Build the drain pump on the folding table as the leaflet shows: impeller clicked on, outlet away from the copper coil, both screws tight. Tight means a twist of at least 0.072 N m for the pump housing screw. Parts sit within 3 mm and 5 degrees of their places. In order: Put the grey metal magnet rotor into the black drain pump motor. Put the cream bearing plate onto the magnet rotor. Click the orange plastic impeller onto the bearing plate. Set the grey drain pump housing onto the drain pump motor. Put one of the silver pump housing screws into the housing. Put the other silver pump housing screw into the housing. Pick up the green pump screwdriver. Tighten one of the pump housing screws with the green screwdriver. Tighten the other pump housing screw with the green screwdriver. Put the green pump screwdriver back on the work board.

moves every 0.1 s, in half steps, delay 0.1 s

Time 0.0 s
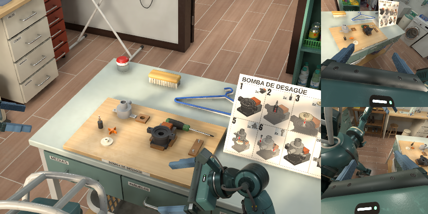C538 R498699426417544533523474594110e559734365 L393705505583544533540494408110e325744452

hold
R500496500 L500496500
R500488500e500488500 L500488500e500488500
R500476500e500476500 L500476500e500474498
R500464500e500464500 L500464500e500464500
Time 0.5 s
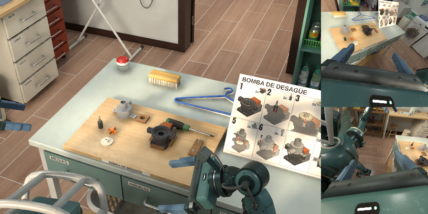C538 R498697426417544533523474594110e559733365 L393703505583544533540494408110e326743453

R500454500e498456502 L500454500e503458506
R500454500e498456502 L500454500e503460507
R500458500e500460502 L500458500e503462506
R500458500e500458500 L500456500e500458502
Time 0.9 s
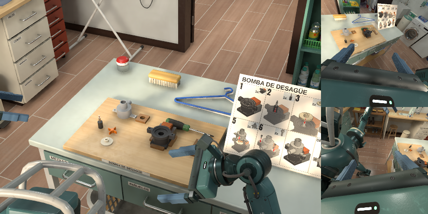C538 R498687426417544533523474594110e558724365 L393694505583544533540494408110e326735454

R500460500e500460500 L500460500e500458498
R500460500e500460500 L500460500e500460500
R500458500e500458500 L500458500e500460500
R500460500e500460500 L500460500e500458498
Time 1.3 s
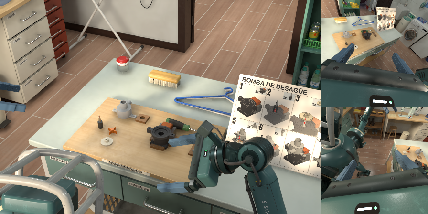C538 R498679426417544533523474594110e558716365 L393685505583544533540494408110e326726454

R500464500e500462500 L500464500e500462498
R500464500e500464500 L500464500e500464498
R500464500e500464500 L500464500e500464500
R500462500e500462500 L500462500e500464502
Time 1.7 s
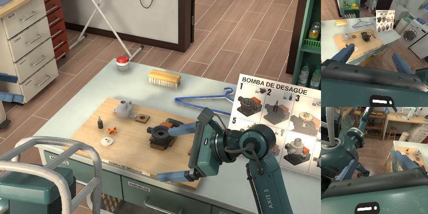C538 R498671426417544533523474594110e558707365 L393677505583544533540494408110e326718454

R500462500e500462500 L500460500e500462500
R500464500e500464500 L500464500e500462498
R500466500e500466500 L500466500e500466498
R500466500e500466500 L500466500e500466500
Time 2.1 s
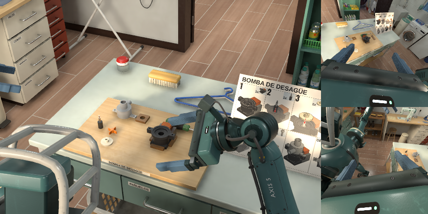C538 R498663426417544533523474594110e558699365 L393669505583544533540494408110e326710454

R500466500e500466500 L500466500e500466500
R500468500e502468500 L500468500e500468498
R500474500e503470495 L500476500e496468489
R500486500e503482495 L500486500e497478486
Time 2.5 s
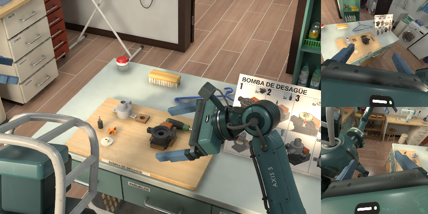C538 R498656426417544533523474594110e558692365 L393662505583544533540494408110e326703454

hold
hold
hold
hold
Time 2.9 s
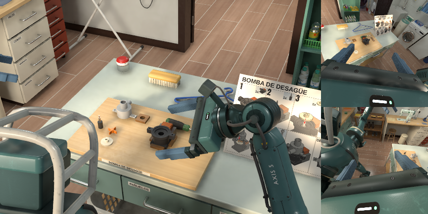C538 R498655426417544533523474594110e559690365 L393661505583544533540494408110e325700452

hold
B503502502
B511506508
B522513516
B533519523
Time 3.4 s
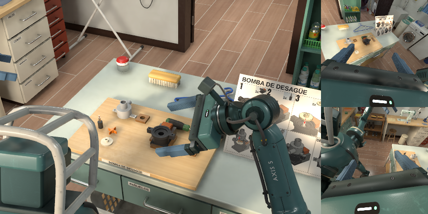C538 R498655429416544532522474594110e559690368 L392661507583544535541494409110e325700453

B542525529
B548530534
B553533538
B555534540
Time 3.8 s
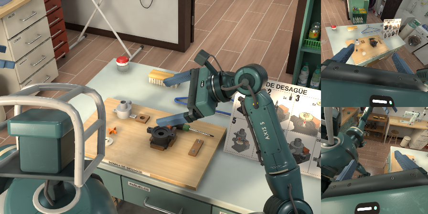C538 R496655456414544524514474596110e563690397 L384661524579544542549494413110e322700463

B556534540
B554533538
B549530535
B542526531
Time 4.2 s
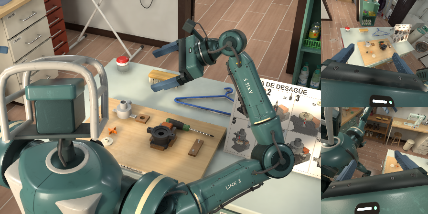C538 R491655491411544514502474597110e563690440 L371661545574544551559494419110e317700477

B534521525
B525515518
B514508510
hold
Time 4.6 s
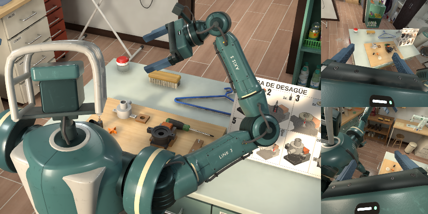C538 R485655510411544508496474596110e561690467 L362661556571544556564494424110e312700486

hold
hold
hold
hold
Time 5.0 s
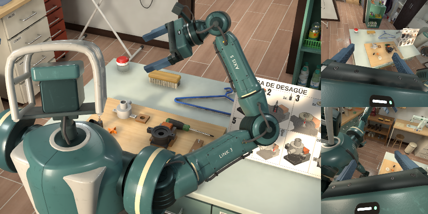C538 R485655510411544508496474596110e560690469 L362661556570544556564494424110e312700486

hold
hold
E493504
E471517
E439535
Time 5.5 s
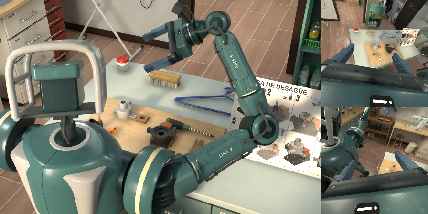C538 R485655510411544508496474596110e560690469 L362661556570544556564494424110e312700486

E411551
E400558
E410552
E440535
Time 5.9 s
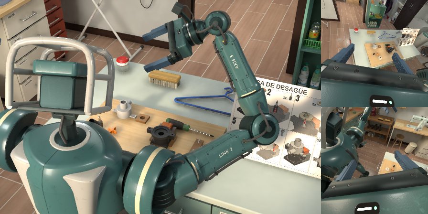C538 R485655510411544508496474596110e560690469 L362661556570544556564494424110e312700486

hold
hold
hold
hold
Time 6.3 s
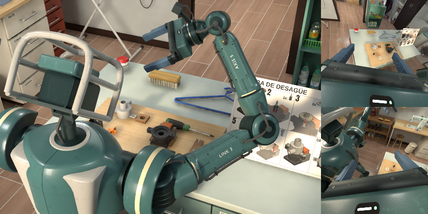C538 R485655510411544508496474596110e560690469 L362661556570544556564494424110e312700486

hold
hold
L518524505497496503460
L535548510493492508460
L553568516491490513460
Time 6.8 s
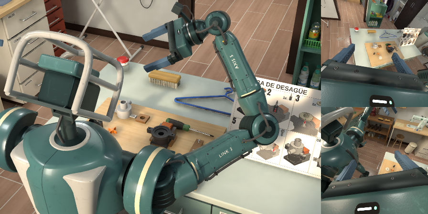C538 R485655510411544508496474596110e560690469 L364664557569546556566494425103e312700485

L561580519489488514460
L565588519487488515460
L565588519487486515460
L567588518487486515460e501486522
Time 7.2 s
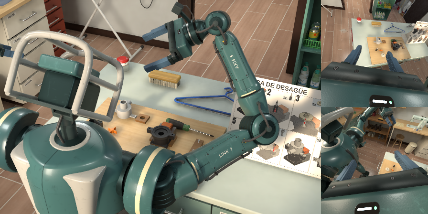C538 R485655510411544508496474596110e560690469 L377681561558558557573495431067e312699482

L567588518487488515463
L567586518486488513500
L567588518486486513500
L567586518486486513500
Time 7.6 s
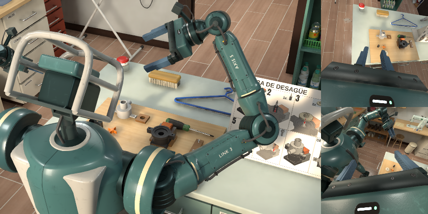C538 R485655510411544508496474596110e560690469 L392700565546569556579496439031e313695490

L565586519483486512500
L565586519483486512500
L566586516483486512500
L568586515483488512500e569554614
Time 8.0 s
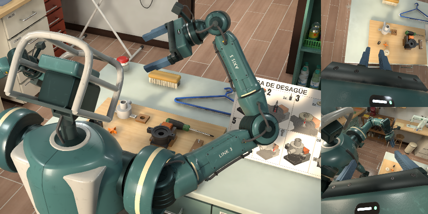C538 R485655510411544508496474596110e560690469 L406719569534579551585497448026e319699512

L567586518485486511500
L567584518485486511500
L564584515484488509500
L557576514486490508500
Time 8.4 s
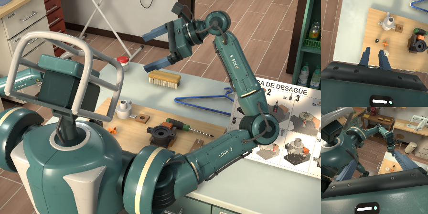C538 R485655510411544508496474596110e560690469 L421737572523587544590498457026e335711534

L545564513488490508500
L529552516494494505500
L515540515
L504522509
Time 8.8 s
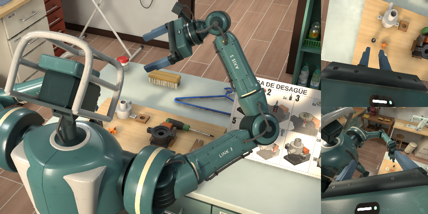C538 R485655510411544508496474596110e560690469 L429750575516591539593500462026e348719542

L502508504
hold
hold
hold
L501522513
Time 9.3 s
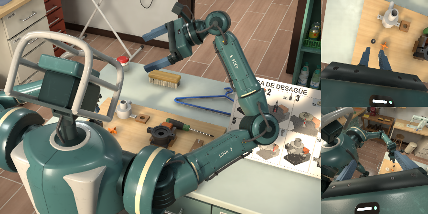C538 R485655510411544508496474596110e560690469 L429752576516591539593500462026e348720542

L505544526
L509558531
L509556531
L508550527
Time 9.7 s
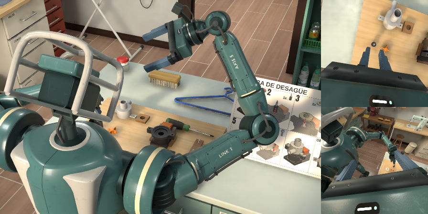C538 R485655510411544508496474596110e560690469 L430760580516591539593500462026e349723542

L507544521
L507534515
L505524511
L502512505
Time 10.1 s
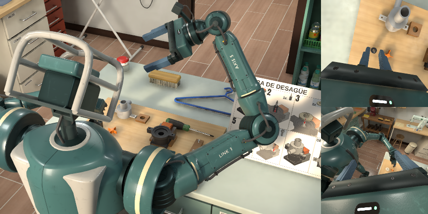C538 R485655510411544508496474596110e560690469 L432770585516591539592500462026e351727542

L501506502
hold
hold
hold
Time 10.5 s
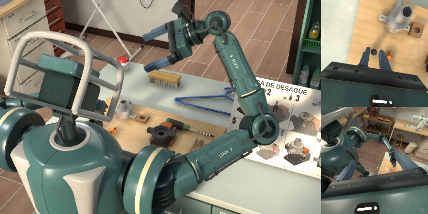C538 R485655510411544508496474596110e560690469 L432771586516591539593500462026e352727542

L500500500500500500474
hold
hold
hold
hold
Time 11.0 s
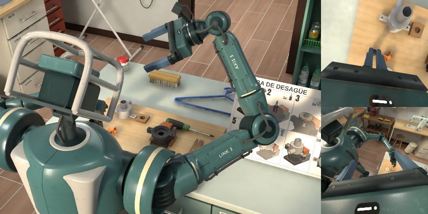C538 R485655510411544508496474596110e560690469 L432771586516591539593500462008e352727542

hold
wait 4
L500490500
L500476500
L509460496500502500500
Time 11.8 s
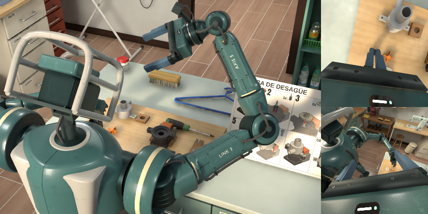C538 R485655510411544508496474596110e560690469 L432770586516591539593500462007e352727542

L528450490500504500500e519482518
L551448482500506500500
L571448472500510500500
L586456466500512500500
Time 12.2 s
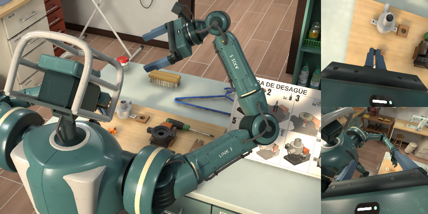C538 R485655510411544508496474596110e560690469 L440760583518591539591500459007e356724546

L591470463500512500500
L596484461500512500500
L600490459500512500500
L601492461500512500500
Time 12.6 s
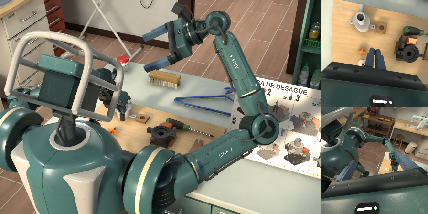C538 R485655510411544508496474596110e560690469 L459754575521591537587500451007e373724552

L601490461500512500500
L596488461499512498500
L591488463501512497500
L582492468502510499500
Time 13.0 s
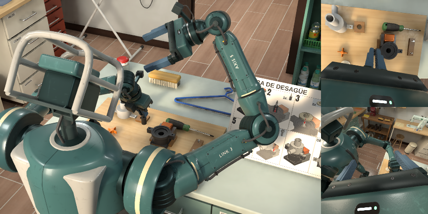C538 R485655510411544508496474596110e560690469 L480752567524591534582500443007e393724553

L566494472502508499500
L546504480500506500500
L522516490
L508520499
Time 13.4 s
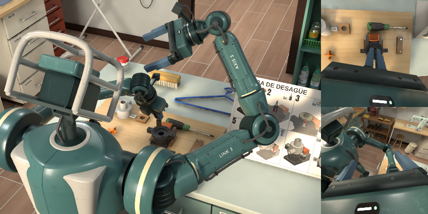C538 R485655510411544508496474596110e560690469 L493752561525591534579500439007e406723552

L501514502
hold
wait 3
L501502497
L503506497
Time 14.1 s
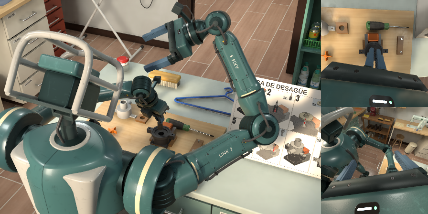C538 R485655510411544508496474596110e560690469 L493755562526591534579500439007e407724551

L504508494
L501510497
L500510500
L500510500
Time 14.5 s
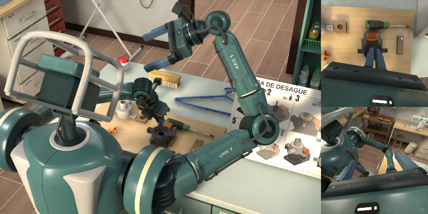C538 R485655510411544508496474596110e560690469 L494756561526591534579500439007e407725551

L500510500
L500510500
L500510500
L500512500
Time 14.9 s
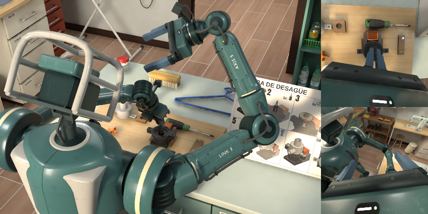C538 R485655510411544508496474596110e560690469 L494758561526591534579500439007e407726551

L500512500
L500512500
L500510500
L500510500
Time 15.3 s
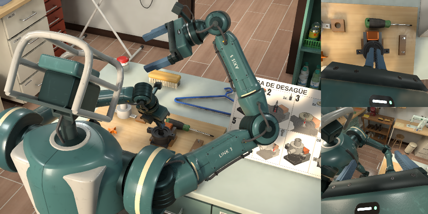C538 R485655510411544508496474596110e560690469 L494761561526590534579500439007e407727550

L500510500
L499510498
L499510498
L499510498
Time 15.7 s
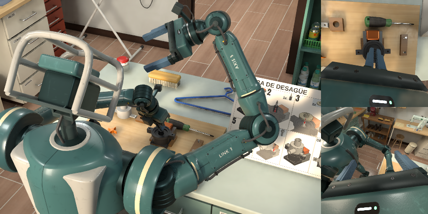C538 R485655510411544508496474596110e560690469 L494763561526590534579500439007e406728550

L500512500
L500512500
L500510500
L500510500
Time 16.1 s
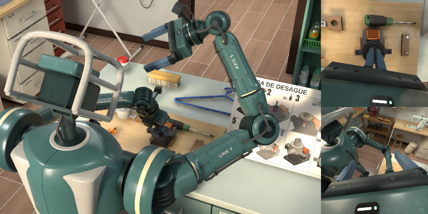C538 R485655510411544508496474596110e560690469 L494766561526591534579500439007e406729550

L500510500
L500510500
L500510500
L500510500
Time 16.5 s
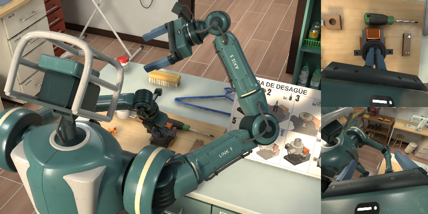C538 R485655510411544508496474596110e560690469 L494768561526591534579500439007e406730550

L500510500
L500500500
hold
hold
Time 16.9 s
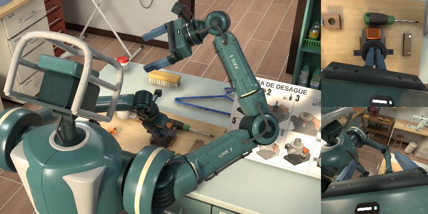C538 R485655510411544508496474596110e560690469 L494768561526590534579500439007e406730549

hold
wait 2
L499500498500500500514
L499500498500500500512
hold
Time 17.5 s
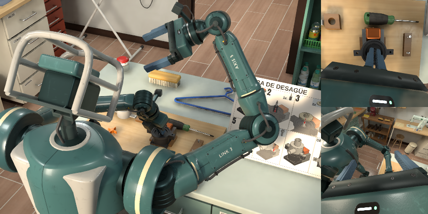C538 R485655510411544508496474596110e560690469 L494768561526591534579500439008e406730549

hold
hold
L499494498
L496486495
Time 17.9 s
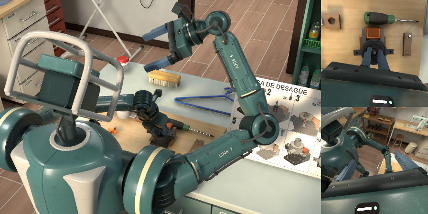C538 R485655510411544508496474596110e560690469 L494768561526591534579500439019e406730549

L493474490
L490466487
L478464486
L466466487500502500500
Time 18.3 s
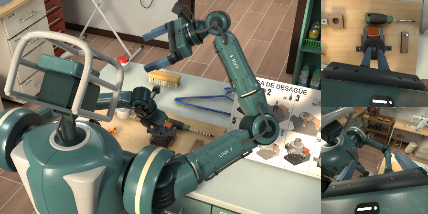C538 R485655510411544508496474596110e560690469 L492763558526590534579500439019e405729550

L446476492498504501500
L424488497498506501500
L405498499498506501500
L394500499500508500500
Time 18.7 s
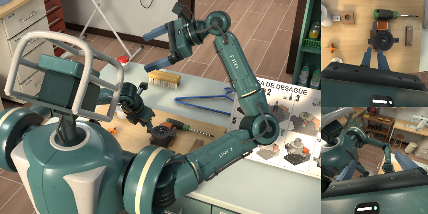C538 R485655510411544508496474596110e560690469 L479758557527591532577500436019e395727552

L392500498500508500500
L387500498498508501500
L387502498498508501500
L388502500499508503500
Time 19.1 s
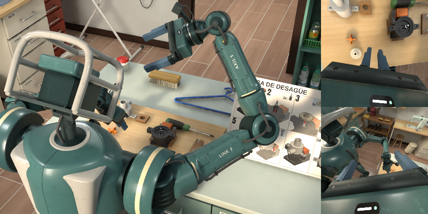C538 R485655510411544508496474596110e560690469 L455758557529591531573499432019e370727550

L402504500499508503500
L419506501498508501500
L449516503
L482526508
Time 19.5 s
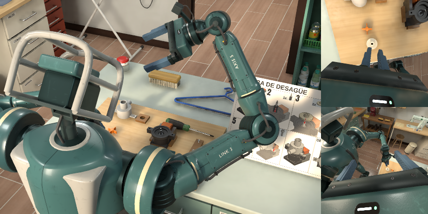C538 R485655510411544508496474596110e560690469 L436759557530591529570500428019e347722541

L501526508
L504514505
L501504502
hold
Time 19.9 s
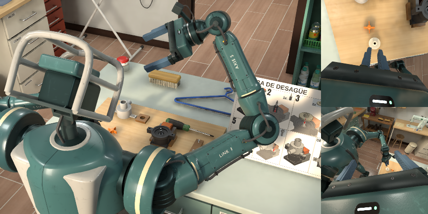C538 R485655510411544508496474596110e560690469 L435763558530591528569499428019e344723539

hold
L503504501500500500515
L510520507
L515538513
L518546516
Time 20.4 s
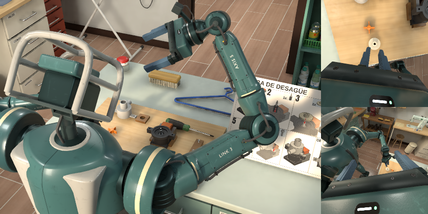C538 R485655510411544508496474596110e560690469 L436765559530591528569500428028e345724539

L520546515
L517542512
L511536510
L509528509503500501500
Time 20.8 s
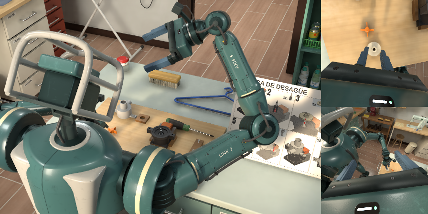C538 R485655510411544508496474596110e560690469 L440774562530591528569500428034e349729540

L507522506
L504512505
hold
hold
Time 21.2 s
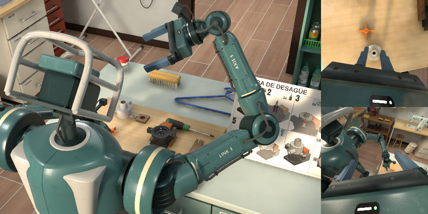C538 R485655510411544508496474596110e560690469 L441779563529591529569501428034e350731540

L500500500
hold
hold
L500500500500500500466
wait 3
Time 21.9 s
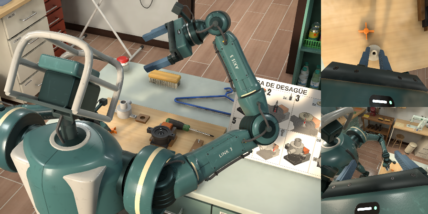C538 R485655510411544508496474596110e560690469 L441779563529591529569501428022e350731540

hold
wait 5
L500492500
L502476499
L513464499e511484515
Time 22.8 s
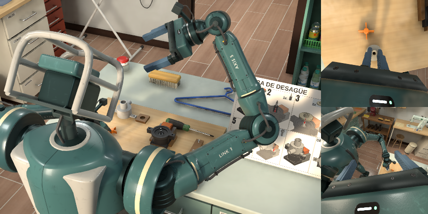C538 R485655510411544508496474596110e560690469 L441779563529591529569501428017e350731540

L532460499
L558462498500502500500
L582464498500504500500
L595464497
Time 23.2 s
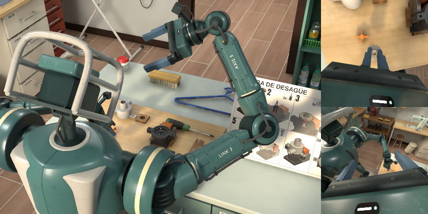C538 R485655510411544508496474596110e560690469 L448771563530591529569500428017e357729544

L599466497500502500500
L601466496500502500500
L601466496500504500500
L597466496
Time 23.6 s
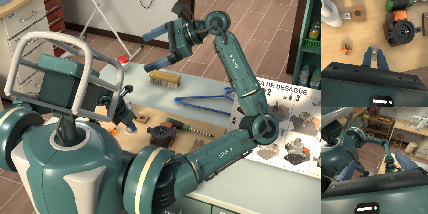C538 R485655510411544508496474596110e560690469 L469763562530591528568500426017e379730551

L592468496502504499500
L582472496
L565480497
L546494499
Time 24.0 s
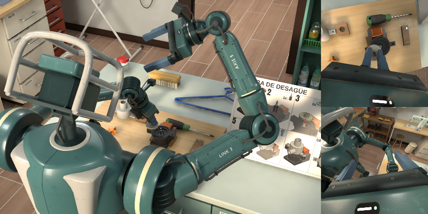C538 R485655510411544508496474596110e560690469 L488757561530591528566501425017e399726552

L522512499499502498500
L506518499
L500514500
hold
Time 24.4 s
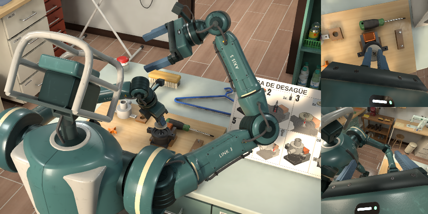C538 R485655510411544508496474596110e560690469 L494758561531591527565500424017e404726551

hold
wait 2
L501502502
L501506502
L500510500
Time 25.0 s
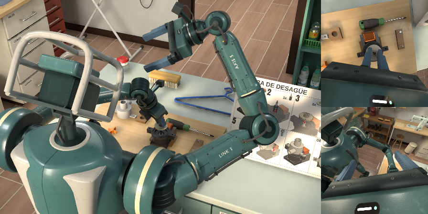C538 R485655510411544508496474596110e560690469 L494759561531591527565500424017e404727551

L498512501
L498512501
L500510500
L500510500
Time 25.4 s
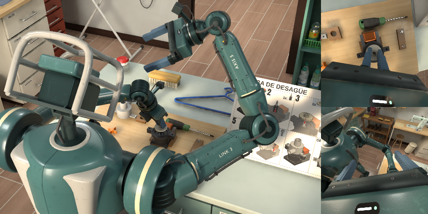C538 R485655510411544508496474596110e560690469 L494761561531591527565500424017e404728551

L500510500
L500512500
L500512500
L500510500
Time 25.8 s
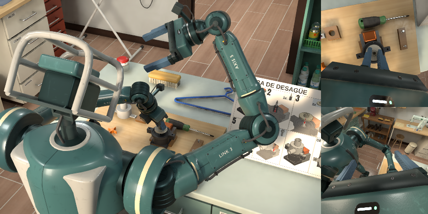C538 R485655510411544508496474596110e560690469 L494763561531591527565500424017e404729551

L500510500
L500510500
L500510500
L500512500
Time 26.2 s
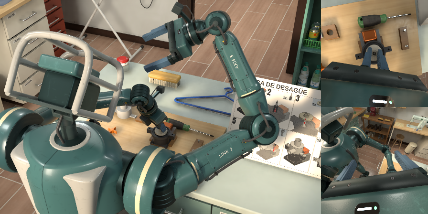C538 R485655510411544508496474596110e560690469 L494766561531591527565500424017e403730550

L500512500
L500512500
L500514500
L501500502
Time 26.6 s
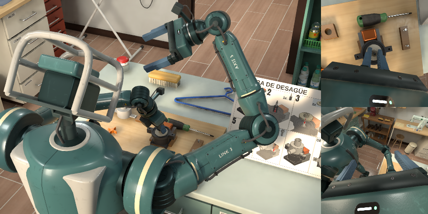C538 R485655510411544508496474596110e560690469 L494767561532591527565500424017e403731550

L500494500
hold
hold
hold
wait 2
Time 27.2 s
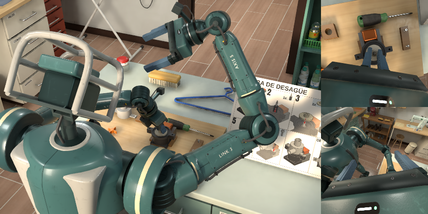C538 R485655510411544508496474596110e560690469 L494767561531591527565500424016e403730550

L499502498
hold
L499502498
L502502499
hold
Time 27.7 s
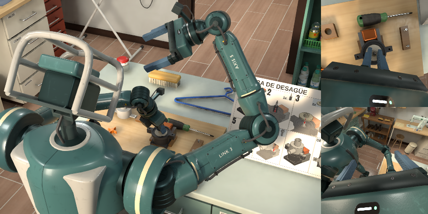C538 R485655510411544508496474596110e560690469 L494767561531591527565500424016e403730550

L500500500
hold
L498500501
hold
hold
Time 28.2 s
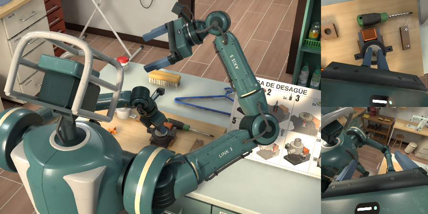C538 R485655510411544508496474596110e560690469 L494768561531591527565500424016e403731550

hold
L502500499
hold
hold
hold
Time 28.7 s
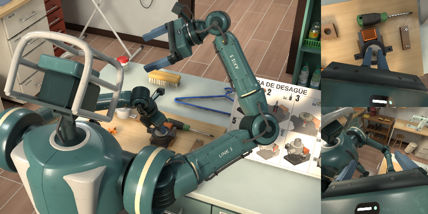C538 R485655510411544508496474596110e560690469 L494768561531591527565500424016e403731550

hold
L500504500
L500508500
L500508500
L500500500
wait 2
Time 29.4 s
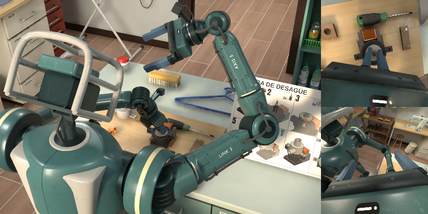C538 R485655510411544508496474596110e560690469 L494768561531591527565500424016e403731550

hold
hold
hold
L500500500500500500514
L500500500500500500509
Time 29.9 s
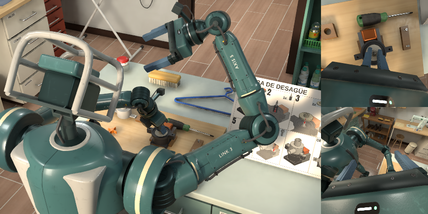C538 R485655510411544508496474596110e560690469 L494768561531591527565500424016e403731550

hold
hold
L497496499
L494490496
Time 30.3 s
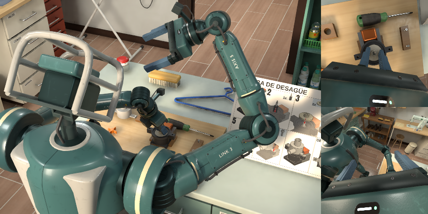C538 R485655510411544508496474596110e560690469 L494768561531591527565500424025e403731550

L493480494
L490470492
L482464490500498500500
L473464493
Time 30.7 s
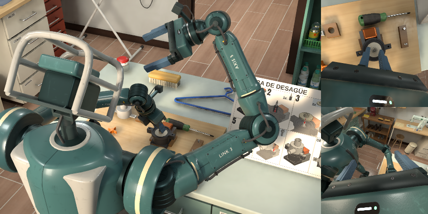C538 R485655510411544508496474596110e560690469 L492763559531591527565500424025e402729551

L458472499500494500500
L438486508500488500500
L420496516500484500500
L406502520500482500500
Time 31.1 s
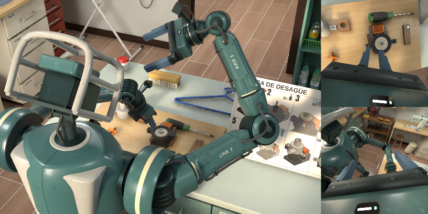C538 R485655510411544508496474596110e560690469 L482758560530591529570500428025e395728552

L398504522500480500500
L396506523500480500500
L397504524500480500500
L399504524500480500500
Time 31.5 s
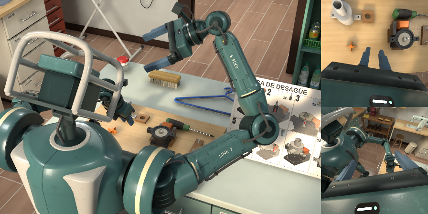C538 R485655510411544508496474596110e560690469 L460759565526591534579500439025e376728551

L407506522500480500500
L423510519500484500500
L449516518500490500500
L479526516
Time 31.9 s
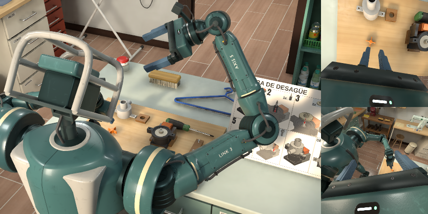C538 R485655510411544508496474596110e560690469 L442760569522590537586500450025e358727546

L499526512
L503516507
hold
L500502500
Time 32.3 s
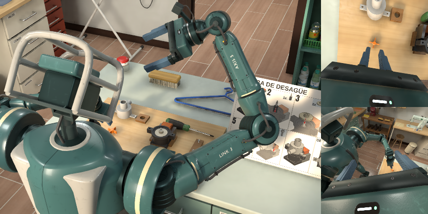C538 R485655510411544508496474596110e560690469 L441764572522590537587500450025e355728544

hold
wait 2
L500500500500498500531
hold
hold
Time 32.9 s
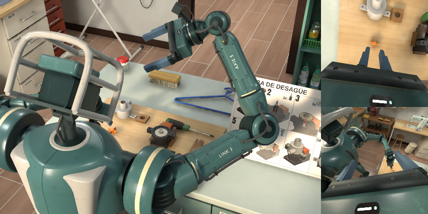C538 R485655510411544508496474596110e560690469 L441764572521590537587500451032e356728544

hold
hold
hold
L502508504500502500500
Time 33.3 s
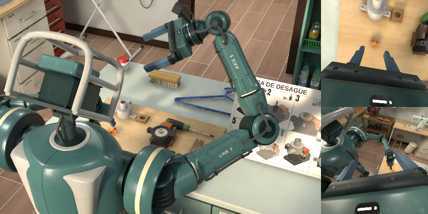C538 R485655510411544508496474596110e560690469 L441764572521590537587500451056e356728544

L508526512500506500500
L511542519501508502500
L512548521501508502500
L511544519
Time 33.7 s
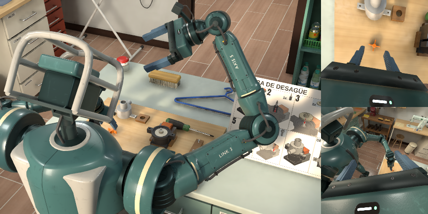C538 R485655510411544508496474596110e560690469 L443771574522590537585501447056e356729544

L509540516
L508532514
L507524510
L503516507
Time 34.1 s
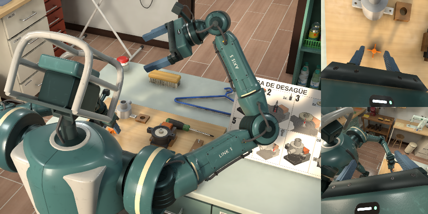C538 R485655510411544508496474596110e560690469 L445779578522590536584501446056e358733543

L502508504
hold
L500502500
hold
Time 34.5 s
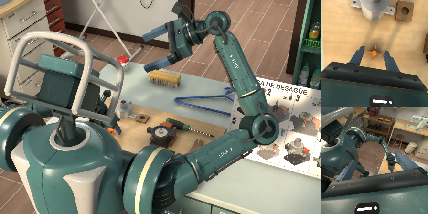C538 R485655510411544508496474596110e560690469 L445780578522590536584501446056e359734543

L500500500
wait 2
L500500500500500500460
L500500500500500500460
L500500500500500500460
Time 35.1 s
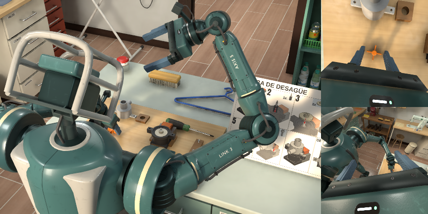C538 R485655510411544508496474596110e560690469 L445780578522590536584501447049e359734543

L500500500500500500460
L500500500500500500490
L500500500500500500490
L500500500500500500490
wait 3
L500492500
L500478500
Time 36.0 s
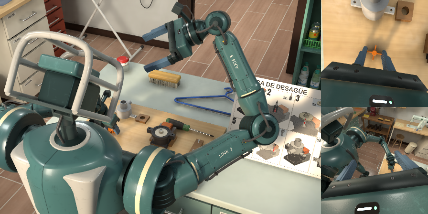C538 R485655510411544508496474596110e560690469 L445780578522590536584501447041e359734543

L508466499
L526460490
L551460482500496500500
L574464473500492500500
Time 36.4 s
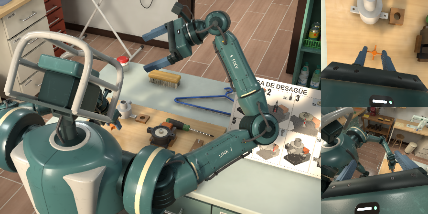C538 R485655510411544508496474596110e560690469 L449773577522590537585501447041e361732545

L587466470500492500500e593500526
L593466469500492500500e603492524
L595466468500492500500
L594466466500492500500
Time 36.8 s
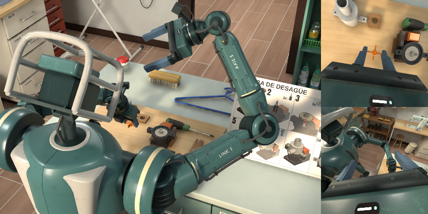C538 R485655510411544508496474596110e560690469 L467766571520590538588501452041e380732550

L591466468500492500500
L585468470500494500500
L575474473500494500500
L562480477501494497500
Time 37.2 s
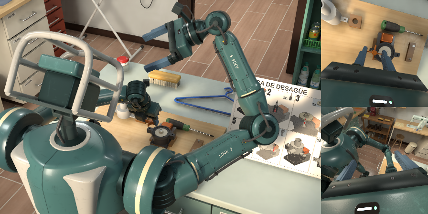C538 R485655510411544508496474596110e560690469 L486759564518591538590501457041e402729551

L544492485e544478496
L523510492e518484501
L507518497500500500500e503494501
L500514500
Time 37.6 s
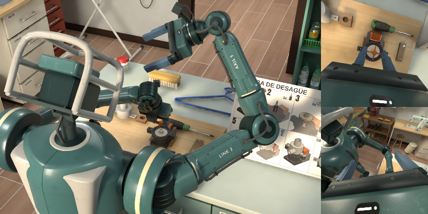C538 R485655510411544508496474596110e560690469 L494759561517590539591500459041e412725550

hold
L500502500
L500502500
hold
hold
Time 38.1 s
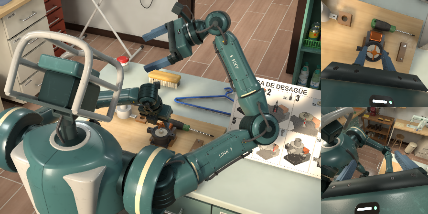C538 R485655510411544508496474596110e560690469 L494760561517590539591500459041e411726550

hold
L500502500
L500506500
L500510500
L500510500
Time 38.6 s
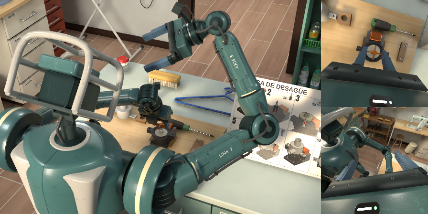C538 R485655510411544508496474596110e560690469 L494761561517590539591500459041e411726549

L500510500
L500512500
L500512500
L500510500
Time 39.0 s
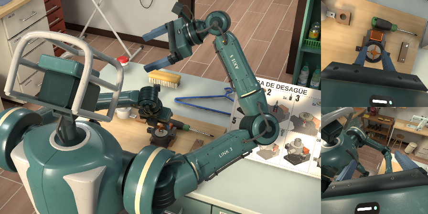C538 R485655510411544508496474596110e560690469 L494763561517590539591500459041e411727549

L500510500
L500510500
L499510498
L500510500
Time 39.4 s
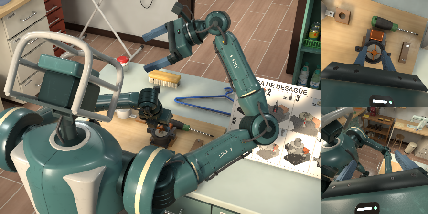C538 R485655510411544508496474596110e560690469 L494764561517590540591500459041e411728549

L500500500
hold
hold
hold
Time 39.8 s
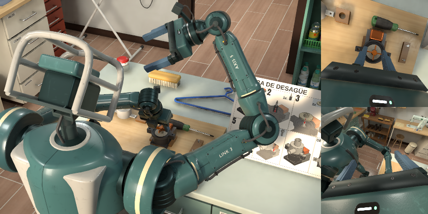C538 R485655510411544508496474596110e560690469 L494764561517590539591500459041e411728549

hold
hold
L500500500500500500514
L500500500500500500513
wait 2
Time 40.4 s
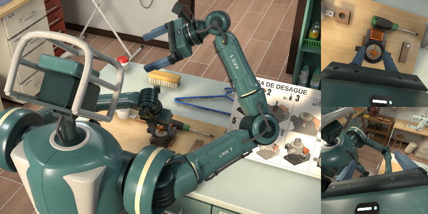C538 R485655510411544508496474596110e560690469 L494764561517590539591500459054e411728549

L499496498
L498490495
L496480491
L494470487
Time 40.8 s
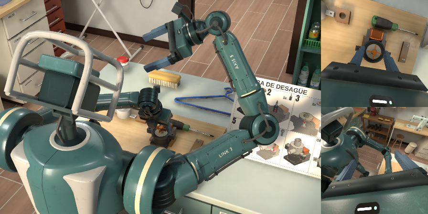C538 R485655510411544508496474596110e560690469 L494764561517590539591500459054e411728549

L489464490500498500500
L481462497500494500500
L472468515500486500500e485478511
L461480540500476500500e474468516
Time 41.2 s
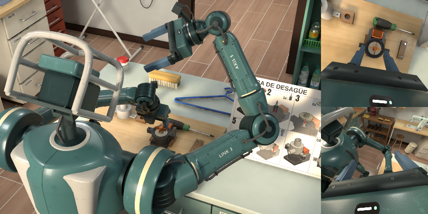C538 R485655510411544508496474596110e560690469 L491756559517590540592500461054e410725550

L446488561500468500500e464472516
L438490576502462499500e459486512
L431492581502458499500e459482512
L428492583500456500500e457470513
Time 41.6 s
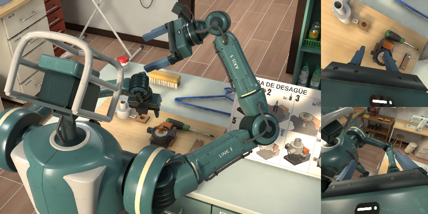C538 R485655510411544508496474596110e560690469 L481753570508590543598500481054e403720553

L429490582500456500500
L432490583503456501500
L438494576503460501500
L446498566503468501500
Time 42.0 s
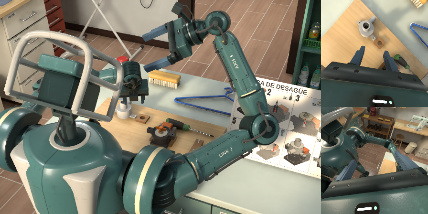C538 R485655510411544508496474596110e561690469 L466751588494590544599500514054e396715555

L459508549502478499500
L477520532502490499500
L491524519
L499516507
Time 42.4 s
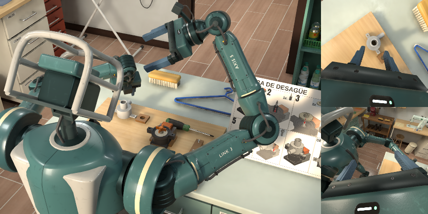C538 R485655510411544508496474596110e561690469 L457753599487589543595500531054e393715555

hold
L500502500
hold
hold
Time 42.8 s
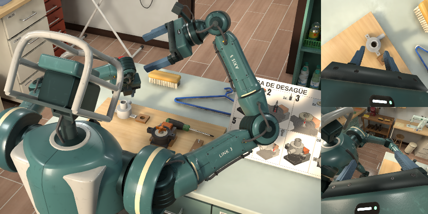C538 R485655510411544508496474596110e561690469 L457755600487589543595500530054e392716555

hold
L497520508500500500492
L494538516
L491548519499498503500
L494546520
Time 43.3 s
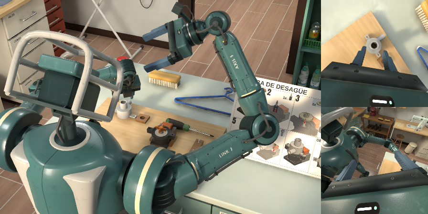C538 R485655510411544508496474596110e561690469 L456759602486589543595500530046e392718555

L495542518500500500500
L494534516
L495528513
L498520510
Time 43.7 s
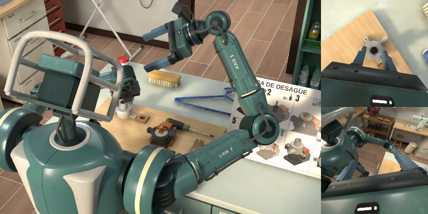C538 R485655510411544508496474596110e561690469 L455768605486589543595500531046e393721554

L500510504
L499504503
hold
hold
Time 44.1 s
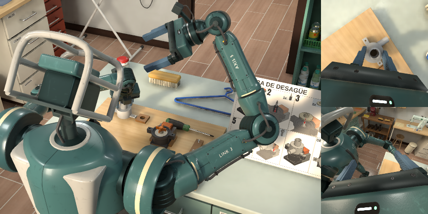C538 R485655510411544508496474596110e561690469 L454771607486589543595501531046e393722554

hold
L500500500500500500460
L499500498500500500460
L497500499500500500460
L498500501500500500465
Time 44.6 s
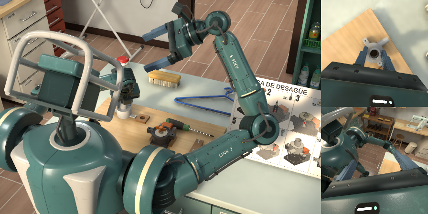C538 R485655510411544508496474596110e561690469 L454771607486589543595500531035e393722554

hold
hold
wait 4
L500492500
L500476500
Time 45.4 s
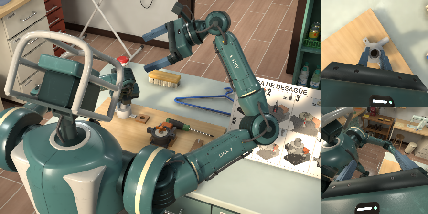C538 R485655510411544508496474596110e561690469 L454771607486589543595500531029e393722554

L503464497500506500500
L508466494500518500500
L513474490500534500500
L517482488500546500500
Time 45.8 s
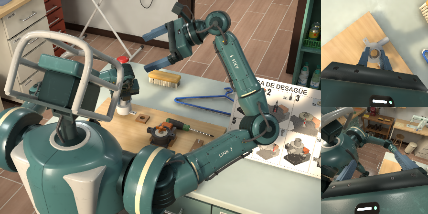C538 R485655510411544508496474596110e561690469 L455765606488589544597500525029e391720555

L519486485500552500500
L523488483500554500500
L522486481500556500500
L520488482500556500500
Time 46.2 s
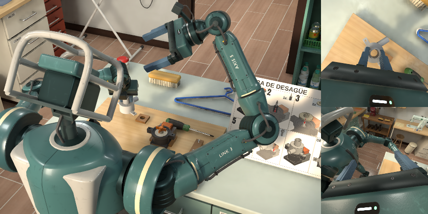C538 R485655510411544508496474596110e560690469 L459761603505589545599501489029e385718555

L520488482500554500500
L521488479500554500500
L521486479500556500500
L521486479500556500500
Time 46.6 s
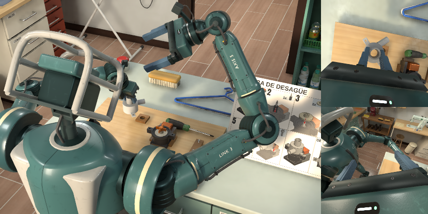C538 R485655510411544508496474596110e561690469 L463759599522589540587501450029e380717555

L519488478500554500500
L519488478500554500500
L519488478497556499500
L519486478498556501500
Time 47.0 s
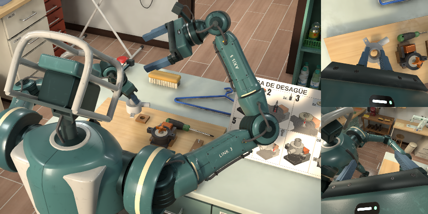C538 R485655510411544508496474596110e561690469 L468756595536589528560501420029e378717554

L519488478500556500500
L518488477500556500500
L516488477500556500500
L516486477500556500500
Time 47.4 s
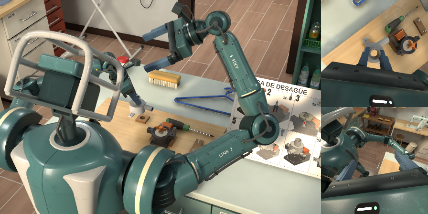C538 R485655510411544508496474596110e561690469 L472754590544589511523500403029e379716555

L515486476500556500500
L515486476500556500500
L516486477500556500500
L514488478500554500500
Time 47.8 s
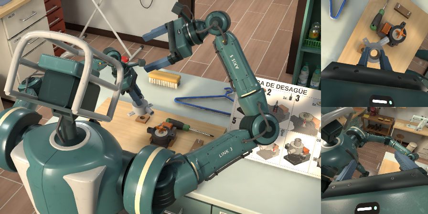C538 R485655510411544508496474596110e560690469 L475751585544589492482500402029e385715555

L512488477500554500500
L512488477502556499500
L513486479502556499500
L512488477500556500500
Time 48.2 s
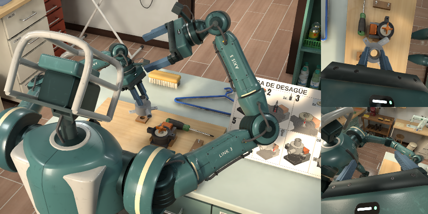C538 R485655510411544508496474596110e560690469 L478748580538589475445500416029e393713556

L511488480500554500500
L509488481500550500500
L506490484501544502500
L505494487501538502500
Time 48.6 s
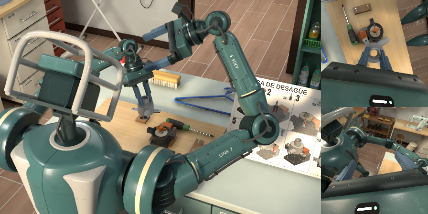C538 R485655510411544508496474596110e560690469 L480745576526589462417501444029e404710555

L505504491500528500500
L503516497
L502522499
L500514500500500500500
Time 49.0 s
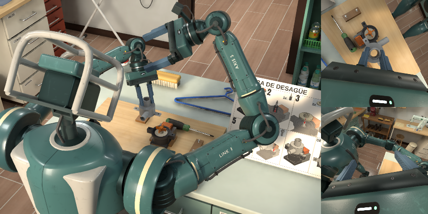C538 R485655510411544508496474596110e560690469 L481746574517589458407500462029e411708553

L500504500
hold
hold
hold
L513500485
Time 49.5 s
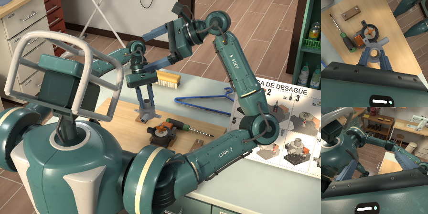C538 R485655510411544508496474596110e560690469 L481748574517589458407500462029e411709553

L525500469
L539502454
L543502450
L541502451
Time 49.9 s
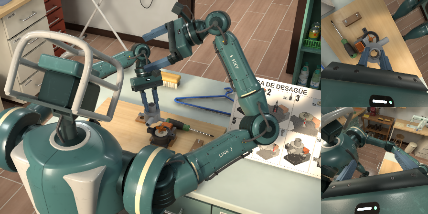C538 R485655510411544508496474596110e560690469 L487748567517589458407500462029e412710553

L537504459
L525514473
L511522486
L502524495
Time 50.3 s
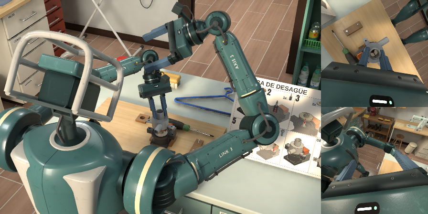C538 R485655510411544508496474596110e560690469 L493750559517589458407500462029e416711551

L500522500
L500514500
hold
L500500500
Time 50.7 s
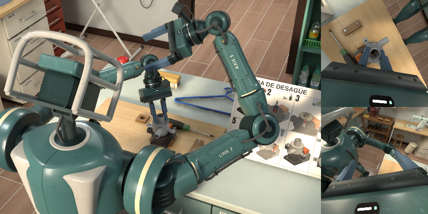C538 R485655510411544508496474596110e560690469 L494754559517589458407500462029e416714551

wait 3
L500502500
L500506500
L500510500
L502510499
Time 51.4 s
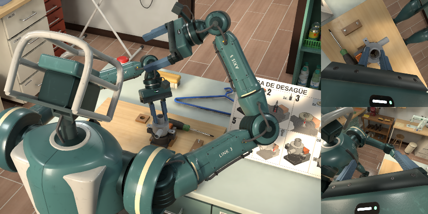C538 R485655510411544508496474596110e561690469 L494755559517589458407500462029e416714551

L502510499
L500510500
L500510500
L500510500
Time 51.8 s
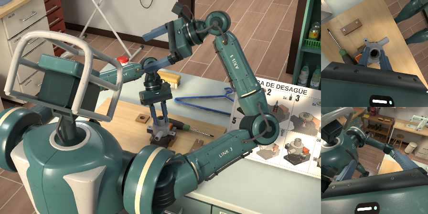C538 R485655510411544508496474596110e561690469 L494757559517589458407500462029e416715551

L500508500
hold
L500500500
hold
hold
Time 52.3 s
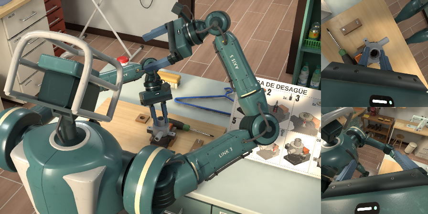C538 R485655510411544508496474596110e561690469 L494758559517589458407500462029e417715550

hold
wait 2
L500500500500500500515
hold
hold
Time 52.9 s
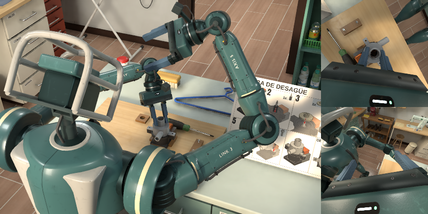C538 R485655510411544508496474596110e561690469 L494758559517589458407500462035e416715551

hold
L499496503
L496488506
L494476511
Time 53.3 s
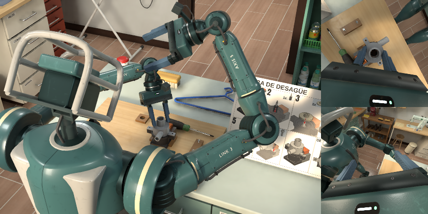C538 R485655510411544508496474596110e560690469 L494757559517589458407500462044e416715551

L494466516
L498462514500496500500
L501464508500490500500
L507474497500478500500
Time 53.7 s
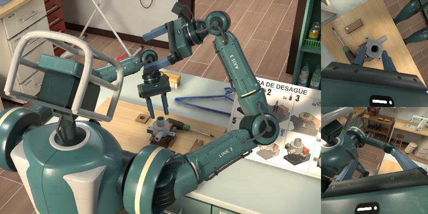C538 R485655510411544508496474596110e560690469 L493750562518589458408500460044e416712551

L519486483500464500500
L525496473500452500500
L532498468500446500500
L533500466500444500500
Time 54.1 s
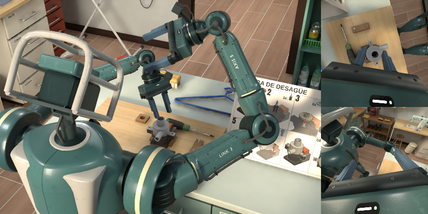C538 R485655510411544508496474596110e560690469 L497747558529589465423500436044e412712552

L533500466500442500500
L532500468499442498500
L532500468499444498500
L529502467498444501500
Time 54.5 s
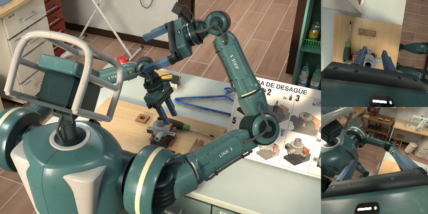C538 R485655510411544508496474596110e561690469 L504747551541589480455501411044e408713553

L530504469498442501500
L529512472499442498500
L524522476499442498500
L519530478500442500500
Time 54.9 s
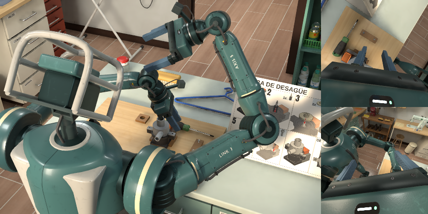C538 R485655510411544508496474596110e560690469 L510749545546589498495500400044e411713553

L518534481500442500500
L517534484500448500500
L514534487499456498500
L513534494500468500500
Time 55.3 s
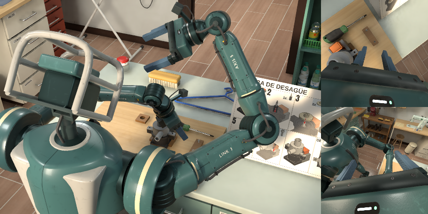C538 R485655510411544508496474596110e560690469 L514756541543589516534500406044e417715550

L514534502500484500500
L513528505
L508516503
hold
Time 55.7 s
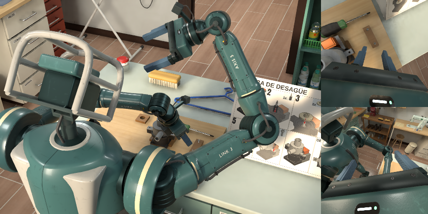C538 R485655510411544508496474596110e560690469 L517762541541589520544500410044e421718548

hold
hold
hold
L509520505500500500488
L519538509
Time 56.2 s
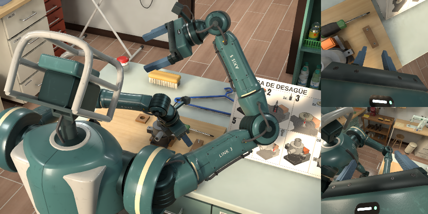C538 R485655510411544508496474596110e560690469 L517763541541589520544500410044e421718548

L524548509
L524544509
L521540508
L517534508
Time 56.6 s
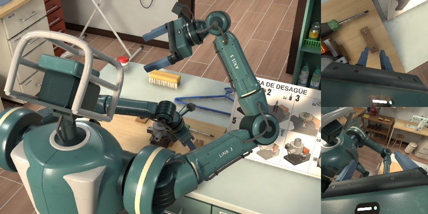C538 R485655510411544508496474596110e561690469 L522773543541589520544500410032e424722545

L511526506
L509518505
L507510501
L503506501
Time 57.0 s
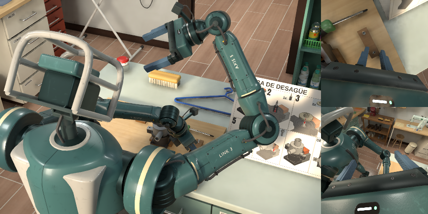C538 R485655510411544508496474596110e560690469 L524778544541589520544500410032e427725543

hold
hold
hold
L500500500498500501468
L499500503
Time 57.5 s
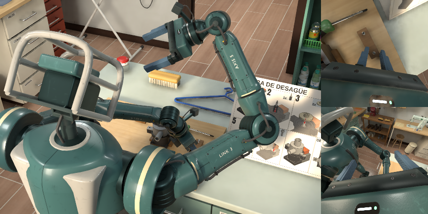C538 R485655510411544508496474596110e560690469 L524778544541589520544500410032e427725543

hold
hold
hold
hold
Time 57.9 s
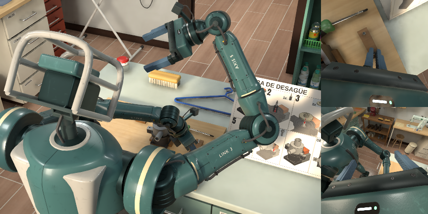C538 R485655510411544508496474596110e560690469 L524778545541589520544500410008e427725543

hold
L500496500
L500484500
L498468501
L493450503500508500500
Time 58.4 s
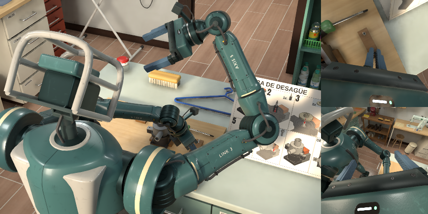C538 R485655510411544508496474596110e561690469 L524777545541589520544500410008e427724543

L485436507500516500500
L474422511500524500500
L465412516500530500500
L460408518500534500500
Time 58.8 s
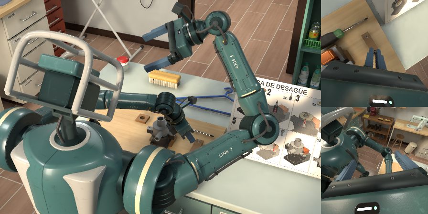C538 R485655510411544508496474596110e561690469 L521764546543589516534500406008e423718547

L458414519500534500500
L447434524500534500500
L433456532498534501500
L421480540498536501500
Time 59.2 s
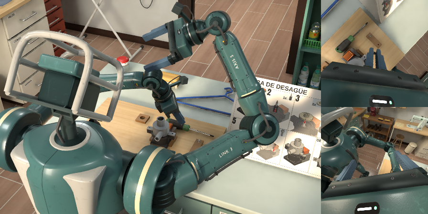C538 R485655510411544508496474596110e561690469 L512746550546589505510500401008e412711553

L412494544500536500500
L411510542501534502500
L416520542501534502500
L426538535498532501500
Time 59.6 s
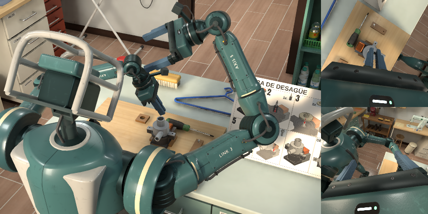C538 R485655510411544508496474596110e561690469 L494744559545589493485500401008e396712556

L437550531498530501500
L451552522500526500500
L464544518500520500500
L479538512501512502500
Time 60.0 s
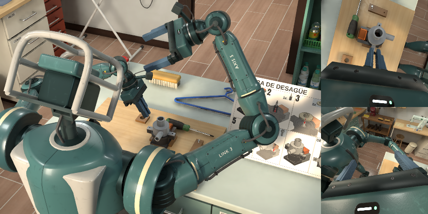C538 R485655510411544508496474596110e561690469 L480753566543589483464500407008e385717555

L491532504
L498520501
L498510501
hold
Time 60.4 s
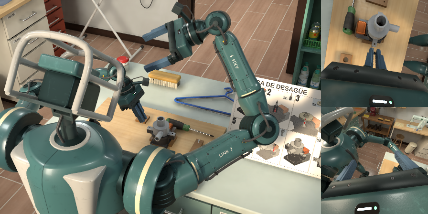C538 R485655510411544508496474596110e561690469 L477760567541589481459500409008e384720554

hold
hold
L512502497
L523504492
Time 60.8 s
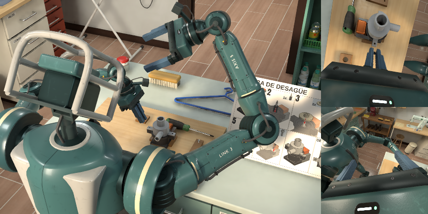C538 R485655510411544508496474596110e560690469 L477760567541589481459500409008e383720554

L527504488
L526502489
L519504494
L514506496
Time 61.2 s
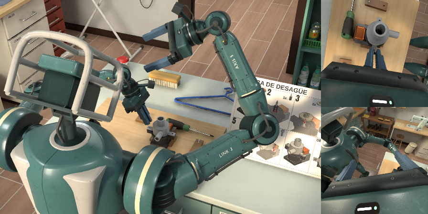C538 R485655510411544508496474596110e560690469 L483761565541589481459500409008e388720554

hold
L502502499
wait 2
L500504500
L499508498
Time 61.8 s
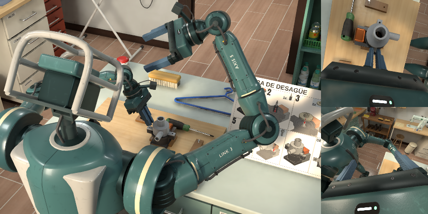C538 R485655510411544508496474596110e560690469 L484762565541589481459500409008e389721554

L499510498
L500510500
L500510500
L500510500
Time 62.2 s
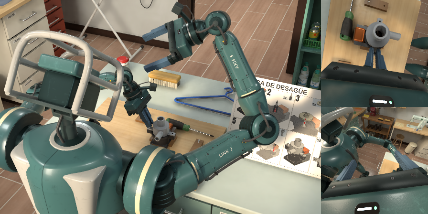C538 R485655510411544508496474596110e560690469 L484764565541589481459500409008e389721554

L500510500
L500510500
L500510500
L500500500
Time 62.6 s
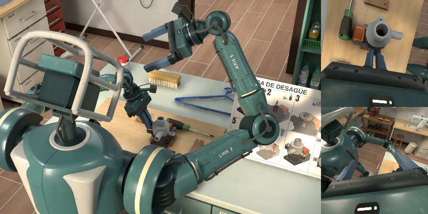C538 R485655510411544508496474596110e560690469 L484765565541589481459500409008e389722554

hold
hold
hold
hold
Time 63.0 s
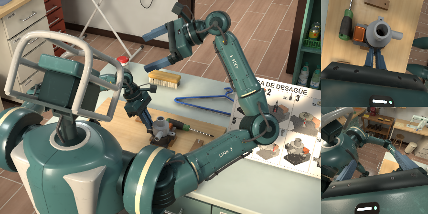C538 R485655510411544508496474596110e561690469 L484765565541589481459500409008e389722554

hold
R509524511498512496460 L499500498499500498515
R519550522496524491460 L499498498499500498508
R530574533492534488460 L496492502500500500500
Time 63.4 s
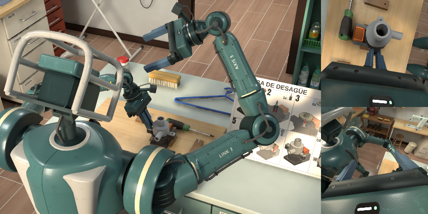C538 R486656511411545511498474597110e561691468 L484765565542589481459500409008e389722554

R537586538492540486460 L494484505
R540594541491544484460 L487474506
R540594541491546484460 L484466507
R540596541489546485460 L480462509500494500500
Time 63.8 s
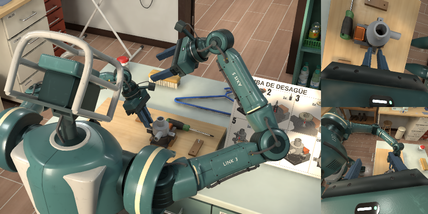C538 R493674518422554531523479595073e566696457 L482762565542589481459500409016e388721554

R541596538485546487467 L481466506500488500500
R543596538485546487500 L484478503501476502500
R543596538486546489500 L487486501501464502500
R543594538484546490500e503506483 L487492501501454502500
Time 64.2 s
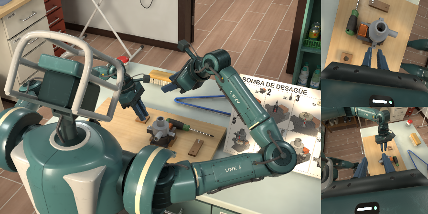C538 R502694527442565549552484584037e569700449 L478755566543589485468500405016e383718555

R542594536483546492500e502506490 L485496500501448502500
R542594534482546495500e500510500 L485496500501446502500
R543596533482546495500 L484494498498446501500
R543594533482546495500 L482494499498446501500
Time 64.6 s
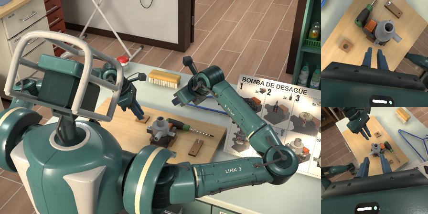C538 R511715534464574556577490563031e570702446 L475754567544590502504501400016e378717554

R542594534480546496500 L482496499499446503500
R541594532482546499500 L482496499499446503500
R540594530483546501500 L481496497499446503500
R539592528482546504500 L481494497499450503500
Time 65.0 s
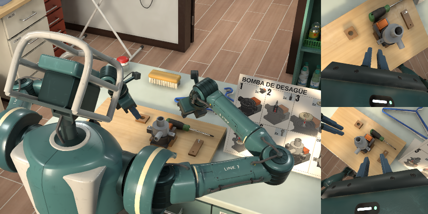C538 R520735541484583554593494536031e569706451 L472753566539590518542500409016e376716554

R537590529482544504500 L484494498498454501500
R532580527486538502500 L487496499498462501500
R523566522490528502500 L491498500501472502500
R513552518494516501500e491510519 L495500498501484502500
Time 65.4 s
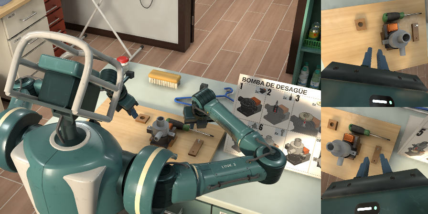C538 R528754547498589546600499505031e566712458 L468752566530591529570500428016e377715555

R505538515
R500520511
R500508504 L500500500
hold
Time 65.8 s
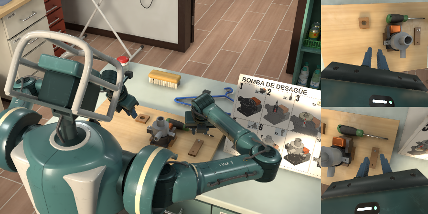C538 R529762551501590544600500498031e564714461 L467752566528591531575500433016e378715555

hold
hold
R501520508
R501540517501500502500
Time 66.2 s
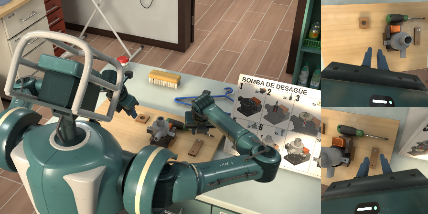C538 R530763551501590544600500498031e564714461 L467752566528591531574500433016e378715555

R501552522
R501550522
R502542519
R501536517
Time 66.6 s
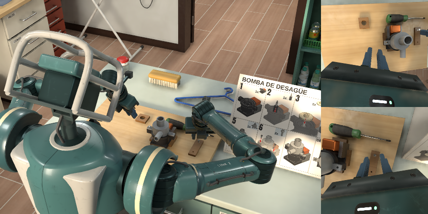C538 R530773555500590544600501498031e562719464 L467752566528591531574500433016e378715555

R499526513
R500520509
R501512506
hold
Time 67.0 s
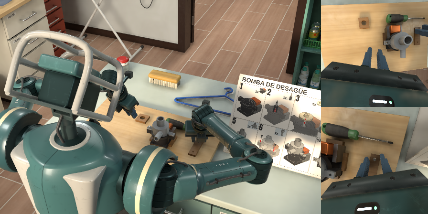C538 R530778558500590544600501498031e561721466 L467752566528591531574500433016e378715555

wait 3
R500502500500502500468
R498502501
hold
hold
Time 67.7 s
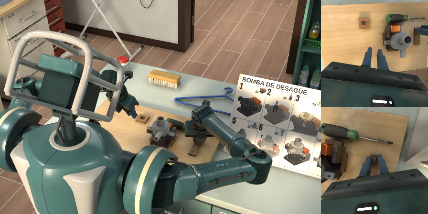C538 R530778558501590544600500498017e560722466 L467752566528591531574500433016e378715555

hold
hold
hold
R500500500
R500486500
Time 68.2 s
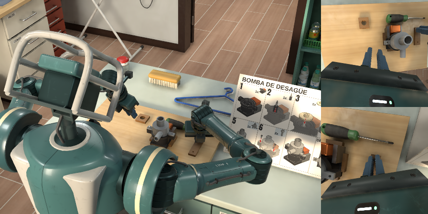C538 R530778558501590544600500498008e560722466 L467752566528591531574500433016e378715555

R498470501500498500500
R493460499502488499500
R486464498500476500500
R479468496500464500500
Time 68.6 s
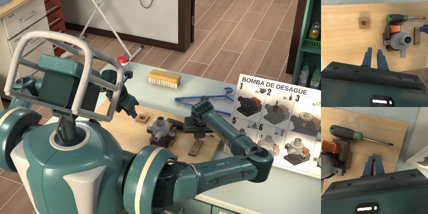C538 R529773558498590544600500504008e561720466 L467752566528591531574500433016e378715555

R472472495500454500500
R468476492500448500500
R468476492501448502500
R468474492501446502500
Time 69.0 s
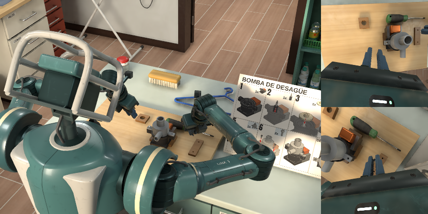C538 R523767557484590541593500537008e562717466 L467752566528591531574500433016e378715555

R467474491500446500500
R467474491500446500500
R469476490500448500500
R474478490500450500500
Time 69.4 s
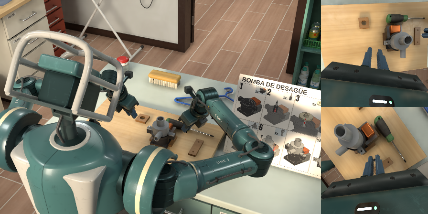C538 R516761555469589532572501569008e561716468 L467752566528591531574500433016e378715555

R474478492500454500500
R477482493500460500500
R484492494500470500500
R491508495500482500500
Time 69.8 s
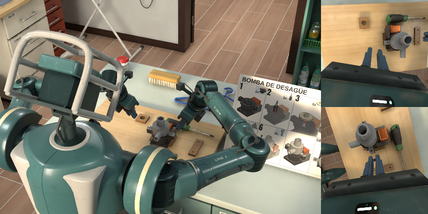C538 R511757553460590520547501588008e559715472 L467752566528591531574500433016e378715555

R497520497
R497518499
R500508500
R500502500
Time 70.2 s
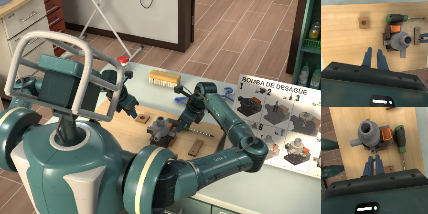C538 R510760553459590518542501591008e558716473 L467752566528591531574500433016e378715555

R500502500
hold
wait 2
R489502505
R477502508e492496512
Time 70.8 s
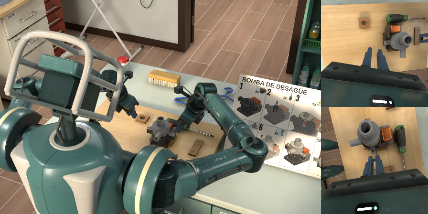C538 R510760553459590518542501591008e558716473 L467752566528591531574500433016e378715555

R473502508e491494515
R477502508
R481504506
R487506506
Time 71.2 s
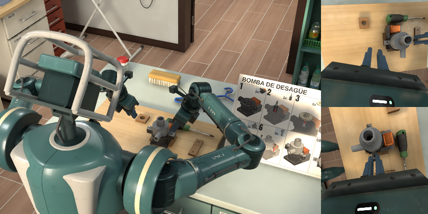C538 R505761554459590518542501591008e556716475 L467752566528591531574500433016e378715555

hold
R498504501
hold
hold
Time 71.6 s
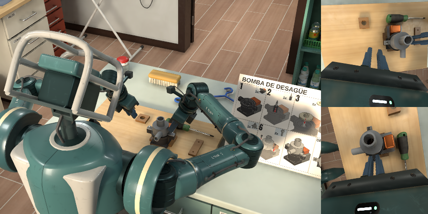C538 R503762555459590518542501591008e555716476 L467752566528591531574500433016e378715555

hold
R502500499
R501504497
R499508498
R500510500
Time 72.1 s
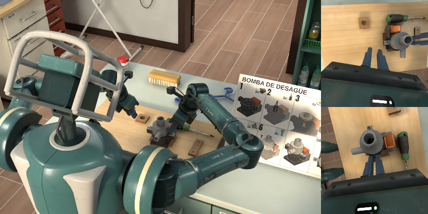C538 R503763555459590518542501591008e555717476 L467752566528591531574500433016e378715555

R500510500
R500510500
R500510500
R500510500
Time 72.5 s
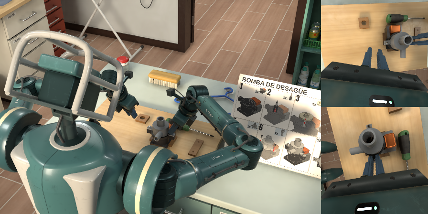C538 R503765555459590518542501591008e555718476 L467752566528591531574500433016e378715555

R500500500
hold
hold
hold
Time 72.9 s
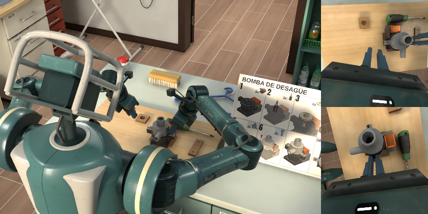C538 R503765555459590518542501591008e555718476 L467752566528591531574500433016e378715555

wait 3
R501502502
hold
R501502502
hold
R498502501
R497502499
hold
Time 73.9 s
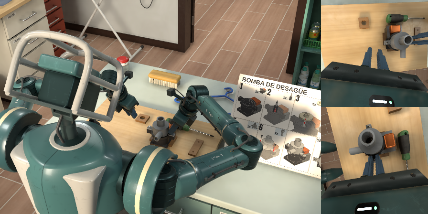C538 R504765555459590518542501591008e555718476 L467752566528591531574500433016e378715555

R499502498
R501502497
hold
R504502498
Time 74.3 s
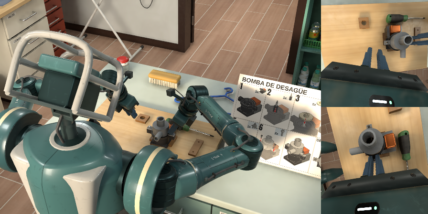C538 R503765555459589518542501591008e555718476 L467752566528591531574500433016e378715555

R503502501
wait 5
R501504502
hold
R502504504
R500504504
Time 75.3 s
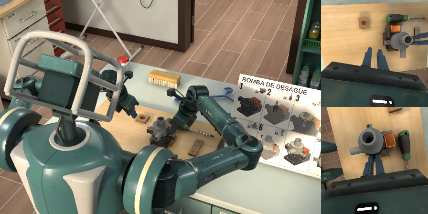C538 R504765555459589518542501591008e555718476 L467752566528591531574500433016e378715555

hold
R496504502
R496504500
R497504497
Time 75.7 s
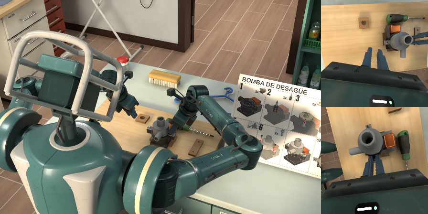C538 R503765555459590518542501591008e555718476 L467752566528591531574500433016e378715555

R498504496
R502504495
R503504497
R504504500
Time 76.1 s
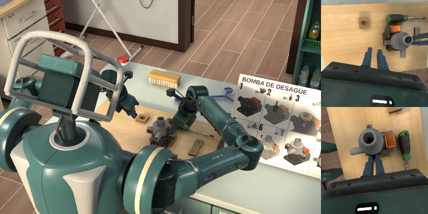C538 R503765555459589519542500591008e555718476 L467752566528591531574500433016e378715555

hold
hold
R501504502
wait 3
R501506502
R502506504
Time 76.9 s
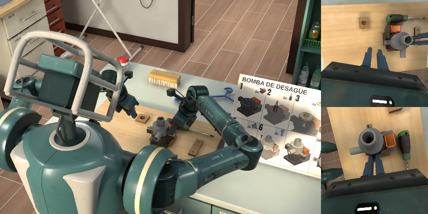C538 R503765555459589518542501591008e555718476 L467752566528591531574500433016e378715555

R502506505
hold
R497506503
R496506502
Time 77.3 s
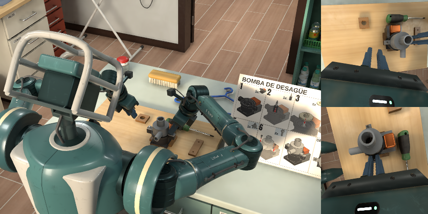C538 R504765555459589518542501591008e555718476 L467752566528591531574500433016e378715555

R495506498
R496506495
R499506494
R502506495
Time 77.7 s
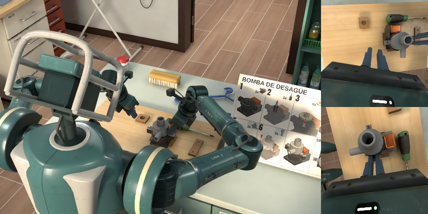C538 R503765555459589519542500591008e555718476 L467752566528591531574500433016e378715555

R505504496
R505506498
R507506501
R503506503
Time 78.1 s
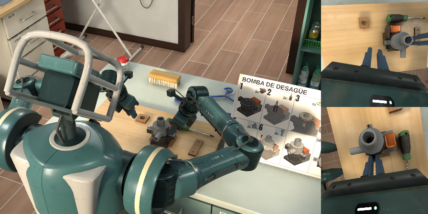C538 R503765555459589519542500591008e555718476 L467752566528591531574500433016e378715555

R499504503
hold
hold
R498506501
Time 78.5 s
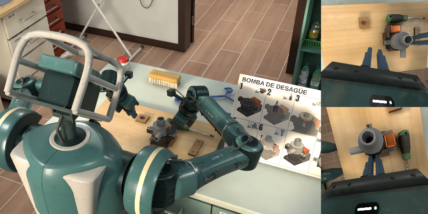C538 R504765555459590518542501591008e555718476 L467752566528591531574500433016e378715555

R498512501
R500516500
R500500500
hold
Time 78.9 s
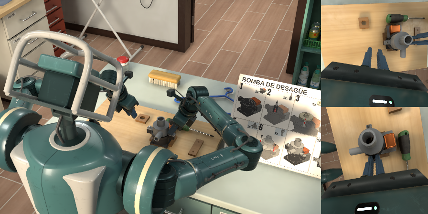C538 R503765555459589519542500591008e555718476 L467751566528591531574500433016e378715555

hold
hold
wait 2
R500500500500500500515
R500500500500500500508
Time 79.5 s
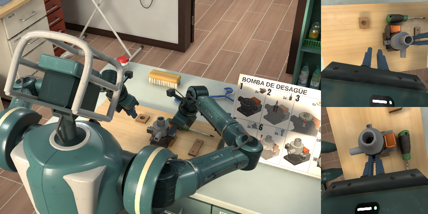C538 R503765555459590518542501591008e555718476 L467752566528591531574500433016e378715555

hold
hold
R502498499
R504490498
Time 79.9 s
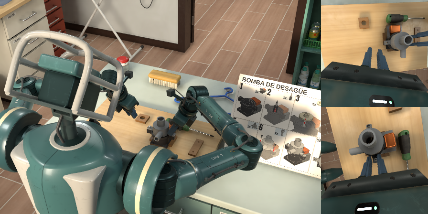C538 R503765555459590518542501591016e555718476 L467752566528591531574500433016e378715555

R507482497
R513472494
R520464495
R527464501
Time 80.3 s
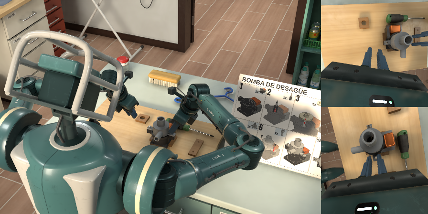C538 R505762554459590518542501591016e556716475 L467752566528591531574500433016e378715555

R533474514
R546492534503500501500
R557508553
R564520565501500502500
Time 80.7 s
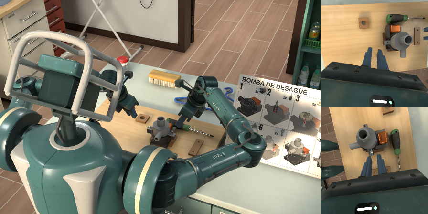C538 R512756557459589519542500591016e556714476 L467752566528591531574500433016e378715555

R563522568502500504500
R554522561
R540524550503500501500
R517528532
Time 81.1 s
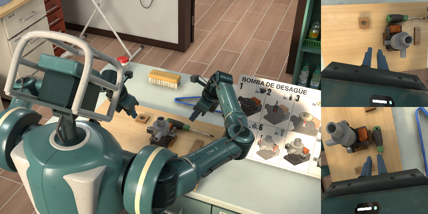C538 R525760570457588519542501591016e549714485 L467752566528591531574500433016e378715555

R497530517
R492522506
hold
R500502500
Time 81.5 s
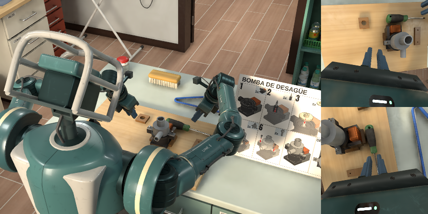C538 R527766575457588520542500591016e543716489 L467752566528591531574500433016e378715555

hold
hold
R497498499497500499500
R483492486488500497500
R465482472473500494500
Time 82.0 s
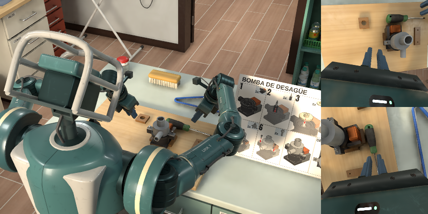C538 R526766575457588519542500591016e543716489 L467752566528591531574500433016e378715555

R451474459461500491500
R443470451454500490500
R444470453456498489500
R447472456459498488500
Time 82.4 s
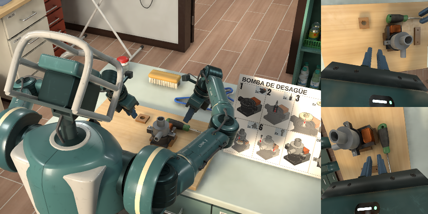C538 R517761567462592497543521588016e539711494 L467752566528591531574500433016e378715555

R457482462466500489500
R467494471475500494500
R480510480488500497500
R486520489
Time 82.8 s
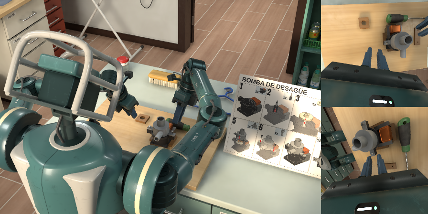C538 R508757559469591474545538581016e532708499 L467752566528591531574500433016e378715555

R493516494
R497508497
hold
hold
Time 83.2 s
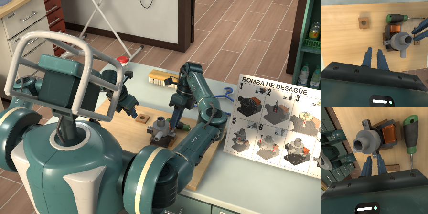C538 R506760558469591472545539580016e532710498 L467752566528591531574500433016e378715555

hold
R499506498498500501500
R498514495
R495520494
R495520494501500502500
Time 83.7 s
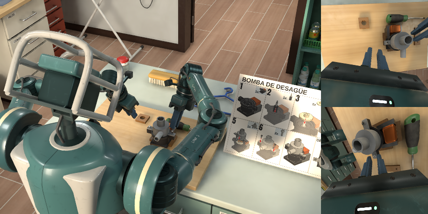C538 R506761557469591472545540580016e532710498 L467752566528591531574500433016e378715555

R495516494
R498512495
R498508496
hold
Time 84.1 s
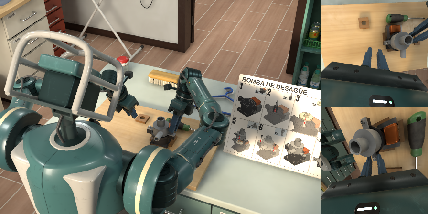C538 R505765556468591472544540580016e534713497 L467752566528591531574500433016e378715555

R500502500
hold
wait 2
R498500501499500503484
hold
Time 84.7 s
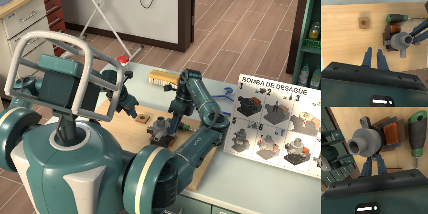C538 R505765555468591472544540580016e534713497 L467752566528591531574500433016e378715555

R500500500500500500500
hold
hold
hold
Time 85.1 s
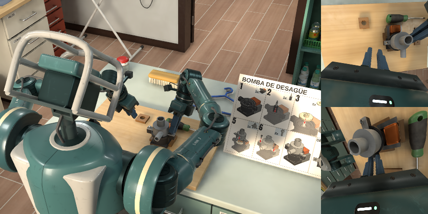C538 R505765556468590472544541580008e534713497 L467752566528591531574500433016e378715555

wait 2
R500500500504500500500
R500500500512500501500
R499498498519500503500
R501496497525500502500
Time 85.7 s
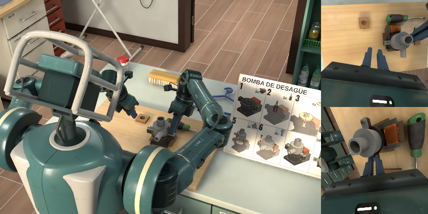C538 R504765556467592477544536582008e536713495 L467752566528591531574500433016e378715555

R501496497528500503500
R499498498530500504500
R499498498530500504500
R499498498529500502500
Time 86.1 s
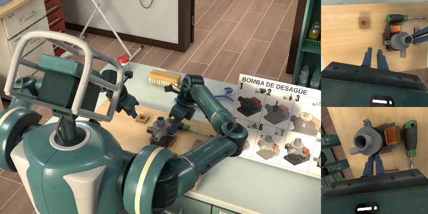C538 R504765555466594497543519588008e546715487 L467752566528591531574500433016e378715555

R500498500527500501500
R500500500523500503500
R499500498515500504500
R499500498510500502500
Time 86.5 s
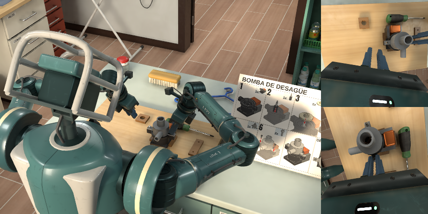C538 R504765555464592514543503590008e553717479 L467752566528591531574500433016e378715555

hold
hold
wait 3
R503500501
R503502501
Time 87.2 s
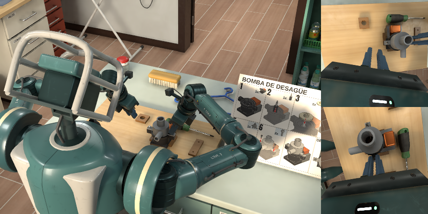C538 R504765555464592517543501590008e554718477 L467752566528591531574500433016e378715555

R501504502
R500508500
R500510500
R500508500
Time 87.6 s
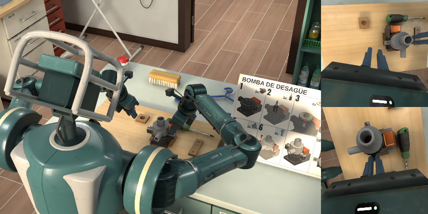C538 R504765555464592516543501590008e554718477 L467752566528591531574500433016e378715555

R500500500
hold
hold
hold
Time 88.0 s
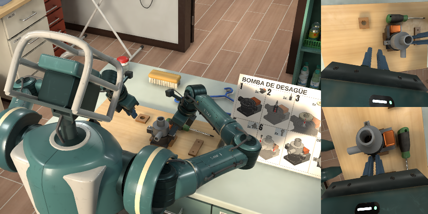C538 R504766555464592516543501590008e554718477 L467752566528591531574500433016e378715555

hold
hold
R500500500500500500515
R500500500500500500510
hold
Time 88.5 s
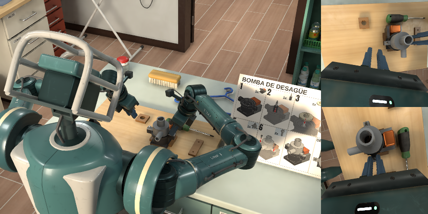C538 R504766555464592516543501590015e554718477 L467752566528591531574500433016e378715555

hold
hold
hold
R505486498
R511472495
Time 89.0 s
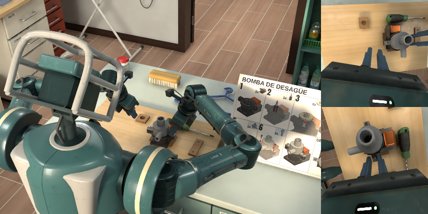C538 R505766555464592516543501590018e554718477 L467752566528591531574500433016e378715555

R520456495
R529454500
R545472526503500503500
R561498552504498505500
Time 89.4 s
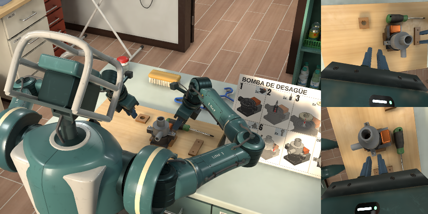C538 R510757555464592517543500590018e556714476 L467752566528591531574500433016e378715555

R567514566503498507500
R568518573503498507500
R557522564505500506500
R543524553504500505500
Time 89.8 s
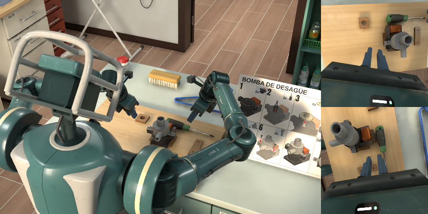C538 R524760569459589519542501591018e551715482 L467752566528591531574500433016e378715555

R517528534
R497528519
R492522506
hold
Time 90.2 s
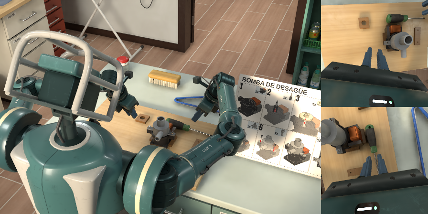C538 R527765575457588519542500591018e544716489 L467752566528591531574500433016e378715555

R498502501
hold
hold
hold
R500500500500500500526
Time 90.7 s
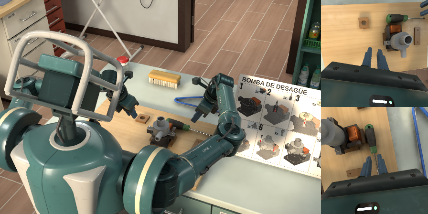C538 R526766575458588520542500591018e544716489 L467752566528591531574500433016e378715555

hold
hold
hold
hold
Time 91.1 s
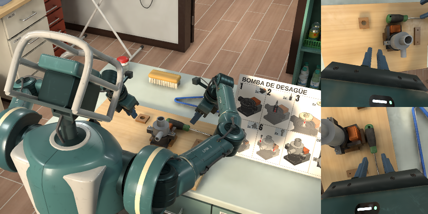C538 R526766575458588520542500591043e544716489 L467752566528591531574500433016e378715555

hold
R495510502
R483526506501500502500
R475540507
R475546509
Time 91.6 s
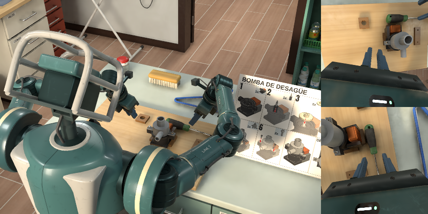C538 R525768575457588520542500591044e543718490 L467752566528591531574500433016e378715555

R477544508
R479538507
R485530507
R489526505
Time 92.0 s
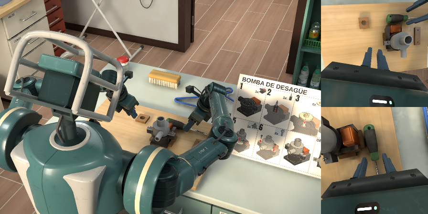C538 R520777577457588520542500591044e539722492 L467752566528591531574500433016e378715555

R493518503
hold
R496504502
hold
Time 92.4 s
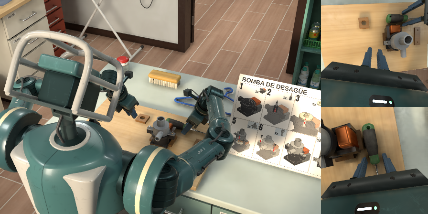C538 R518781578457588520542500591044e537723492 L467752566528591531574500433016e378715555

hold
hold
R500504500500500500460 L500500500500500500540
R501504502500500500460
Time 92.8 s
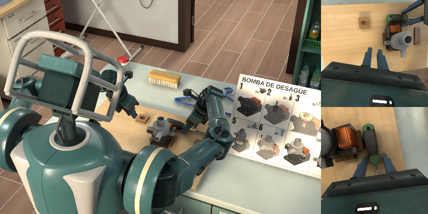C538 R518781578457588520542500591043e537723493 L467752566528591531574500433016e378715555

R501504502500502500461
hold
R500504500500500500500
hold
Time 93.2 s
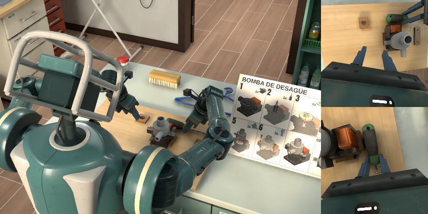C538 R518781578457588520542500591026e537723493 L467752566528591531574500433051e378715555

hold
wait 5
R500496500 L498496496502506499500
R500480500 L497486488503518497500
R497456497501500502500 L495474480506530493500
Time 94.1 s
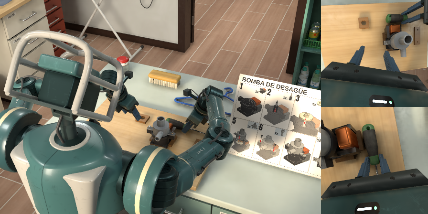C538 R518781578457588520542500591026e537723493 L467751565528591531573501432056e378715555

R491434491502500505500 L494466472507540490500
R481424478506500513500 L492464467507546490500
R470414463510500522500 L493462464506550489500
R461414452512500527500 L492460462505550487500
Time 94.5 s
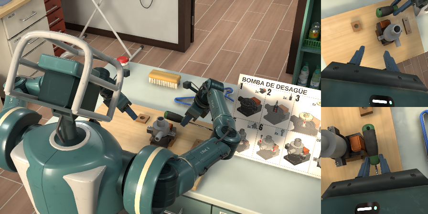C538 R516769576453586522542500591026e543720489 L466745560541587526552500415056e370713553

R456418445513498529500 L492460462505550487500
R449434435511498530500 L489460461503548488500
R443456427511500530500 L491460460501550487500
R437478419511500530500 L489460461499550487500
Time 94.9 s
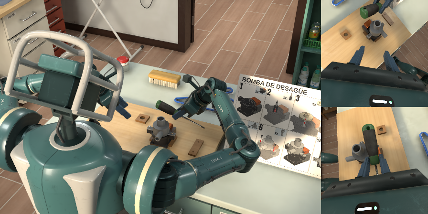C538 R507752564438573529542499591026e555722475 L464736552556582511519500402056e361712551

R435488415513498529500 L489462461499550487500
R435490415514498531500 L489462461498548486500
R435490415513500529500 L487462462496546486500
R440492420510500528500 L491468465497542488500
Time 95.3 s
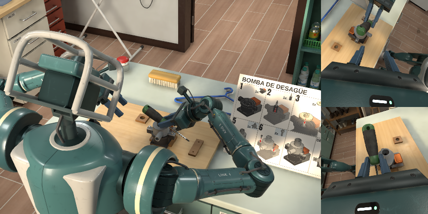C538 R493749547424555535542499591026e561730458 L462728544564576488482500402056e356712548

R449492431509498525500e510518439 L499482470499534492500
R459494444508498518500 L509500476498522495500
R470494457507500515500 L516516482
R479496472505500511500 L516518491
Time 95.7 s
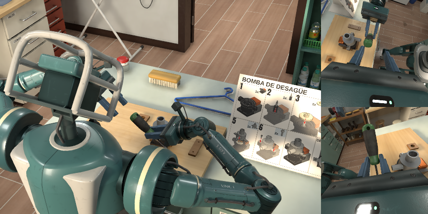C538 R482747532416539539542500591026e563734445 L461724537564571471459500409056e357714549

R490498487 L511510495
L504504498
L500502500
hold
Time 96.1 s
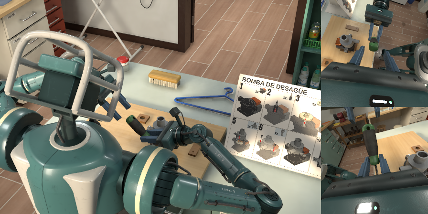C538 R479746528415534540542500591026e563735442 L464726536564571470458500409056e359715549

hold
L515516495
L529532491e520510506
L540544486e526514508
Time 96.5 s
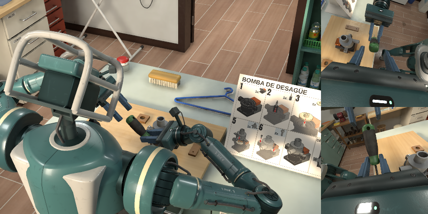C538 R479746528415534539542500591026e563735442 L466728535564571470458500409056e359716549

L541544484
R499500498 L536540484
L529534487
L524526489
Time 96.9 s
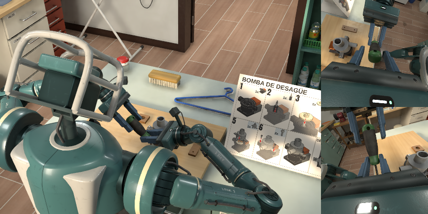C538 R479746528415534539542500591026e563735442 L474737532564571470458500409056e366719551

L518520492
L511510495
L504504498
hold
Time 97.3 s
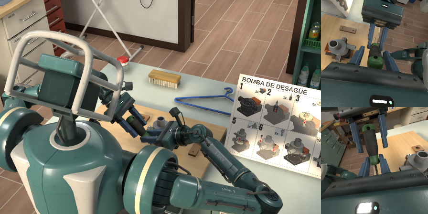C538 R479746528415534539542500591026e563735442 L477741530564571470458500409056e369722551

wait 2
L499500498502500499460
L499500498503500501460
L499500498501500502460
L500500500500500500460
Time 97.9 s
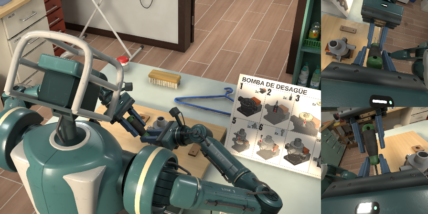C538 R479746528415534539542500591026e563735442 L477741530564571471458501409039e369721551

L500500500500500500465
hold
hold
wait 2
R500500500500500500520
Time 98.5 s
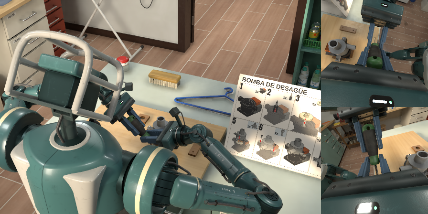C538 R479746528415534539542500591026e563735442 L477741530564572471458500409033e369721551

R502500499
R511496495
R524492489
R540486482
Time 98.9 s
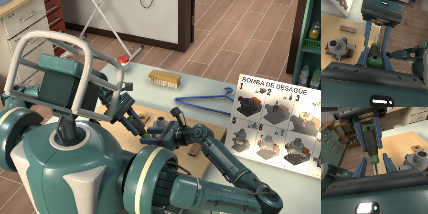C538 R481746527415534539542500591046e563735441 L477741530564572471458500409033e369721552

R551482477
R567482474496506495500
R582486472492512488500
R595496473486522478500
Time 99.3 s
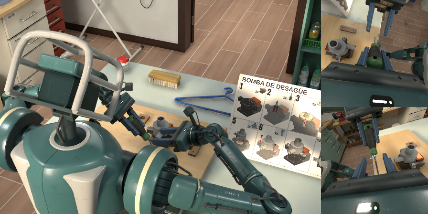C538 R493742523417537541545501589046e566730432 L477741530564572471458500409033e369721552

R605506475478530470500
R604510477476534467500 L502498504
R596512479478532470500 L503494507498496501500
R578510483482526475500 L509488509486480513500
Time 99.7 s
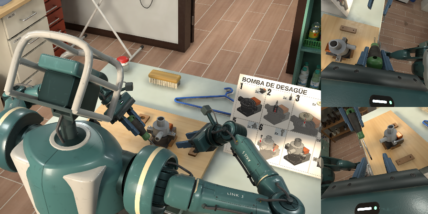C538 R514743517437559550563501578046e569716419 L477741531564572471459500409033e370721552

R560506488487518482500 L516484510472462526500
R534502493493510490500 L518480511467452530500
L519478513468448532500
L520478515470446531500
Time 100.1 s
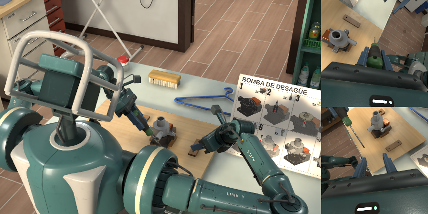C538 R525744515450569552572500569046e569710413 L480737533558577474487477404033e375717554

L522476519470444531500
L522478521471444528500
L523476522473444528500
L525478522475444527500
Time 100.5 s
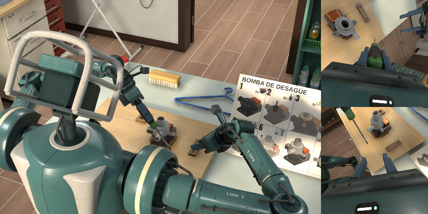C538 R525744515450570552572500569046e569710413 L485733537550584478532459415033e385710556

L526480523476442529500
L526484523477440528500
L526484523479438527500
L526486523480438524500
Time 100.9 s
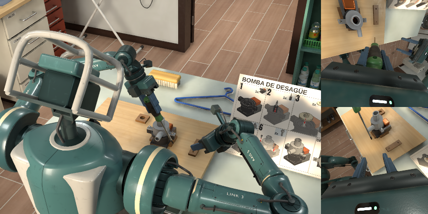C538 R525744515450570552572500570046e569710413 L490729542540590482571457445033e395703556

L526488523482438523500
L525492522485438524500
L524494520486438524500
L526496519487438521500
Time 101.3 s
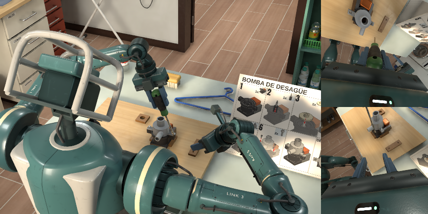C538 R525744515450570552572500570046e569710413 L496727546530594486594468488033e405696555

L525498517489436520500
L524498515492434521500
L524498514492434521500
L524500514493434519500
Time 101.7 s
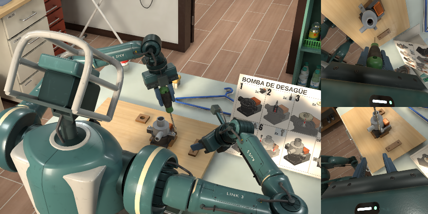C538 R525744515450570552572500570046e569710413 L501726550520597491592484536033e415691551

L523500512497434517500
L522500510499434518500
L522498505499434518500
L522500505500434515500
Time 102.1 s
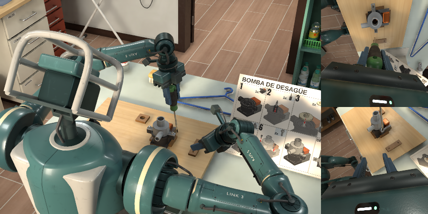C538 R525744515450570552572500570046e569710413 L506726552510599495566497575033e425687546

L521500504502436514500
L517500503503444512500
L513500501504456509500
L508502503502476505500
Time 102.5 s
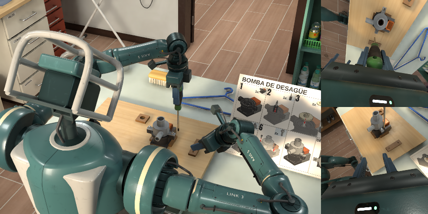C538 R525744515450569552572500570046e569710413 L510726553501600499528500596033e436684539

hold
hold
hold
hold
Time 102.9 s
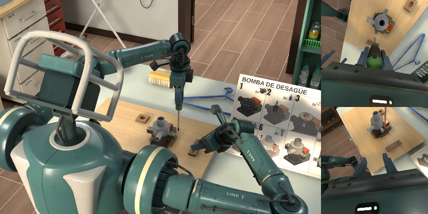C538 R525744515450569552572500570046e569710413 L510727553500600500521500598033e438684536

L491500504
L479502507
L474504510
L477506508
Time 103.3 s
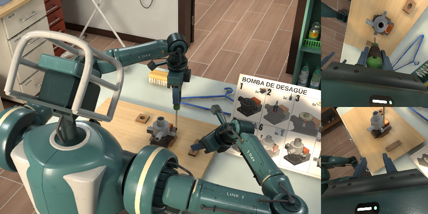C538 R525744515450569552572500570046e569710413 L508727554500600500521500598033e436684538

L485508505498498501500
L492508501
L496506502
hold
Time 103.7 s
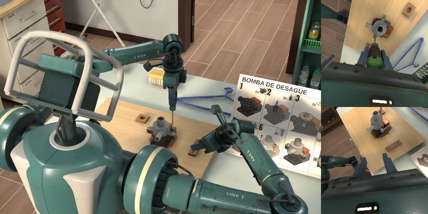C538 R525744515450569552572500570046e569710413 L505729555500600499520501598033e432685541

hold
L500500500
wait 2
L500502500
L501504502
L501506502
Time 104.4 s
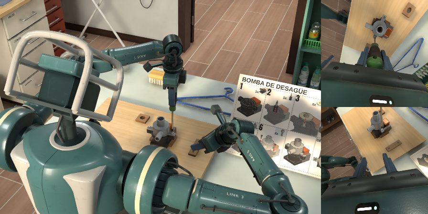C538 R525744515450569552572500570046e569710413 L505729555500600499520501598033e432685542

L502506499
L500506500
L500500500
hold
hold
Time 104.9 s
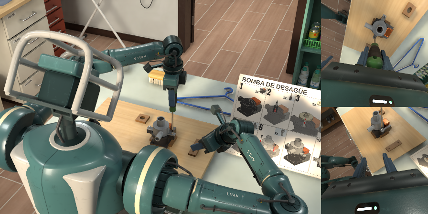C538 R525744515450569552572500570046e569710413 L505730555500600499520501598033e432686542

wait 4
L500500500502524499500
L499502498502560499500
L497502499500586500500
L496502500500592500500
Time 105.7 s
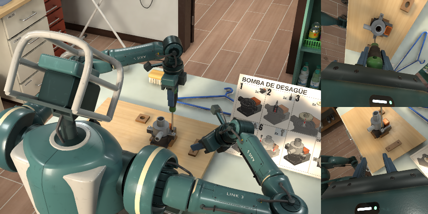C538 R525744515450569552572500570046e569710413 L505730555500600500540500592033e432686542

L496504500500594500500
L496504500500594500500
L496504502501594502500
L496502502501594502500
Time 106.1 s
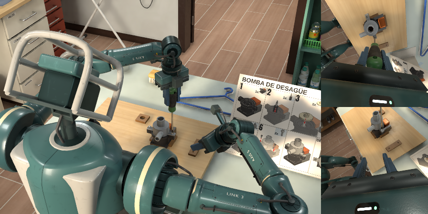C538 R525744515450569552572500570046e569710413 L504730555500600500589500546033e430687543

L496502502501594502500
L497502503501594502500
L497504503501594502500
L499504503501570502500
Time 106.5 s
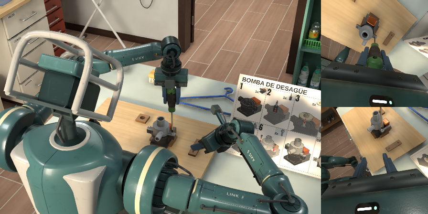C538 R525744515450569552572500570046e569710413 L504730555500600500598500479033e430687543

L499504503503534501500
hold
hold
L499504503500506500500
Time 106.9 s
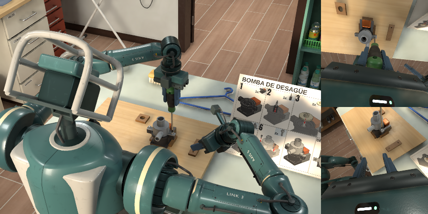C538 R525744515450569552572500570046e569710413 L504730555500600500586500449033e430688543

L501504502500546500500
L501506502501588502500
L501506502503608501500
L501506502500614500500
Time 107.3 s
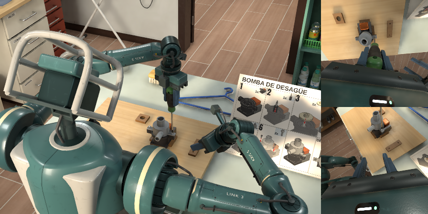C538 R525744515450569552572500570046e569710413 L504730555500600500565500424033e430688543

L502506504500614500500
L502506504500614500500
L503506503500614500500
L503506503500614500500
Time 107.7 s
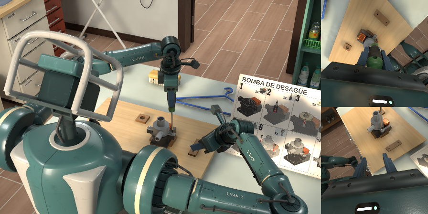C538 R525744515450569552572500570046e569710413 L503730556500600500488500401033e430688543

L505506502500614500500
L505506502500614500500
L504506500500614500500
L504506500500614500500
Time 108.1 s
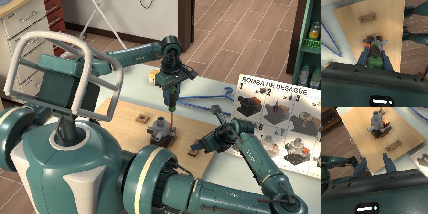C538 R525744515450569552572500570046e569710413 L504730556500600500418500442033e431689543

L504506498500616500500
L505506498500614500500
L505506498500614500500
L504506498498614501500
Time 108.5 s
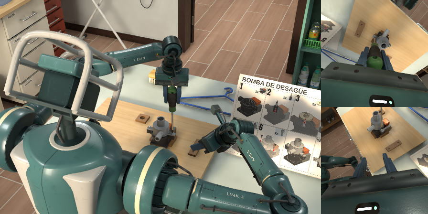C538 R525744515450569552572500570046e569710413 L505730556500600500402500522033e432689543

L503506497498614501500
L503506497500606500500
L501506497499570498500
hold
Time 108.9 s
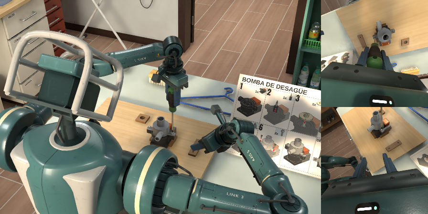C538 R525744515450569552572500570046e569710413 L505730555500600500449500586033e432689542

hold
hold
L502498499500500500500
L502492499500492500500
L500490500500452500500
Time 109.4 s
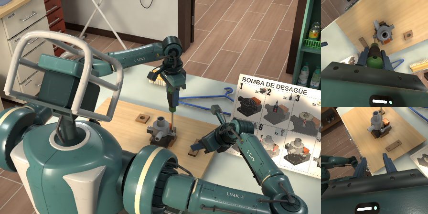C538 R525744515450569552572500570046e569710413 L505730555500600500460500592033e432689543

L498494501500408500500
L499498503500388500500
L499500503499384498500
L499500503499384498500
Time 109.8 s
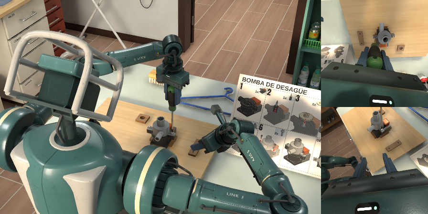C538 R525744515450569552572500570046e569710413 L505729556500600500418500557033e432688542

L496500502500382500500
L498500501500382500500
L497500499500382500500
L497498499500384500500
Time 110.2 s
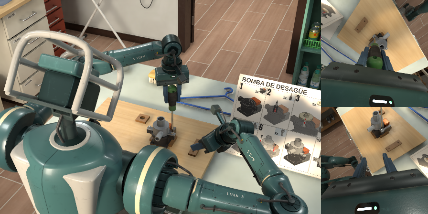C538 R525744515450569552572500570046e569710413 L504729556500600500403500475033e431688543

L497498499500384500500
L497498499500384500500
L497500499500382500500
L499500498502382499500
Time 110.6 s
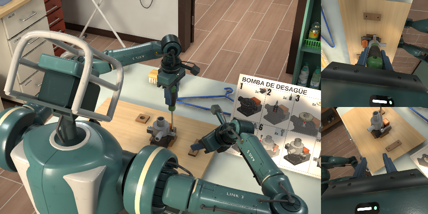C538 R525744515450569552572500570046e569710413 L504729556500600500455500411033e431687543

L499500498502382499500
L499500498500384500500
L499500498500382500500
L501500497500382500500
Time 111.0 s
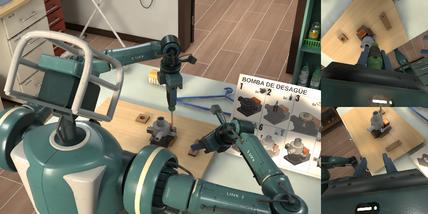C538 R525744515450569552572500570046e569710413 L503729555500600500538500407033e430687543

L502500495500384500500
L501500497500382500500
L502498499500382500500
L502498499500382500500e504502498
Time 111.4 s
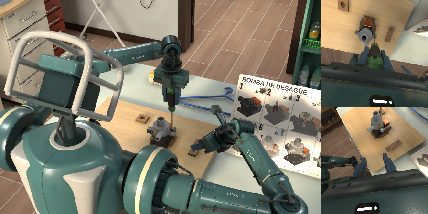C538 R525744515450569552572500570046e569710413 L504729555500600500595500468033e430686543

L504500498500390500500
L502506499500430500500
L500510500
L500508500500496500500
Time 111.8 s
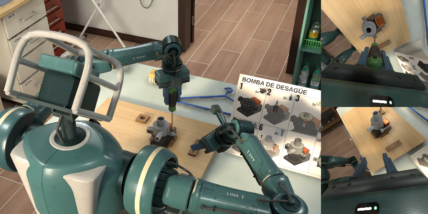C538 R525744515450569552572500570046e569710413 L504730555500600500592500539033e431686542

hold
hold
L498504501500548500500
L498506501500596500500
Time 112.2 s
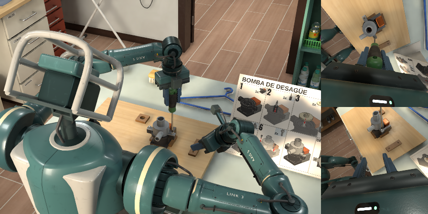C538 R525744515450569552572500570046e569710413 L504730555500600500593500538033e431686543

L498506501500616500500
L498506501500618500500
L499506503500618500500
L499506503500620500500
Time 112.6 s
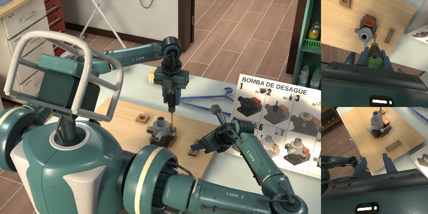C538 R525744515450569552572500570046e569710413 L504730555500600500590500457033e431687543

L499506503500618500500
L500506504498618501500
L500506504498620501500
L502506504500620500500
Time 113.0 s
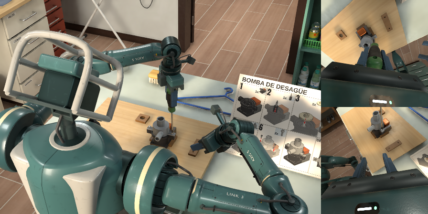C538 R525744515450569552572500570046e569710413 L504730555500600500527500404033e430688543

L502506504500618500500
L502506504500618500500
L503506503500618500500
L503506503500618500500
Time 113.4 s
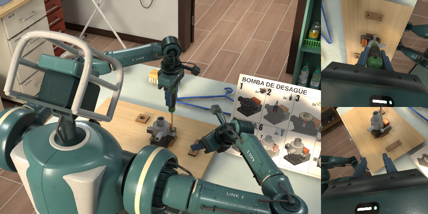C538 R525744515450569552572500570046e569710413 L504730556500600501445500417033e431688543

L503506501498620501500
L504506500498620501500
L504506498500618500500
L504506498500618500500
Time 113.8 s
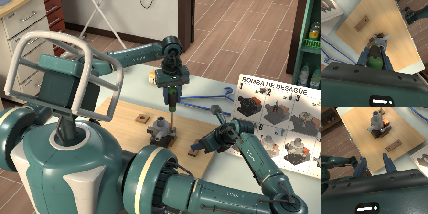C538 R525744515450569552572500570046e569710413 L504731556500600500401500487033e431689543

L502506499498620501500
L502506499498620501500
L501506497498620501500
L501506497498612501500
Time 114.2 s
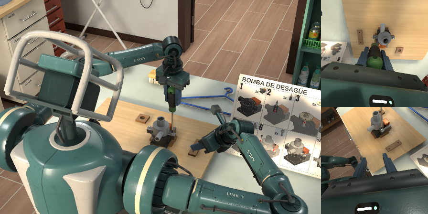C538 R525744515450569552572500570046e569710413 L505731556500600500426500567033e432689543

L501506497498570501500
L502506499500528500500
hold
L500506500
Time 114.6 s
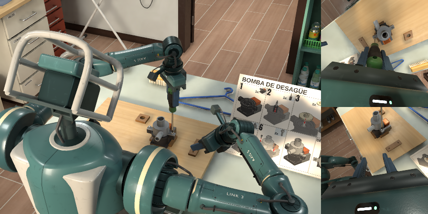C538 R525744515450569552572500570046e569710413 L505731555500600500459500591033e432689542

hold
L500504500
L500498500
L500492500498492501500
L501492502500454500500
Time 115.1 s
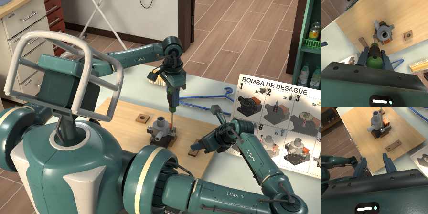C538 R525744515450569552572500570046e569710413 L505731555500600500459500591033e432689543

L501494502500410500500
L499498503500388500500
L496500502500384500500
L496500502502382499500
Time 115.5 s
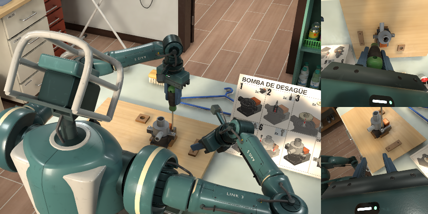C538 R525744515450569552572500570046e569710413 L505729556500600500418500557033e432688542

L498500501502382499500
L498500501499384498500
L498500501499384498500
L498498501500382500500
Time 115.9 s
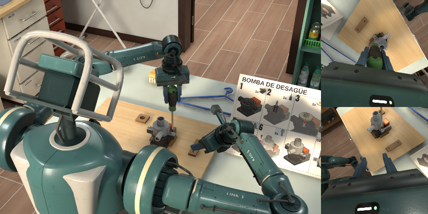C538 R525744515450569552572500570046e569710413 L504730556500600500403500476033e431688543

L497498499500382500500
L497500497500382500500
L497500499500384500500
L499500498500384500500
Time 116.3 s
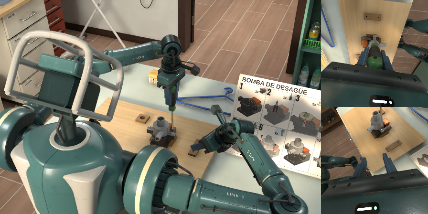C538 R525744515450569552572500570046e569710413 L504730556500600500455500411033e431687543

L499500498502384499500
L498500496502382499500
L499498498500382500500
L501498497498382501500
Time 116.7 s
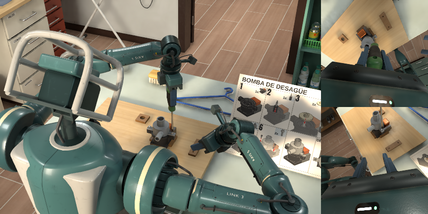C538 R525744515450569552572500570046e569710413 L504730555500600501538501407033e430687543

L501500497500384500500
L501500497500384500500
L501500497500382500500
L504500498500382500500
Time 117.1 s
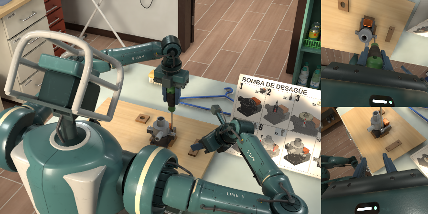C538 R525744515450569552572500570046e569710413 L504730555500600500595500468033e430686543

L504500498500392500500e504504498
L502504499500430500500
L500510500500474500500
L500508500
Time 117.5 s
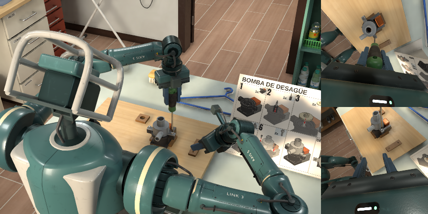C538 R525744515450569552572500570046e569710413 L504730554500600500592500539033e431686543

hold
hold
L498504501500548500500
L498506501500596500500
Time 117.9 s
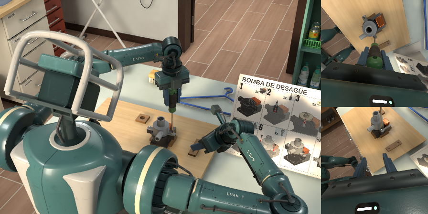C538 R525744515450569552572500570046e569710413 L504731555500600500593500537033e431686543

L498506501500616500500
L499506503498618501500
L499506503498618501500
L499506503500618500500
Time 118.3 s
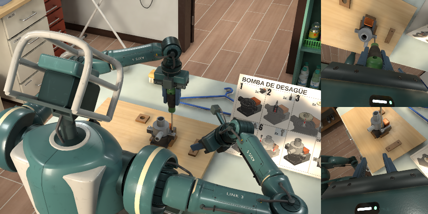C538 R525744515450569552572500570046e569710413 L504731555500600500590500457033e431687543

L499506503500620500500
L500506504500618500500
L500506504500618500500
L502506504500620500500
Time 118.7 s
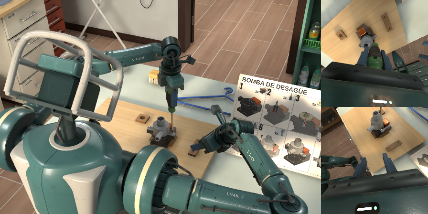C538 R525744515450569552572500570046e569710413 L504731555500600501527501404033e430688543

L502506504498618501500
L503506503498618501500
L503506503500620500500
L503506501499620498500
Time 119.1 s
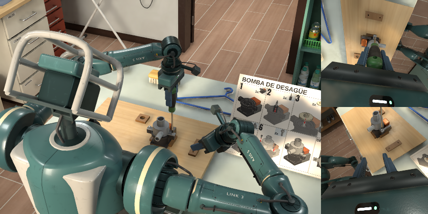C538 R525744515450569552572500570046e569710413 L504731556500600500445500416033e431688543

L503506501497620499500
L504506500498618501500
L504506498500618500500
L504506498500620500500
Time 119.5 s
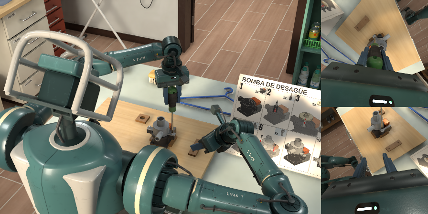C538 R525744515450569552572500570046e569710413 L504731556500600500401500487033e431689543

L504506498498620501500
L504506498498618501500
L501506497498618501500
L501506497498612501500
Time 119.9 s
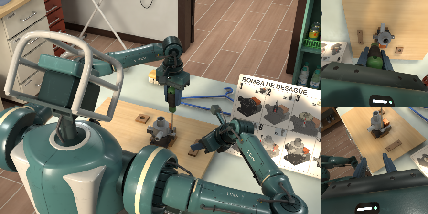C538 R525744515450569552572500570046e569710413 L505731556500600500425500566033e432689542

L501506497498572501500
L500506500500528500500
L500506500
L500506500
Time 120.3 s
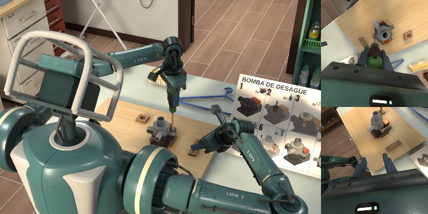C538 R525744515450569552572500570046e569710413 L505731555500600500459500591033e432689542

L500504500
L500498500
L500492500498494501500
L501492502497454499500
L498496501500410500500
L497498503500386500500
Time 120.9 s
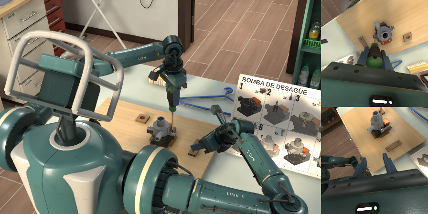C538 R525744515450569552572500570046e569710413 L505730555500600499448500585033e432689542

L499498503500384500500
L499500503500384500500
L498500501502382499500
L496500500502382499500
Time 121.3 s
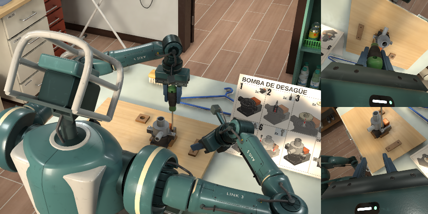C538 R525744515450569552572500570046e569710413 L505730556500600499402500518033e432688542

L497498499500384500500
L497498499500384500500
L497500499500382500500
L497500499500382500500
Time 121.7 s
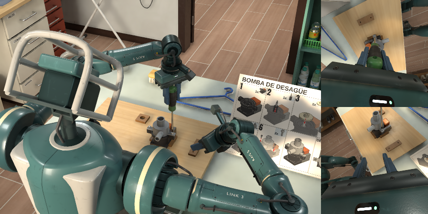C538 R525744515450569552572500570046e569710413 L504730556500600500422500438033e431688543

L499500498500384500500
L499500498502382499500
L499500498502382499500
L499498498500384500500
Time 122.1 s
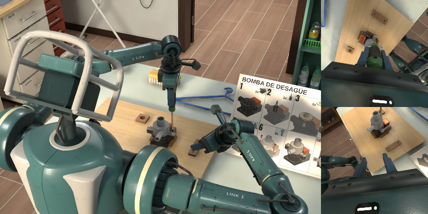C538 R525744515450569552572500570046e569710413 L504730555500600500496500400033e431687543

L499500498500384500500
L501500497500384500500
L501500497500382500500
L501498497500382500500
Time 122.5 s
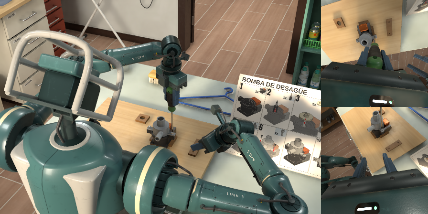C538 R525744515450569552572500570046e569710413 L504730555500600500572500431033e430686543

L501500497500382500500
L504500498500382500500
L504500498500392500500
L502504499500432500500
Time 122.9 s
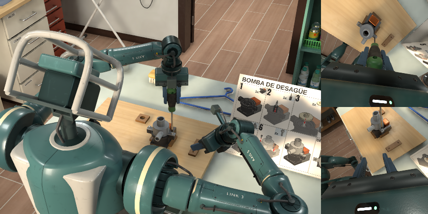C538 R525744515450569552572500570046e569710413 L504730555500600500599500511033e431685542

L500510500500474500500
hold
L500504500500500500500
hold
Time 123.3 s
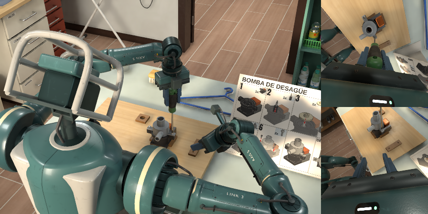C538 R525744515450569552572500570046e569710413 L504731555500600500592500540033e431685542

hold
L498504501500548500500
L497506499500594500500
L498506501500616500500
L498506501498618501500
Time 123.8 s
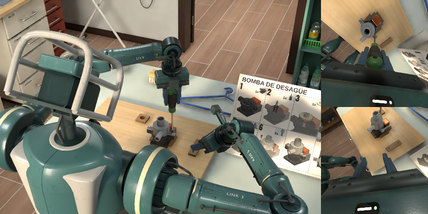C538 R525744515450569552572500570046e569710413 L504731554500600500600500509033e430686543

L499506503498618501500
L499506503500618500500
L499506503500620500500
L500506504498620501500
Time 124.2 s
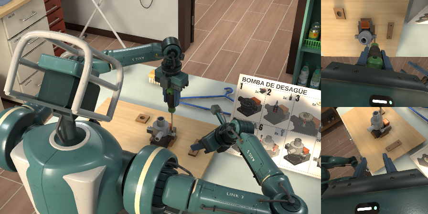C538 R525744515450569552572500570046e569710413 L504731555500600501573501431033e430687543

L500506504498618501500
L502506504500618500500
L501506502499620498500
L502506504498620501500
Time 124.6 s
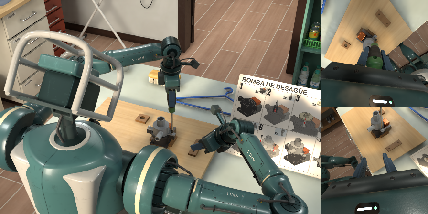C538 R525744515450569552572500570046e569710413 L504731555500600501496501400033e430687543

L503506503498620501500
L503506501498620501500
L503506501499618498500
L503506501497618499500
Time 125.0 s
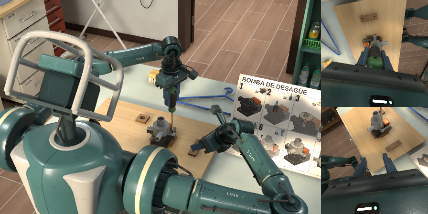C538 R525744515450569552572500570046e569710413 L504731556500600500421500438033e431688543

L504506498498620501500
L504506498500620500500
L503506497500618500500
L504506498498618501500
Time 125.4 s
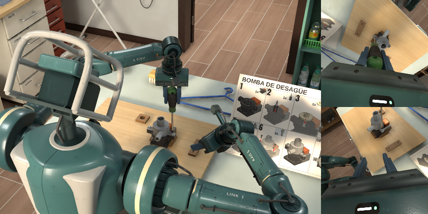C538 R525744515450569552572500570046e569710413 L504731556500600500402500519033e431689543

L503506497498620501500
L501506497498612501500
L501506497498572501500
hold
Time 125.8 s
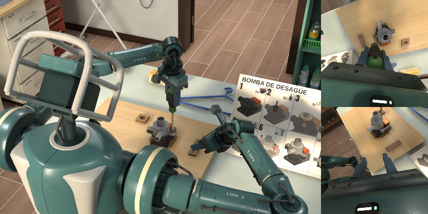C538 R525744515450569552572500570046e569710413 L505731555500600500448500585033e432689543

hold
hold
L500498500
L500492500500494500500
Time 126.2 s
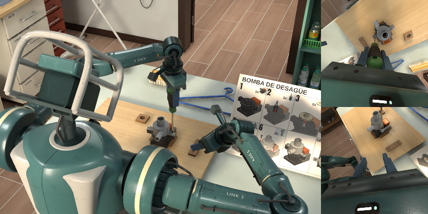C538 R525744515450569552572500570046e569710413 L505731555500600500458500591033e432689542

L500492500500454500500
L498496501500410500500
L499498503500388500500
L497498503500382500500
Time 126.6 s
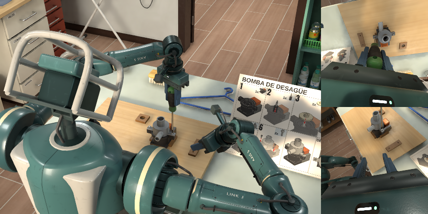C538 R525744515450569552572500570046e569710413 L505730555500600500424500565033e432689542

L498500501500382500500
L498500501502384499500
L498500501502384499500
L496498502499384498500
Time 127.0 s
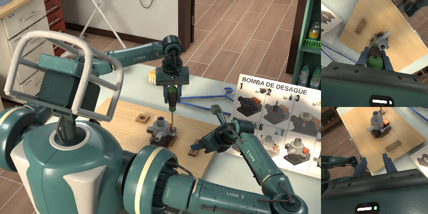C538 R525744515450569552572500570046e569710413 L504730556500600500401500485033e432688542

L497500499499384498500
L497500499500384500500
L497500499500382500500
L497498499500382500500
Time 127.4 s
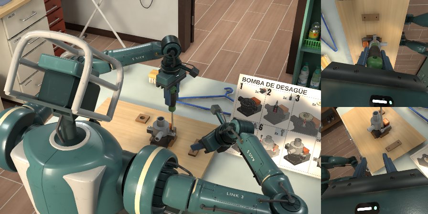C538 R525744515450569552572500570046e569710413 L504730556500600500446500416033e431687543

L498500496500382500500
L498500496500382500500
L499500498500384500500
L499500498500384500500
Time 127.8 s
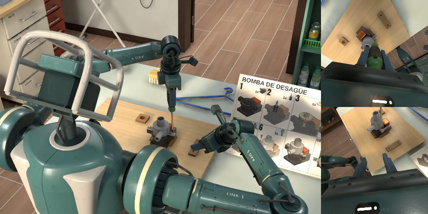C538 R525744515450569552572500570046e569710413 L503730555500600500529500404033e430687543

L501500497500382500500
L503498497500382500500e504502498
L503498497500382500500
L502500499500384500500
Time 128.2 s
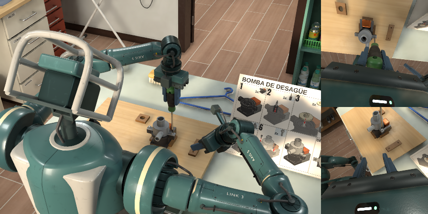C538 R525744515450569552572500570046e569710413 L504730555500600500591500459033e430686543

L502500499500384500500
L502500499500390500500
L502504499500430500500
L502510499500474500500
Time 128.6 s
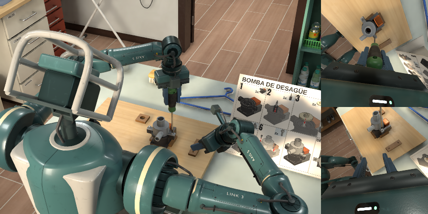C538 R525744515450569552572500570046e569710413 L504730555500600500593500537033e431686543

hold
L500504500
hold
hold
L498504501500548500500
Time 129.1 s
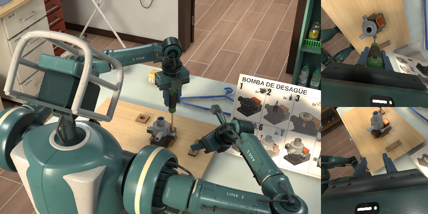C538 R525744515450569552572500570046e569710413 L504731554500600500591500541033e431686543

L498506501500596500500
L496506502500616500500
L496506502500618500500
L499506503498618501500
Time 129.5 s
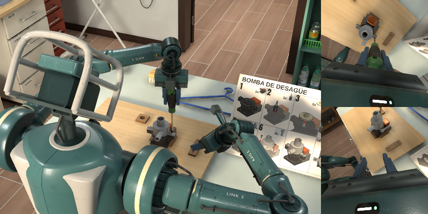C538 R525744515450569552572500570046e569710413 L504731554500600500598500478033e430687543

L499506503499620503500
L499506503500620500500
L499506503500620500500
L500506504500618500500
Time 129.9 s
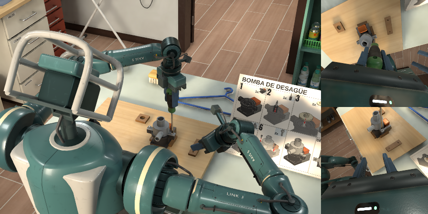C538 R525744515450569552572500570046e569710413 L503731555500600501547500412033e430687543

L502506504500618500500
L502506504498620501500
L502506504498620501500
L503506503500620500500
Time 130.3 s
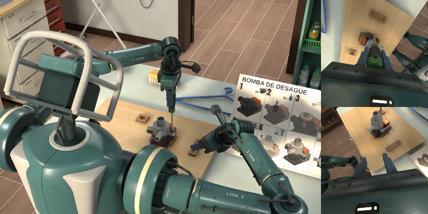C538 R525744515450569552572500570046e569710413 L504731556500600500464500407033e430688543

L503506501500620500500
L503506501498618501500
L503506501498620501500
L504506500498620501500
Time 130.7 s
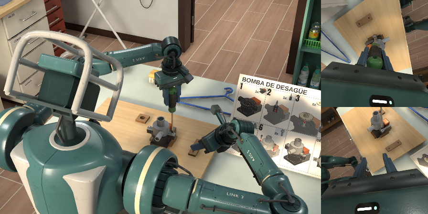C538 R525744515450569552572500570046e569710413 L504731556500600500406500466033e431689543

L504506498498620501500
L504506498498618501500
L503506497498620501500
L501506497498620501500
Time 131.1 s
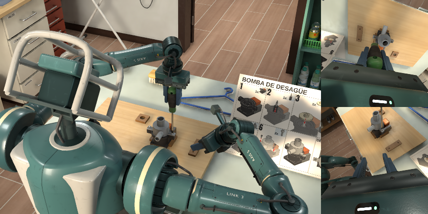C538 R525744515450569552572500570046e569710413 L505731556500600500413500549033e432689543

L501506497498612501500
L501506497498572501500
hold
hold
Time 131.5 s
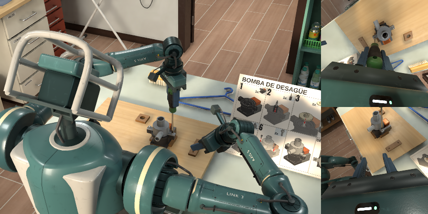C538 R525744515450569552572500570046e569710413 L505731555500600500459500591033e432689542

hold
L500498500
L500492500499494498500
L498490501499454498500
L498494501500410500500
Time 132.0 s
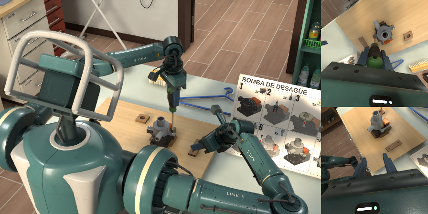C538 R525744515450569552572500570046e569710413 L505730555500600500454500589033e432689542

L499498503500388500500
L499500503500384500500
L497500503500382500500
L496500502500384500500
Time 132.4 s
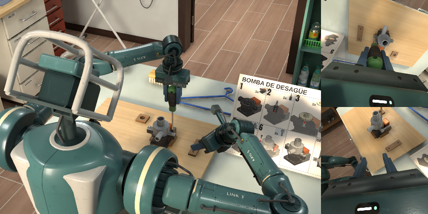C538 R525744515450569552572500570046e569710413 L505730556500600500404500528033e432688542

L498500501500384500500
L497500499500384500500
L497498499502382499500
L497498499502382499500
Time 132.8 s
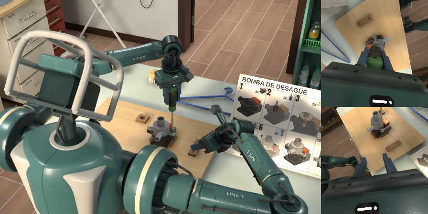C538 R525744515450569552572500570046e569710413 L504730556500600500416500446033e431688543

L497500499499382498500
L497500497499384498500
L497500497500384500500
L499500498500382500500
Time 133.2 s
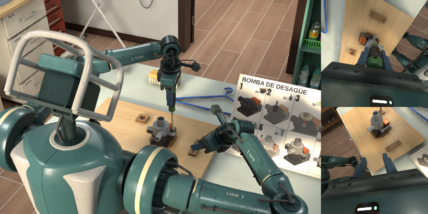C538 R525744515450569552572500570046e569710413 L503730555501600500485500401033e430687543

L501500497500384500500
L501500497500384500500
L501500497500382500500
L501500497500382500500
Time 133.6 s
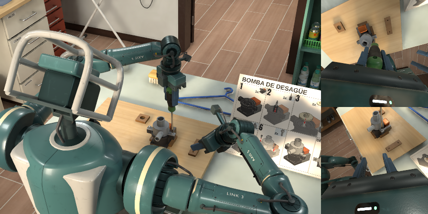C538 R525744515450569552572500570046e569710413 L504730555500600500565500424033e430686543

L503498497500382500500
L504498498500382500500
L502498499500382500500
L502500499500390500500
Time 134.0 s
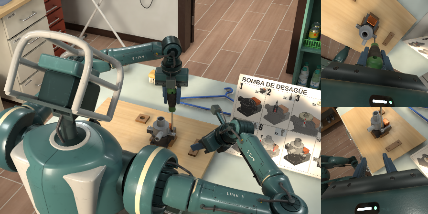C538 R525744515450569552572500570046e569710413 L504730555500600500600500500033e430685543

L502506499500432500500
L500510500500474500500
L500508500
hold
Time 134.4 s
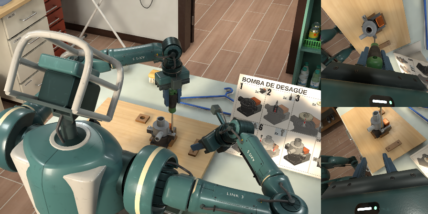C538 R525744515450569552572500570046e569710413 L504731554500600500591500540033e431685542

L500502500
hold
L500502500500508500500
L498504501500548500500
L498506501498590501500
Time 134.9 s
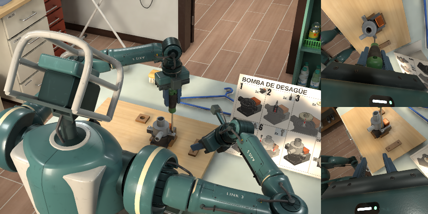C538 R525744515450569552572500570046e569710413 L504731554500600500594500535033e431685543

L498506501498612501500
L498506501500618500500
L498506501500618500500
L497506503500618500500
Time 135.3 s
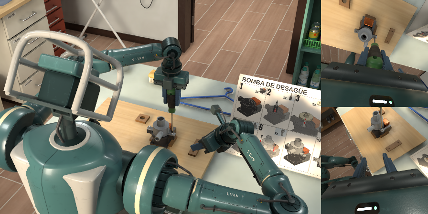C538 R525744515450569552572500570046e569710413 L504731555500600500590500456033e430686543

L499506503500618500500
L499506503500618500500
L500506504500618500500
L502506504498620501500
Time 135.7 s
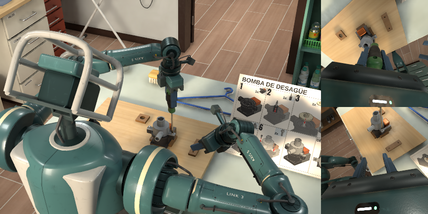C538 R525744515450569552572500570046e569710413 L503731555500600501527501404033e430687543

L502506504498618501500
L503506503500618500500
L503506501500618500500
L503506501500618500500
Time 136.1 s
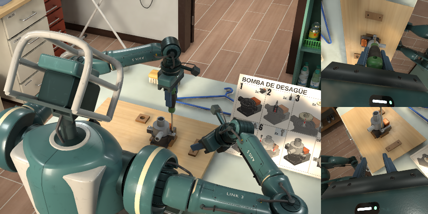C538 R525744515450569552572500570046e569710413 L504731556500600500445500417033e430688543

L503506501500620500500
L505506502498616501500
L500500500500496500500
hold
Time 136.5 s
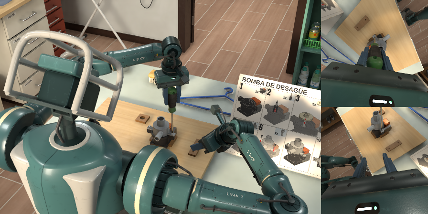C538 R525744515450569552572500570046e569710413 L504731556500600500403500477033e431689543

hold
hold
hold
L500502500498530501500
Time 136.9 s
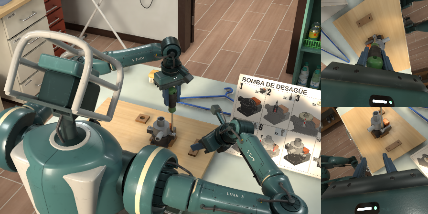C538 R525744515450569552572500570046e569710413 L504731556501600501411501454033e430688543

L501502502498560501500
L502502499500568500500
L502502499501562502500
L502502499500552500500
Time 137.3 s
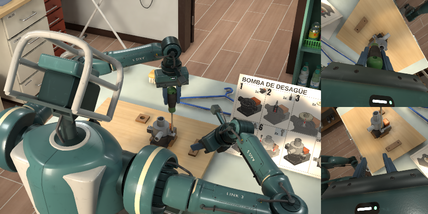C538 R525744515450569552572500570046e569710413 L504731556500600500400500490033e431689543

L503502501500540500500
L502502499500524500500
hold
hold
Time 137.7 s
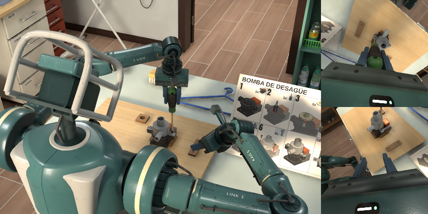C538 R525744515450569552572500570046e569710413 L504731556500600500401500513033e431689543

hold
L500502500500488500500
L500500500500476500500
L500498500500480500500
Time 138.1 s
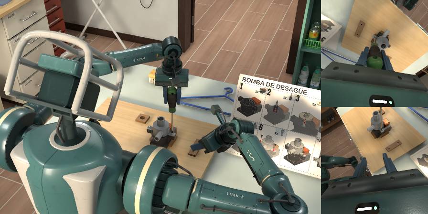C538 R525744515450569552572500570046e569710413 L504731556500600500400500508033e431689543

L501494502
L500490500
L500490500
L500494500
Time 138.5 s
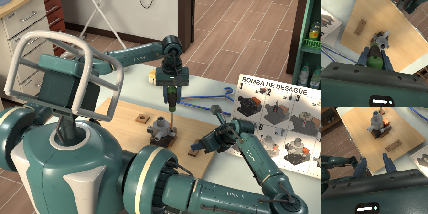C538 R525744515450569552572500570046e569710413 L504730556500600500400500502033e432688543

L500496500
hold
hold
L500488500
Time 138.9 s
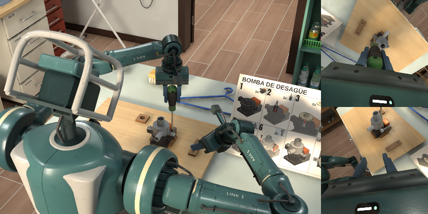C538 R525744515450569552572500570046e569710413 L504729556500600500400500502033e432688542

L500476500499492498500
L496462502502458499500
L491456504500422500500
L483450506500404500500
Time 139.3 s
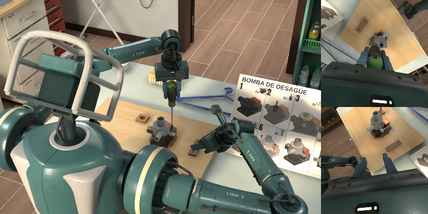C538 R525744515450569552572500570046e569710413 L504724556500600501402500482033e432685542

L474448510500402500500
L465454514500402500500
L458466519500400500500
L450482520500400500500e449476518
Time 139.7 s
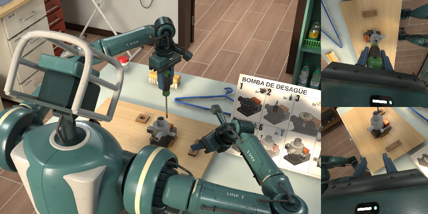C538 R525744515450569552572500570046e569710413 L498714558500600500438500422033e428680542

L444494521500398500500e442478522
L444504521500400500500e442488522
L447514519500400500500
L457526517500400500500
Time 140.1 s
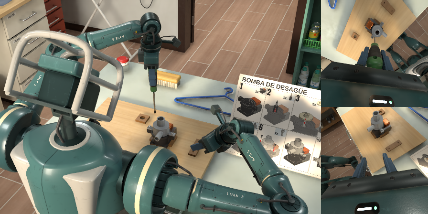C538 R525744515450569552572500570046e569710413 L486713563500600500507500400033e416676547

L465534514500400500500
L472538510500400500500
L477536508500400500500
L483532506500398500500
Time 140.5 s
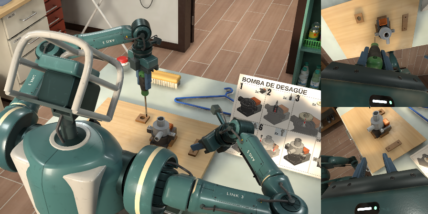C538 R525744515450569552572500570046e569710413 L479720566500600500571500430033e407677550

L485526505500402500500
L488520503500416500500
L491514504500434500500
L495508502498464501500
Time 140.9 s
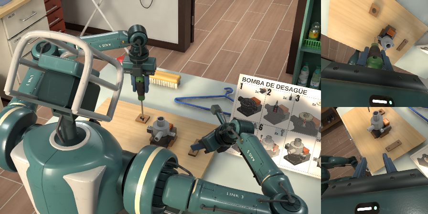C538 R525744515450569552572500570046e569710413 L476725567500600500599500488033e403679552

hold
L500502500500498500500
hold
hold
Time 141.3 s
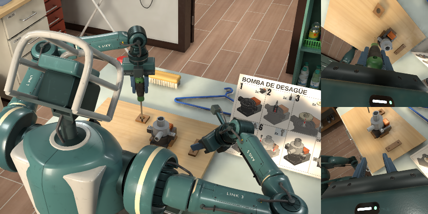C538 R525744515450569552572500570046e569710413 L476726567500600500600500499033e403679552

hold
L507500497
L517502494500494500500
L525502491500466500500
L528504490500438500500
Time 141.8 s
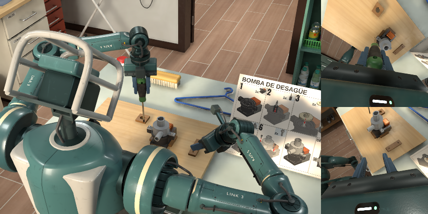C538 R525744515450569552572500570046e569710413 L478727566500600500600500504033e404679552

L525502491502424499500
L521504493500420500500
L514506496500420500500
L506508499500420500500e506488495
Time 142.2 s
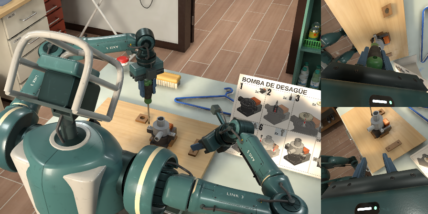C538 R525744515450569552572500570046e569710413 L483728564500600499583500556033e409678550

L503506501500420500500
L501502502500422500500
L501502502500434500500
L501500502500448500500
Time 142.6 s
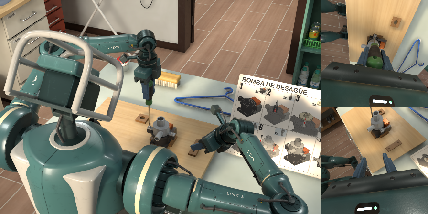C538 R525744515450569552572500570046e569710413 L484729565500600500540500592033e410676549

L500500500500470500500
hold
hold
L500498500500500500500
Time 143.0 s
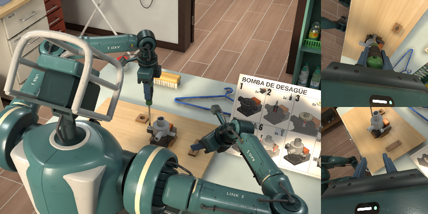C538 R525744515450569552572500570046e569710413 L484729565500600499522501598033e410675549

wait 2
L501502502
L499506503
L499508503
L500506500
L500506500
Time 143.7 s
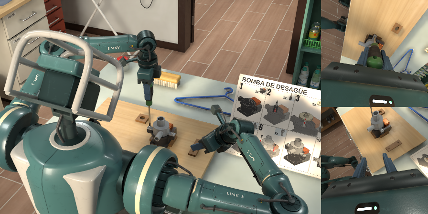C538 R525744515450569552572500570046e569710413 L484730565500600500522500598033e410676549

L500500500
hold
hold
hold
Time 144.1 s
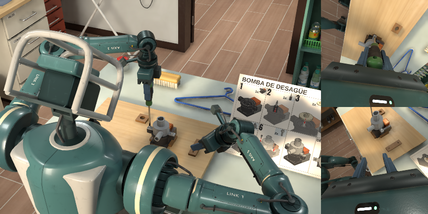C538 R525744515450569552572500570046e569710413 L484730565500600499522500598033e410676549

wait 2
L502500499500518500500
L501502497500554500500
L500502496500582500500
L498502496499592498500
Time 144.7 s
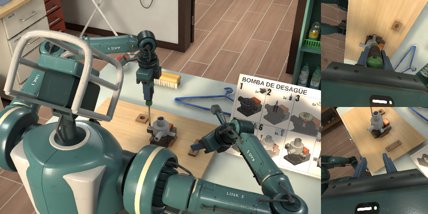C538 R525744515450569552572500570046e569710413 L484730565500600500538500592033e410676549

L498504496499594498500
L498504496498594501500
L499504498498594501500
L497504499497594499500
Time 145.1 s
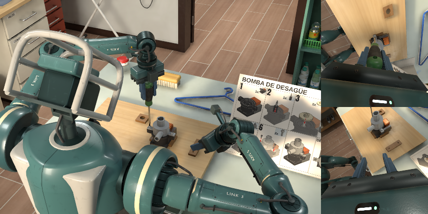C538 R525744515450569552572500570046e569710413 L483730564500600500588500547033e410678550

L497502499497594499500
L497500499497594499500
L497502499498594501500
L497502499500576500500
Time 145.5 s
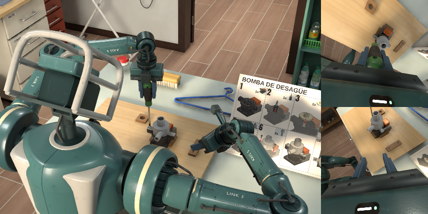C538 R525744515450569552572500570046e569710413 L483730564500600500598501481033e409681551

L498502501498542501500
hold
hold
hold
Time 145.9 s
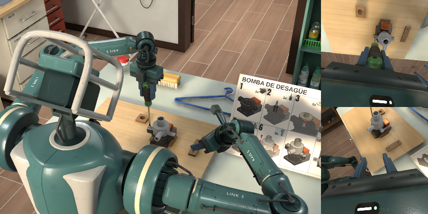C538 R525744515450569552572500570046e569710413 L482730565500600500585500447033e409682551

L498502501500544500500
L496504502500592500500
L497504503498612501500
L498504505498612501500
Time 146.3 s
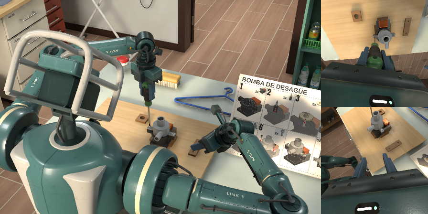C538 R525744515450569552572500570046e569710413 L482730565500600501564501424033e409683552

L500504504500614500500
L500504504500614500500
L500504504500614500500
L502504504500614500500
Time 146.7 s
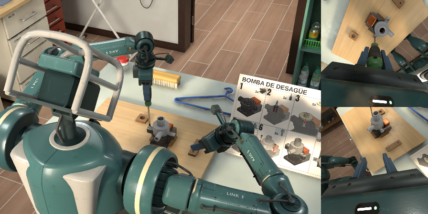C538 R525744515450569552572500570046e569710413 L482730565500600501488501401033e409685552

L502504504500614500500
L503504503500614500500
L503504503500614500500
L503504503500612500500
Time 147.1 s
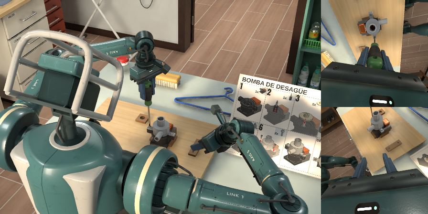C538 R525744515450569552572500570046e569710413 L482730566500600500418501442033e409687553

L504504500500612500500
L504504500500614500500
L504504498500614500500
L504504498500614500500
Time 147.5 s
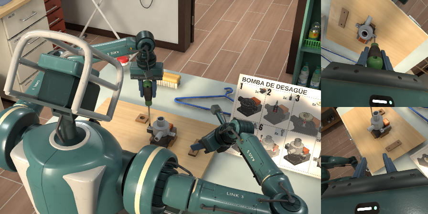C538 R525744515450569552572500570046e569710413 L483730566500600500402500521033e410688553

L504504498500614500500
L502504499498606501500
L502504499498566501500
L500504500500526500500
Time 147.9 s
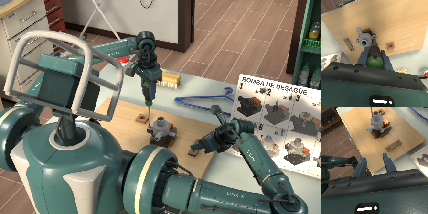C538 R525744515450569552572500570046e569710413 L484730566500600500448500585033e411689553

hold
L500504500
L500502500
L500496500
L500490500500490500500e499488498
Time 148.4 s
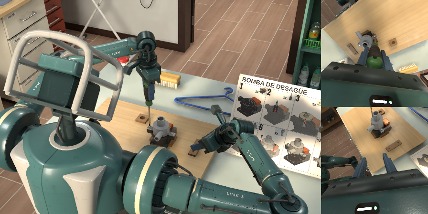C538 R525744515450569552572500570046e569710413 L484730565500600500458500591033e411690553

L498488501500450500500e499486498
L499494503500408500500e499490498
L499500503500388500500
L499500503499384498500
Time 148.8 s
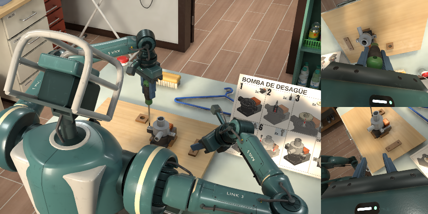C538 R525744515450569552572500570046e569710413 L483729566500600500430500571033e411688552

L496498502499384498500
L496498502500384500500
L496500502500382500500
L497500499500384500500
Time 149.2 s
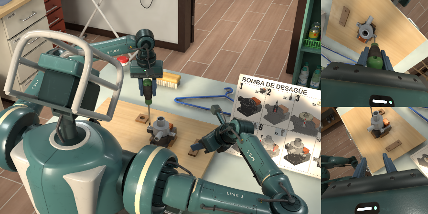C538 R525744515450569552572500570046e569710413 L483729566500600500400500495033e410687552

L497500499500382500500
L497500497500382500500
L497500497500382500500
L498498496500384500500
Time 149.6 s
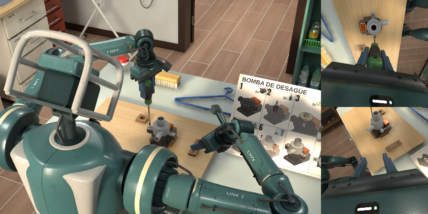C538 R525744515450569552572500570046e569710413 L482729566500600500439500421033e409686552

L499498498500384500500e498484496
L499500498501384502500
L500500496501382502500
L502500495502384499500
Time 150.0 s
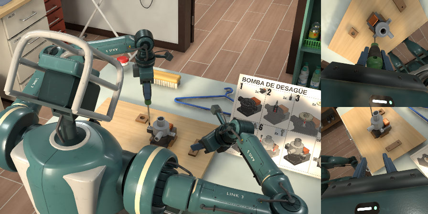C538 R525744515450569552572500570046e569710413 L482729565500600500520500402033e409683552

L501500497502382499500
L501498497500382500500
L504498498500382500500
L504500498500384500500
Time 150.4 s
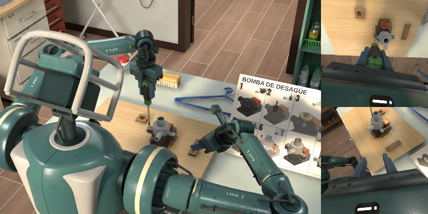C538 R525744515450569552572500570046e569710413 L482729565500600500587500451033e409681551

L502500499500384500500
L502500499500390500500
L502504499500430500500
L502510499
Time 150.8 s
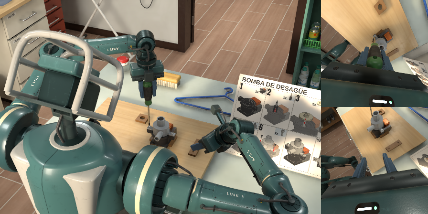C538 R525744515450569552572500570046e569710413 L483729564500600500595501531033e409679550

L500508500500496500500
hold
hold
hold
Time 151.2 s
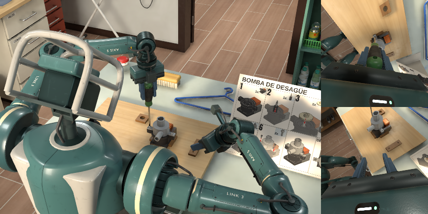C538 R525744515450569552572500570046e569710413 L483730564500600500591500542033e409679551

L498502501501548502500
L497504499499594503500
L496504500498614501500
L496504500498616501500
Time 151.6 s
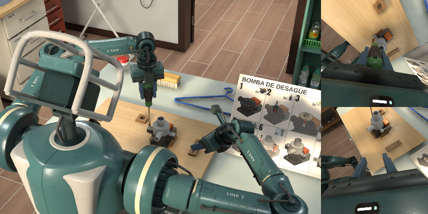C538 R525744515450569552572500570046e569710413 L483730564500600500599500511033e409681551

L496504502500618500500e495504502
L496504502500618500500
L497504503498618501500
L499504503498618501500
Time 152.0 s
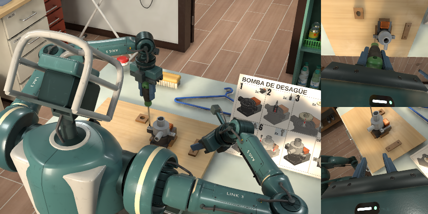C538 R525744515450569552572500570046e569710413 L482730565500600500573500432033e408682552

L499504503500618500500
L501504502500618500500
L502504504498618501500
L503504503498618501500
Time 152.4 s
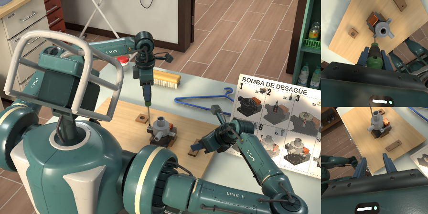C538 R525744515450569552572500570046e569710413 L482730565500600501497501400033e408684552

L503504501498618501500
L503504501500618500500
L503504501498618501500
L504504500498618501500
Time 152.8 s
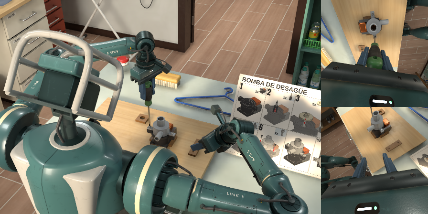C538 R525744515450569552572500570046e569710413 L482730566500600501422501437033e409686552

L504504498498616501500
L504504498498618501500
L503504497498618501500
L503504497498618501500
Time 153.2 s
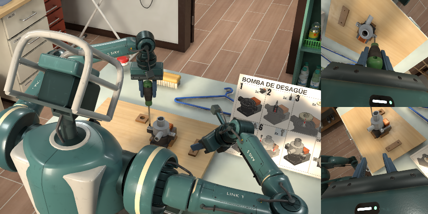C538 R525744515450569552572500570046e569710413 L483730566500600500402500517033e410688553

L503504497498618501500
L503504497498610501500
L501504497498570501500
hold
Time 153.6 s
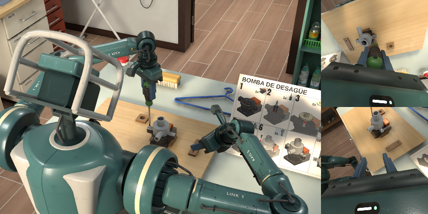C538 R525744515450569552572500570046e569710413 L484731566500600500447500585033e411689553

hold
hold
L499496498
L499490498500492500500
L500488500500452500500
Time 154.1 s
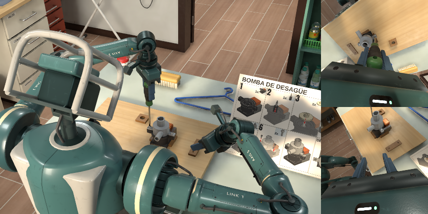C538 R525744515450569552572500570046e569710413 L484730566500600500457500590033e411689553

L499494503500408500500e499486498
L499500503500388500500
L497500503500384500500
L496498502500384500500
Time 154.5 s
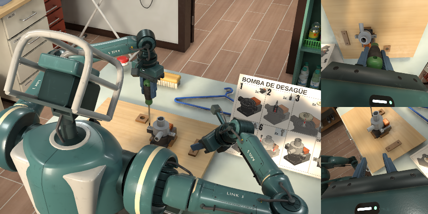C538 R525744515450569552572500570046e569710413 L483729566500600500417500555033e411687552

L496498502500382500500
L496500500502382499500
L496500500502384499500
L497500497500384500500
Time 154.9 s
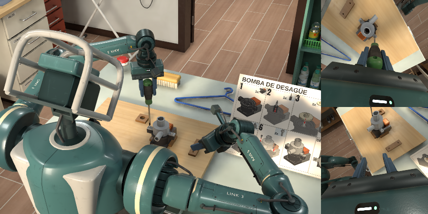C538 R525744515450569552572500570046e569710413 L483729566500600500404500473033e410686552

L498500496500384500500
L498500496500382500500
L498500496500382500500
L499500498500382500500e494486496
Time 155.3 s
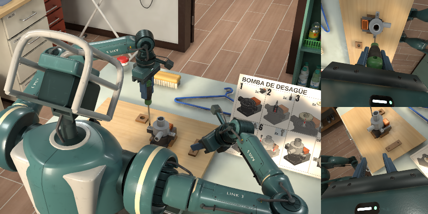C538 R525744515450569552572500570046e569710413 L482729566500600500457500410033e409685552

L499498498500382500500
L498498496500384500500
L500500496502384499500
L503500497502384499500
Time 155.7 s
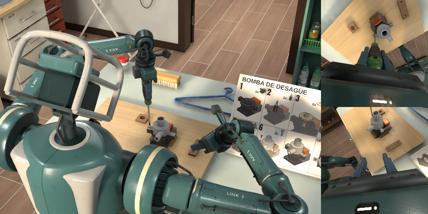C538 R525744515450569552572500570046e569710413 L482729565500600500540500409033e408682552

L503500497500382500500
L503500497500382500500
L504500498500382500500
L504498498500384500500
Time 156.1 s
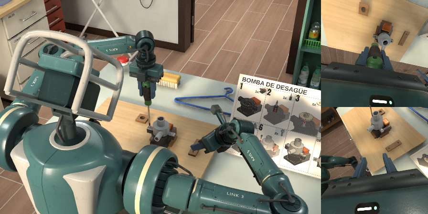C538 R525744515450569552572500570046e569710413 L482729564500600500596500471033e409681551

L503500501500392500500
L503504501500430500500
L500508500500472500500
L500508500
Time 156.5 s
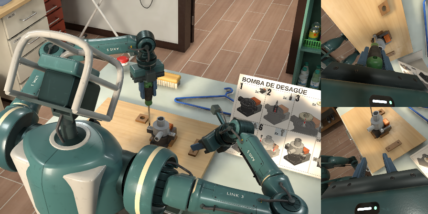C538 R525744515450569552572500570046e569710413 L483729564500600500591500541033e409679550

hold
hold
hold
L497502499500548500500
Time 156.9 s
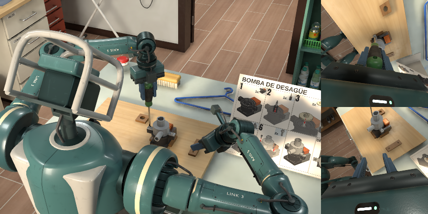C538 R525744515450569552572500570046e569710413 L483730564500600500590500543033e409679551

L496504500500596500500
L496504500500616500500
L496504502498616501500e499508503
L496504502498616501500
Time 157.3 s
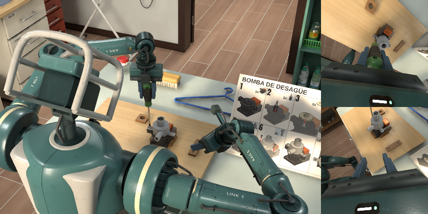C538 R525744515450569552572500570046e569710413 L482730564500600500598500479033e409681551

L496504502500618500500
L498504501500618500500
L499504503500618500500
L500504504498618501500
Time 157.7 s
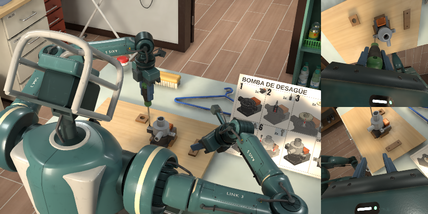C538 R525744515450569552572500570046e569710413 L482730565500600501549501413033e408683552

L500504504498618501500
L502504504500616500500
L502504504500616500500
L503504503500618500500
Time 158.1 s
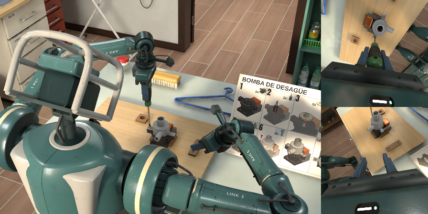C538 R525744515450569552572500570046e569710413 L482731566500600501466501406033e408685552

L503504503500618500500
L504504500500618500500
L504504500498616501500
L504504500498616501500
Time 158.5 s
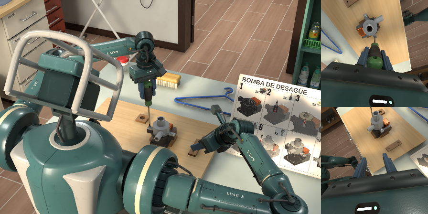C538 R525744515450569552572500570046e569710413 L483731566500600501406501465033e409687553

L504504500498618501500
L504504498500618500500
L503504497500618500500e500502500
L503504497500616500500
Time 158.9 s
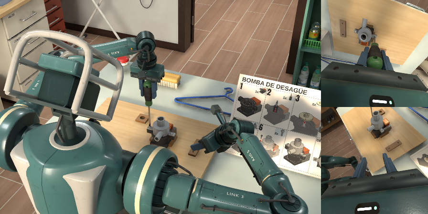C538 R525744515450569552572500570046e569710413 L483731566501600500412500548033e410688553

L503504497498610501500
L503504497498570501500
L501504497500526500500
L499504498500504500500
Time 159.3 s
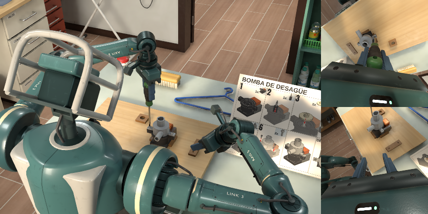C538 R525744515450569552572500570046e569710413 L484731565500600500456500590033e411689552

L500504500
L500502500498500501500
L500496500
L500490500500492500500
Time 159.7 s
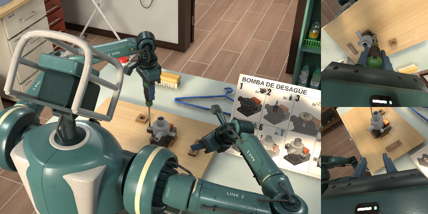C538 R525744515450569552572500570046e569710413 L484731565500600500457500590033e411689552

L500488500500452500500
L499494503500408500500
L497500503500388500500
L497500503500384500500
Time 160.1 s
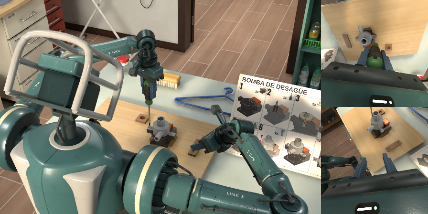C538 R525744515450569552572500570046e569710413 L484729566500600500423500563033e411688552

L496498502500384500500
L496498502499382498500
L496500502502384499500
L496500500500384500500e493488499
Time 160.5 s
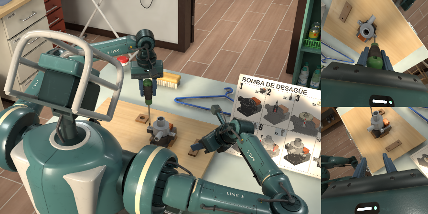C538 R525744515450569552572500570046e569710413 L483729566501600500401501484033e410687552

L497500497500382500500
L497498497500382500500
L497500497500382500500
L498500496500384500500
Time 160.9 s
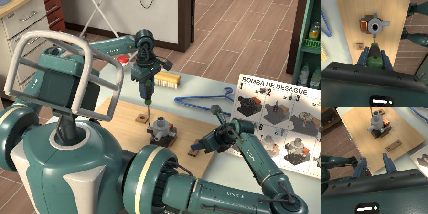C538 R525744515450569552572500570046e569710413 L482729566500600500448500415033e409685552

L498500496500384500500
L500500496500382500500
L500500496502382499500
L500498496500384500500
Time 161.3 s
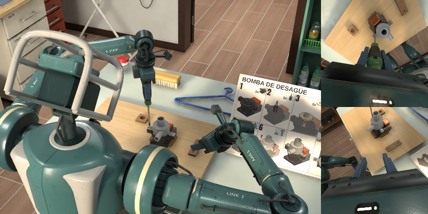C538 R525744515450569552572500570046e569710413 L482729565500600500530500405033e408683552

L500498496500384500500e500484496
L503500497500382500500
L505500498500382500500
L504500498500382500500
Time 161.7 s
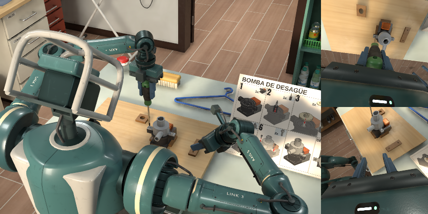C538 R525744515450569552572500570046e569710413 L482729564500600500592500461033e408681551

L504500498501384502500
L504500498500390500500
L503504501500430500500
L501510502500474500500
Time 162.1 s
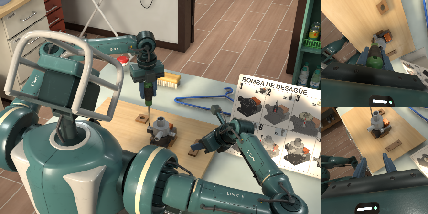C538 R525744515450569552572500570046e569710413 L483729564500600500592500538033e409678550

L500508500
hold
hold
hold
L497502499498548501500
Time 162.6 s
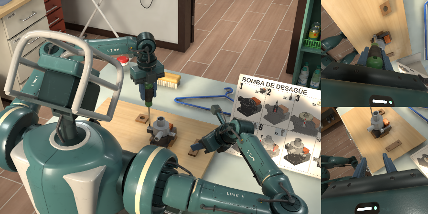C538 R525744515450569552572500570046e569710413 L483731564500600500590500543033e409679550

L496504500498594501500
L496504500498616501500
L496504502500618500500
L496504502500618500500
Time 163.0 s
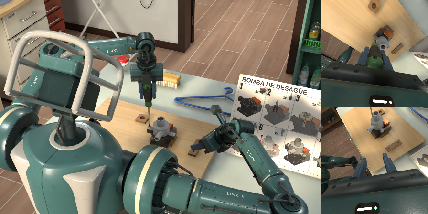C538 R525744515450569552572500570046e569710413 L483731564500600500599500490033e409681551

L497504503500618500500e497508503
L497504503500618500500
L497504503500618500500
L500504504500618500500
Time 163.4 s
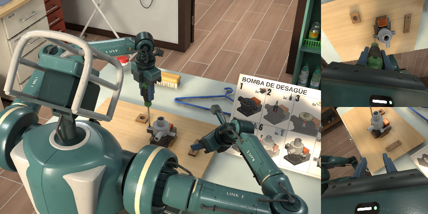C538 R525744515450569552572500570046e569710413 L482731565500600500557500418033e408682552

L500504504498618501500
L502504505498616501500
L502504504500618500500
L503504503500618500500
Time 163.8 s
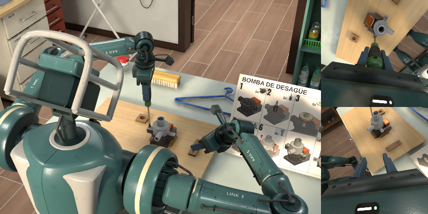C538 R525744515450569552572500570046e569710413 L482731566500600500476500403033e408685552

L503504503500618500500
L505504502498618501500
L504504500500618500500
L504504500500618500500
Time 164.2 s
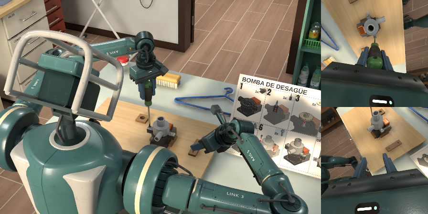C538 R525744515450569552572500570046e569710413 L482731566500600500411500455033e409687553

L504504500498618501500
L505504498498616501500
L505504496500618500500
L503504497500618500500e502498499
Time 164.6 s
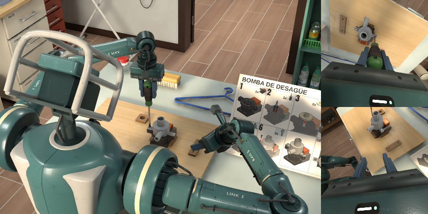C538 R525744515450569552572500570046e569710413 L483731566500600500407500538033e410688553

L503504497498610501500
L501504497498570501500
L501504497500528500500
hold
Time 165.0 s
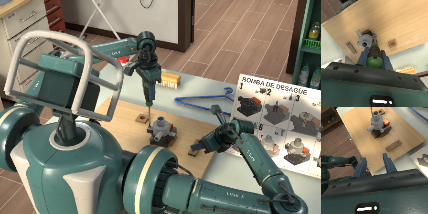C538 R525744515450569552572500570046e569710413 L484731565500600500455500589033e411688552

L500504500
L500502500
L500496500
L500490500498492501500
L501488502498452501500
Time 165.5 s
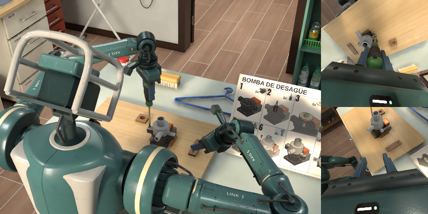C538 R525744515450569552572500570046e569710413 L484731565500600500457500590033e410688552

L499494503500408500500
L497500503502388499500
L497500503502384499500
L496500502500382500500
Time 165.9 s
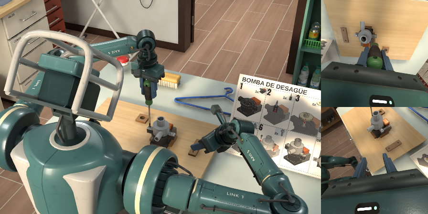C538 R525744515450569552572500570046e569710413 L483729566500600500411500546033e410687552

L496500502500384500500
L496500500500384500500
L496498500500384500500
L496498500500382500500
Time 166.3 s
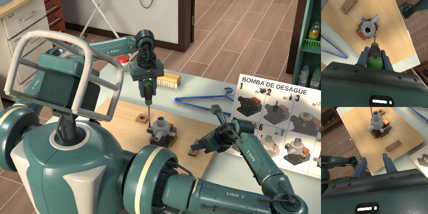C538 R525744515450569552572500570046e569710413 L483730566500600500407500463033e410686552

L497500497502382499500
L498500496502384499500
L498500496500384500500
L498500496500384500500
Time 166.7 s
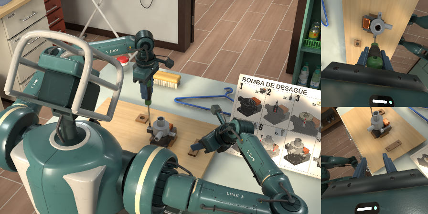C538 R525744515450569552572500570046e569710413 L482729566500600501467501405033e409685552

L498500496500384500500e497484497
L500498496500382500500
L500498496500382500500
L502500495500382500500
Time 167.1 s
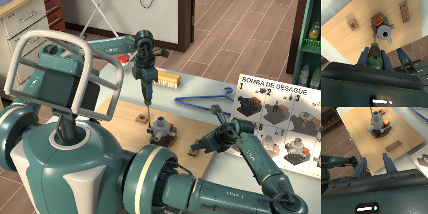C538 R525744515450569552572500570046e569709413 L482729565500600500550500413033e408682552

L503500497500382500500
L503500497500384500500
L504500498500384500500
L504500498501382502500
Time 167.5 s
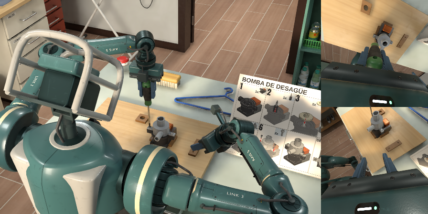C538 R525744515450569552572500570046e569710413 L482729564500600500598500481033e409680551

L504500500501390502500
L503504501500430500500
L500508500
L500508500500496500500
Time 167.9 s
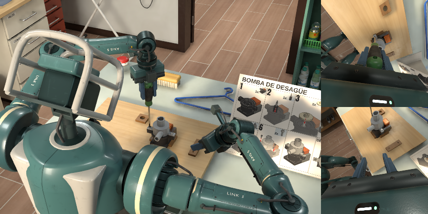C538 R525744515450569552572500570046e569710413 L483730564500600499590501543033e409678550

hold
hold
hold
L497502499500548500500
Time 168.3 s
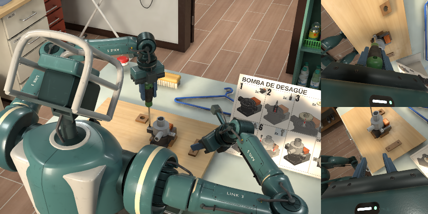C538 R525744515450569552572500570046e569710413 L483731564500600500590500543033e409679550

L496504500500596500500
L494504501498616501500
L495504502498618501500
L496504502500618500500e495506502
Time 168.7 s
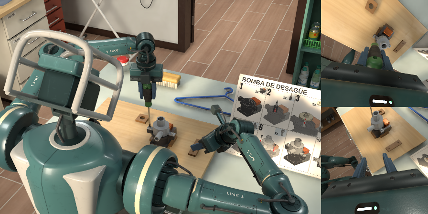C538 R525744515450569552572500570046e568710413 L482731564500600500598500480033e409680551

L496504502500618500500
L497504503500618500500
L498504505498618501500
L500504504498618501500
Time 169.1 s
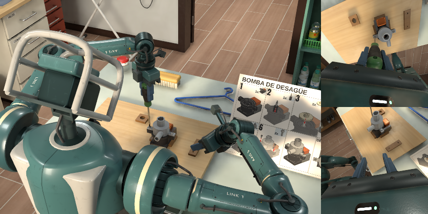C538 R525744515450569552572500570046e569710413 L482731565500600500549500413033e408682552

L500504504500618500500
L502504504500618500500
L502504504500620500500
L503504503498620501500
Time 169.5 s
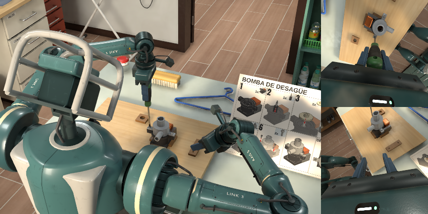C538 R525744515450569552572500570046e569710413 L482731566500600501466501406033e408684552

L503504503498618501500
L505504502498618501500
L504504500500618500500
L504504500500618500500
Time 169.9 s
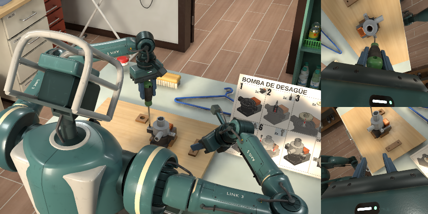C538 R525744515450569552572500570046e569710413 L483731566500600500407500464033e409687552

L504504498498618501500
L505504498498618501500
L505504496498618501500
L503504497498620501500
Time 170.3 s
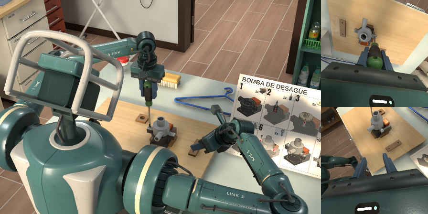C538 R525744515450569552572500570046e569710413 L483731566500600500412500547033e410688552

L503504497497610499500
L501504497497572499500
hold
L501504497500506500500
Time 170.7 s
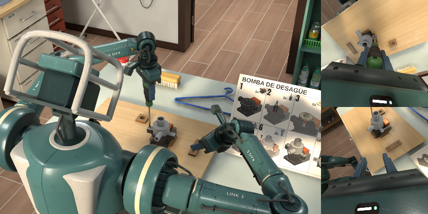C538 R525744515450569552572500570046e569710413 L484731566500600500456500590033e411689553

hold
hold
L500502500498490501500e499494498
L500500500498482501500
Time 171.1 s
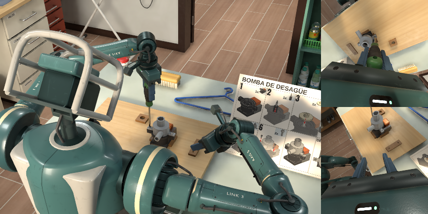C538 R525744515450569552572500570046e569710413 L484731565500600500456500590033e411689553

L500494500498486501500
L500490500500486500500
L498490501499452498500
L499494503500410500500
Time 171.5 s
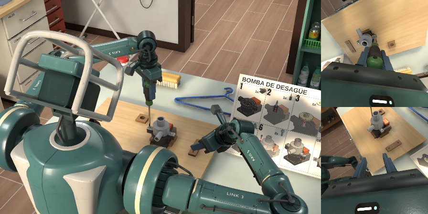C538 R525744515450569552572500570046e569710413 L484730565500600500444500583033e411688552

L497498503500390500500
L497500503500386500500
L495500502500384500500
L495500502500386500500
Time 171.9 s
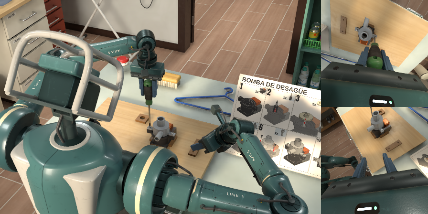C538 R525744515450569552572500570046e569710413 L483730566500600500402500518033e410687552

L496500500502386499500
L497500497502386499500
L497500497500386500500
L497500497500384500500
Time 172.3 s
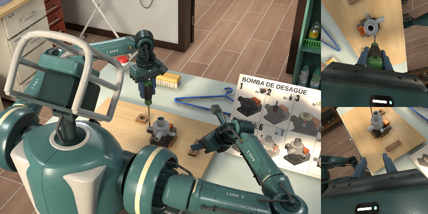C538 R525744515450569552572500570046e569710413 L482730566500600501420501439033e409686552

L497498499500384500500e497484497
L498498496500386500500
L498500496500386500500
L500500496500386500500
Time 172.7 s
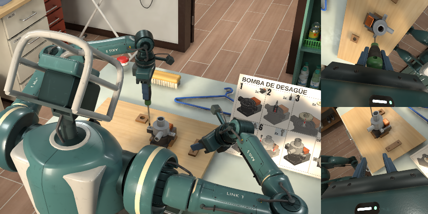C538 R525744515450569552572500570046e569710413 L482729565500600500492500400033e408683552

L500500496500386500500
L500500496500384500500
L502500495500384500500
L503498497500384500500
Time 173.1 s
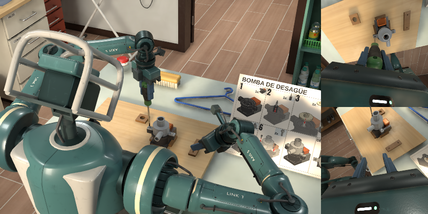C538 R525744515450569552572500570046e569710413 L482730565500600500569500428033e408682551

L503498497501386502500
L504500498501386502500
L504500498500384500500
L504500500502392499500
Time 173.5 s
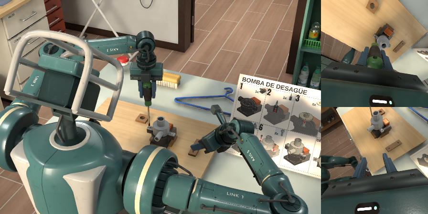C538 R525744515450569552572500570046e569710413 L483730564499600500600501503033e409679551

L503504501500432500500
L502510499500474500500e501494497
hold
hold
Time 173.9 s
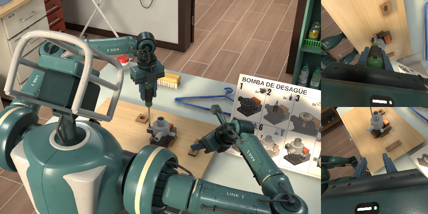C538 R525744515450569552572500570046e569710413 L483731564500600500590500543033e409678550

hold
L498504501500548500500
L496504500500596500500
L495504502500616500500
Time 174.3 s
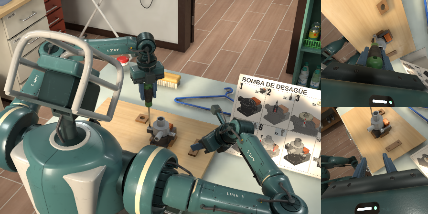C538 R525744515450569552572500570046e569710413 L483731564500600500597500522033e409678550

L495504502498614501500
L496504502500588500500
L498504501500560500500
L500504500500544500500
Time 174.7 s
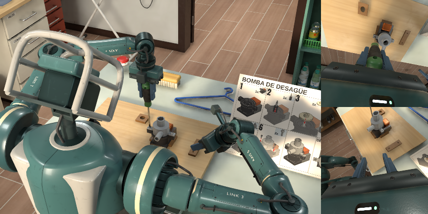C538 R525744515450569552572500570046e569710413 L482731564500600500589500454033e408681551

L501504502500540500500
L501504502500542500500
L501504502500542500500
L500504500500542500500
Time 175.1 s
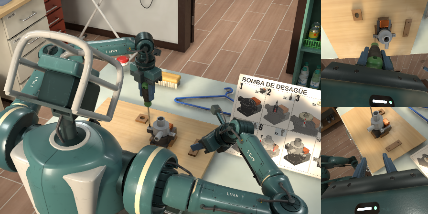C538 R525744515450569552572500570046e569710413 L482731565500600500572500431033e408682551

L500504500500542500500
L500504500500542500500
L500500500500488500500
hold
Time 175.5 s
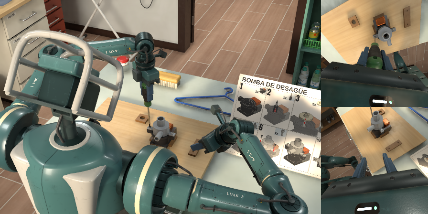C538 R525744515450569552572500570046e569710413 L482731565500600501552501415033e408682552

hold
hold
hold
L501500502500530500500
L499502503500560500500
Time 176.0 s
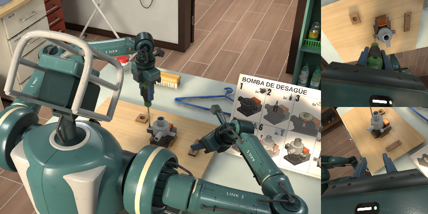C538 R525744515450569552572500570046e569710413 L482731565500600500563500422033e408682552

L499502503500568500500
L501502502500562500500
L501502502500550500500
L501502502500538500500
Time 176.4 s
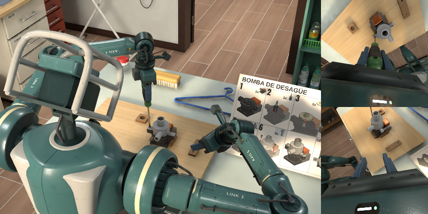C538 R525744515450569552572500570046e569710413 L482731565500600500524500403033e408684552

L500502500500522500500
hold
hold
hold
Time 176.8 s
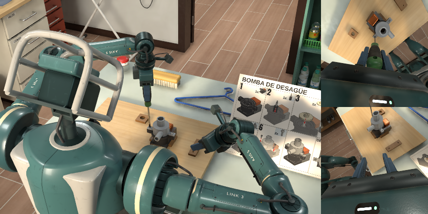C538 R525744515450569552572500570046e569710413 L482731565500600501506501400033e408684552

L501502502500524500500
L501502502500548500500
L501502502500556500500
L501502502500550500500
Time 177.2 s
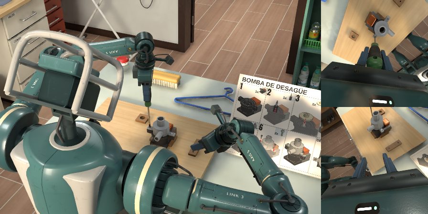C538 R525744515450569552572500570046e569710413 L482731565500600501490501401033e408684552

L501502502499542498500
L501502502498532501500
L503502501500518500500
hold
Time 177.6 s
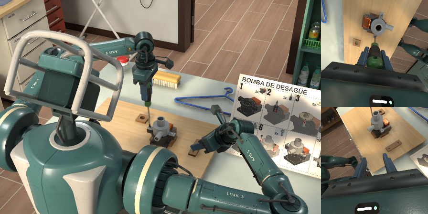C538 R525744515450569552572500570046e569710413 L482731566500600501461500408033e408685552

L500502500
hold
L500502500499506498500
L501502502500526500500
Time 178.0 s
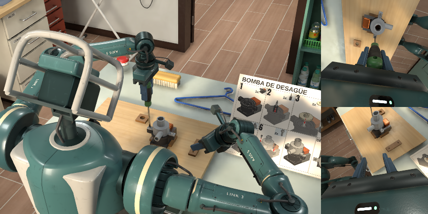C538 R525744515450569552572500570046e569710413 L482731566500600501458501409033e408685552

L503502501500548500500
L503502501500554500500
L503502501500550500500
L503502501500542500500
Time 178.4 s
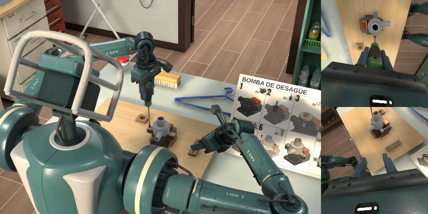C538 R525744515450569552572500570046e569710413 L482731566500600501436501423033e409686552

L502502499500534500500
hold
L500502500499508498500
hold
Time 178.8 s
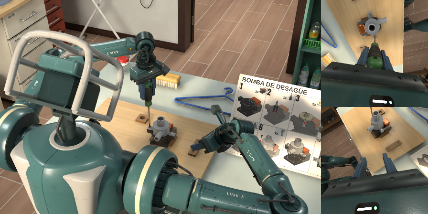C538 R525744515450569552572500570046e569710413 L482731566500600501421501439033e409686552

hold
L502500499498488501500
L502498499500476500500
L499496498500480500500
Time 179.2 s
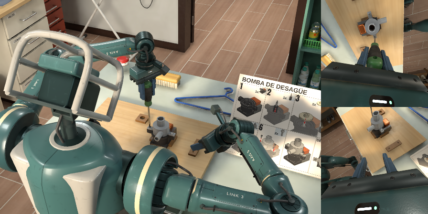C538 R525744515450569552572500570046e569710413 L482731566500600501422500437033e409686552

L500494500
L500490500
L500490500
L500492500
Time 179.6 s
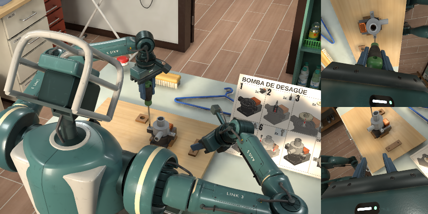C538 R525744515450569552572500570046e569710413 L482730566500600500428500431033e409686552

hold
hold
hold
L500486500
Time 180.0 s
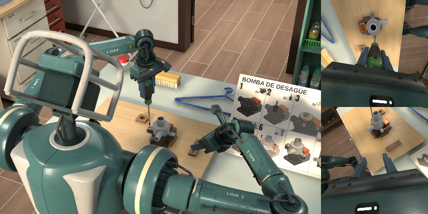C538 R525744515450569552572500570046e569710413 L482729566500600500428500431033e409685552

L499470498499500498500
L493458494496496491500
L485458487492490482500
L487466471488488479500
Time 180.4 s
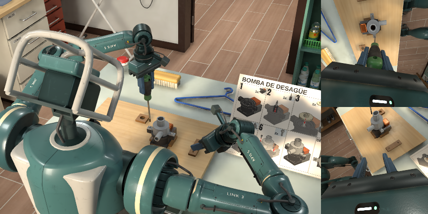C538 R525744515450569552572500570046e569710413 L481723565504600499429502429033e408683552

L494480452488488479500e449500508
L499492444487488480500
R498500501501498502500 L498500442487488480500
R478494505506492508500 L497516444486488478500
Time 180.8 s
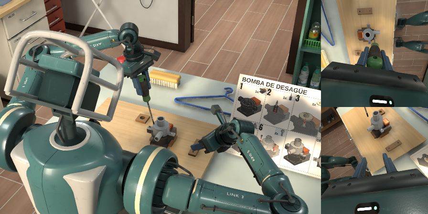C538 R525744515450569552572500570046e569710413 L480719555520597491437506423033e397683554

R456490509512484517500 L499528444486490478500
R435486512518474525500 L499538444485490481500
R424484512522468530500 L500542445485490481500
R422480511523468531500 L500544445485488481500
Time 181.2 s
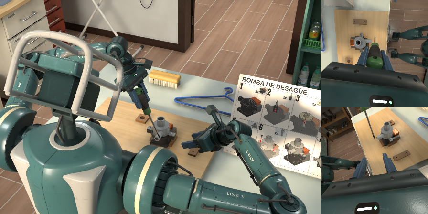C538 R515742517434556549561502579046e569713416 L480725544536592484444507417033e388690556

R423482510520470530500 L499542448485488481500
R431490513517476523500 L497540453485490481500
R441500515511484515500 L494540463482492480500
R455506516505492506500 L492534473482492480500
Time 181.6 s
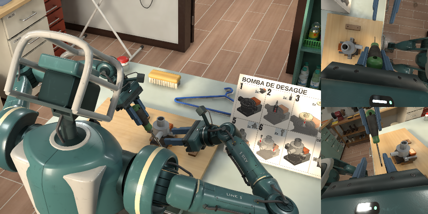C538 R499739519416536541544500590046e568724425 L479734533550583478452506412033e379699556

R466510513 L489528481483490481500
R481508506 L489522490486492484500
R492504501 L488516499488494488500
R498500501 L494508501
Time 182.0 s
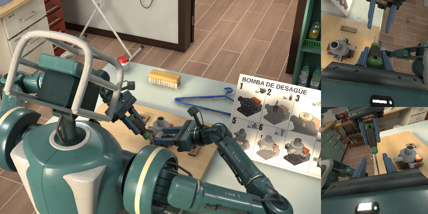C538 R493741522414534539542500591046e566729430 L477740530562573472458501409033e370708554

L498504501
hold
hold
hold
R478508510
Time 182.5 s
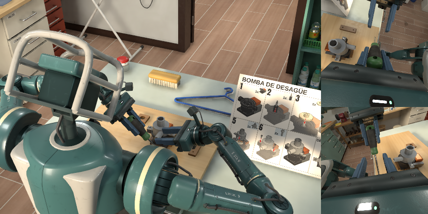C538 R493741522414534539542500591046e566729430 L477741530563572471459500409033e368710553

R458516519
R449518523
R453518521
R462514517
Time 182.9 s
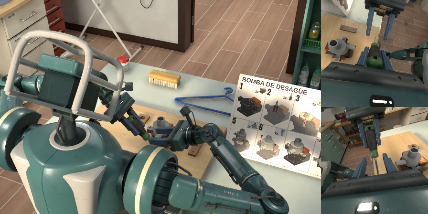C538 R486743525414534539542500591046e565732436 L477741530563572471459500409033e368710553

R473510512
R484506507
R493504503
hold
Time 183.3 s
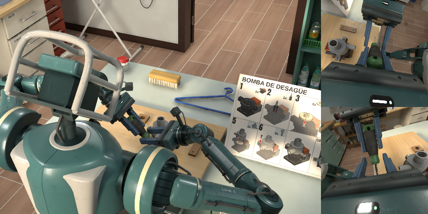C538 R480746528414534539542500591046e563735441 L477741530563572471459500409033e368710553

hold
hold
R499500498499500498460
R499498498499500498460
R499498498500500500460
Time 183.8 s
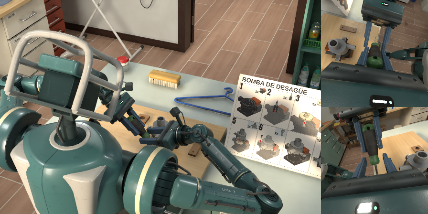C538 R479746528415534539542500591046e563735442 L477741530563572471459500409033e368710553

R500500500500500500463
hold
hold
L500500500500500500519
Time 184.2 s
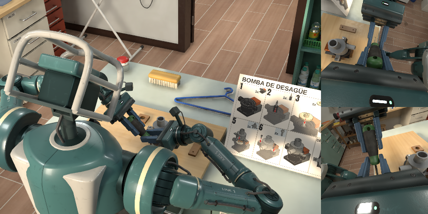C538 R479746528415534539542500591026e563735442 L477741530563572471459500409033e368710553

hold
hold
hold
hold
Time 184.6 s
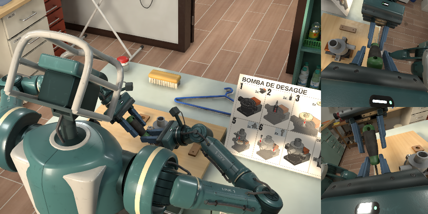C538 R479746528415535539542500591026e563735442 L477741530563572471459500409052e368710553

hold
L495494502
L487486506
L478476510
L471466513
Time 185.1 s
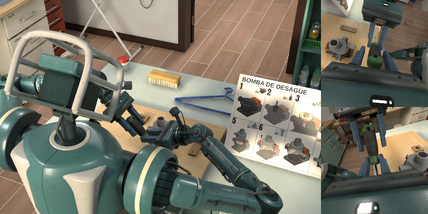C538 R479746528415535539542500591026e563735442 L476740531563572471459500409052e366710553

L462458517
L454452521
L452458524500490500500
L454472529498472505500e448476477
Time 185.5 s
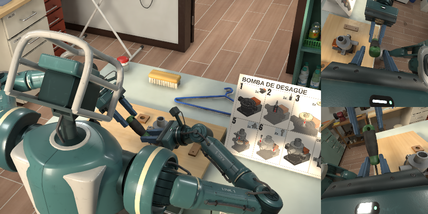C538 R479746528415534539542500591026e563735442 L468731534563572471459500409052e359707550

R506500508498500496500e503490507 L455488531497458508500e448474473
R520502524497500493500e503484521 L457500532497452508500
R534504546493500485500e499484538 L460508533497448508500
R547508565491500480500e496482554 L460510533496448511500
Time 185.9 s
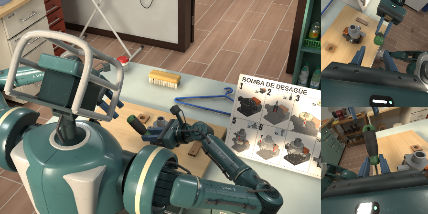C538 R481746530416537539542500591026e564733444 L458727541566574488485497401052e348702545

R557506578489500474500 L459510531496448511500
R562508584488502473500 L457510532496448511500
R564506588487502471500 L456510533498448510500
R565508587487502471500 L455508531498448510500
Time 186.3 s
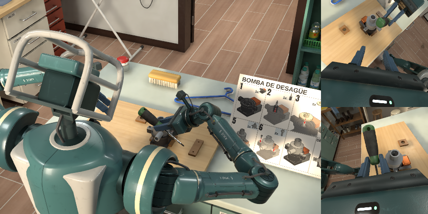C538 R493748546423554535542500591026e562728457 L449730548561579510523495403052e342700540

R565512585487500471500 L457508530495448509500
R560526580488500473500 L456510529495448509500
R554546572489500470500 L454510529498448510500
R549568561489502470500 L452508530498448510500
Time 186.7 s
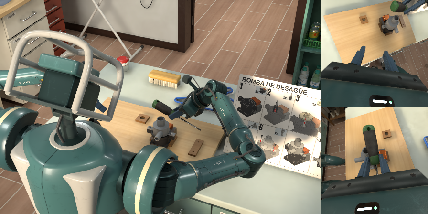C538 R506751563436571529542501591026e555721475 L440731554548583529558495419052e339699538

R543580551490502472500 L456508529496450511500
R537580543489502474500 L459508525495454509500e509490505
R528572533491500480500 L463506521497460508500e509490505
R516564521496500486500 L470504516499468507500e504492505
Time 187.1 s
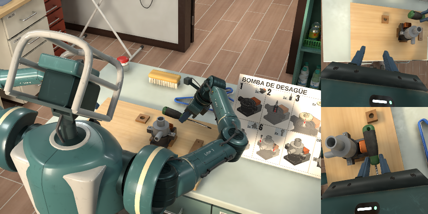C538 R516766575452585522542501591026e544719488 L430733560529586541584498445052e340698539

R509556511 L482502508500480504500
R504544505 L493500503
R501528502 L498500501500498500500
R499514498
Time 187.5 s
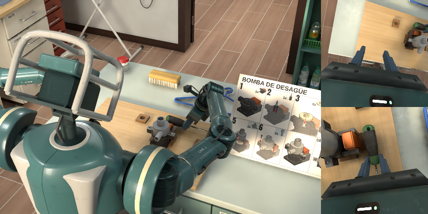C538 R518777578457588520542500591026e538721492 L426734562519587544591500459052e341697539

R499504498
hold
hold
R500500500
R500504500
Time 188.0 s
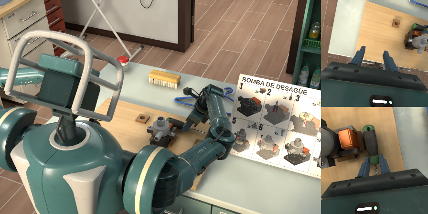C538 R518779578457588520542500591026e538722492 L426734562519587544591500460052e341697539

R500508500
R500510500
R500510500
R500500500
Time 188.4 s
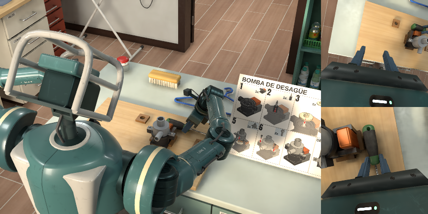C538 R518780578457588520542500591026e537723492 L426734562520587544591500460052e341697539

hold
hold
hold
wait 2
R500500500500500500518
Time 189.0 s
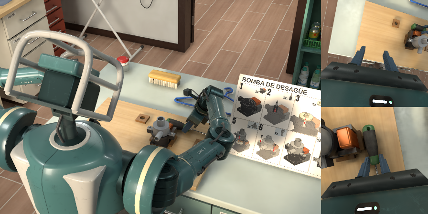C538 R518780578457588520542500591026e537723492 L426734562519587544591500460052e341697539

hold
hold
hold
R500498500
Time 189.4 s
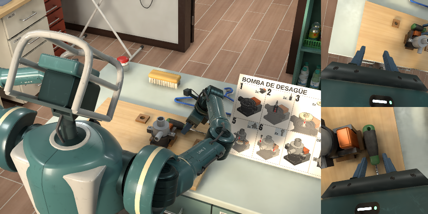C538 R518780578457588520542500591044e537723492 L426734562520587544591500460052e341697539

R504492498
R509482496
R515470493
R520460491
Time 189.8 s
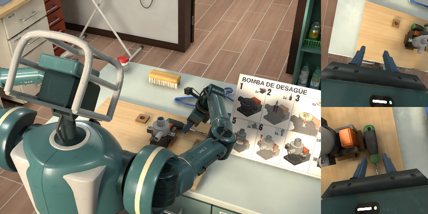C538 R519778577457588520542500591044e538722492 L426734562520587544591500460052e341697539

R525452487500502500500
R529442482500508500500
R532434474498522501500
R538428468497536499500
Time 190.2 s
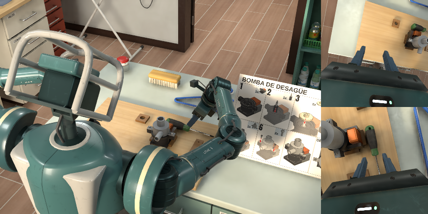C538 R525767574458588522546500589044e545718488 L426734562520587544591500460052e341697539

R543422463499544498500
R542420461500548500500
R540424462498546501500
R535434467498540501500
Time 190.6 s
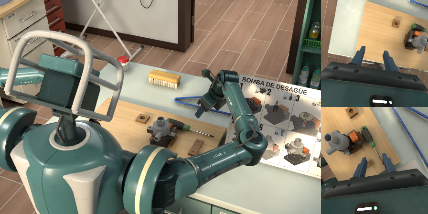C538 R534750566468588534572499569044e557712475 L426734562520587544591500460052e341697539

R529446472498532501500
R523460479498524501500
R512478488500514500500
R503492497500504500500
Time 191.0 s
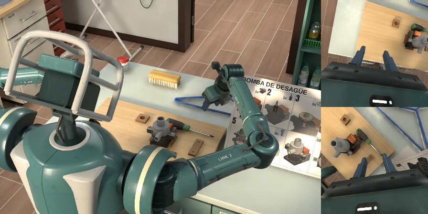C538 R539740560476589540586500552044e563707467 L426734562520587544591500460052e341697539

hold
hold
hold
hold
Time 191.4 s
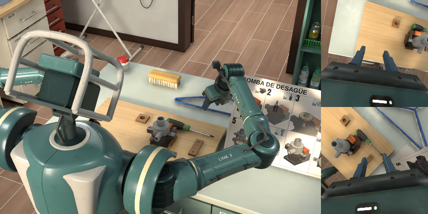C538 R539739560476589540586500551044e563706466 L426734562519587544591500460052e341697539

hold
hold
hold
hold
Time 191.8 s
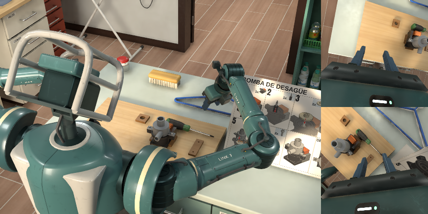C538 R539739560476589540586500551044e563706466 L426734562520587544591500460052e341697539

hold
hold
hold
hold
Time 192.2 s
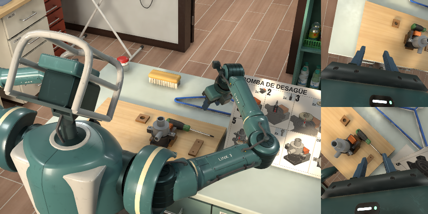C538 R539739560476589540586500551044e563706466 L426734562520587544591500460052e341697539

done
